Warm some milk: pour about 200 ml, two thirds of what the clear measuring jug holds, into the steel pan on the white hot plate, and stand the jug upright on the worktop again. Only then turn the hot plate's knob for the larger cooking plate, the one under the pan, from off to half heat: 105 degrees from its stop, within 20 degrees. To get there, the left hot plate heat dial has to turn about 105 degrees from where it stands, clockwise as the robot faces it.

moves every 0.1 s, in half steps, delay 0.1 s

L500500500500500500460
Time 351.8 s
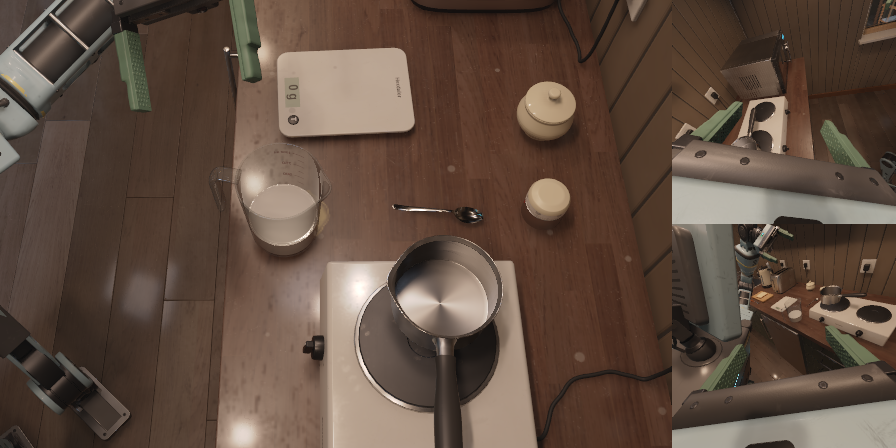C564 R387648252556532576580502440110e311689194 L472642346518542411410544503110e440684430

L500500500502506485460
L500500500508518463460
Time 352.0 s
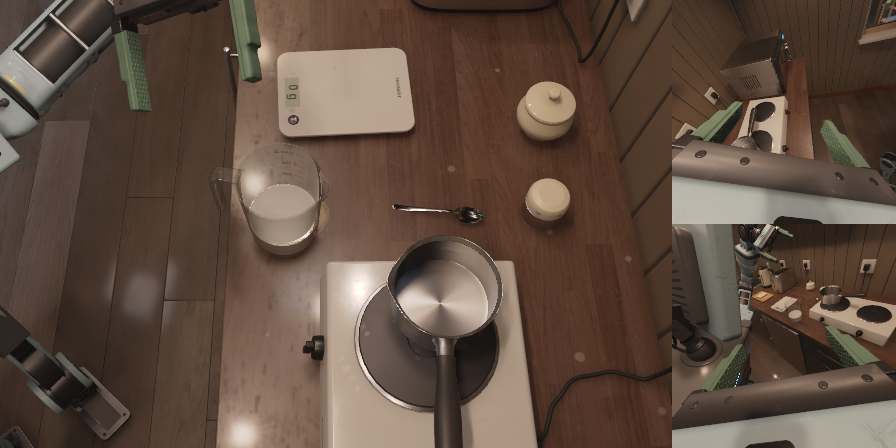C564 R387648252556532576580502440110e311689194 L472642346518542411411545503103e440684430

L500500500514530438460
L500500500517538417460
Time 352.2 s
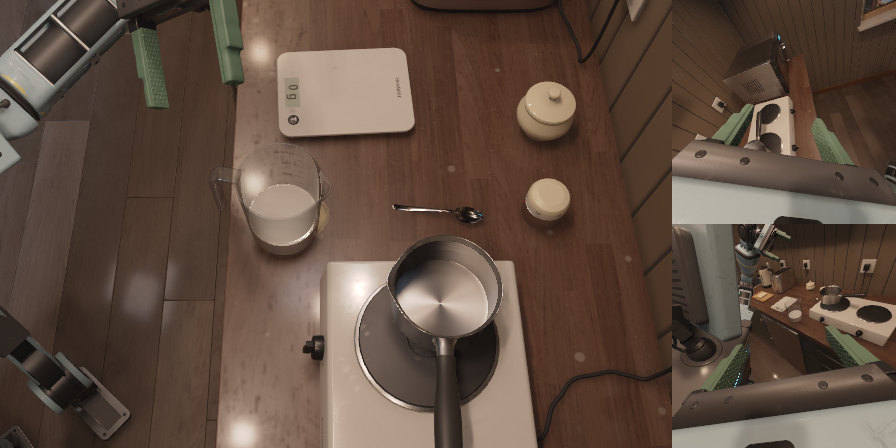C564 R387648252556532576580502440110e311689194 L472642346518542411417555509081e441685430

L500500500519544406470
L500500500520546405500
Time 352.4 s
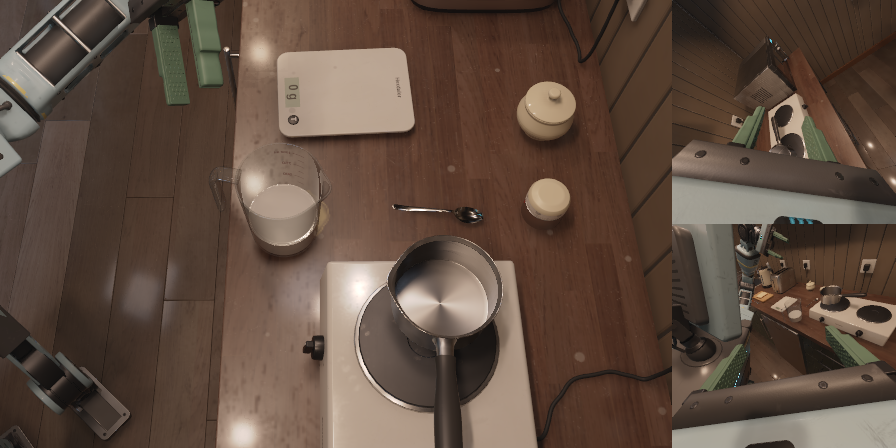C564 R387648252556532576580502440110e311689194 L472642346518542411447580527045e442685429

L500500500520544405500
L500500500520544405500
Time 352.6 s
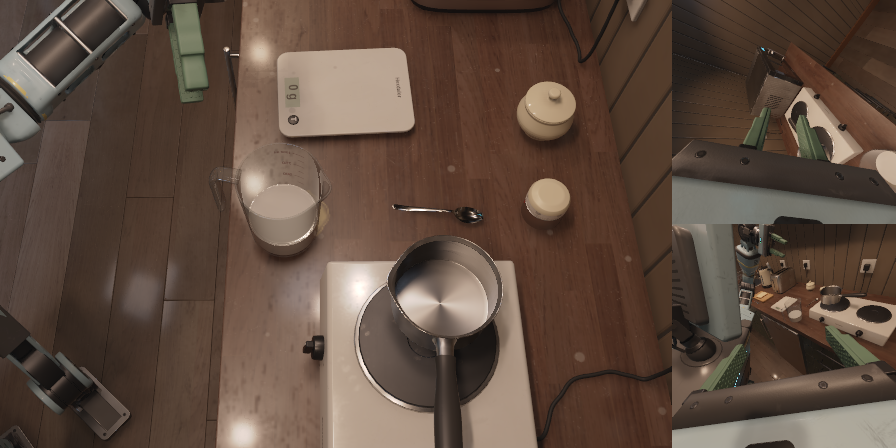C564 R387648252556532576580502440110e311689194 L472642346518542411474589537037e442686429

L500500500519544406500
L500500500520546405500
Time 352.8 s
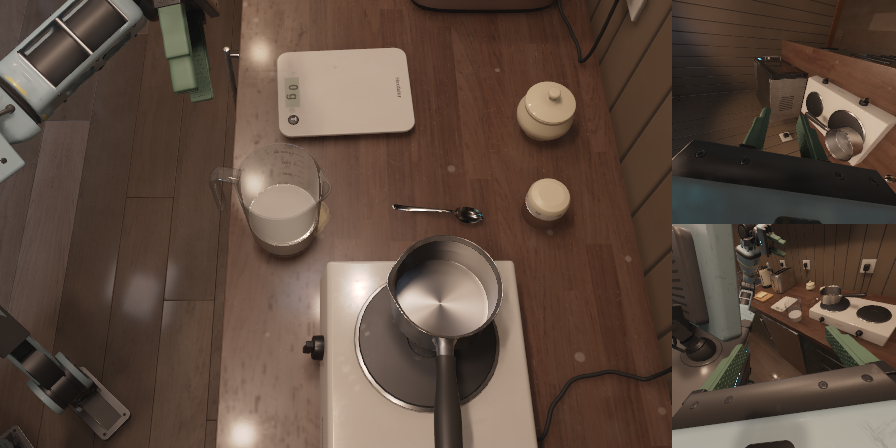C564 R387648252556532576580502440110e311689194 L472642346518542411522586545037e443686428

L501502498520546405500
L500500500520544405500
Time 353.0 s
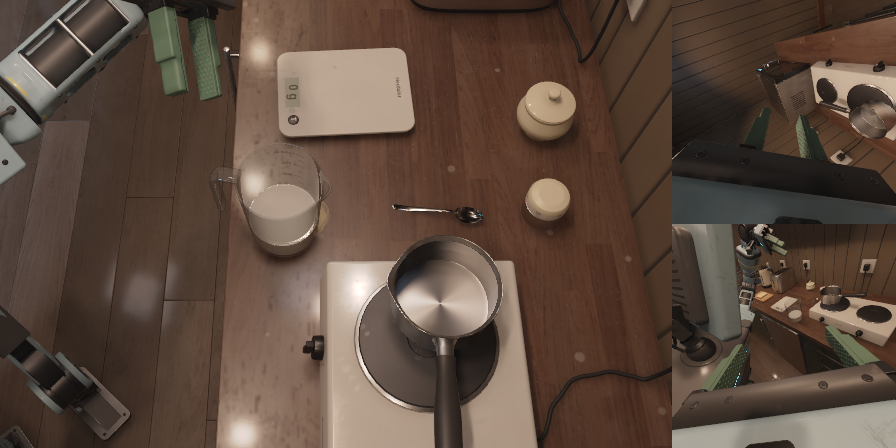C564 R387648252556532576580502440110e311689194 L472642346518542411558569544037e444686428

L500514496522534429500
L504536489528516465500
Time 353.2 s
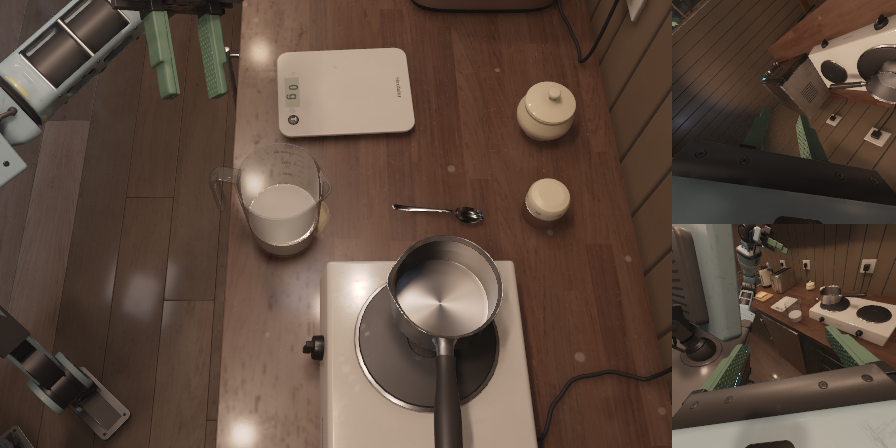C564 R387648252556532576580502440110e311689194 L472642346518542411578549539037e444687428

L509554482531502491500
L509562482534496497500
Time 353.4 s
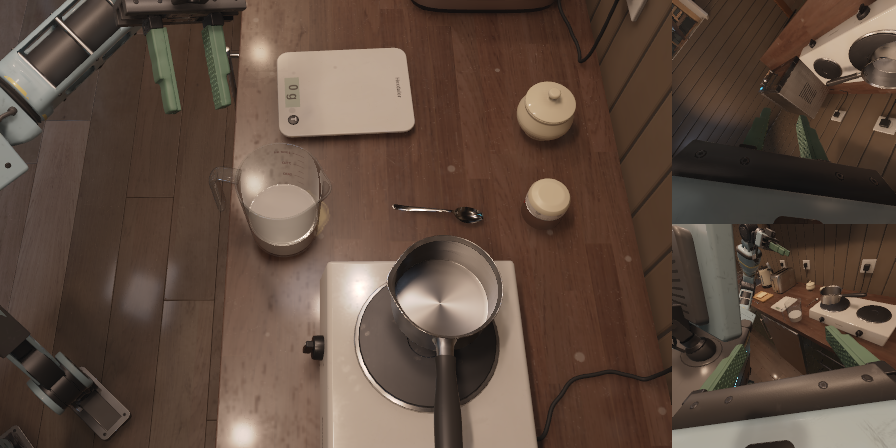C564 R387648252556532576580502440110e311689194 L473647344519550416587531538037e443685428

L508566484539496498500
L506566487539498498500
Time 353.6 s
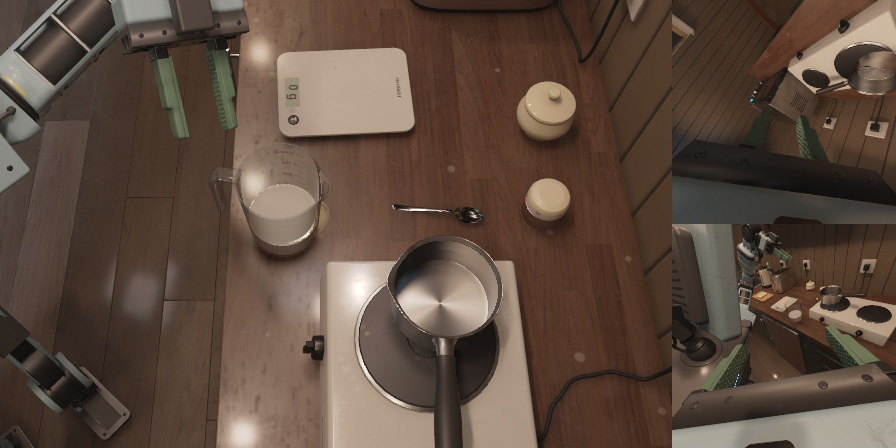C564 R387648252556532576580502440110e311689194 L473653343520558421587527541037e442682428

L502564489538500499500
L502564492538502499500
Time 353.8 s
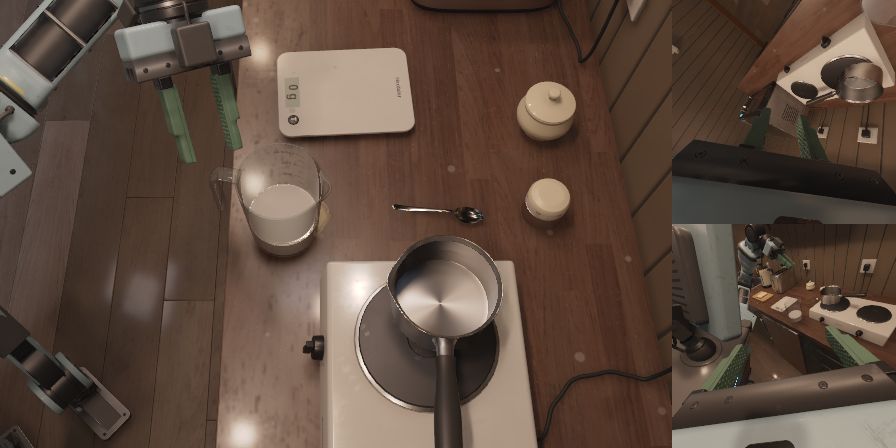C564 R387648252556532576580502440110e311689194 L474660341521569431587519546037e440677429

L501564494538502499500
L499564497538504499500
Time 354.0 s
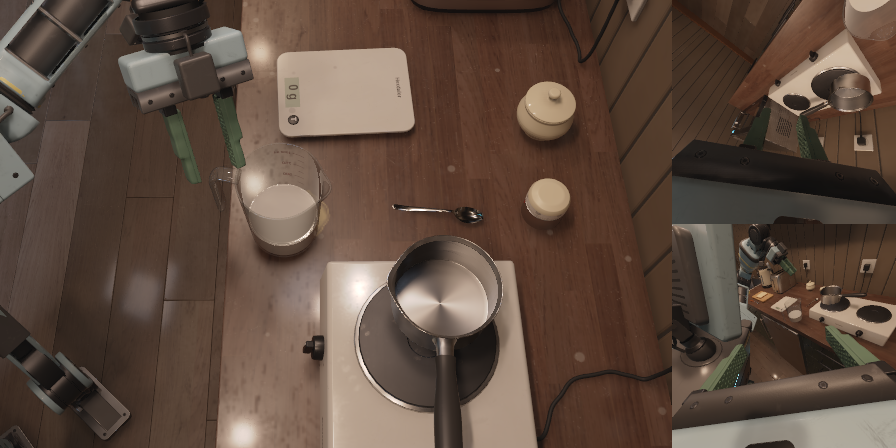C564 R387648252556532576580502440110e311689194 L474669340521580444587511547037e438672428

L497562501537504501500
L496560502537504501500
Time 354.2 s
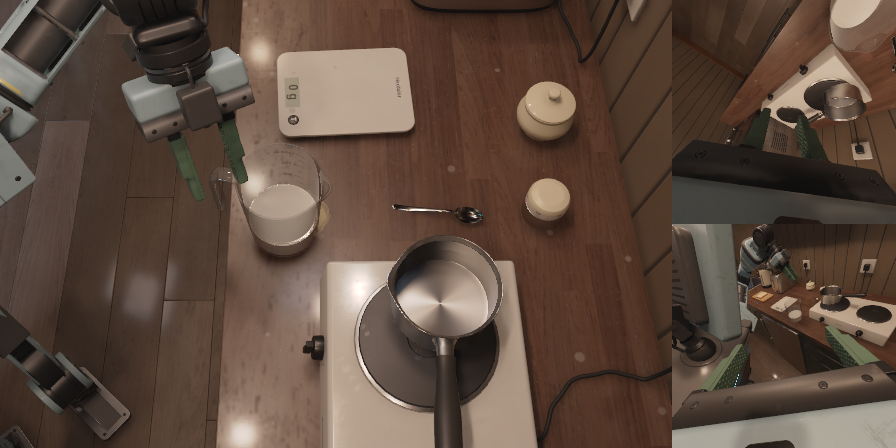C564 R387648252556532576580502440110e311689194 L474674340521585452588505547037e437668427

L495558504538506502500
L496556507538508502500
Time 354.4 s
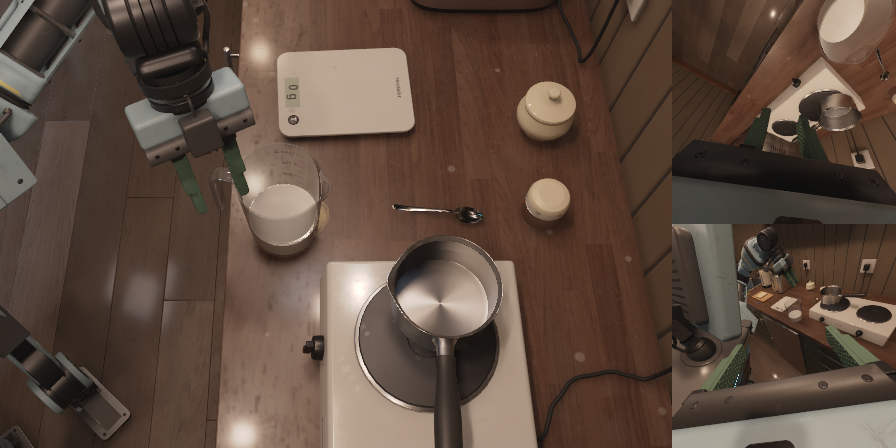C564 R387648252556532576580502440110e311689194 L474680341520591464589499546037e437664425

L495554509536508503500
L491554511536508503500
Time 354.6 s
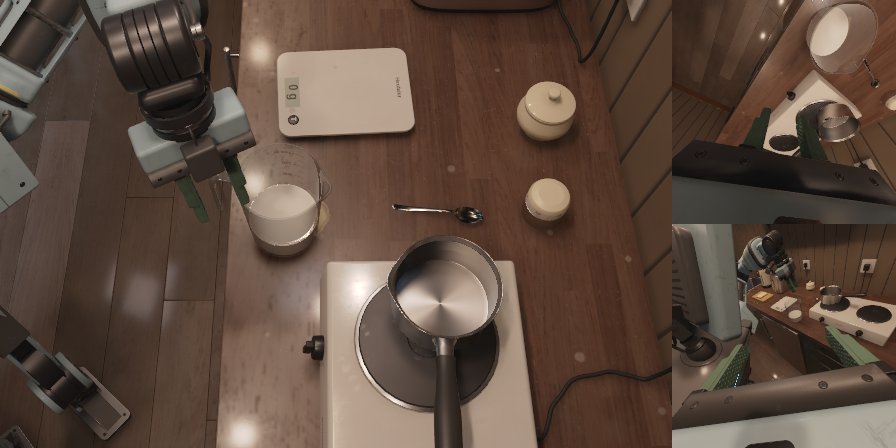C564 R387648252556532576580502440110e311689194 L473688342518596480590492542037e437659422

L490550513537508504500
L490548513537510504500
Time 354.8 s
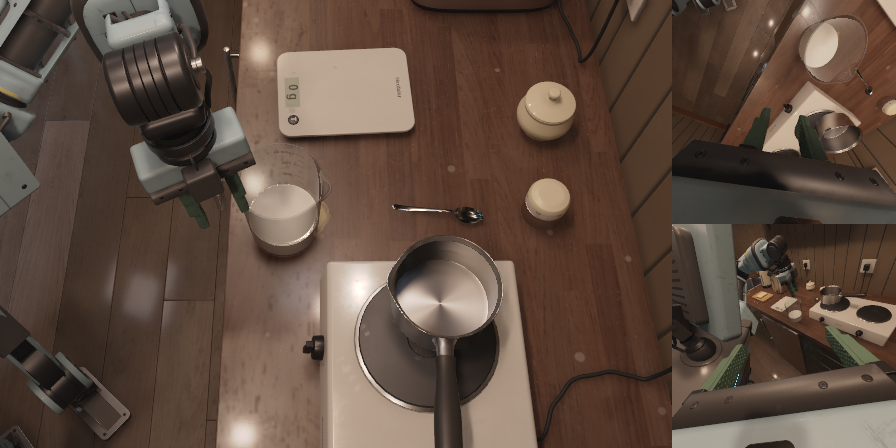C564 R387648252556532576580502440110e311689194 L472692342516598490591489539037e437655419

L489546514535512505500
L488546516535512505500
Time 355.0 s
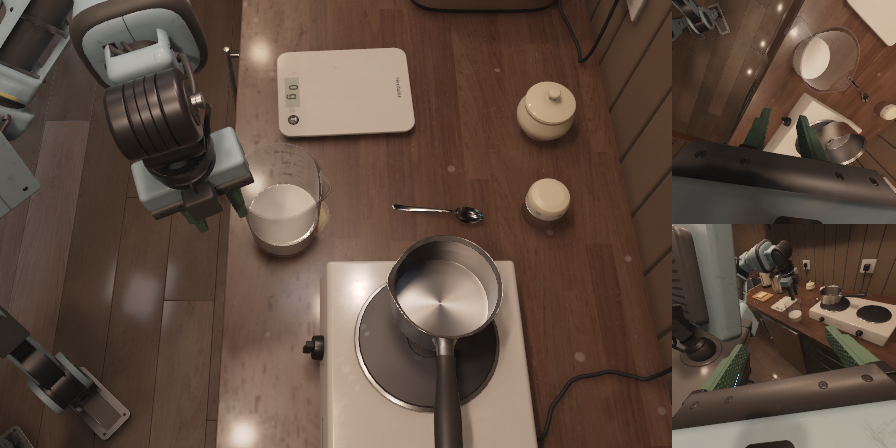C564 R387648252556532576580502440110e311689194 L471699344514599506593484532037e437651414

L489542519536510506500
L487540518536512506500
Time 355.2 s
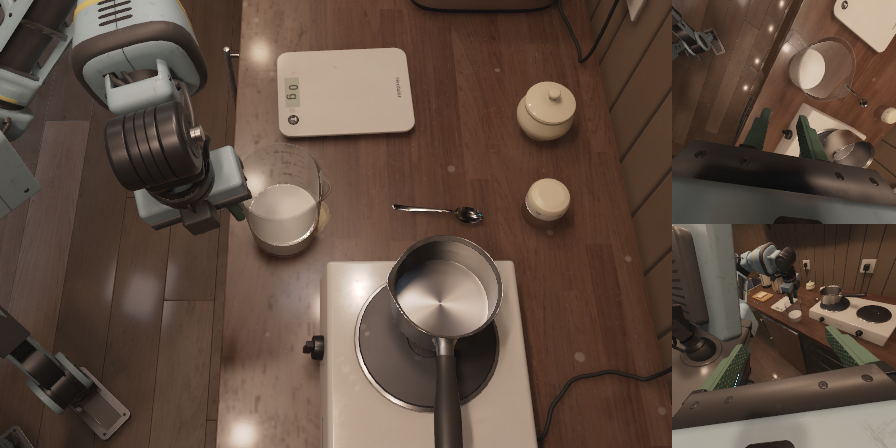C564 R387648252556532576580502440110e311689194 L470704346513597519595482526037e438649410

L487538518535512507500
L486536520535512507500
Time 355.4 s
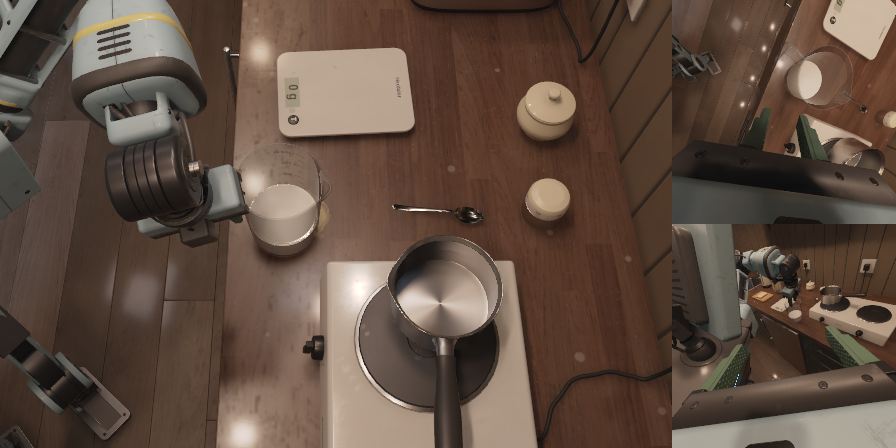C564 R387648252556532576580502440110e311689194 L468708348512594531596481519037e439646405

L486532520533514508500
L485532521533514508500
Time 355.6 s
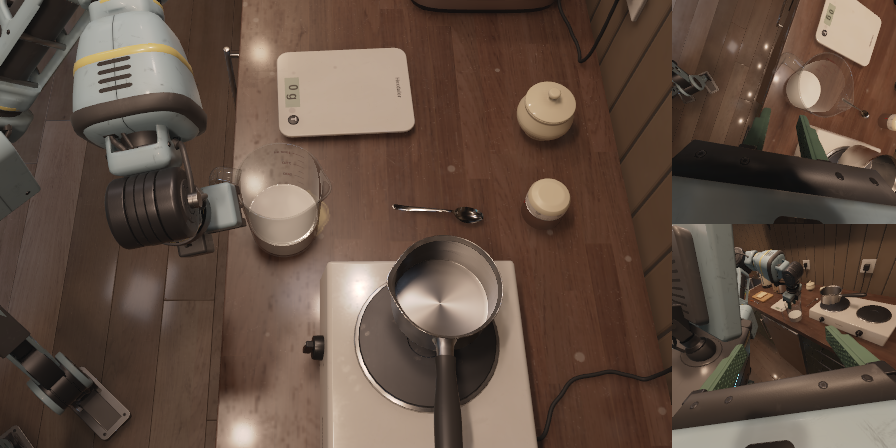C564 R387648252556532576580502440110e311689194 L467712351511590543598482512037e441643400

L485528521534514509500
L486526520534514509500
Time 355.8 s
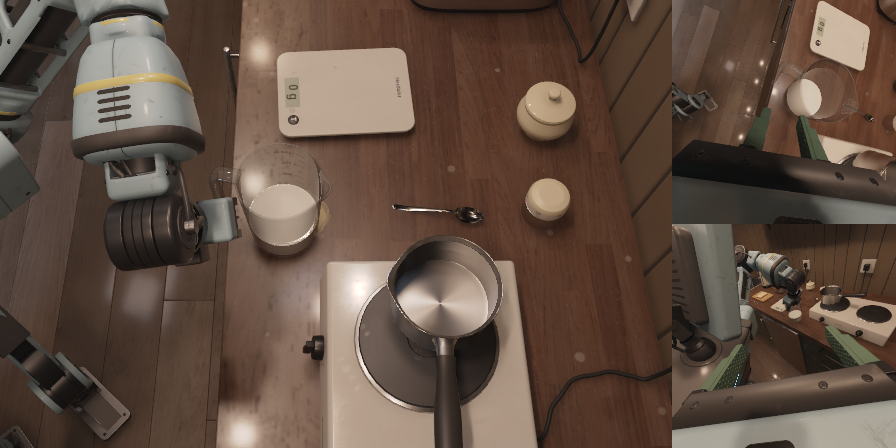C564 R387648252556532576580502440110e311689194 L465715353511584553599484505037e442642395

L486524520533514511500e521502454
L485524521533516511500e528516461
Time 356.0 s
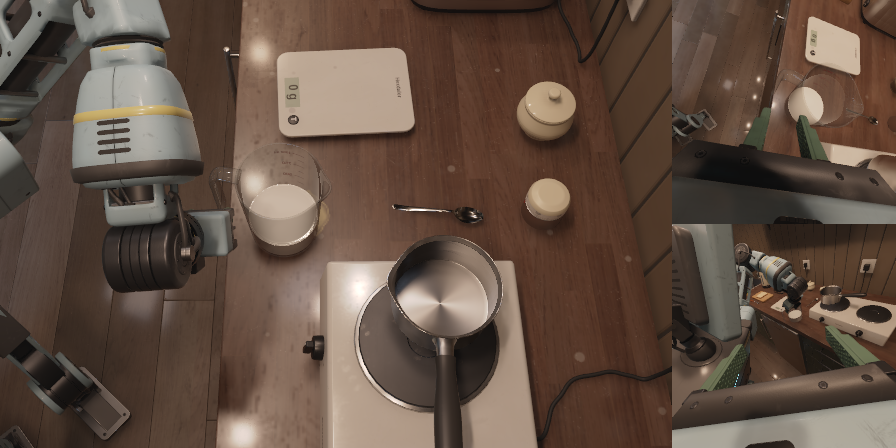C564 R387648252556532576580502440110e311689194 L464718355512577563599487498037e444641389

L488522521532516510500e527514460
L489518519529514510500
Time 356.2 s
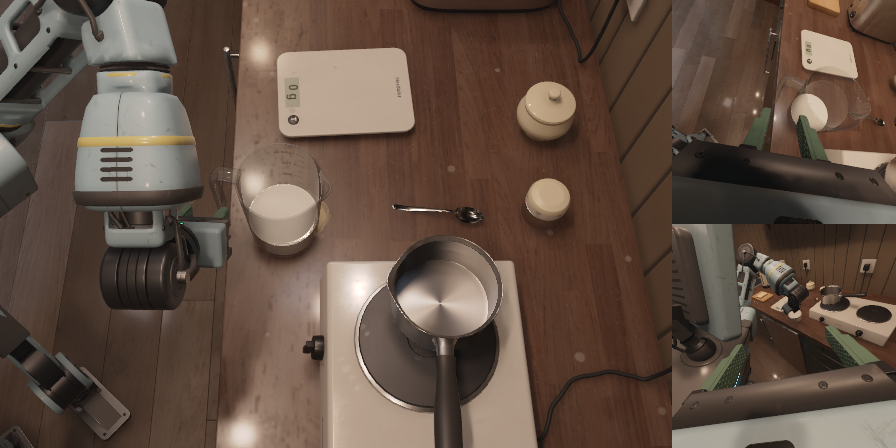C564 R387648252556532576580502440110e311689194 L462720357513569571599492490037e447643385

L489512514524512510500
L492508509517508506500
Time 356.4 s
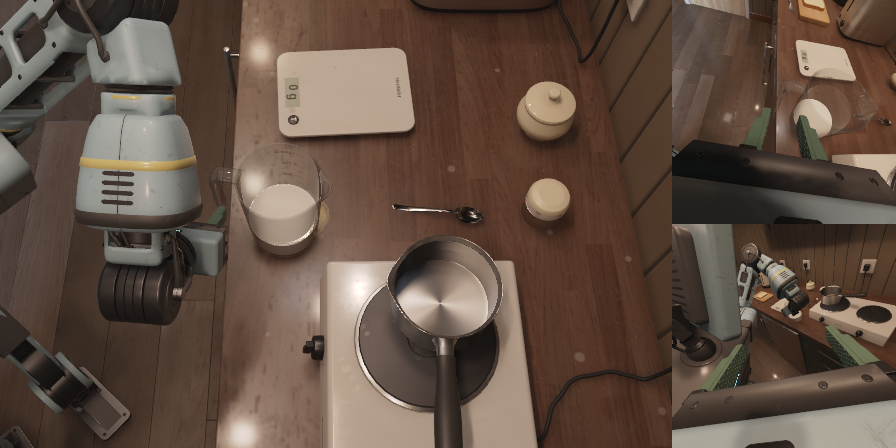C564 R387648252556532576580502440110e311689194 L461722359514562577599497485037e449643380

L495504504510504503500
L499502502
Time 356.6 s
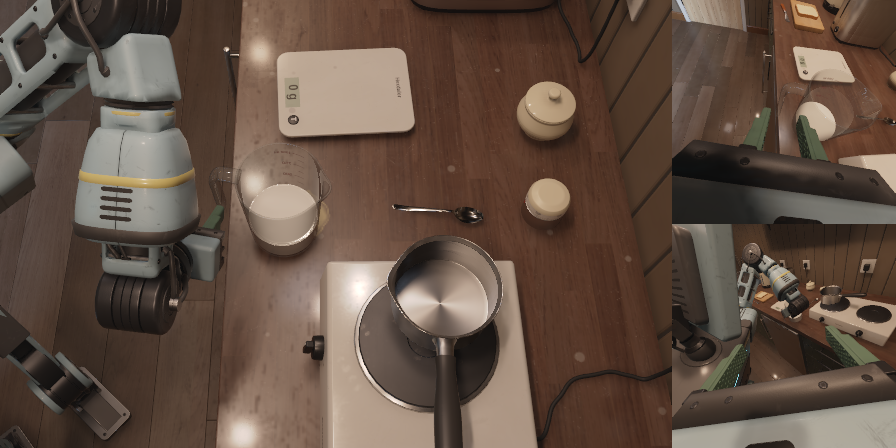C564 R387648252556532576580502440110e311689194 L460723360515558580598500482037e450644377

hold
hold
L499502502
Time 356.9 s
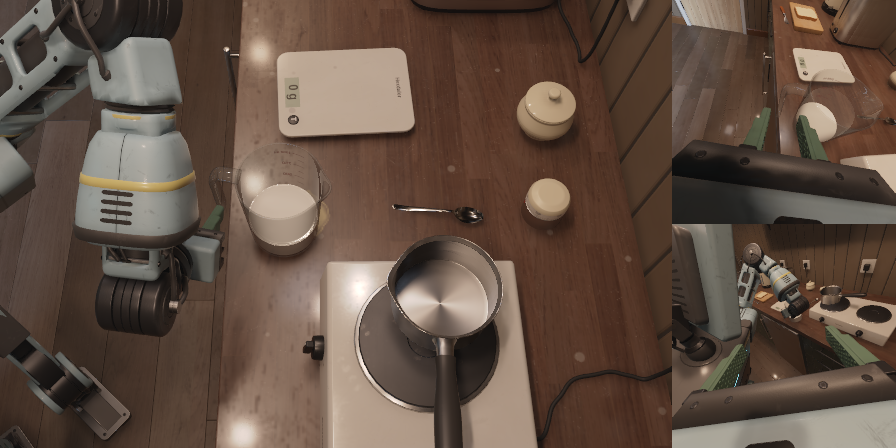C564 R387648252556532576580502440110e311689194 L460723360515557581598500482037e450644376

L501510510
L503520523
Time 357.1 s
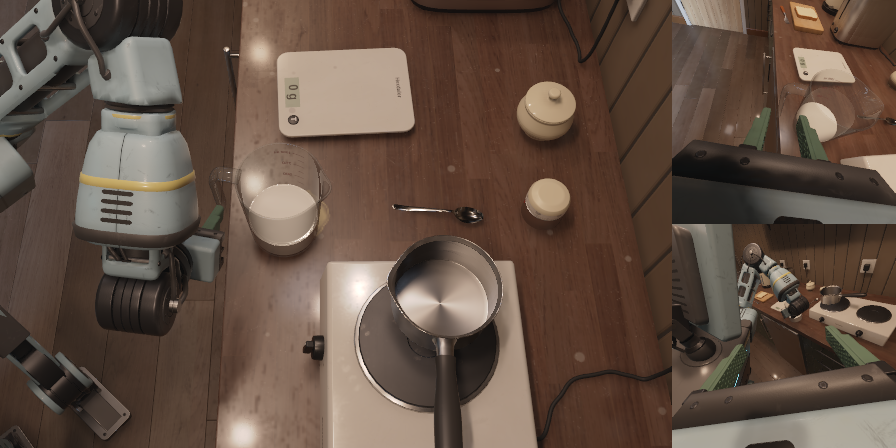C564 R387648252556532576580502440110e311689194 L460723361515557581598500482037e450644376

L506532541
L510542557
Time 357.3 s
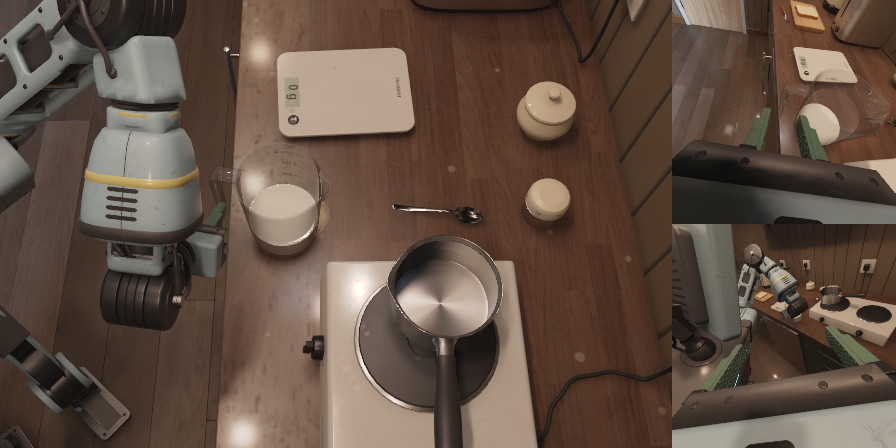C564 R387648252556532576580502440110e311689194 L460725363515557581598500482037e451645378

L511542558
L509536550
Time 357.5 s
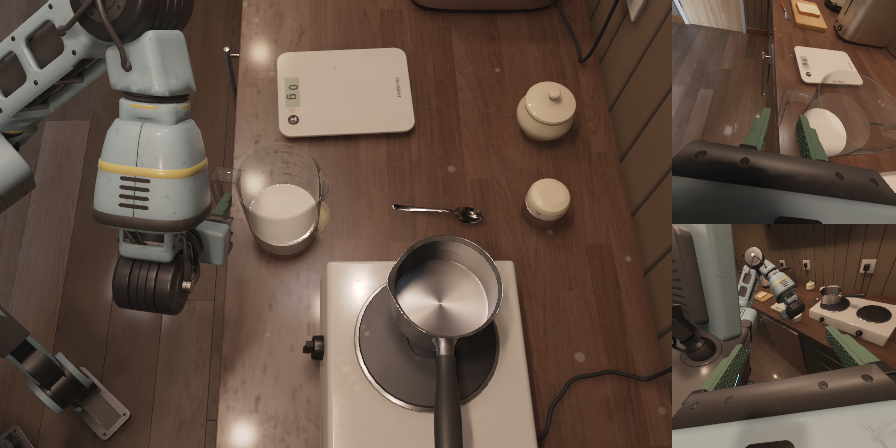C564 R387648252556532576580502440110e311689194 L461730369515557581598500482037e452648382

L507526539
L504520528
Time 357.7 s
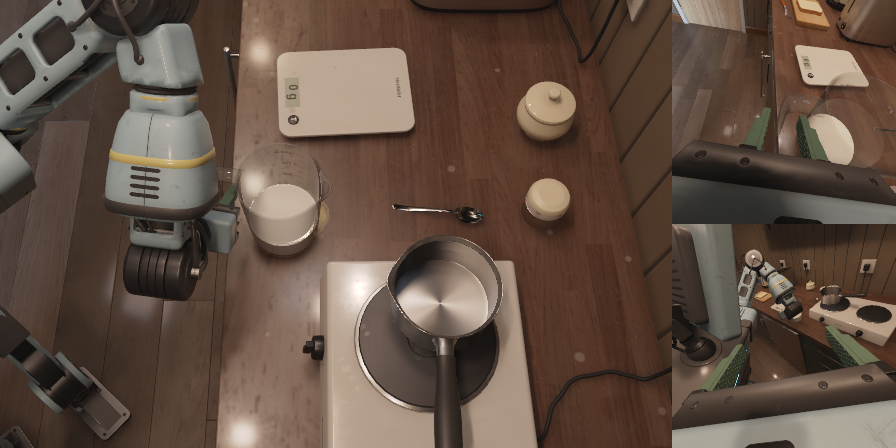C564 R387648252556532576580502440110e311689194 L462734375515557581598500482037e453650387

L502510515
hold
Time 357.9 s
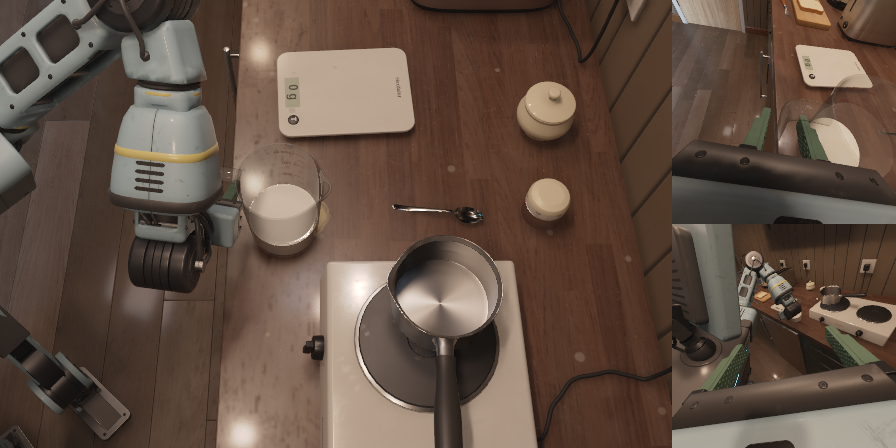C564 R387648252556532576580502440110e311689194 L463736378515557581598501482037e453652389

hold
L501500498500500500463
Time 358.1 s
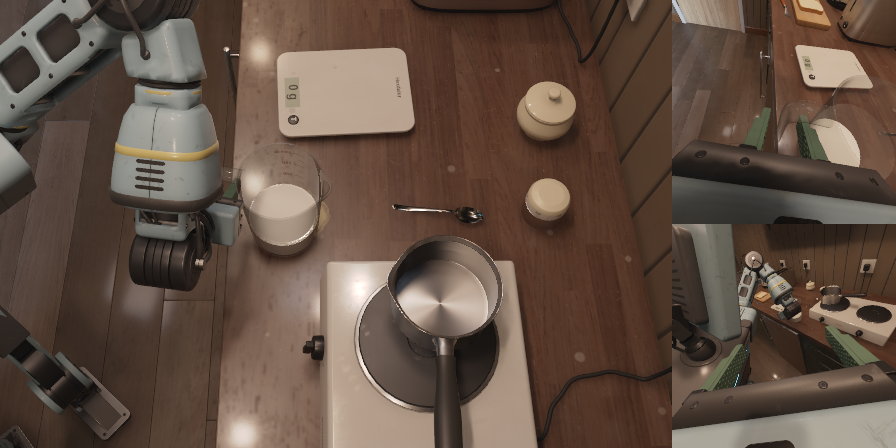C564 R387648252556532576580502440110e311689194 L463736378515557581598500482037e453652390

hold
L500500500
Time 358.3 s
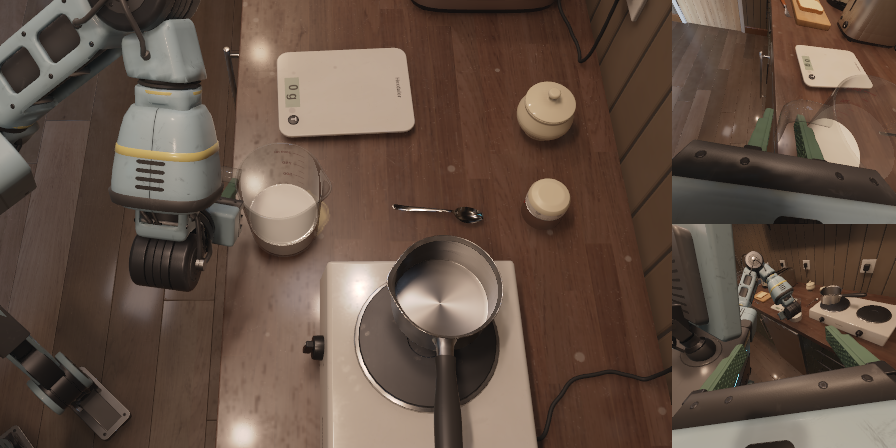C564 R387648252556532576580502440110e311689194 L463736378515557581598500482023e453652390

hold
hold
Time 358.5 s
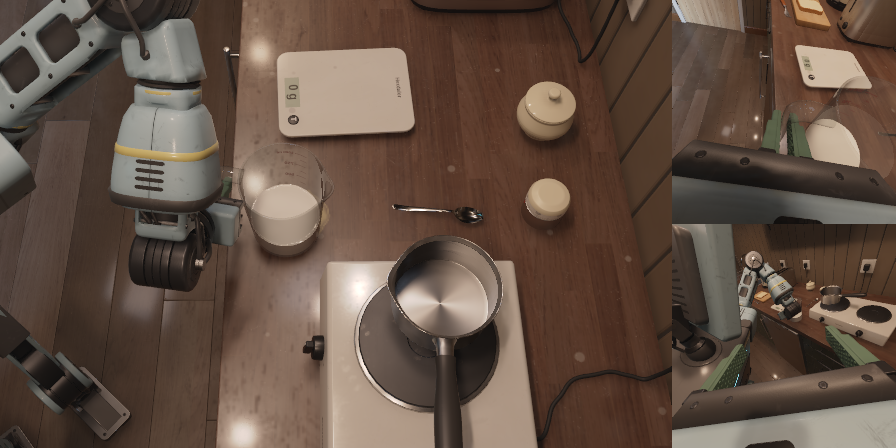C564 R387648252556532576580502440110e311689194 L463736378516557580598499482010e453652390

hold
hold
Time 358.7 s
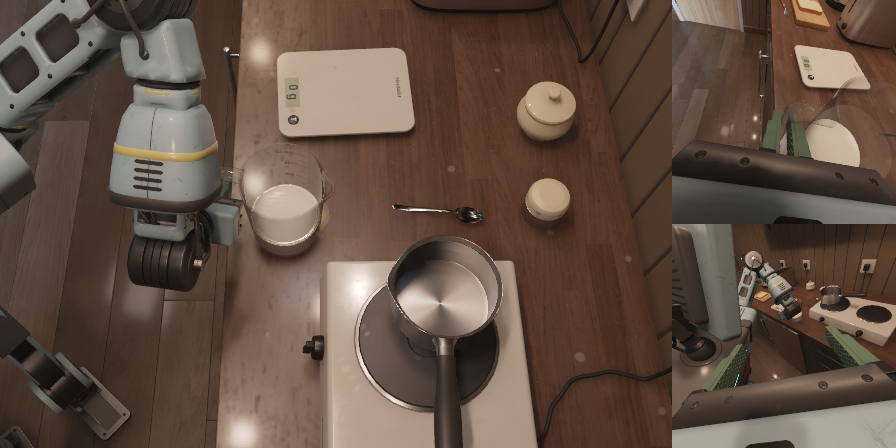C564 R387648252556532576580502440110e311689194 L463736378516557580598499482009e453652390

hold
L500492500500500500500
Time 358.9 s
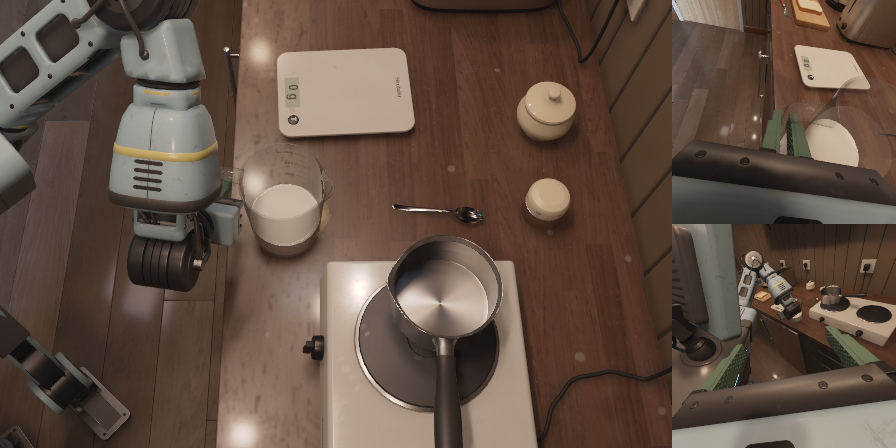C564 R387648252556532576580502440110e311689194 L463736378516557580598498482009e453651390

L500478500499500497500
L506454501500500493500
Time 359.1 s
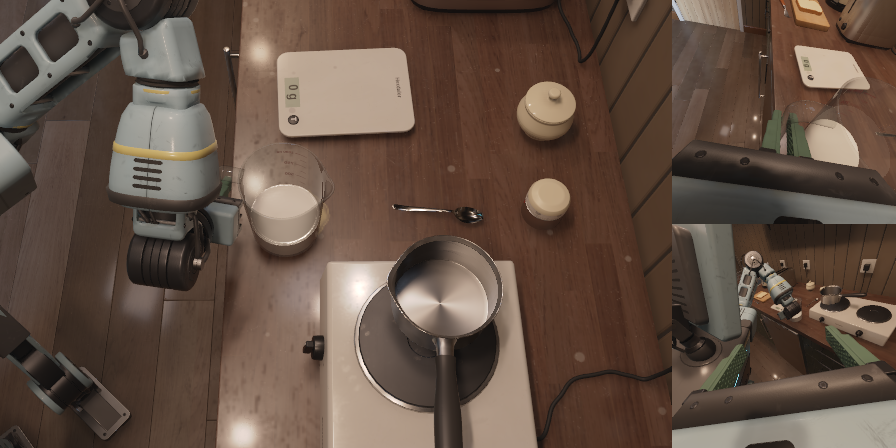C564 R387648252556532576580502440110e311689194 L463735378516557580598499481009e452651390

L516430500498504487500
L533412504500514493500
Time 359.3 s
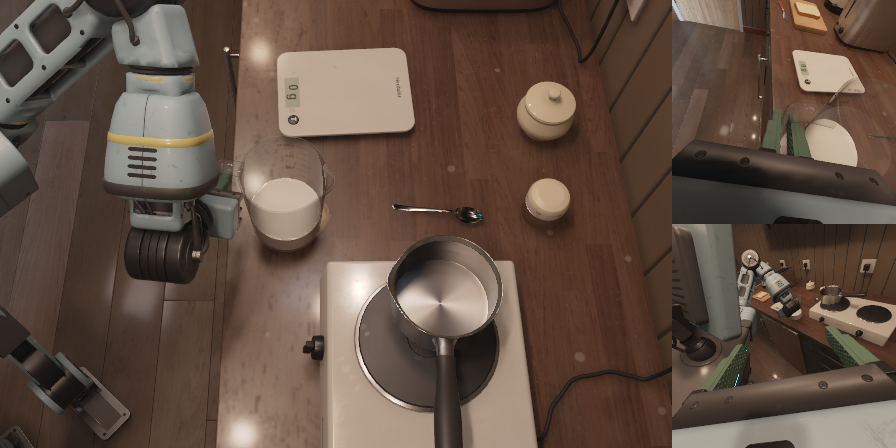C564 R388648252556532576580502440110e311689194 L464730378517557580598497481009e450649392

L549408511501526498500
L561418516502532504500
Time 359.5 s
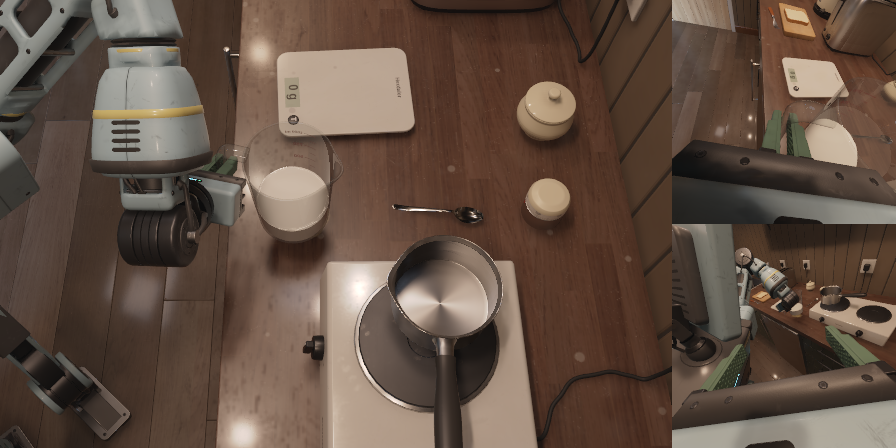C564 R387648252556532576580502440110e311689194 L468720379523558578597496474009e445645396

L562432517505532510500
L560446513509532512500
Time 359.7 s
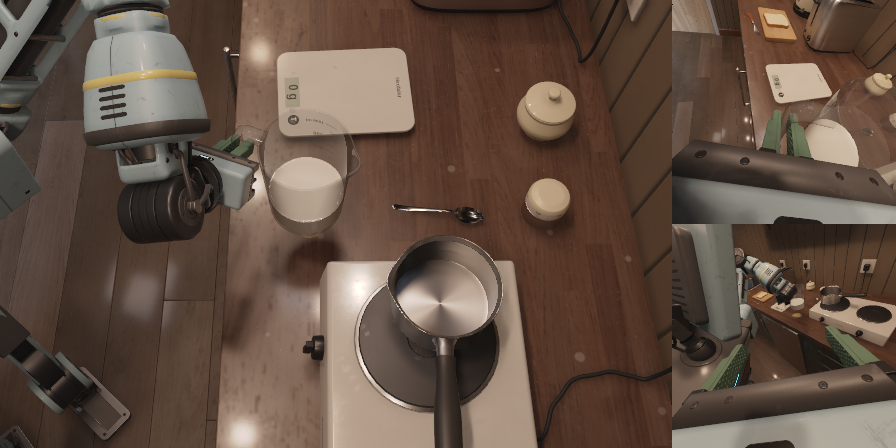C564 R387648252556532576580502440110e311689194 L475712381530558575593500463009e439644403

L560452508511532513500
L561456507511532513500
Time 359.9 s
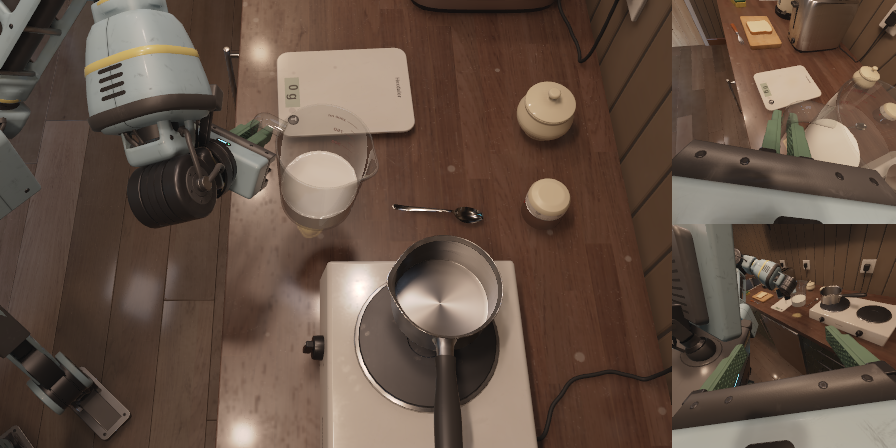C564 R387648252556532576580502440110e311689194 L481707382536558574587507452009e437643406

L561460507512530514500
L560462506514530515500
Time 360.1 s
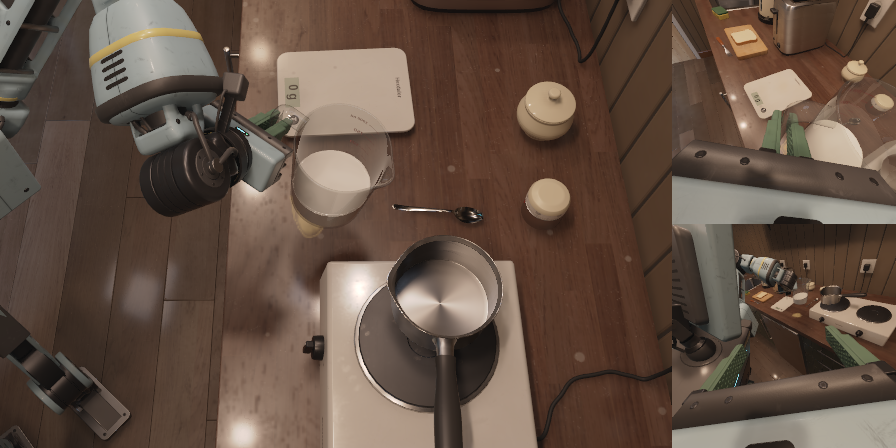C564 R387648252556532576580502440110e311689194 L488703383540557572581515443009e435643408

L560464501514528515500
L558466497515528514500
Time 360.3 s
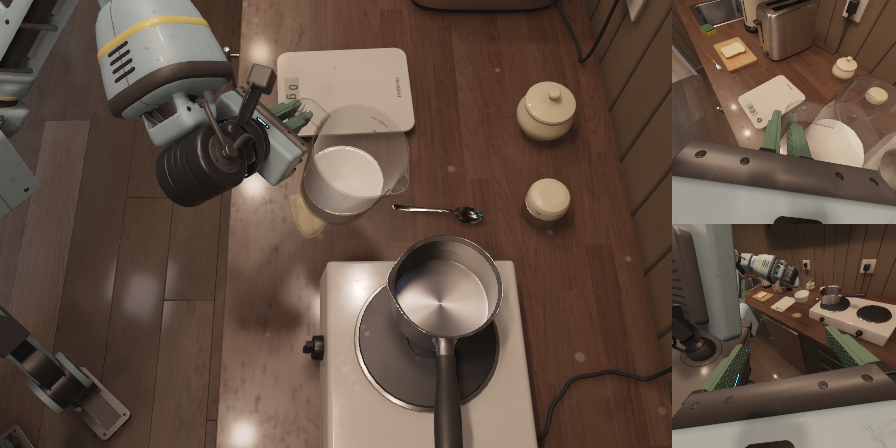C564 R387648252556532576580502440110e311689194 L495699383544556570573524436009e434643408

L559468496517528515500
L558470493520528514500
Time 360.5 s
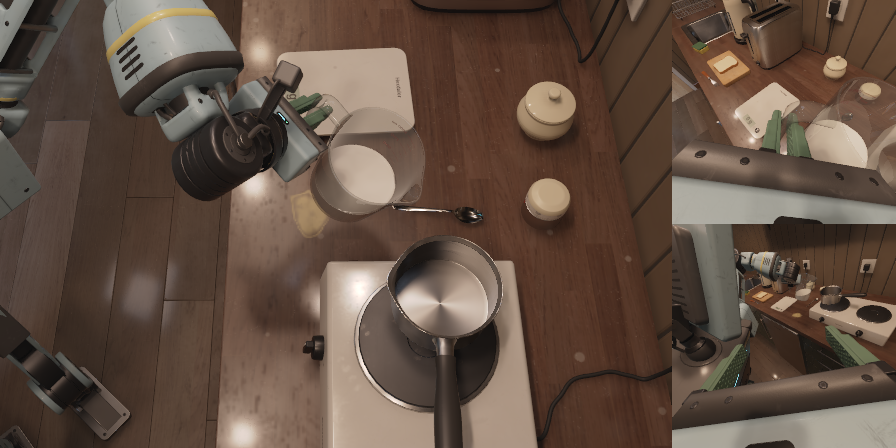C564 R387648252556532576580502440110e311689194 L501696383548554569564533430009e435642407

L557474490520528514500
L558474489521526512500
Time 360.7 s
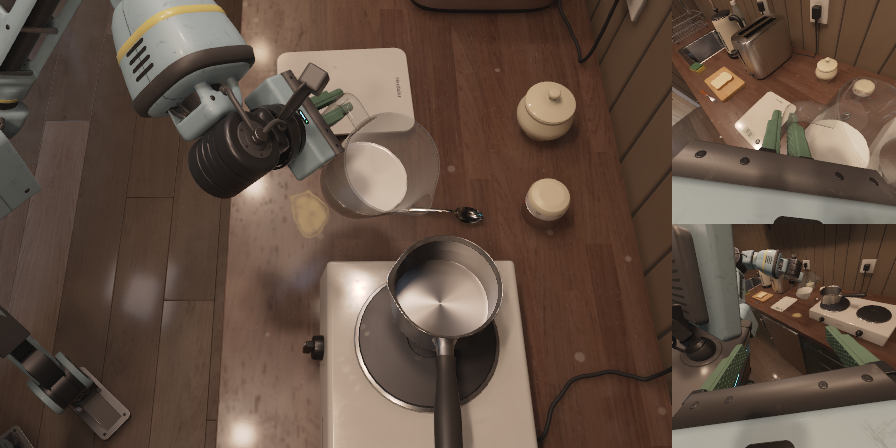C564 R387648252556532576580502440110e311689194 L507693382551552568554542427009e435642405

L557474488522524513500e519506481
L554476484523524512500e525514485
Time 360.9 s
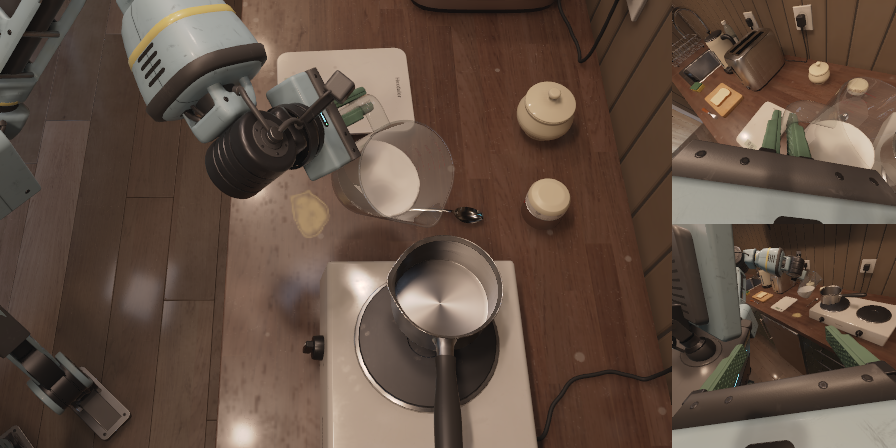C564 R387648252556532576580502440110e311689194 L514690381555549568545551426009e437641402

L552480480523522512500e522508478
L545480480524518510500e519498469
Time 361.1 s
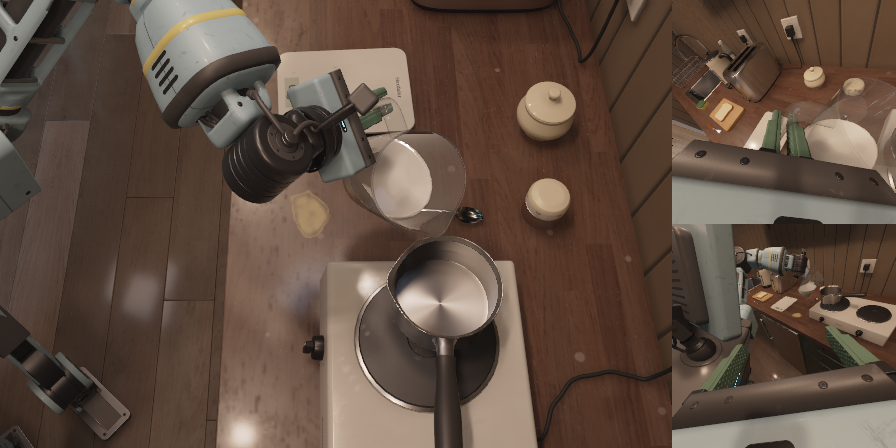C564 R387648252556532576580502440110e311689194 L520688379558546567535560428009e440643401

L533484480523514509500e518504474
L521488485516508505500e515508486
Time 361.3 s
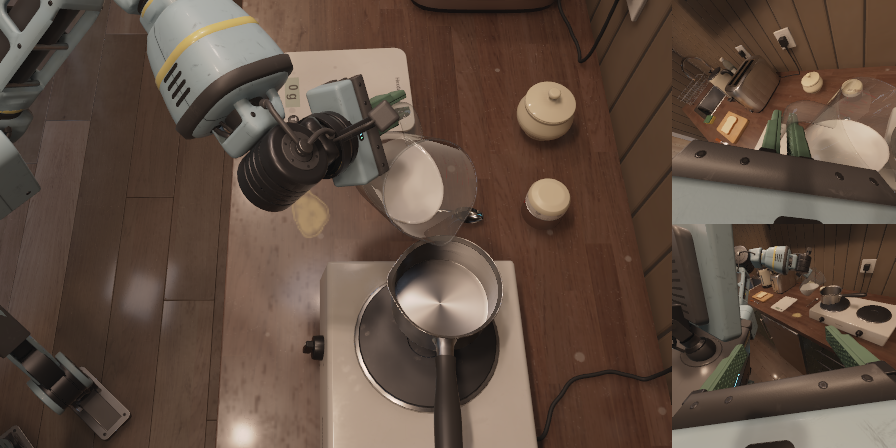C564 R387648252556532576580502440110e311689194 L524686378560542568529568432009e442643397

L512494491508504502500e513510494
L505494496502502501500
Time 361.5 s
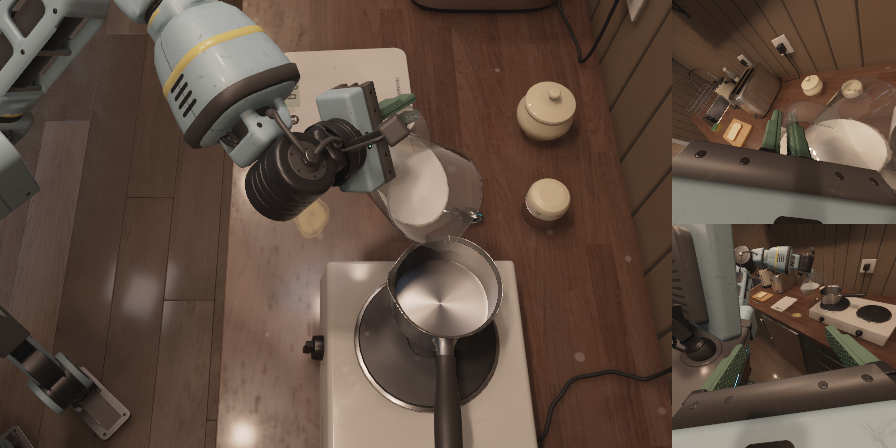C564 R387648252556532576580502440110e311689194 L526686376561540569526572436009e444644395

hold
L498498499
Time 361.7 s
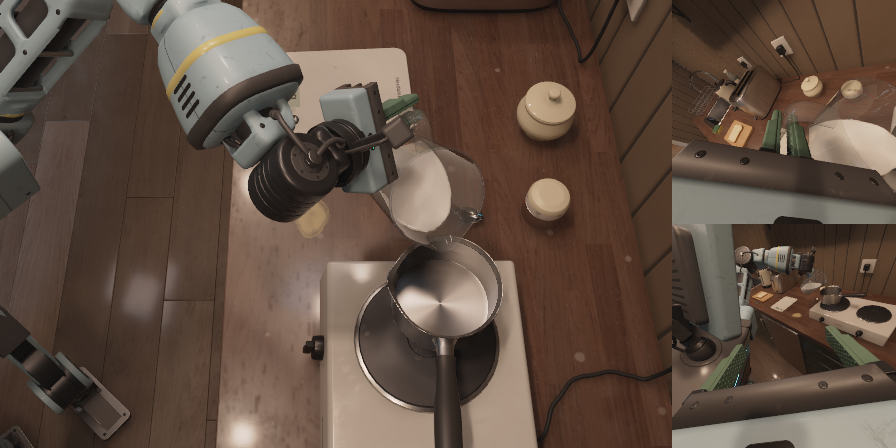C564 R388648252556532576580502440110e311689194 L527685376561540568525573436009e445644395

hold
hold
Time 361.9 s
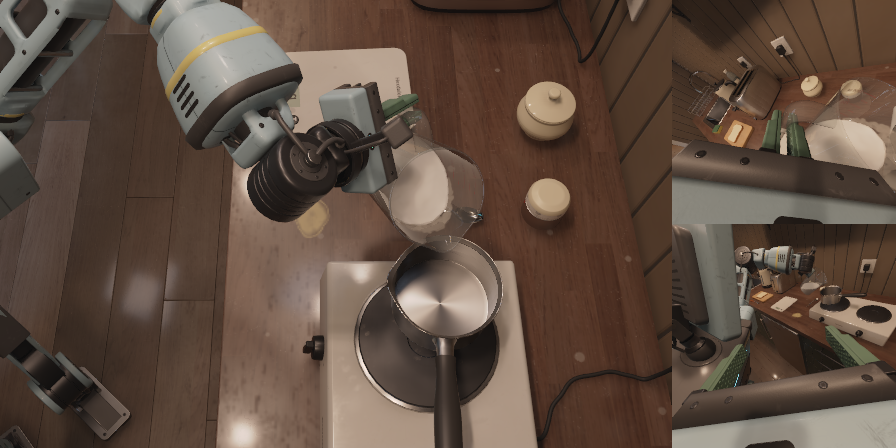C564 R387648252556532576580502440110e311689194 L527685376561540568525573436009e445644395

hold
hold
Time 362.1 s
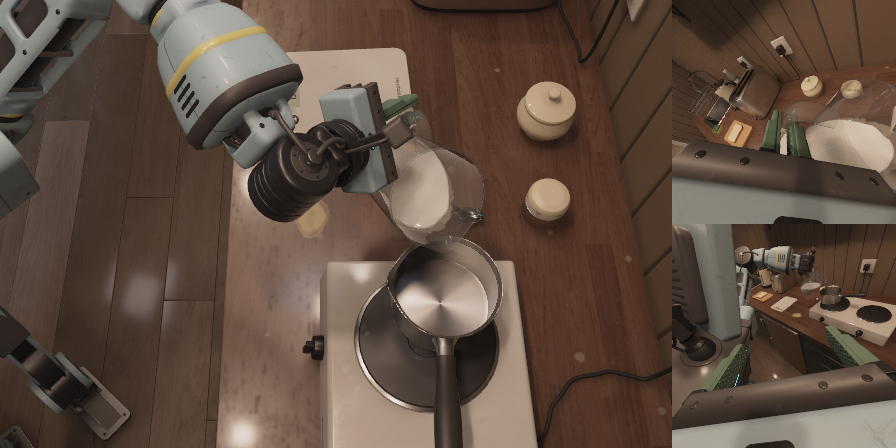C564 R387648252556532576580502440110e311689194 L527686376561540568525573436009e445644395

hold
hold
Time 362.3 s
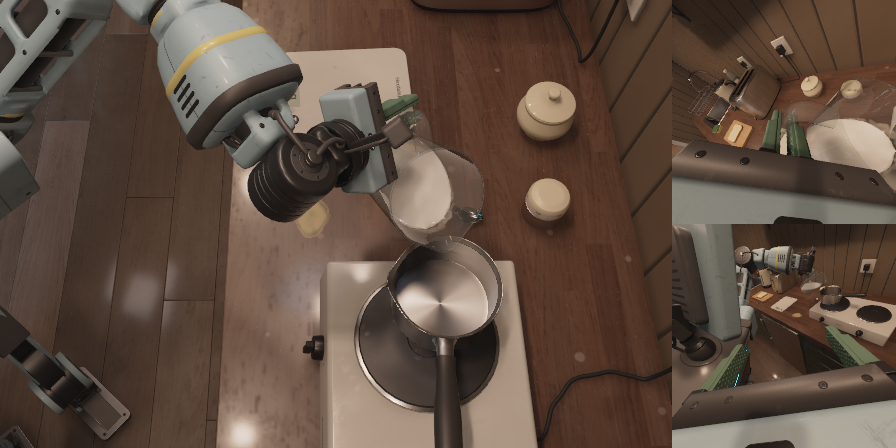C564 R387648252556532576580502440110e311689194 L527685376561540568525572436009e445644395

hold
hold
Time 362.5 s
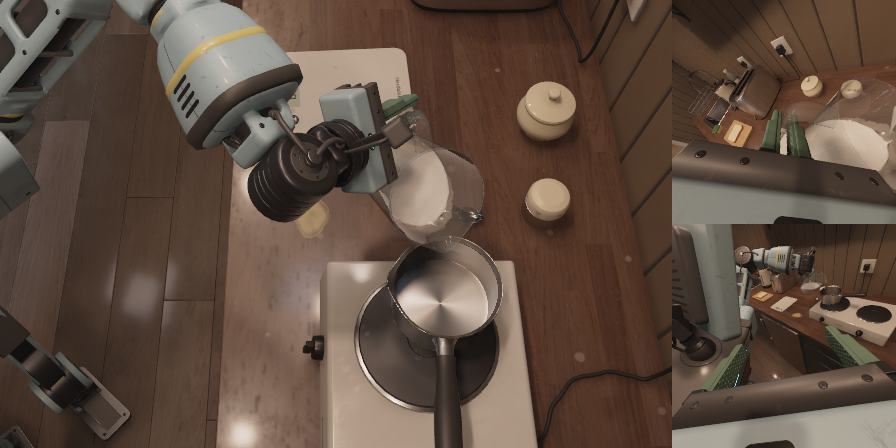C564 R387648252556532576580502440110e311689194 L527686376561540568525573436009e445644395

L500500496508500502500
L501502491517500506500
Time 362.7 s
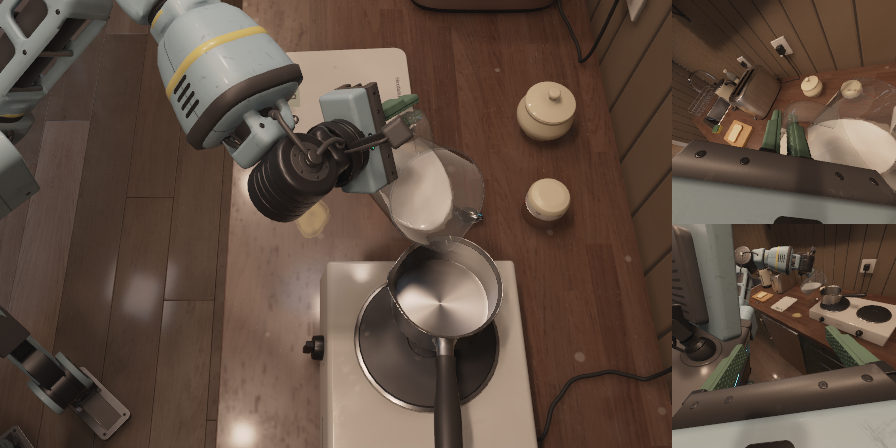C564 R387648252556532576580502440110e311689194 L527686376561540569525573436009e445644395

L502496485519500507500e514504473
L505486484517500506500e516510482
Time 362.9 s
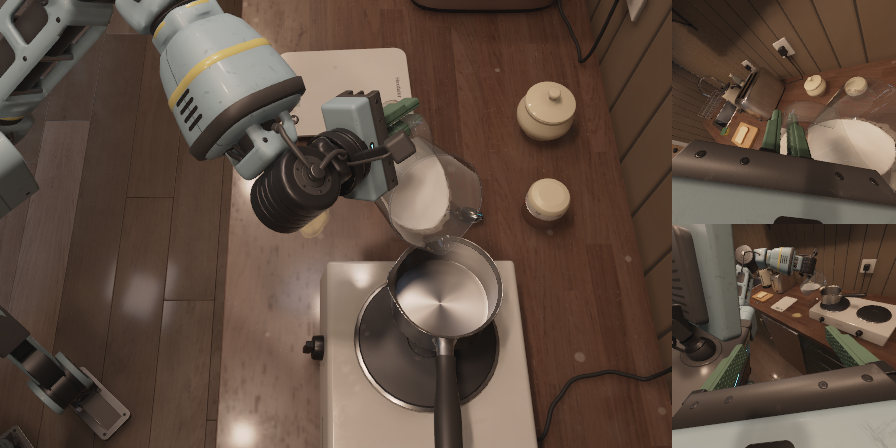C564 R387648252556532576580502440110e311689194 L527686375560537571523577441009e445644392

L504486486513500506500e512506484
L502490489510502503500
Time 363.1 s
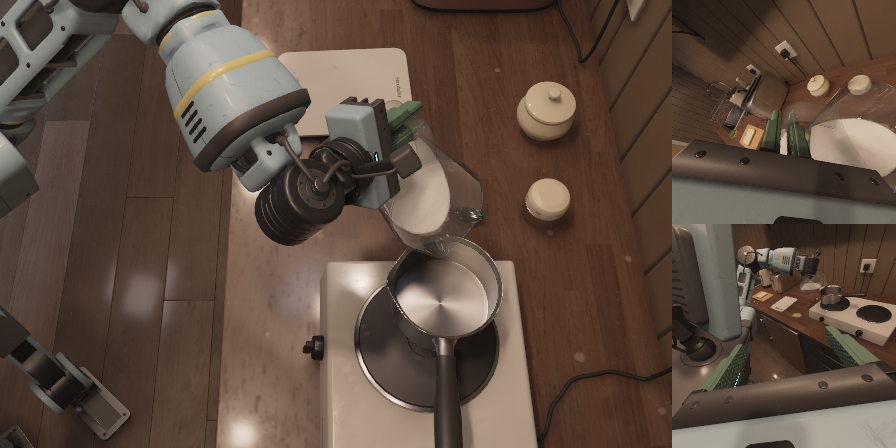C564 R388648252556532576580502440110e311689194 L528684373559533574520583447009e447645389

L501494491508502502500
L502494492508500502500
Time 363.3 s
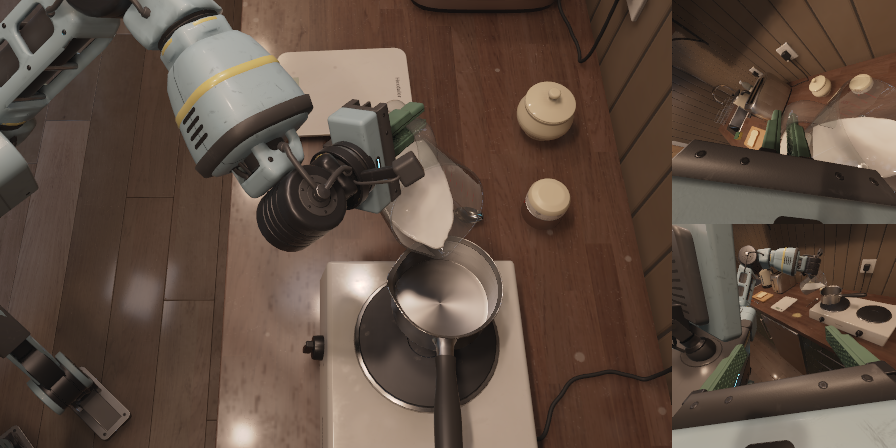C564 R387648252556532576580502440110e311689194 L528684372559531574519584450009e448645388

L502492492508500502500
L503490490508500502500
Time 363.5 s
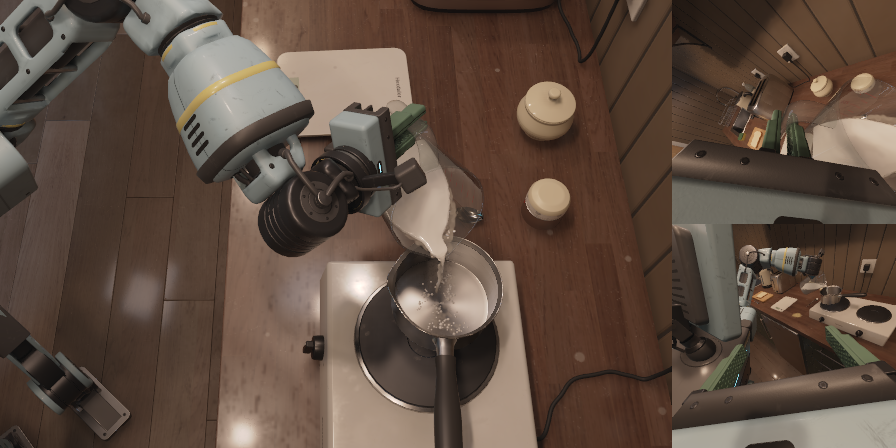C564 R387648252556532576580502440110e311689194 L529683371559529575518586453009e448644386

L503486490508500502500
L502488489508500502500e506506490
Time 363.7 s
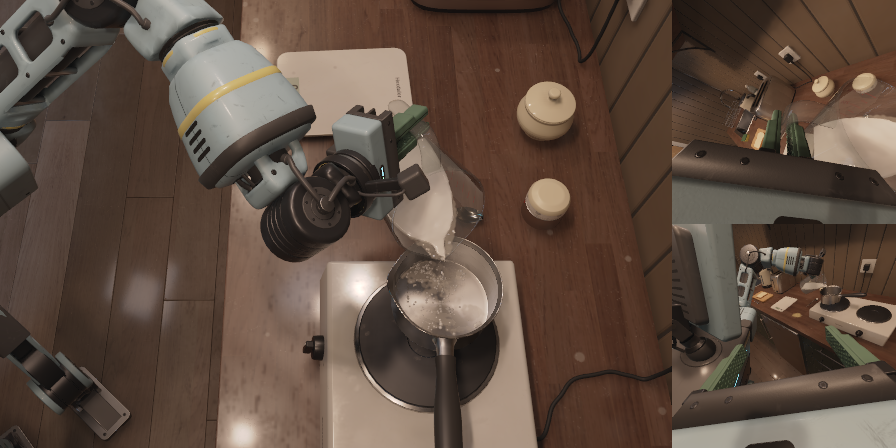C564 R387648252556532576580502440110e311689194 L529682370558528576517588455009e448644384

L501490491508500502500e510510495
L502490492508500502500e509508494
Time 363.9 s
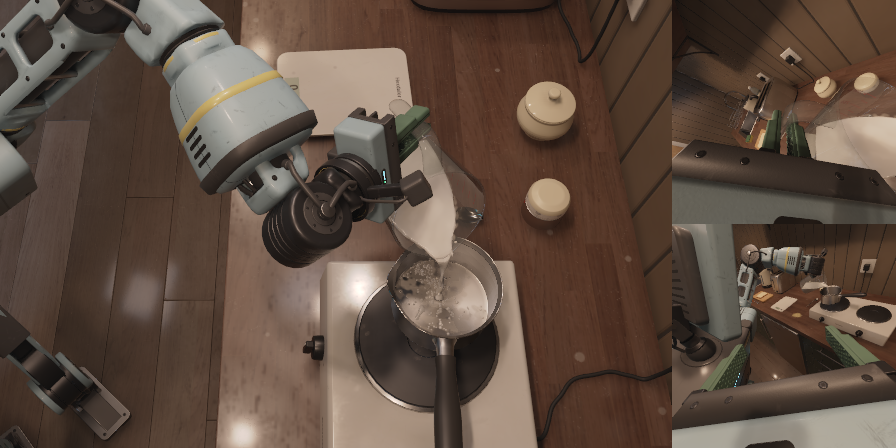C564 R387648251556532576580502440110e311689194 L529681369558526577516589458009e449644383

L503488490508500502500e504502489
L503490490508500502500
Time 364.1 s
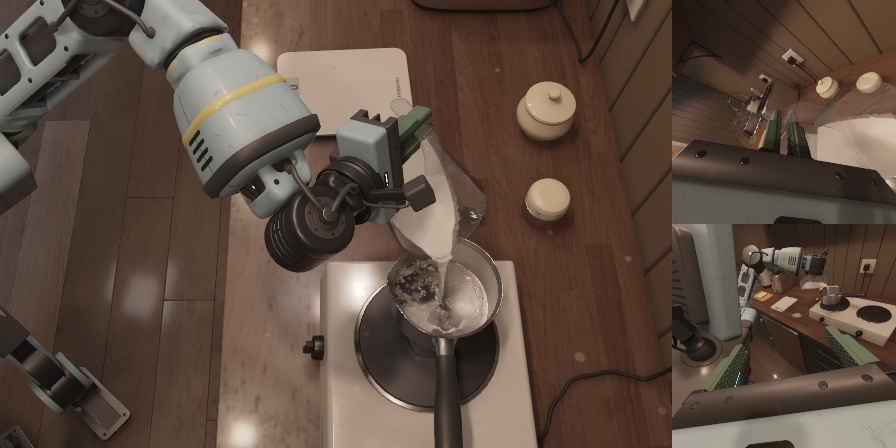C564 R387648252556532576580502440110e311689194 L530680368558524578515591461009e450645382

L502486489508500502500
L502488489508500502500
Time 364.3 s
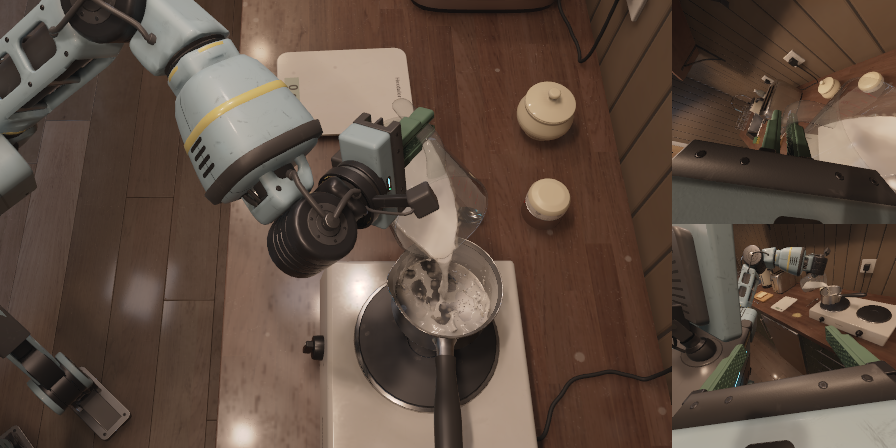C564 R387648252556532576580502440110e311689194 L530680368557523579514592463009e450645380

L502490489508500502500
L503490490510500503500
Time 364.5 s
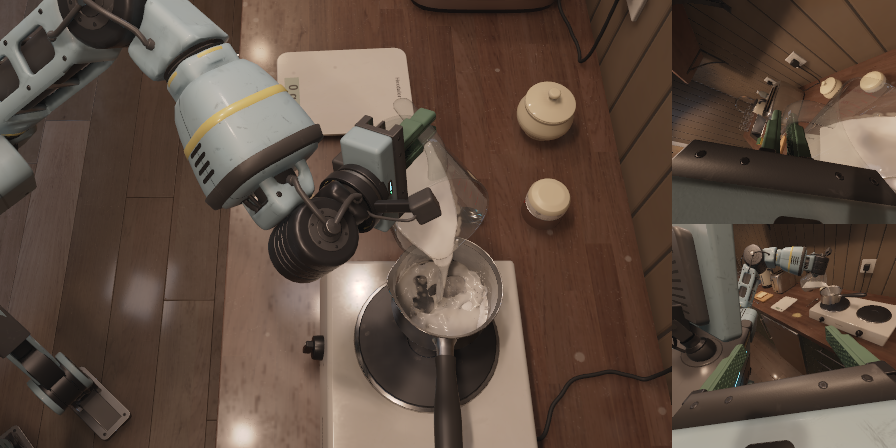C564 R387648252556532576580502440110e311689194 L530678366557521579513593466009e450645379

L504490489510500503500
L503490490508500502500e508506491
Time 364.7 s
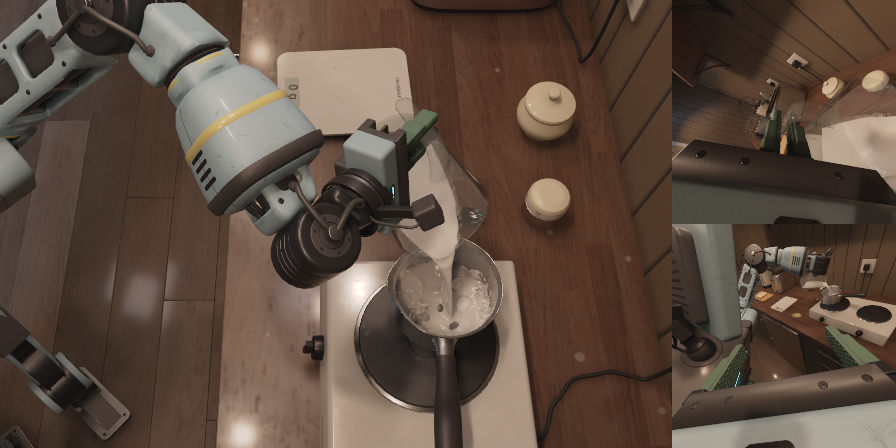C564 R387648252556532576580502440110e311689194 L531677365557519580511595470009e451645377

L503492490506500501500e510510499
L502494492506500501500e508510498
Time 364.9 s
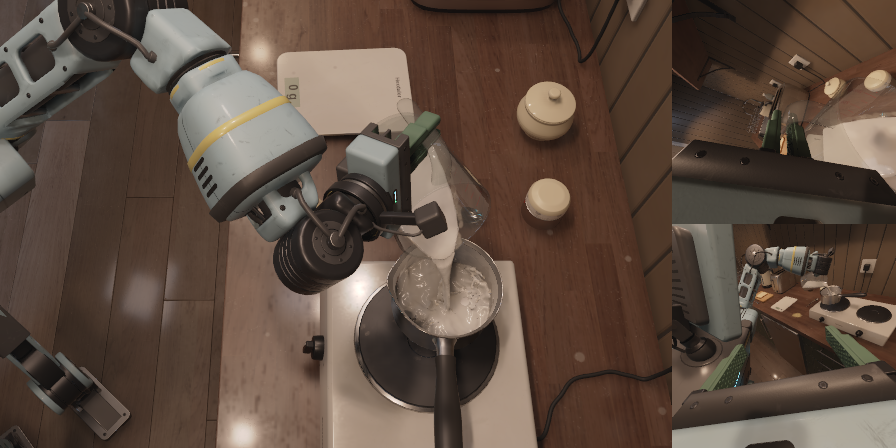C564 R387648252556532576580502440110e311689194 L531676364556517581510596472009e451645375

L501494494506500501500
L500494496
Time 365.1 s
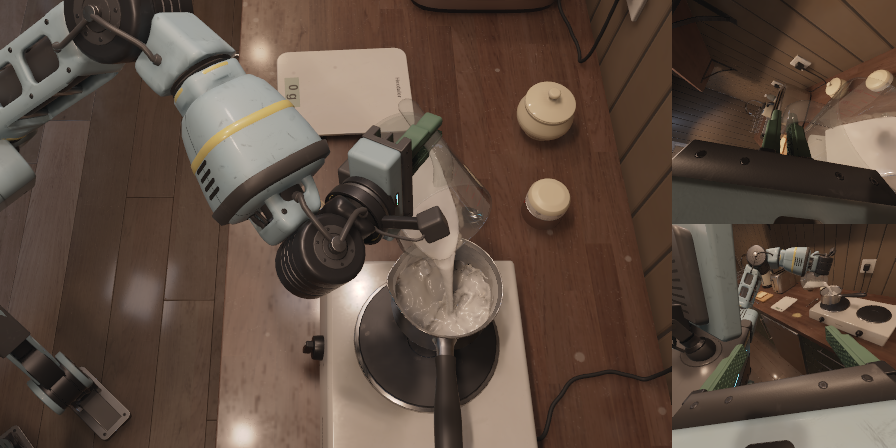C564 R387648252556532576580502440110e311689194 L532676363556516581510596475009e452646375

hold
L498498499502500501500
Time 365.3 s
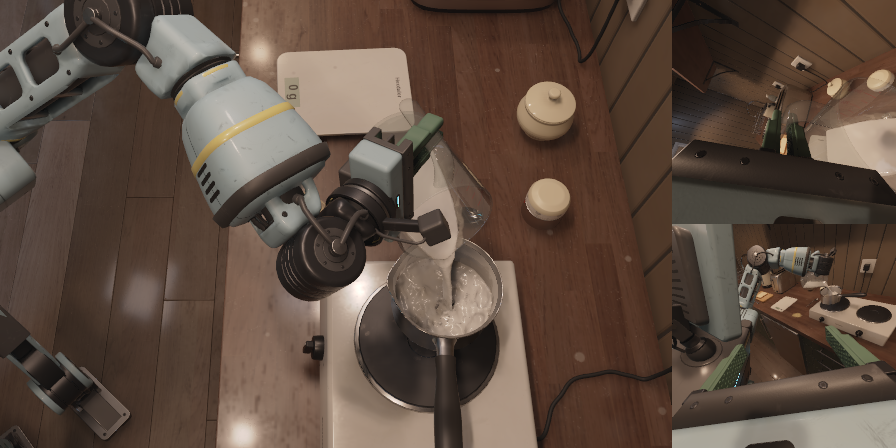C564 R387648252556532576580502440110e311689194 L532675363556515581510596475009e452646374

L500500500
hold
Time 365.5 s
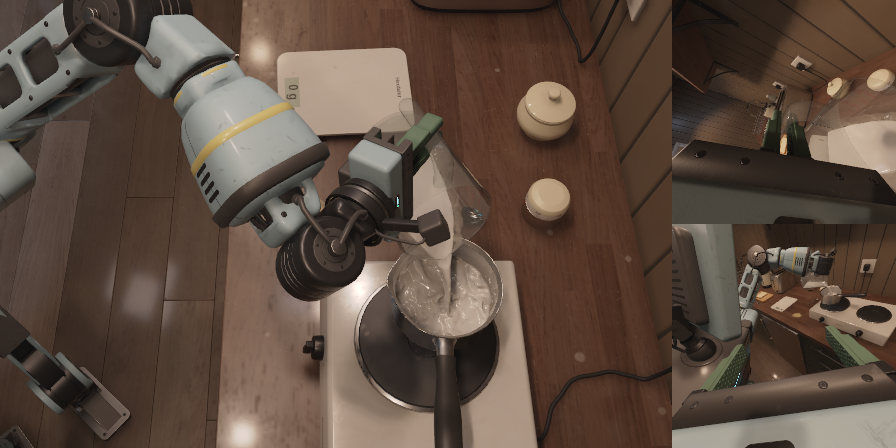C564 R387648252556532576580502440110e311689194 L532675363556515581509597476009e452646374

hold
hold
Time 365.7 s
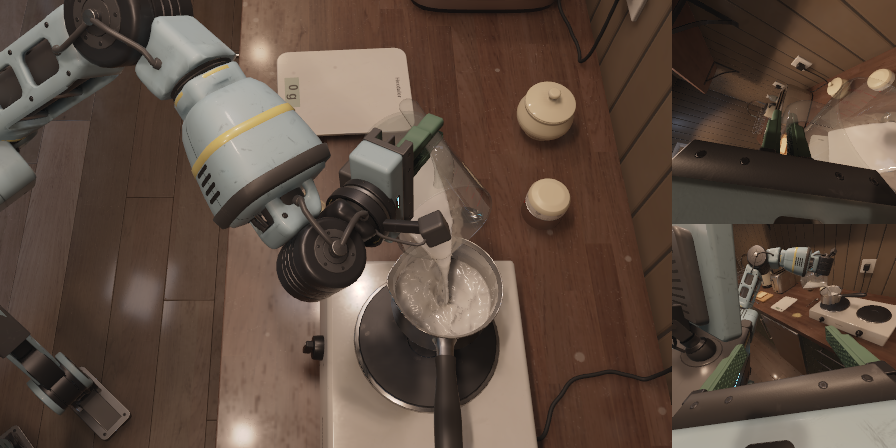C564 R387648252556532576580502440110e311689194 L532676363556515581509597476009e452646374

hold
hold
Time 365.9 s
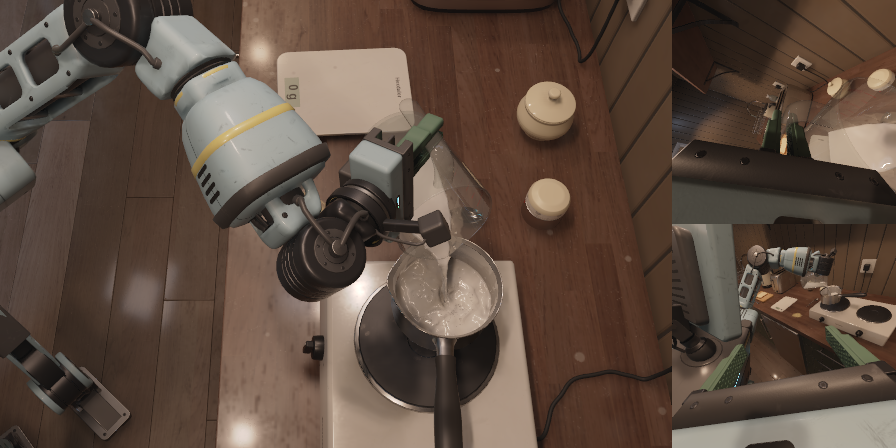C564 R387648252556532576580502440110e311689194 L532676363556515581509597476009e452646374

hold
L498502503497500498500
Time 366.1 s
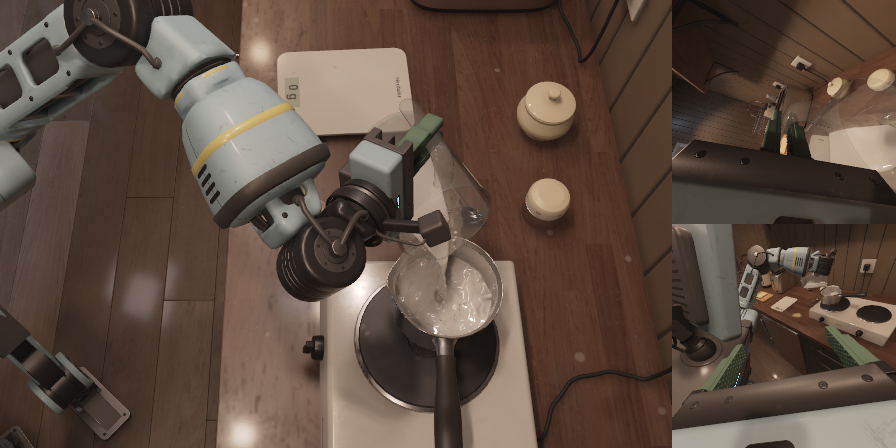C564 R387648252556532576580502440110e311689194 L532676363556515581509597476009e452646374

L495504509490500497500
L492510516485500493500
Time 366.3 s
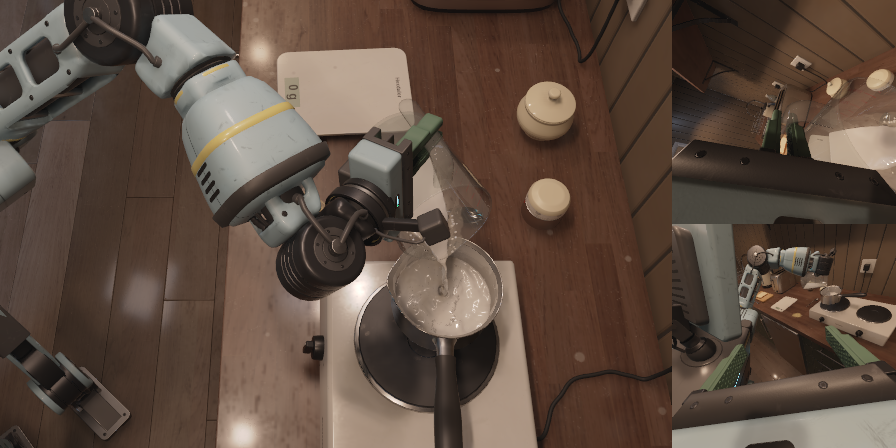C564 R387648252556532576580502440110e311689194 L532676363556516581510596474009e452647375

L490516524479500492500
L488522532472500488500
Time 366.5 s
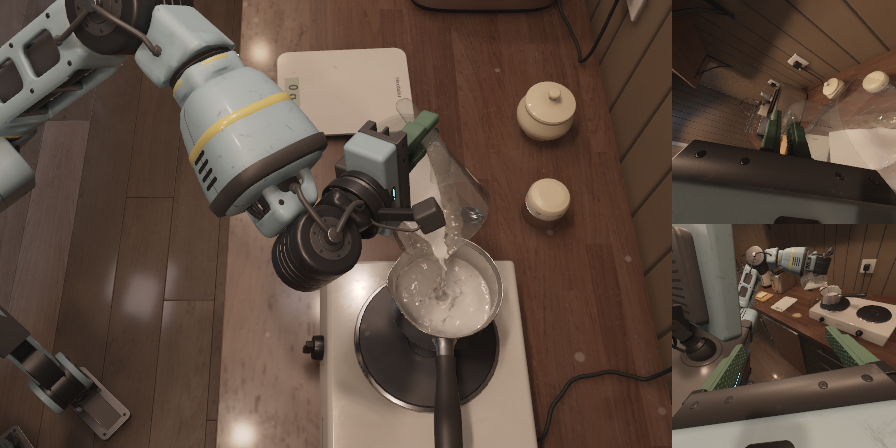C564 R387648252556532576580502440110e311689194 L531678365557520580512594468009e452647378

L487524537468500488500
L486526538466500487500
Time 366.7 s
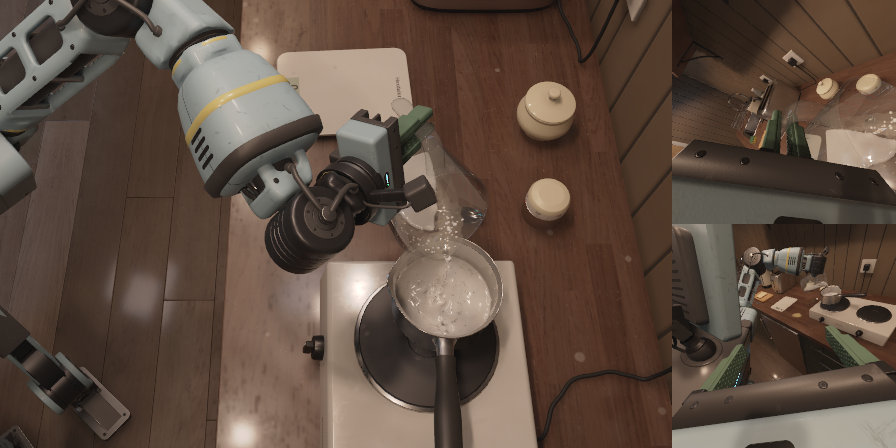C564 R387648252556532576580502440110e311689194 L529680369558526577517589457009e451648384

L484526537466498487500
L477522535466496487500e483520567
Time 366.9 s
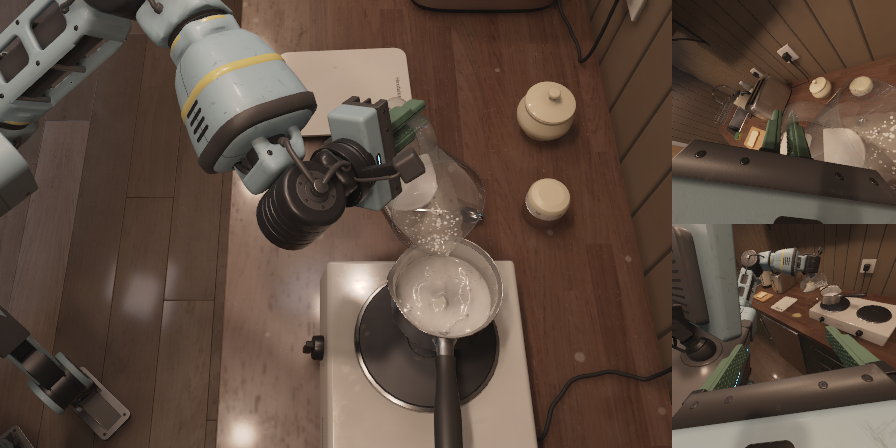C564 R387648252556532576580502440110e311689194 L528683373560533573521582446009e450650392

L469520532468494488500e476508558
L458518526469488486500e471492541
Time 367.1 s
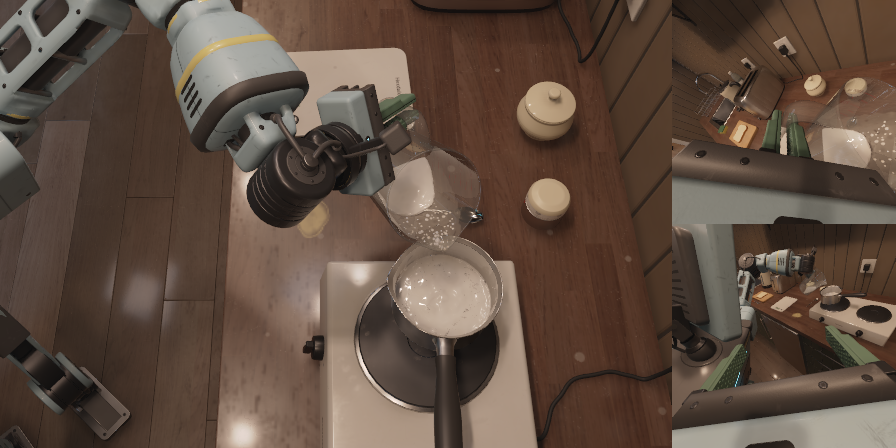C564 R388648252556532576580502440110e311689193 L525686377560539569525573437009e449652399

L452518522472482485500e468480525
L447520517473478486500e468474514
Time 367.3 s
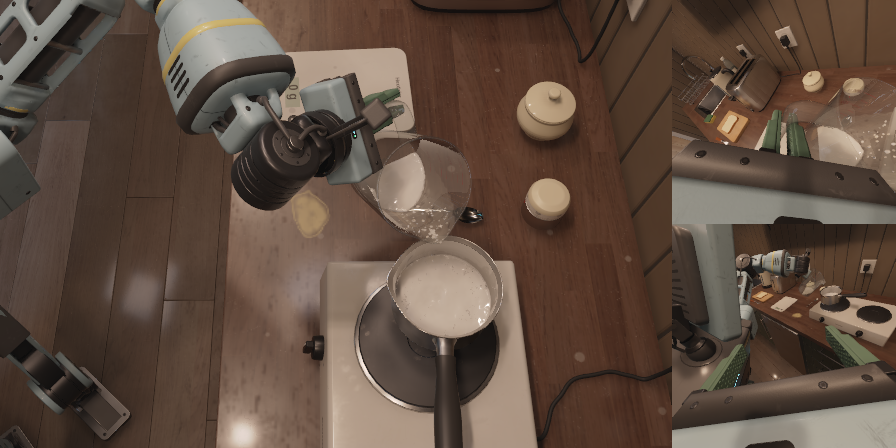C564 R387648252556532576580502440110e311689194 L520688379559544567533564430009e446652404

L444520515475476487500e469474509
L443522512476474486500e472478508
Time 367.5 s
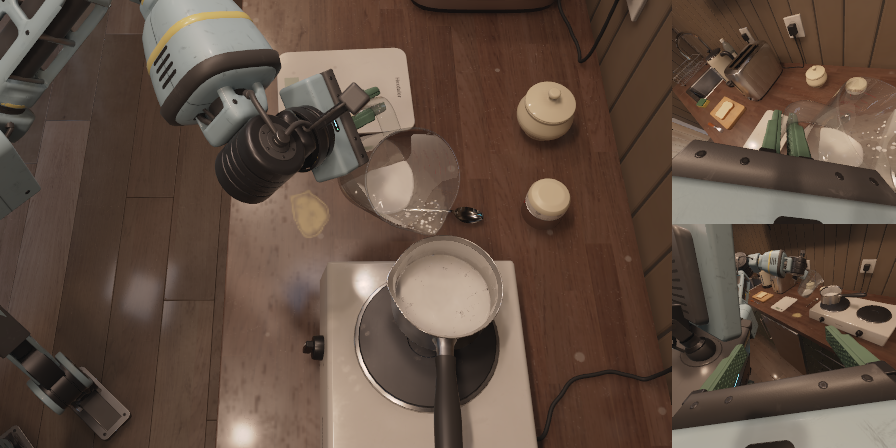C564 R387648252556532576580502440110e311689194 L515690381556548568541555427009e442649406

L442522511477472484500e474478505
L441524509478472482500e479486508
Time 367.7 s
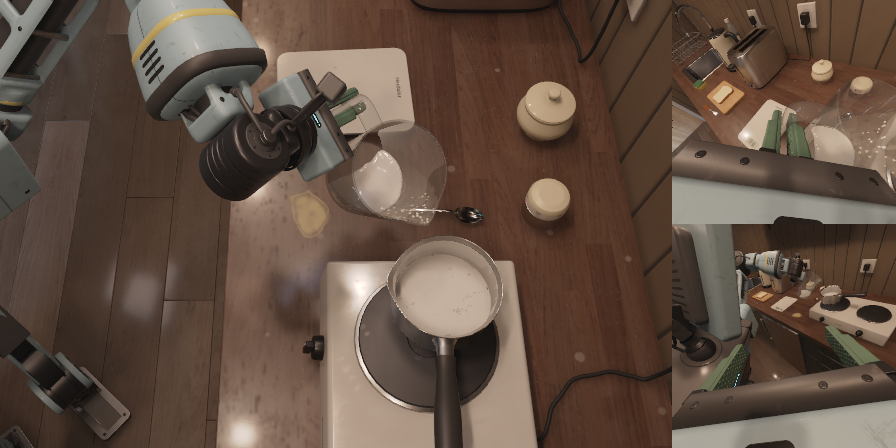C564 R387648252556532576580502440110e311689194 L510692382553550569548549427009e439647407

L440526503480472483500e487496511
L441528502482472484500e486488501
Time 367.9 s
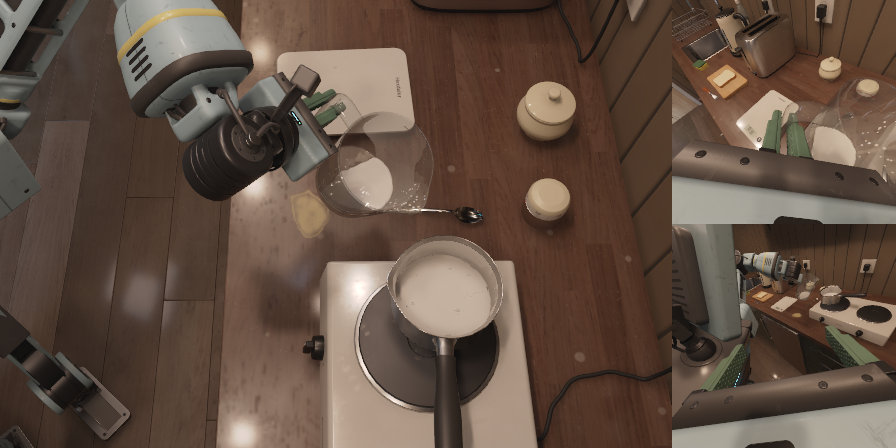C564 R387648252556532576580502440110e311689194 L502696383548553570561537430009e437645408

L440530499483472482500e484482495
L439532496484472481500e493490496
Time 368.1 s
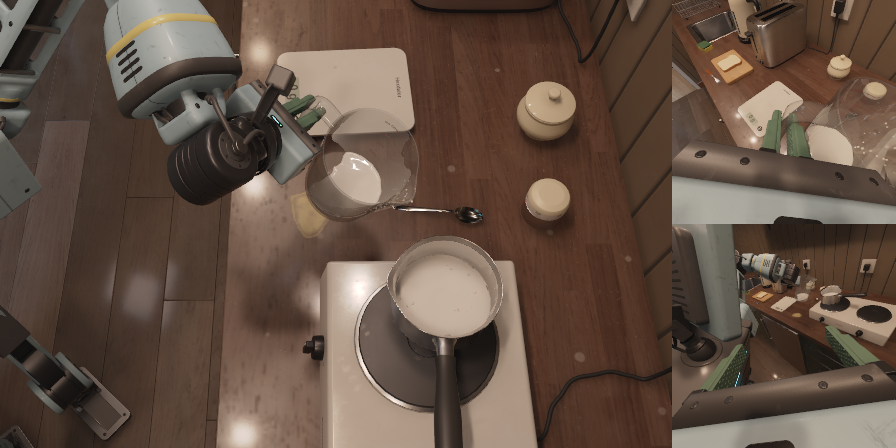C564 R387648252556532576580502440110e311689194 L496699384544555571570529435009e435644408

L440534494484470481500
L441536493486470480500
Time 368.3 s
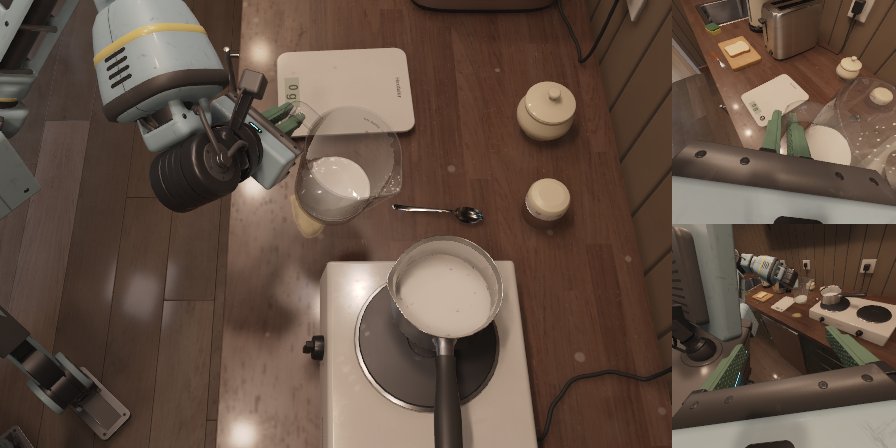C564 R387648252556532576580502440110e311689194 L489702383541556573578520441009e435643407

L441540490488470481500
L440544487490468482500e513492471
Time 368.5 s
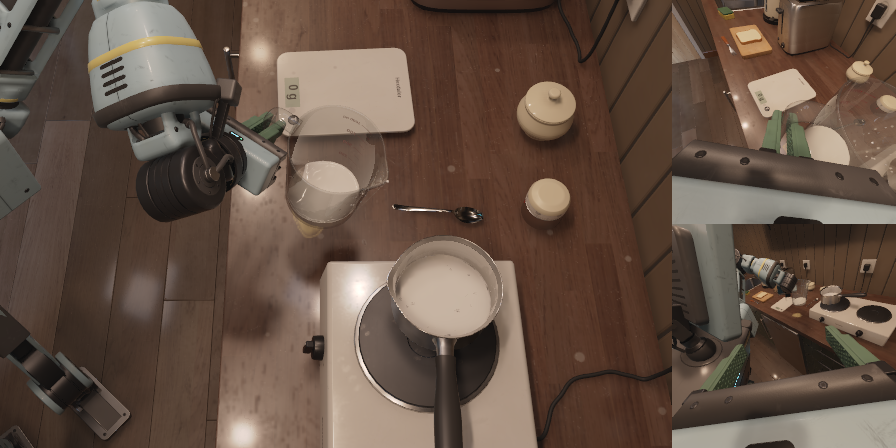C564 R387648252556532576580502440110e311689194 L482706382536556574586511450009e436643407

L441550485491466483500e519492460
L439562484495466485500
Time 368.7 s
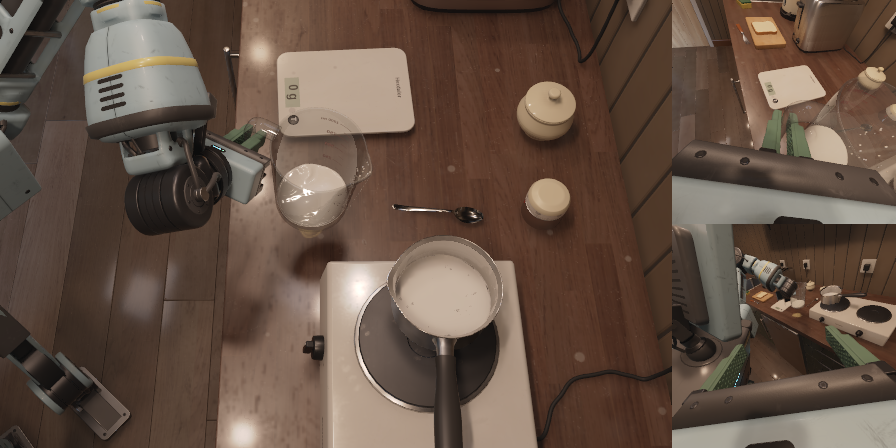C564 R387648252556532576580502440110e311689194 L476712381531557577592504460009e437643404

L439574484496468488500
L453576488497476493500
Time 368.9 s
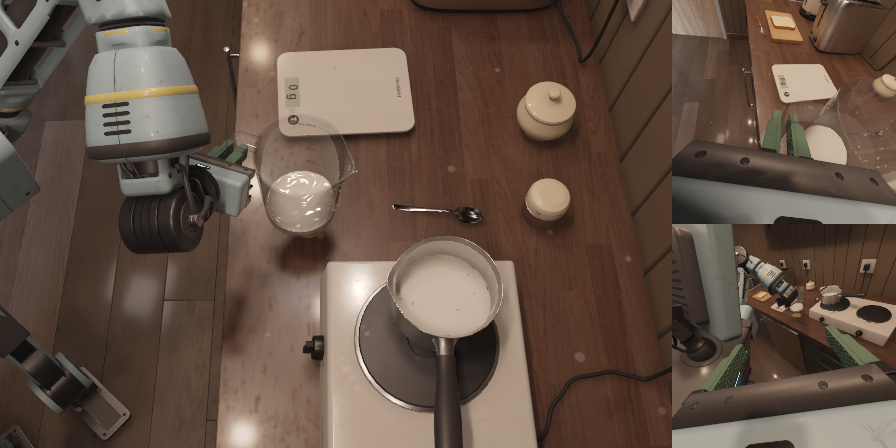C564 R387648252556532576580502440110e311689194 L469719379524556579596499472009e441643399

L467572492498484496500
L481558496498492499500
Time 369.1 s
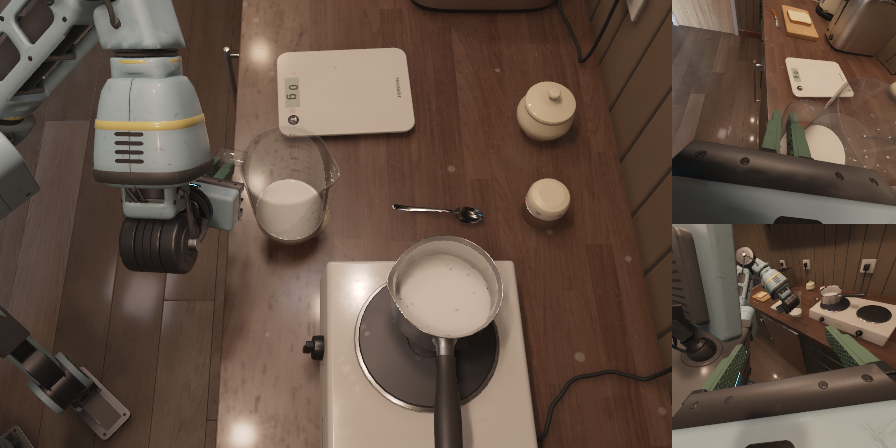C564 R387648252556532576580502440110e311689194 L465727378518556581598498480009e446645394

L491542499
L497530501
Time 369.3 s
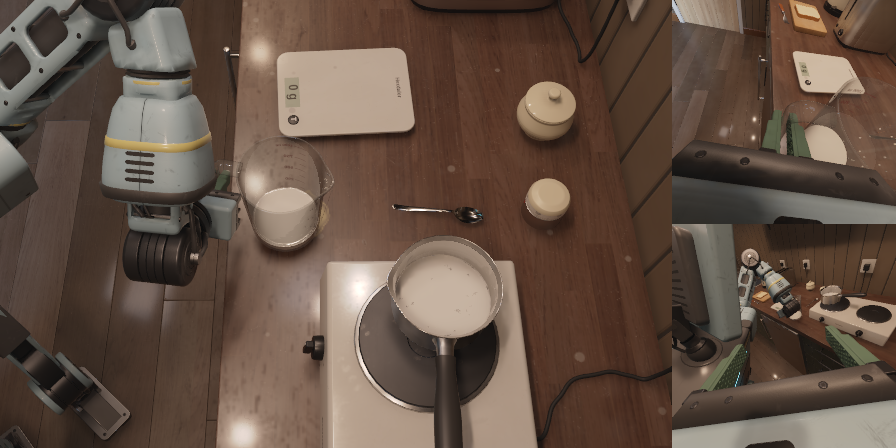C564 R387648252556532576580502440110e311689194 L463733378516557581598498482009e450648390

L500522500
L500512500
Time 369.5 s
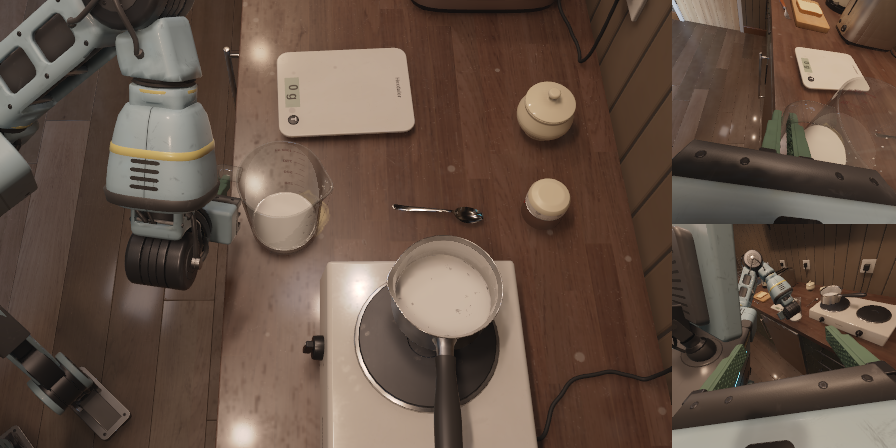C564 R387648252556532576580502440110e311689194 L463736378516557581598498482009e452650389

hold
hold
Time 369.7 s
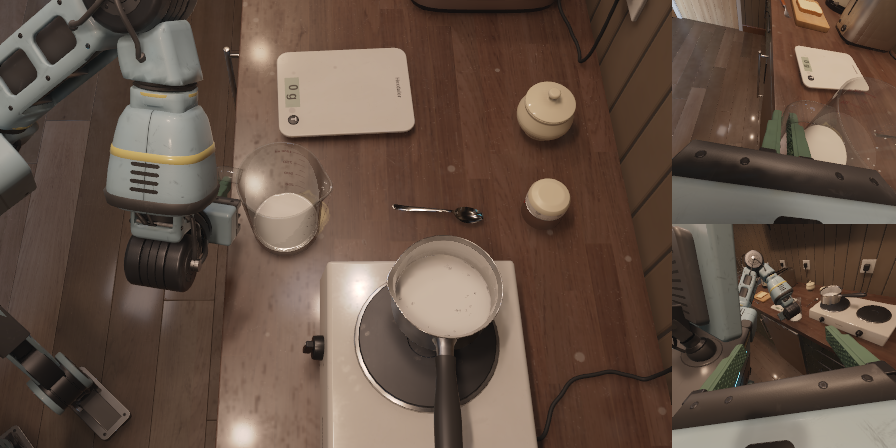C564 R387648252556532576580502440110e311689194 L463736378517557581598496482009e452651388

hold
L500504500499500502528
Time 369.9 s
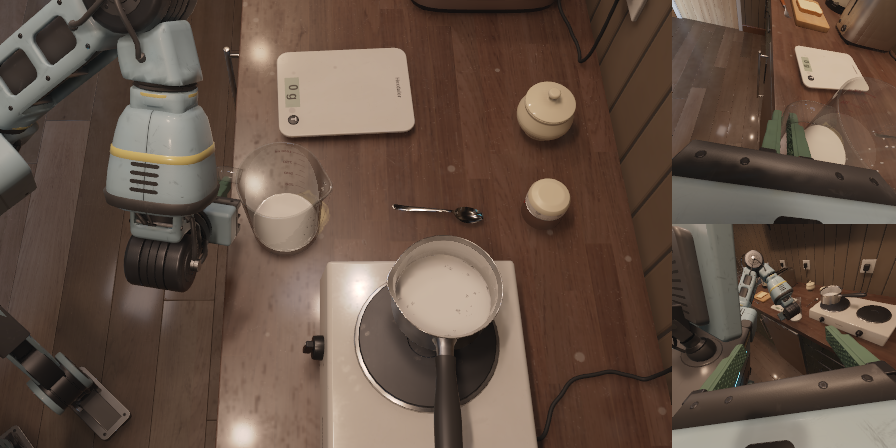C564 R387648252556532576580502440110e311689194 L463736378517557581598496482009e452651388

hold
hold
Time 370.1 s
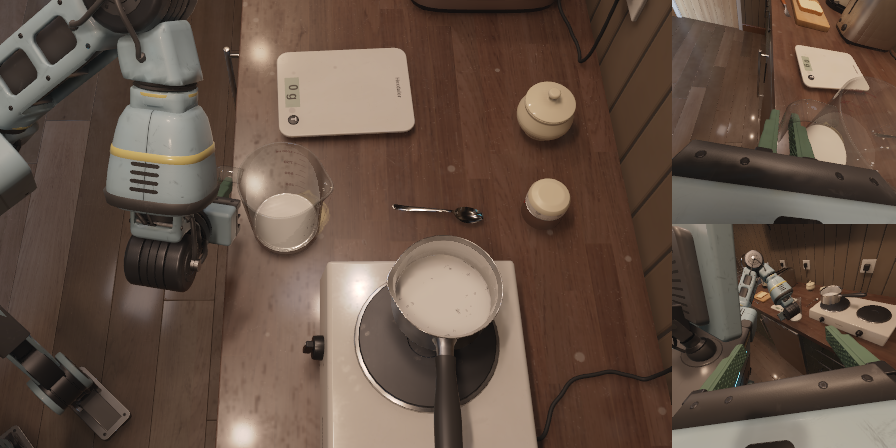C564 R387648252556532576580502440110e311689194 L463736378517557580598496482015e452651388

hold
hold
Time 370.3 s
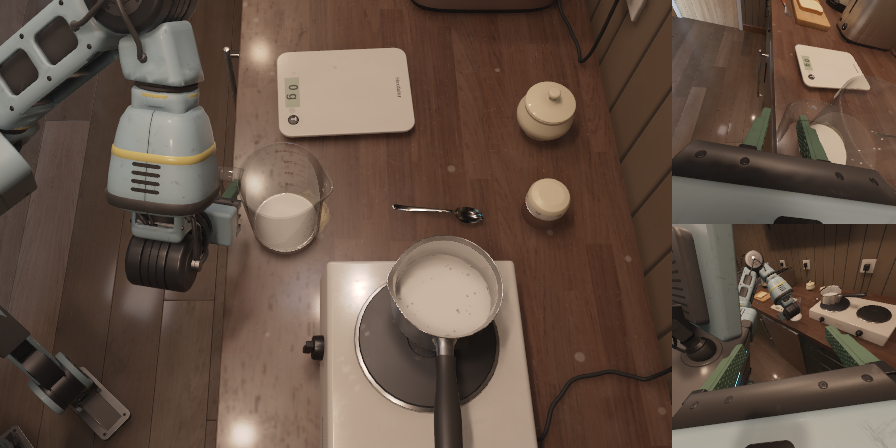C564 R387648252556532576580502440110e311689194 L463737378517557580598496482037e452651389

hold
hold
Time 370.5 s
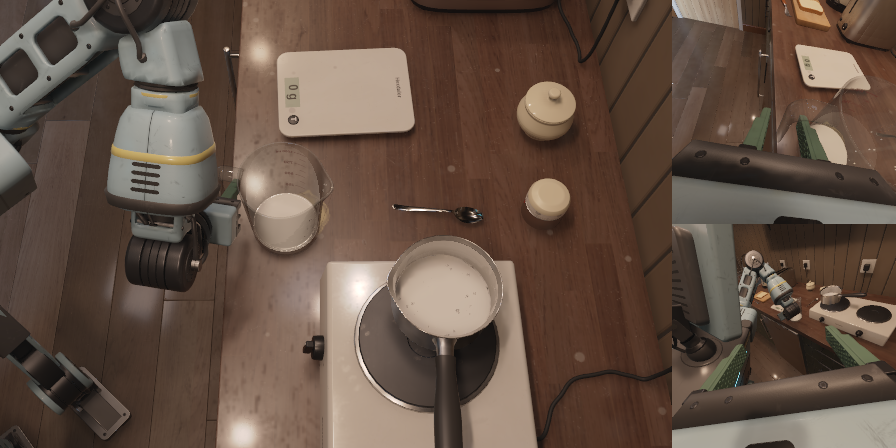C564 R387648252556532576580502440110e311689194 L463737378517557580598497482037e452651389

hold
L497490489
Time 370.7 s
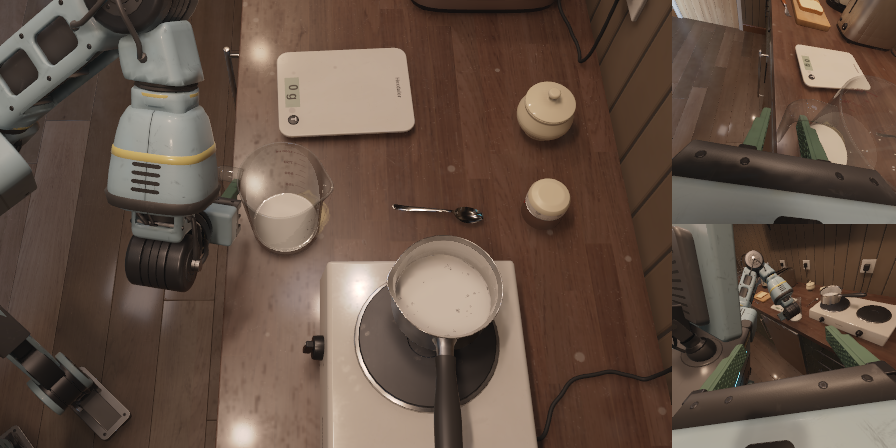C564 R387648252556532576580502440110e311689194 L463737378517557580598497482037e452651389

L493480473
L490464447
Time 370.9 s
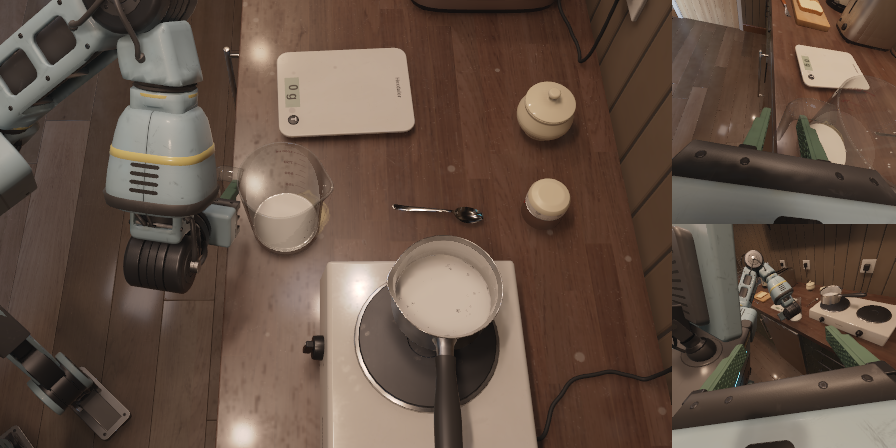C564 R387648252556532576580502440110e311689194 L462735377517557580598497482037e452650388

L490454428500502500500
L498460422496510495500e494478452
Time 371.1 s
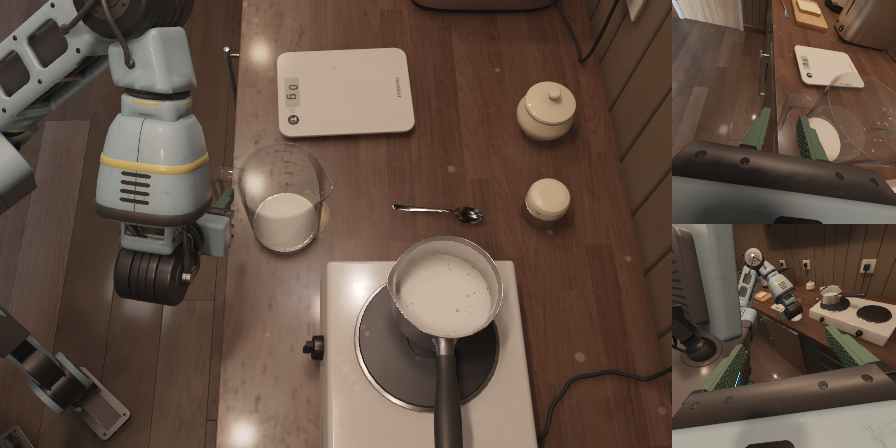C564 R387648252556532576580502440110e311689194 L461731370517557580598497482037e452648384

L511476427490518489500e505500473
L523498446485522486500e510508492
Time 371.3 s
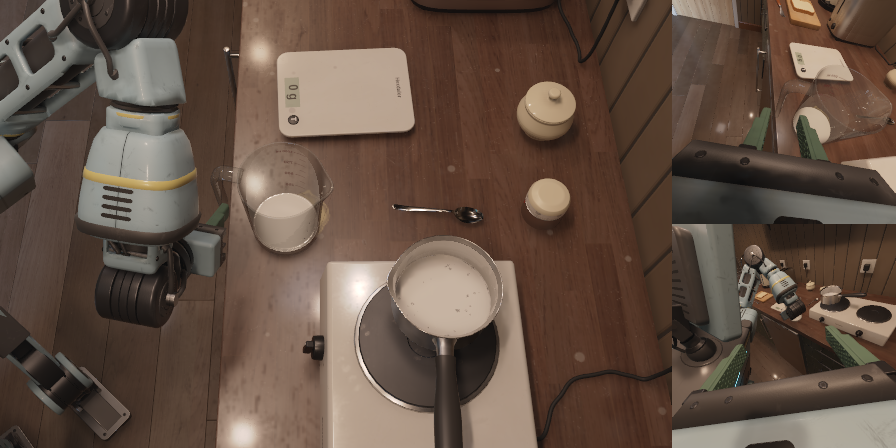C564 R387648251556532576580502440110e311689194 L461727362522558578597494477037e451646378

L530514462483526485500e507506497
L534520467484530483500e504504498
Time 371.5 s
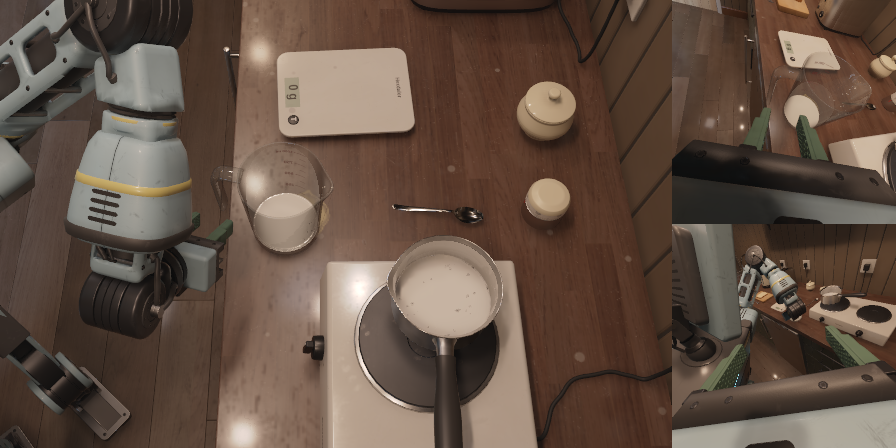C564 R387648252556532576580502440110e311689194 L464728356532561572594487469037e452646377

L532520466484530483513e510516503
L532520466483528482500e511518509
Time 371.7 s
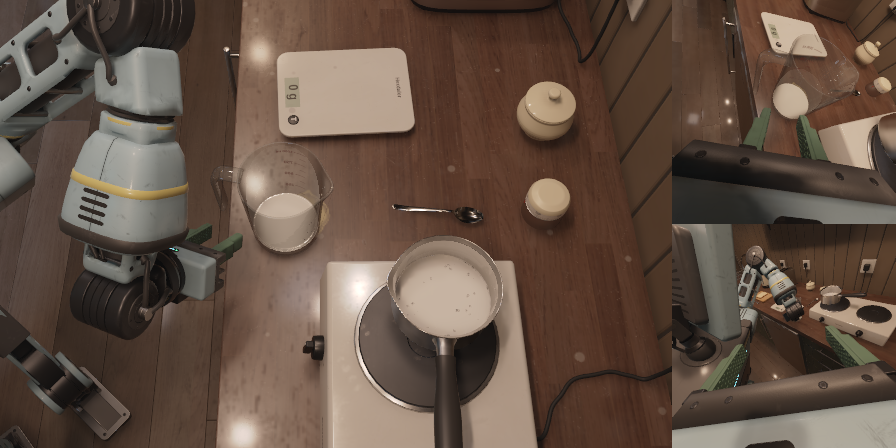C564 R387648252556532576580502440110e311689194 L468730353544563564589479460037e452647377

L534520467483528482500e510514506
L533518464483528482500e508512502
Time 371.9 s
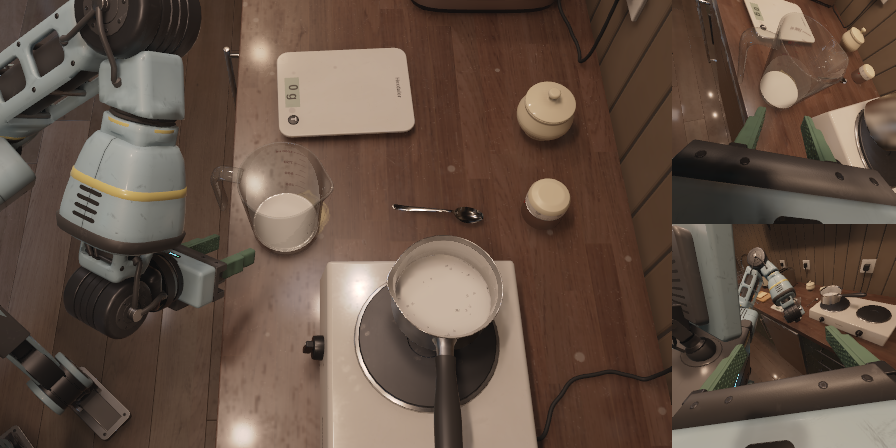C564 R387648251556532576580502440110e311689194 L470731350551564557585473454050e454649378

L532518463483530482500e514524511
L531518465483530482500e520538521
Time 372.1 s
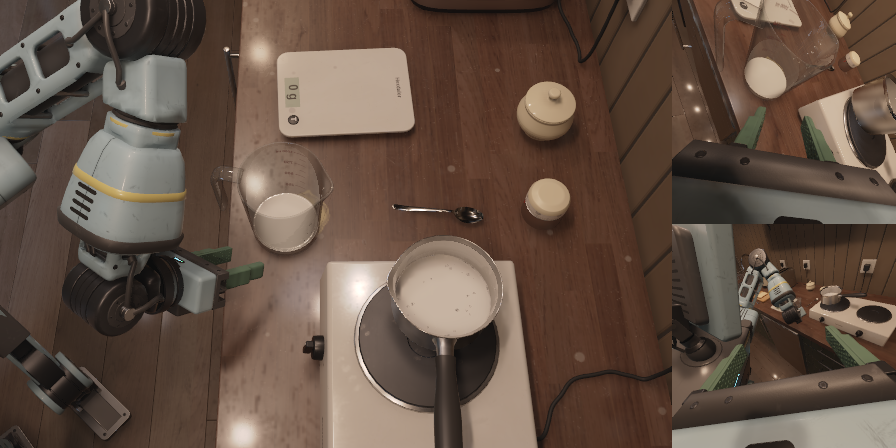C564 R387648252556532576580502440110e311689194 L475734345564563545575462446050e455650378

L531518465483528482500e517534518
L533518464483528482500
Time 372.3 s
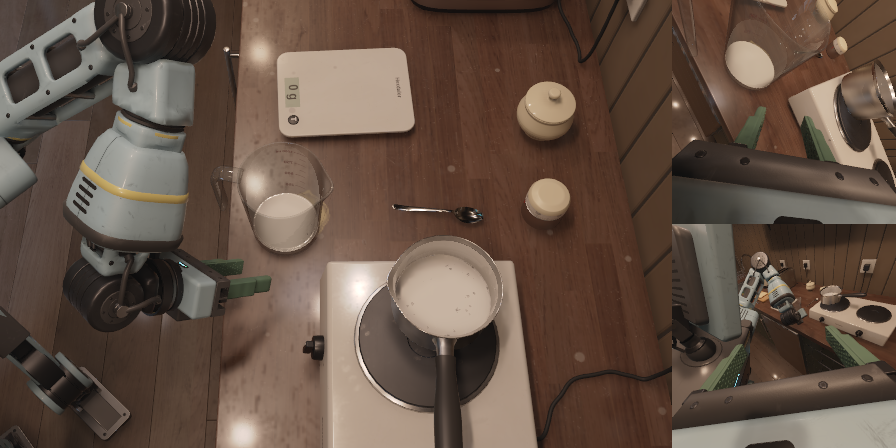C564 R387648252556532576580502440110e311689194 L478736341572561533566454441050e457654380

L534516460484530483500
L534516460483530482500
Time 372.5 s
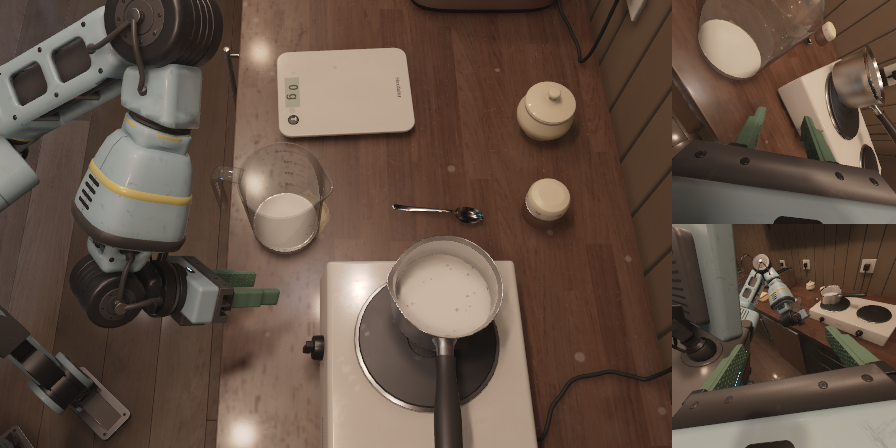C564 R387648252556532576580502440110e311690193 L482738337579558522557446438050e458657381

L533516461483528482500
L529516464483528482500
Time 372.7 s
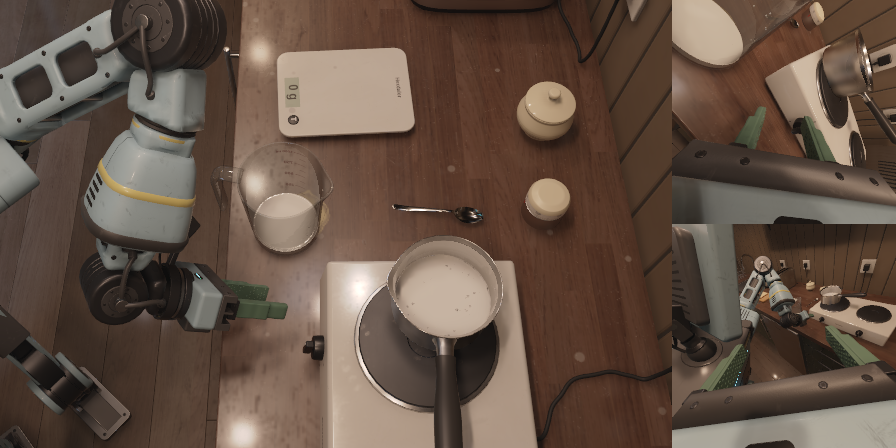C564 R387648252556532576580502440110e311689194 L485740333584554509546439436050e459659382

L526514464483530482500
L521514469484528483500
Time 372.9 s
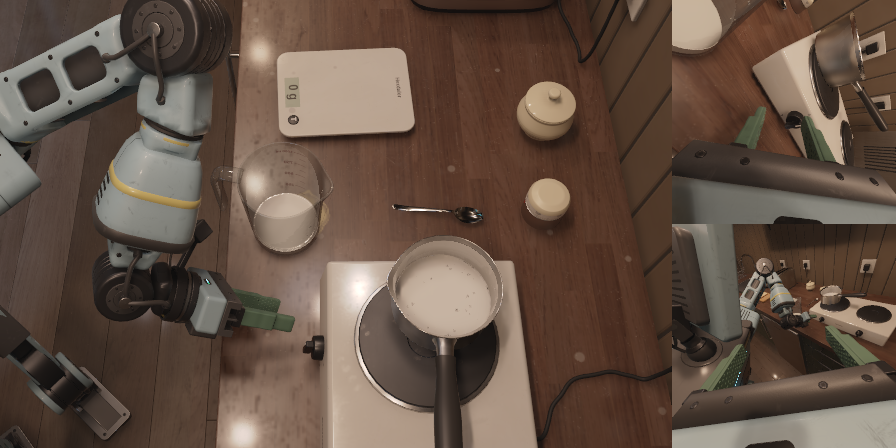C564 R387648252556532576580502440110e311689194 L488741329587549497536432436050e461661382

L520512470486526485500
L514508476488520488500
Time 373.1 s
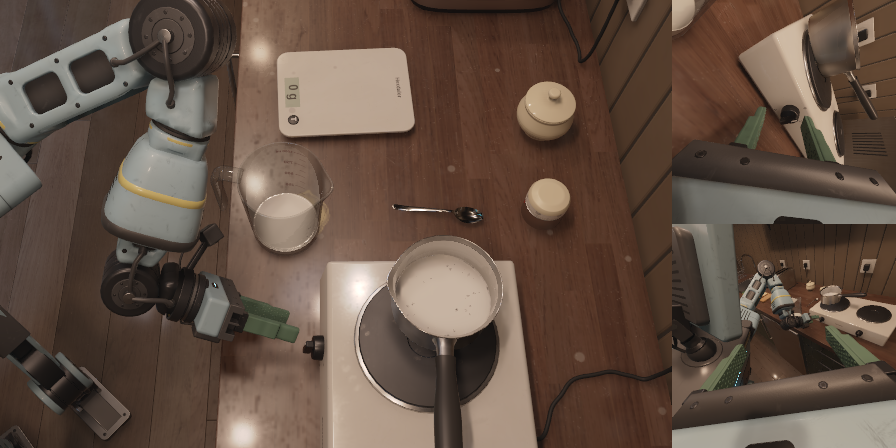C564 R387648252556532576580502440110e311689194 L490742326589544488528428437050e462664384

L509504485492514493500
hold
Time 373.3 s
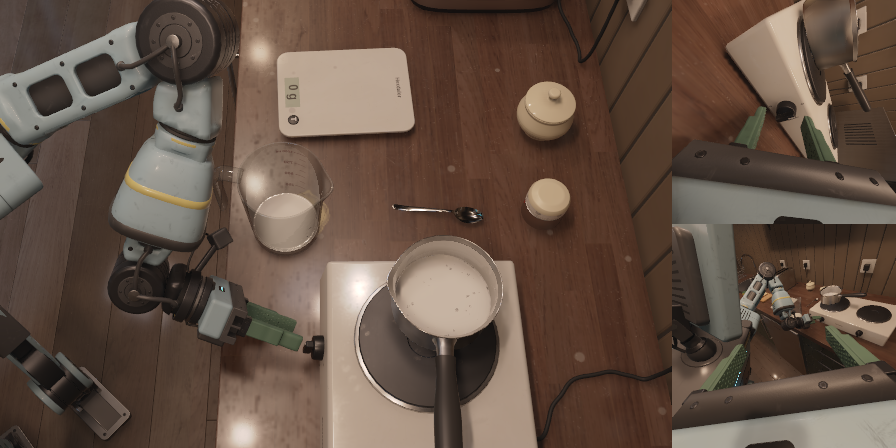C564 R387648252556532576580502440110e311689194 L492743323590539478518423438050e463667385

L501500498499502497500
hold
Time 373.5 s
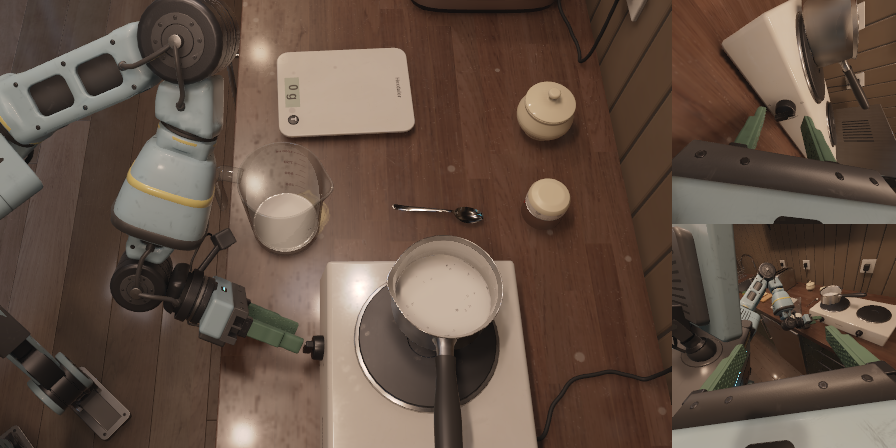C564 R387648252556532576580502440110e311689194 L492744323589538476516423439050e463667386

L500502500500500500500
L501502498
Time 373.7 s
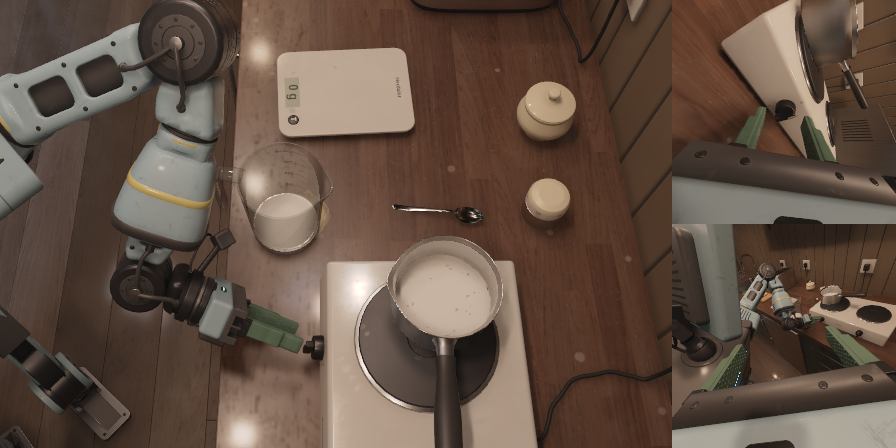C564 R387648252556532576580502440110e311689194 L492744323590537476516423439050e463668385

L508504495
L515508490
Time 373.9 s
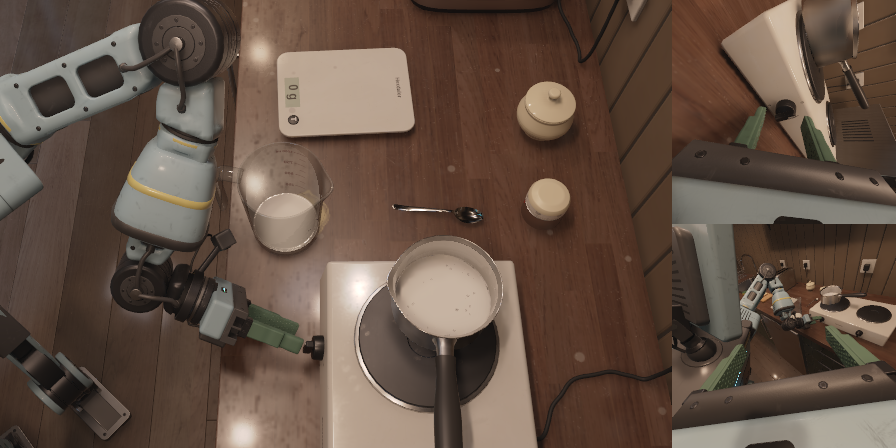C564 R387648252556532576580502440110e311689194 L492744322590537476516423439050e463668385

L523514488
L529516487
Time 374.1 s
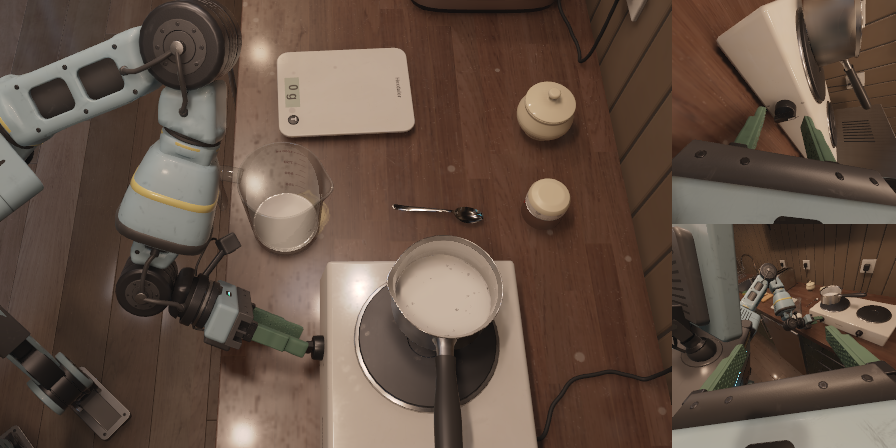C564 R387648252556532576580502440110e311689194 L494745321590537476516423439050e463668384

L528512489
L522508495
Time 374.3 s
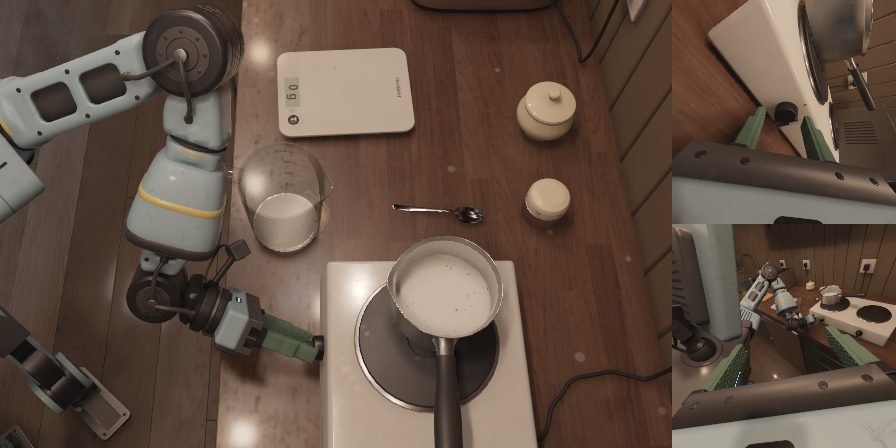C564 R387648252556532576580502440110e311689194 L498747320590537476516423439050e464669383

L511504497
hold
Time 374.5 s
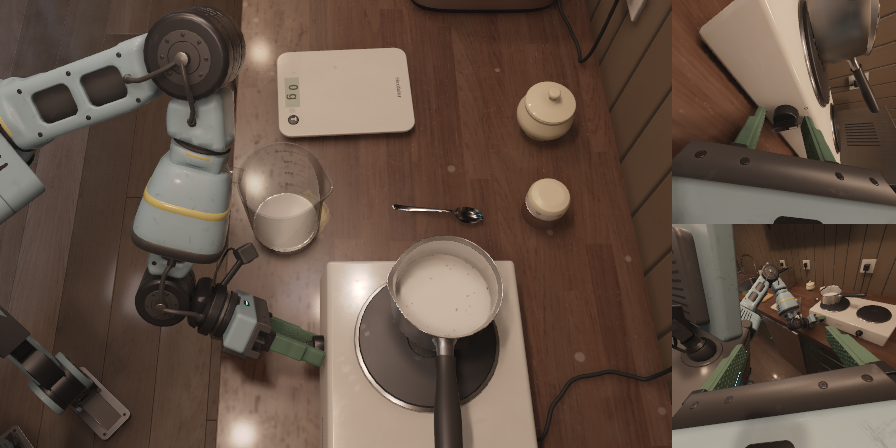C564 R387648252556532576580502440110e311689194 L500747319590537476516423439050e464670382

L503502499500500500460
L502502501500500500460
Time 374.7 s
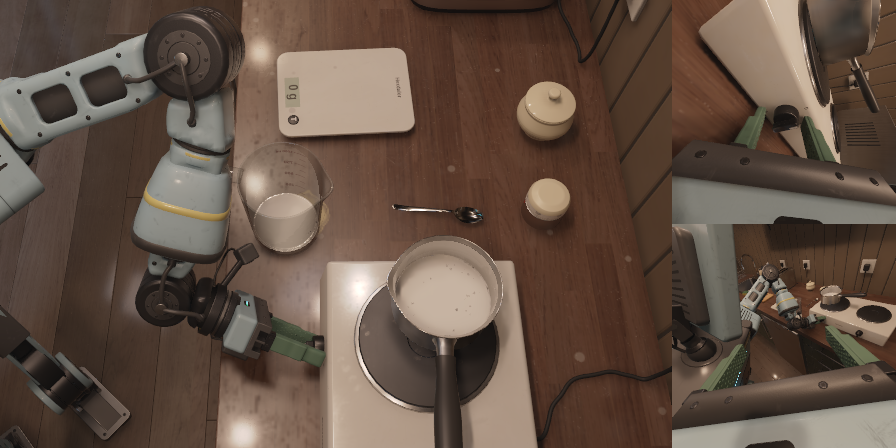C564 R387648252556532576580502440110e311689194 L500748319590537476516423439050e464670382

L502500501500500500460
L502504504499498502467
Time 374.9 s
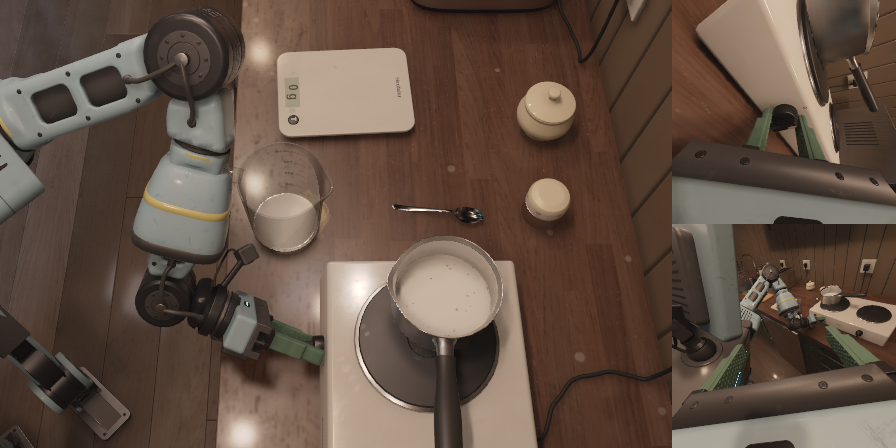C564 R387648251556532576580502440110e311689194 L500747319590537476515422439033e464670382

hold
hold
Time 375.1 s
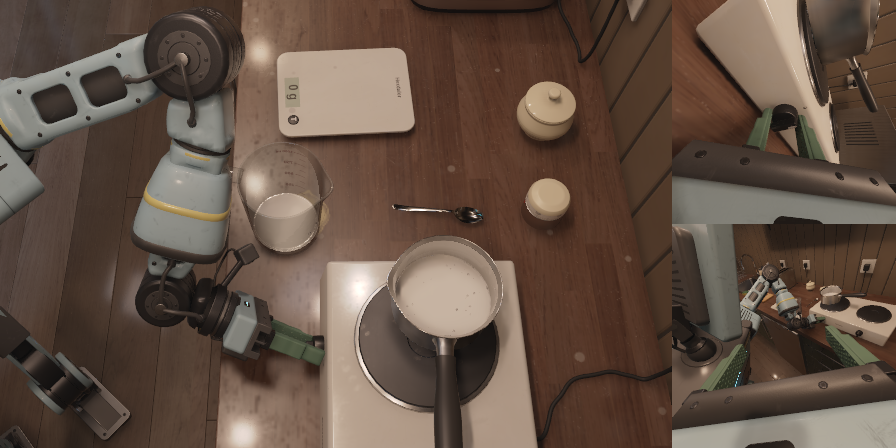C564 R387648251556532576580502440110e311689194 L500747319590537475515422439033e465670382

hold
hold
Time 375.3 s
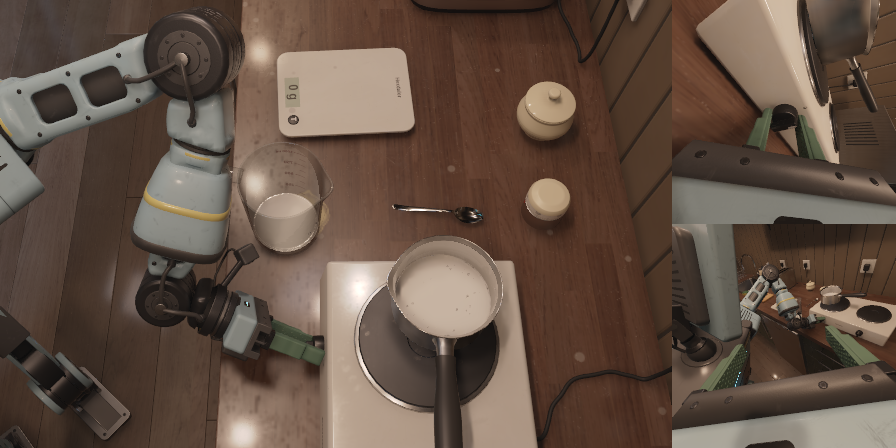C564 R387648252556532576580502440110e311689194 L500747319590537475515422439033e465670382

L502504504509500501500
L502504504518502501500
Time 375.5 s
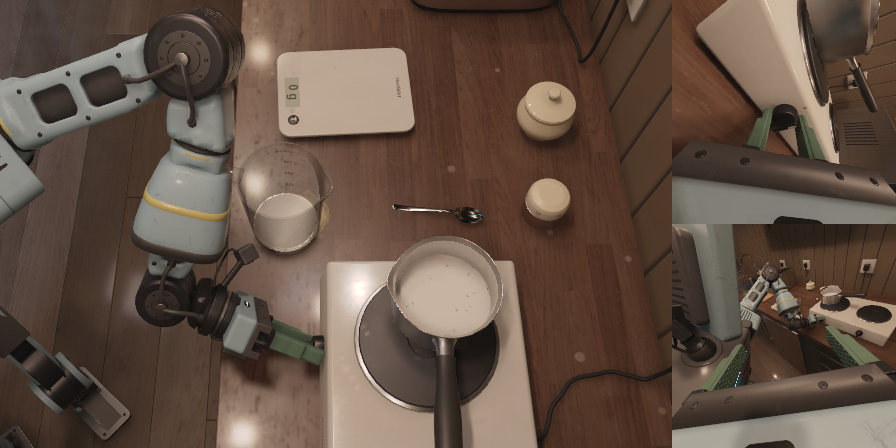C564 R387648252556532576580502440110e311689194 L500747319590537476515422439033e465670382

L502504504527504502500
L502504504534504502500e496480476
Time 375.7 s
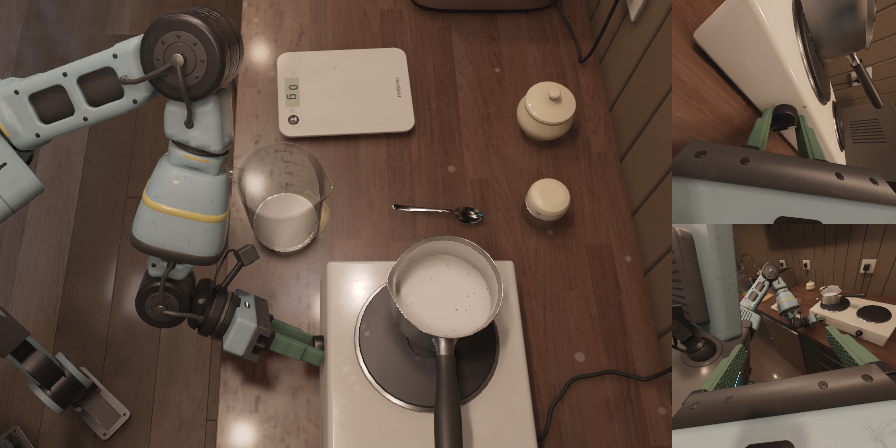C564 R387648252556532576580502440110e311689194 L500747319589539477514427433033e464668381

L502504504538504502500e498486485
L502504504538504502500e500492493
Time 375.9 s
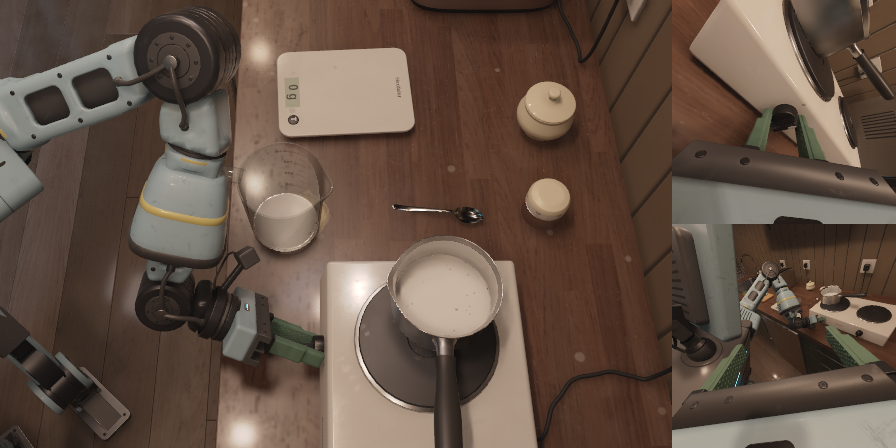C564 R387648252556532576580502440110e311689194 L500748319589542480513437423033e464666378

L501504503537504504500e501502498
L501502503537504504500e503506499
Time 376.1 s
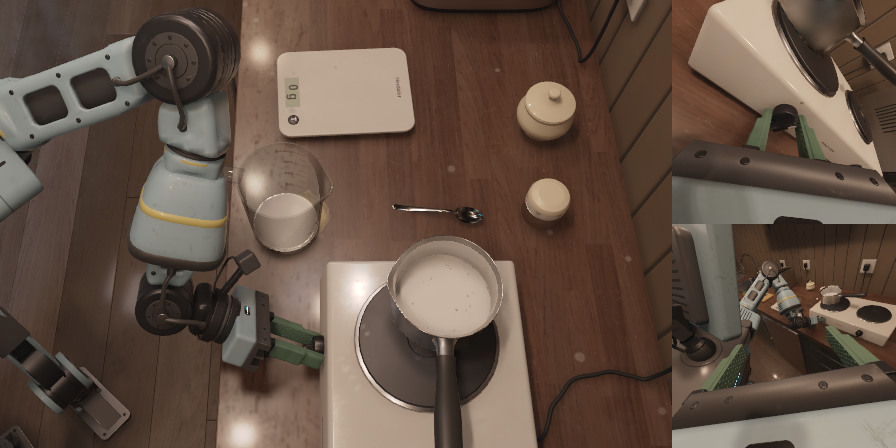C564 R387648252556532576580502440110e311689194 L500748319588544483511445417033e463665378

L501502503538504502500e503502490
L501502503538504502500e503500488
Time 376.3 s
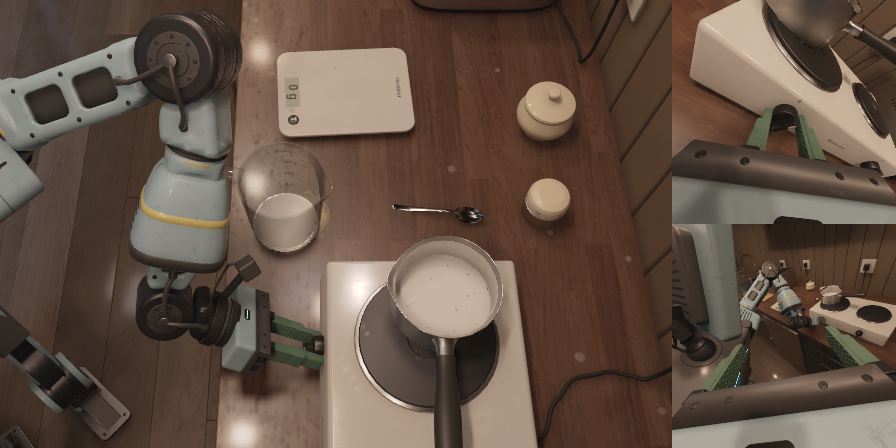C564 R387648252556532576580502440110e311689194 L500748320587547488509461409033e464666378

L502502501538504502500e503502483
L502502501537504501500e505506484
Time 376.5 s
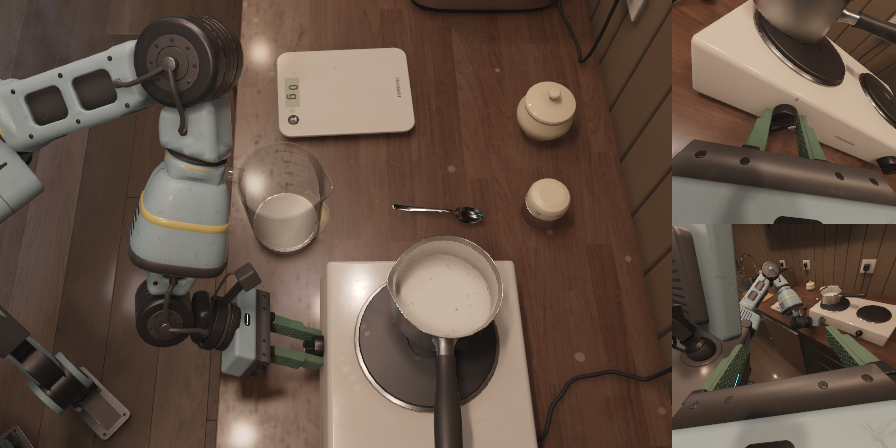C564 R387648252556532576580502440110e311689194 L500748320587548492508471405033e464666377

L502502501536504503500e506514490
L502502501538504502500e507512485
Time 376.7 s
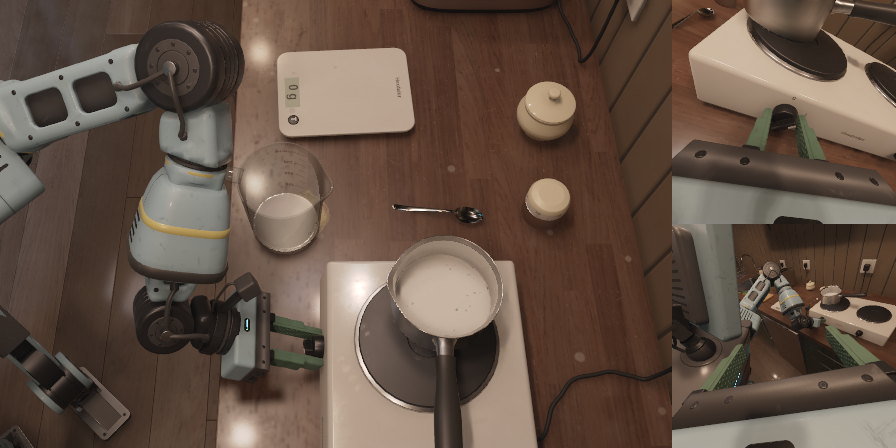C564 R387648252556532576580502440110e311689194 L500748320587549497505484401033e464667375

L500502500538504502500e507512481
L500502500537504501500e506510478
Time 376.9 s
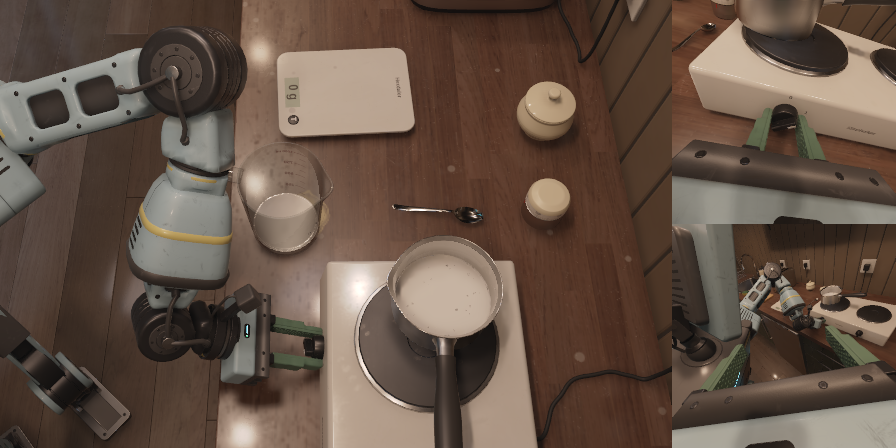C564 R387648252556532576580502440110e311689194 L500748320586550503502502400033e465668374

L501502498537506501500e507514481
L501502498537506501500e506514478
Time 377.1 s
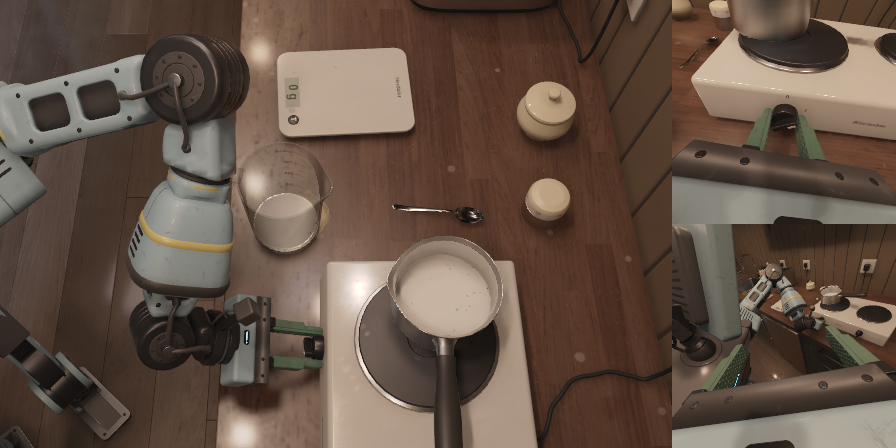C564 R387648252556532576580502440110e311689194 L500748321586550508500516401033e466669372

L501502498537506501500e506516478
L499502497537506501500e504510474
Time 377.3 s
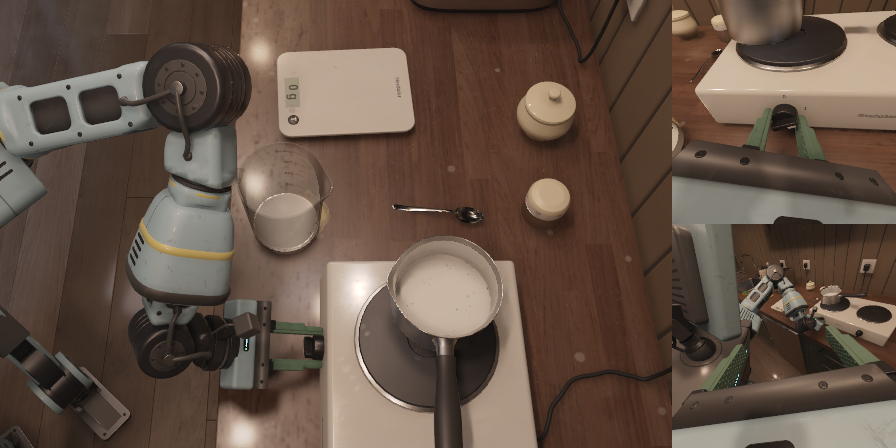C564 R387648252556532576580502440110e311689194 L500748321586549513498529404033e466671371

L499502497537506501500e503510469
L499502497537506501500e504510474
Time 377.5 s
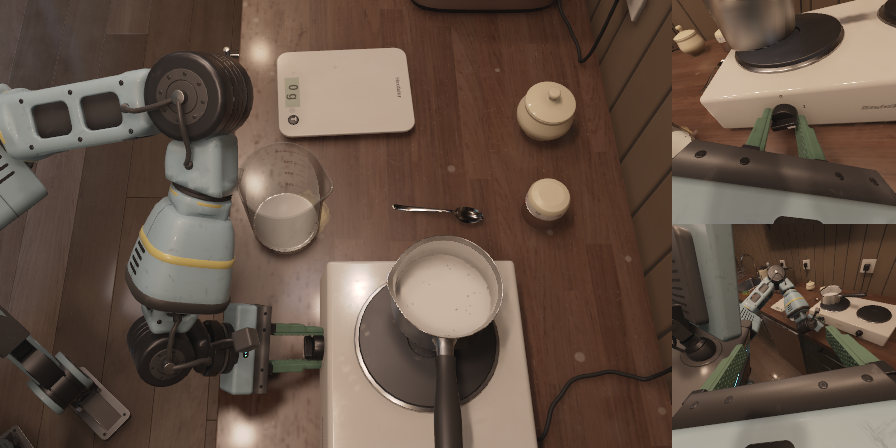C564 R387648252556532576580502440110e311689194 L500748321587547517495542409033e467672368

L499502497537506501500e503510472
L500502496538506502500e503512472
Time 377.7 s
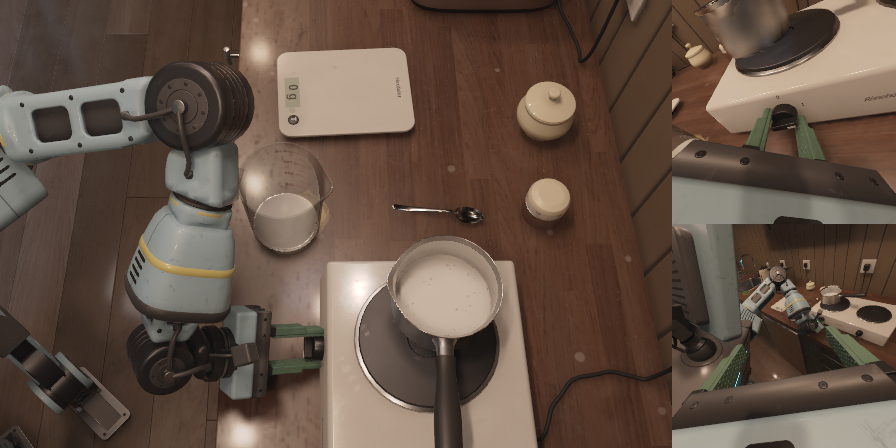C564 R387648252556532576580502440110e311689194 L500748321587544521493554416033e467673366

L500504496538506502500e504514474
L499504495534506502500
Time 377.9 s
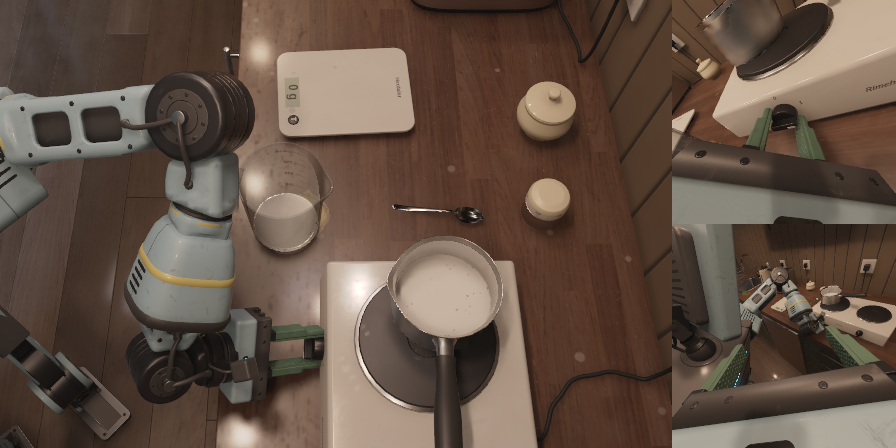C564 R387648252556532576580502440110e311689194 L500747321587542526491566425033e467674363

L499504495528506500500
L499504495521504501500
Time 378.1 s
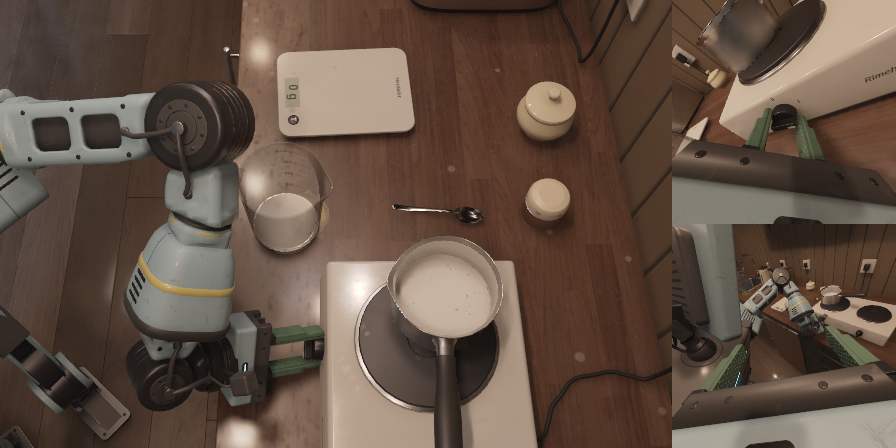C564 R387648252556532576580502440110e311690193 L500747322587539529489574434033e467674361

L499504495511502502500
hold
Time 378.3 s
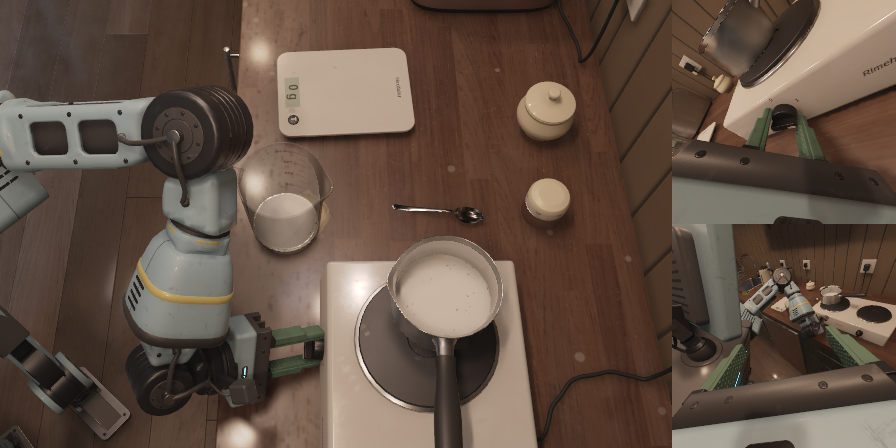C564 R387648252556532576580502440110e311689194 L500747322588537531489579439033e467674358

L500504493500502500500
hold
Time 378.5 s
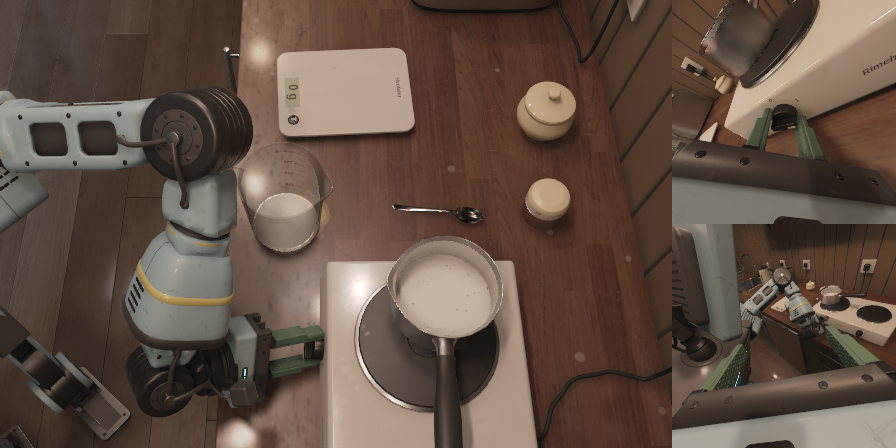C564 R387648252556532576580502440110e311689194 L500747322588537531489579440033e467674358

L500504493498502499517
hold
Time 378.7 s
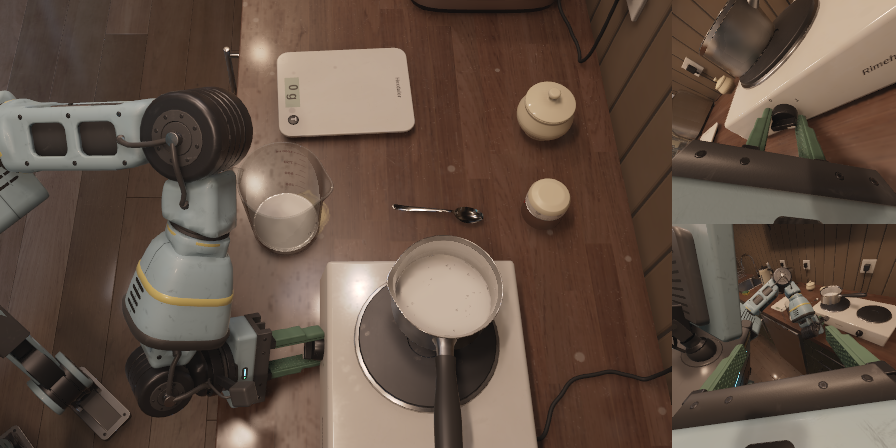C564 R387648252556532576580502440110e311689194 L500747322588537531488579440034e467674357

hold
L500500500
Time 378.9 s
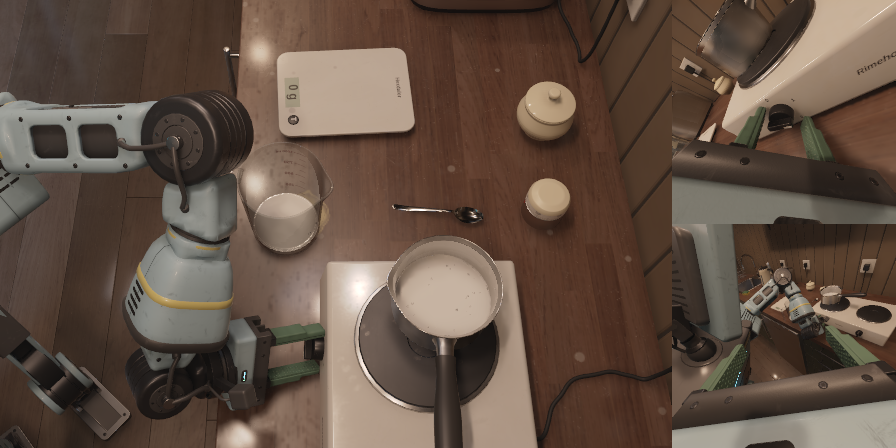C564 R387648251556532576580502440110e311689193 L500748321588537531488579440050e467674357

L497500501
L488496497
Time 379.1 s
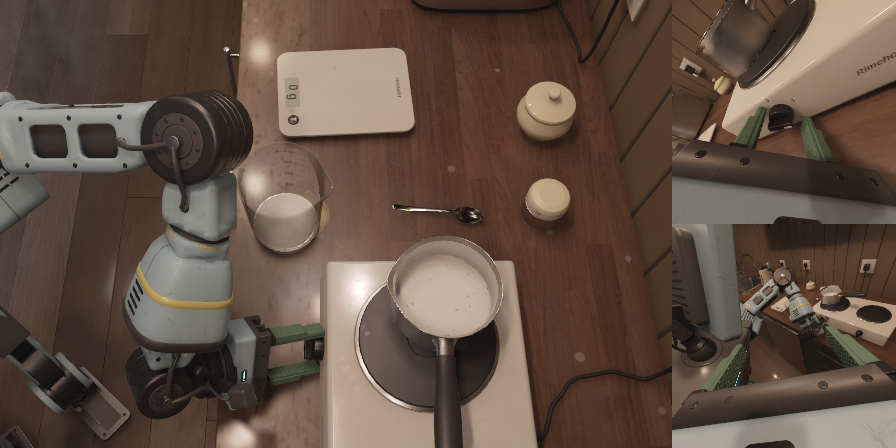C564 R387648252556532576580502440110e311689194 L500748321588536530488579439050e467674357

L473488491499500502500
L451472489493500500500e497492498
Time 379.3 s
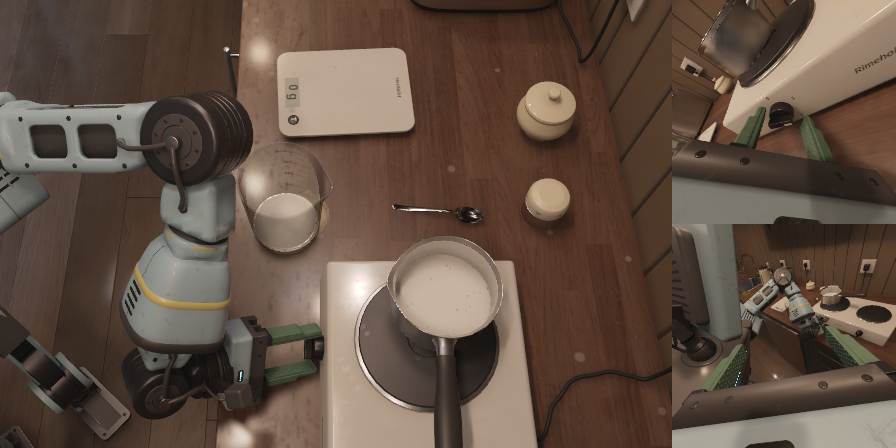C564 R387648252556532576580502440110e311689194 L498747320588537530488579439050e467674357

L431458491486498501500
L423450493479496499500
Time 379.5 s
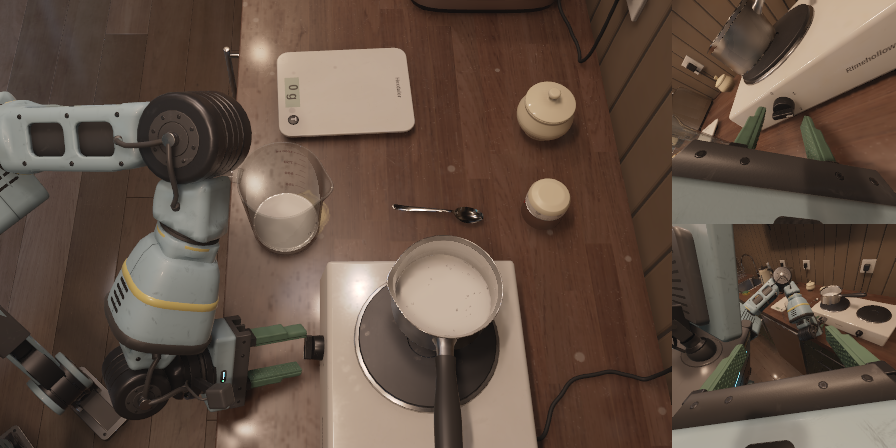C564 R387648252556532576580502440110e311689194 L492743319588538529488576437050e466673356

L427448498475494499500
L444458499479496499500
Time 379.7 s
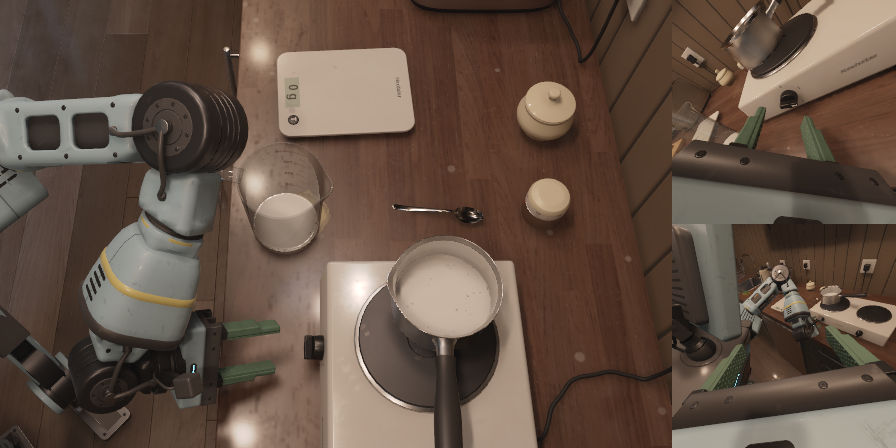C564 R387648252556532576580502440110e311689194 L485739319588540528489572432050e466670357

L467474501487496499500
L486490501
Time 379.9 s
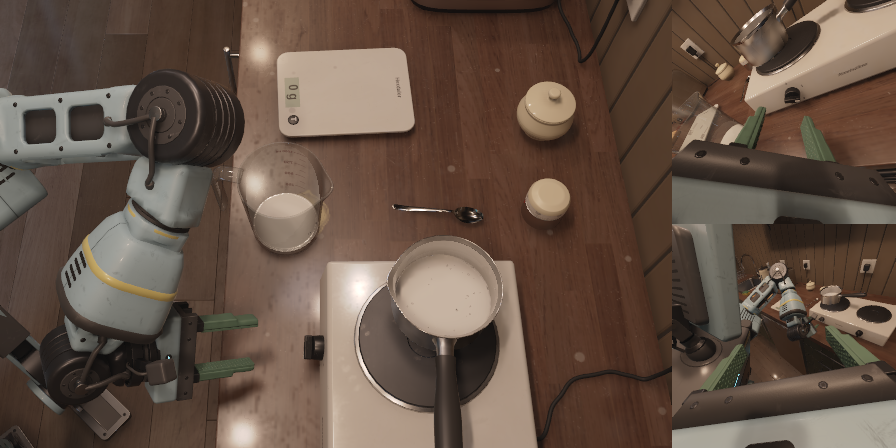C564 R387648252556532576580502440110e311689194 L478734318587542525490566425050e465668358

L496498500
hold
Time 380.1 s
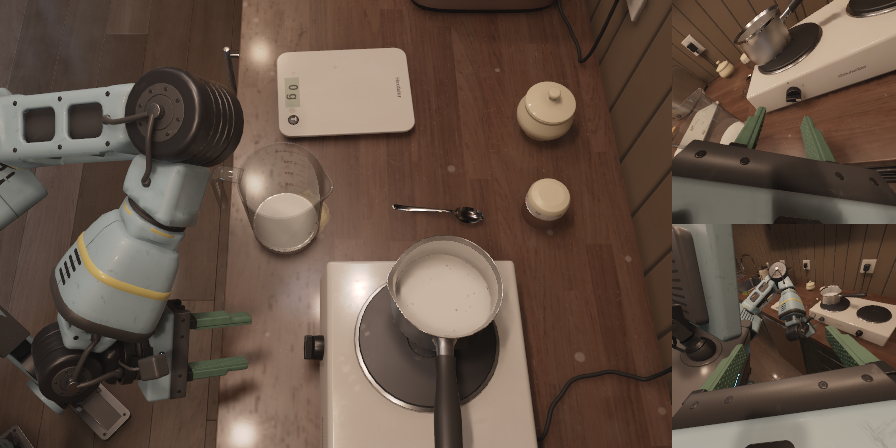C564 R387648252556532576580502440110e311689194 L477733319587542525491565424050e464667358

hold
hold
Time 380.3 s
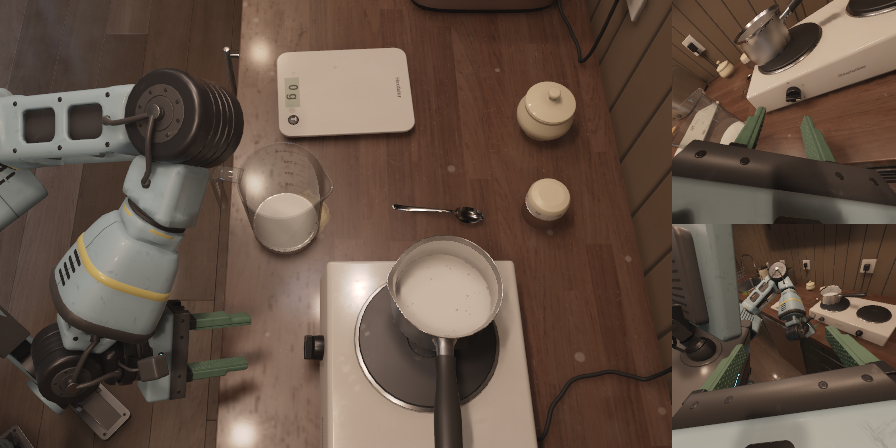C564 R387648252556532576580502440110e311689194 L477733318587542526491565424050e464667357

hold
hold
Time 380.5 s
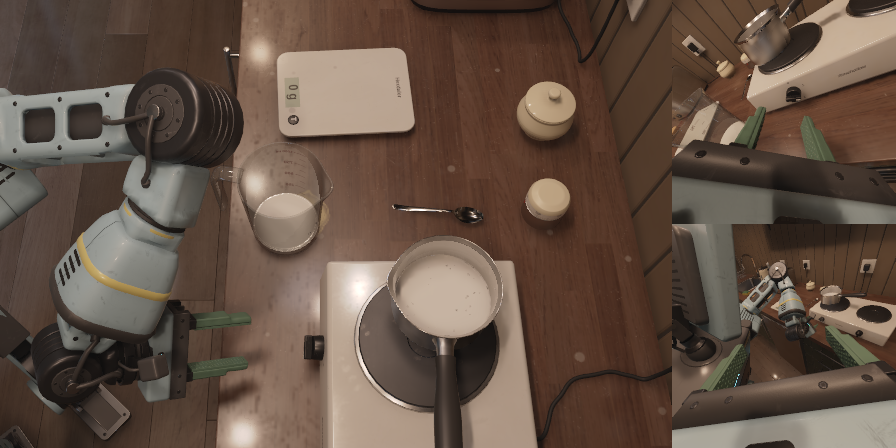C564 R387648252556532576580502440110e311689194 L477733318587542526491565424050e464667357

hold
hold
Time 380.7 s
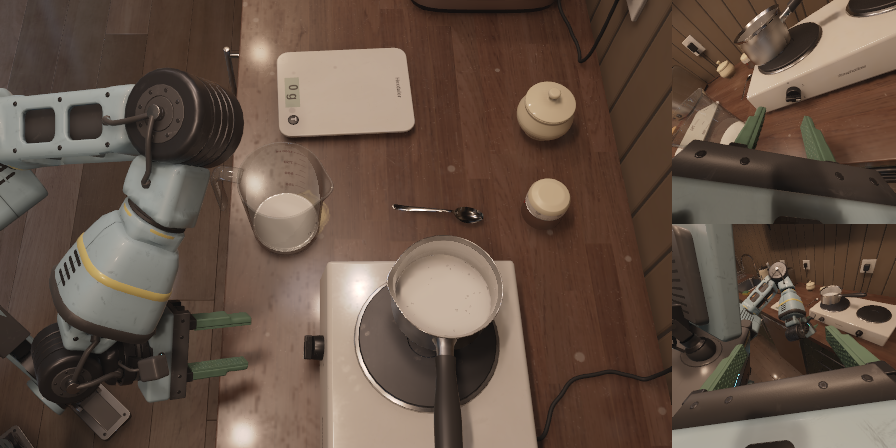C564 R387648252556532576580502440110e311689194 L477733318587542526491565424050e464667357

hold
hold
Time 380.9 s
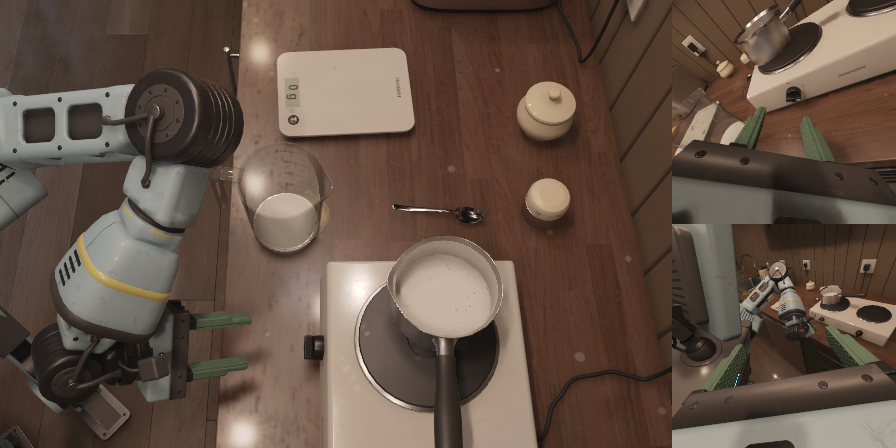C564 R387648252556532576580502440110e311689194 L477733318587542526491565424050e464667357

hold
hold
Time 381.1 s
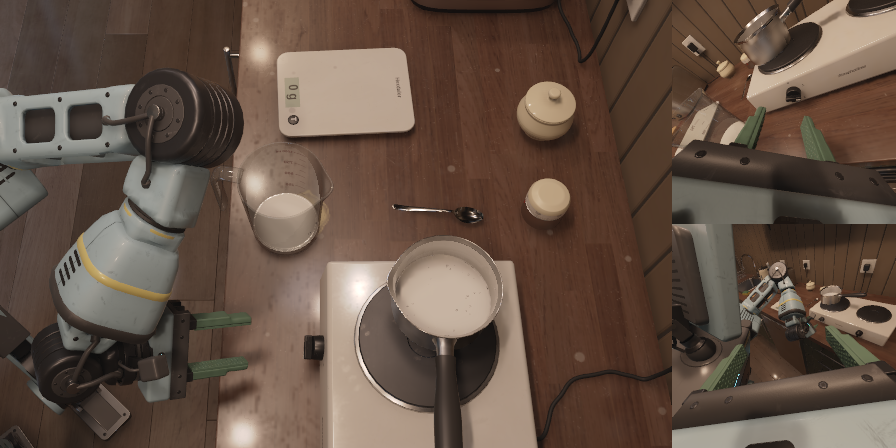C564 R387648252556532576580502440110e311689194 L477733318587542526491565424050e464667357

hold
hold
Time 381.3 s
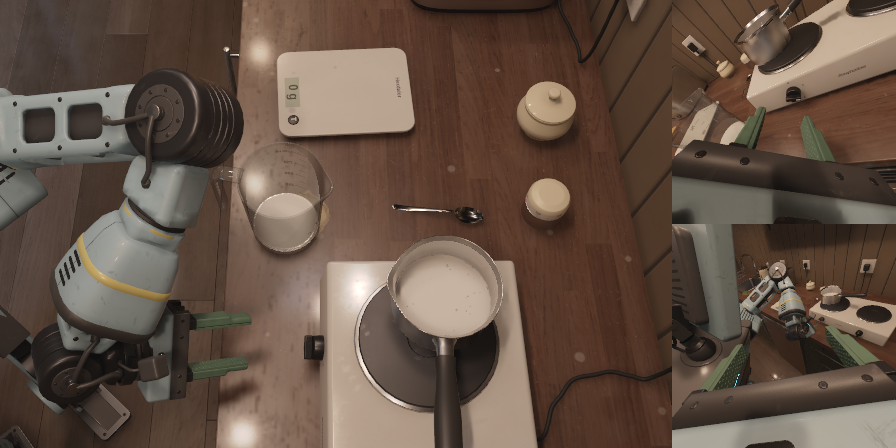C564 R387648252556532576580502440110e311689194 L477733318587542526491565424050e464667357

hold
hold
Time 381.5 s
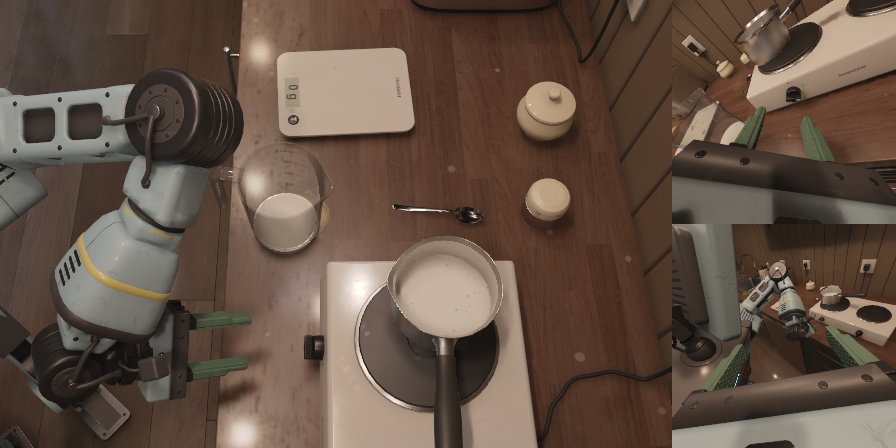C564 R387648252556532576580502440110e311689194 L477733318587542526491565424050e464667357

done
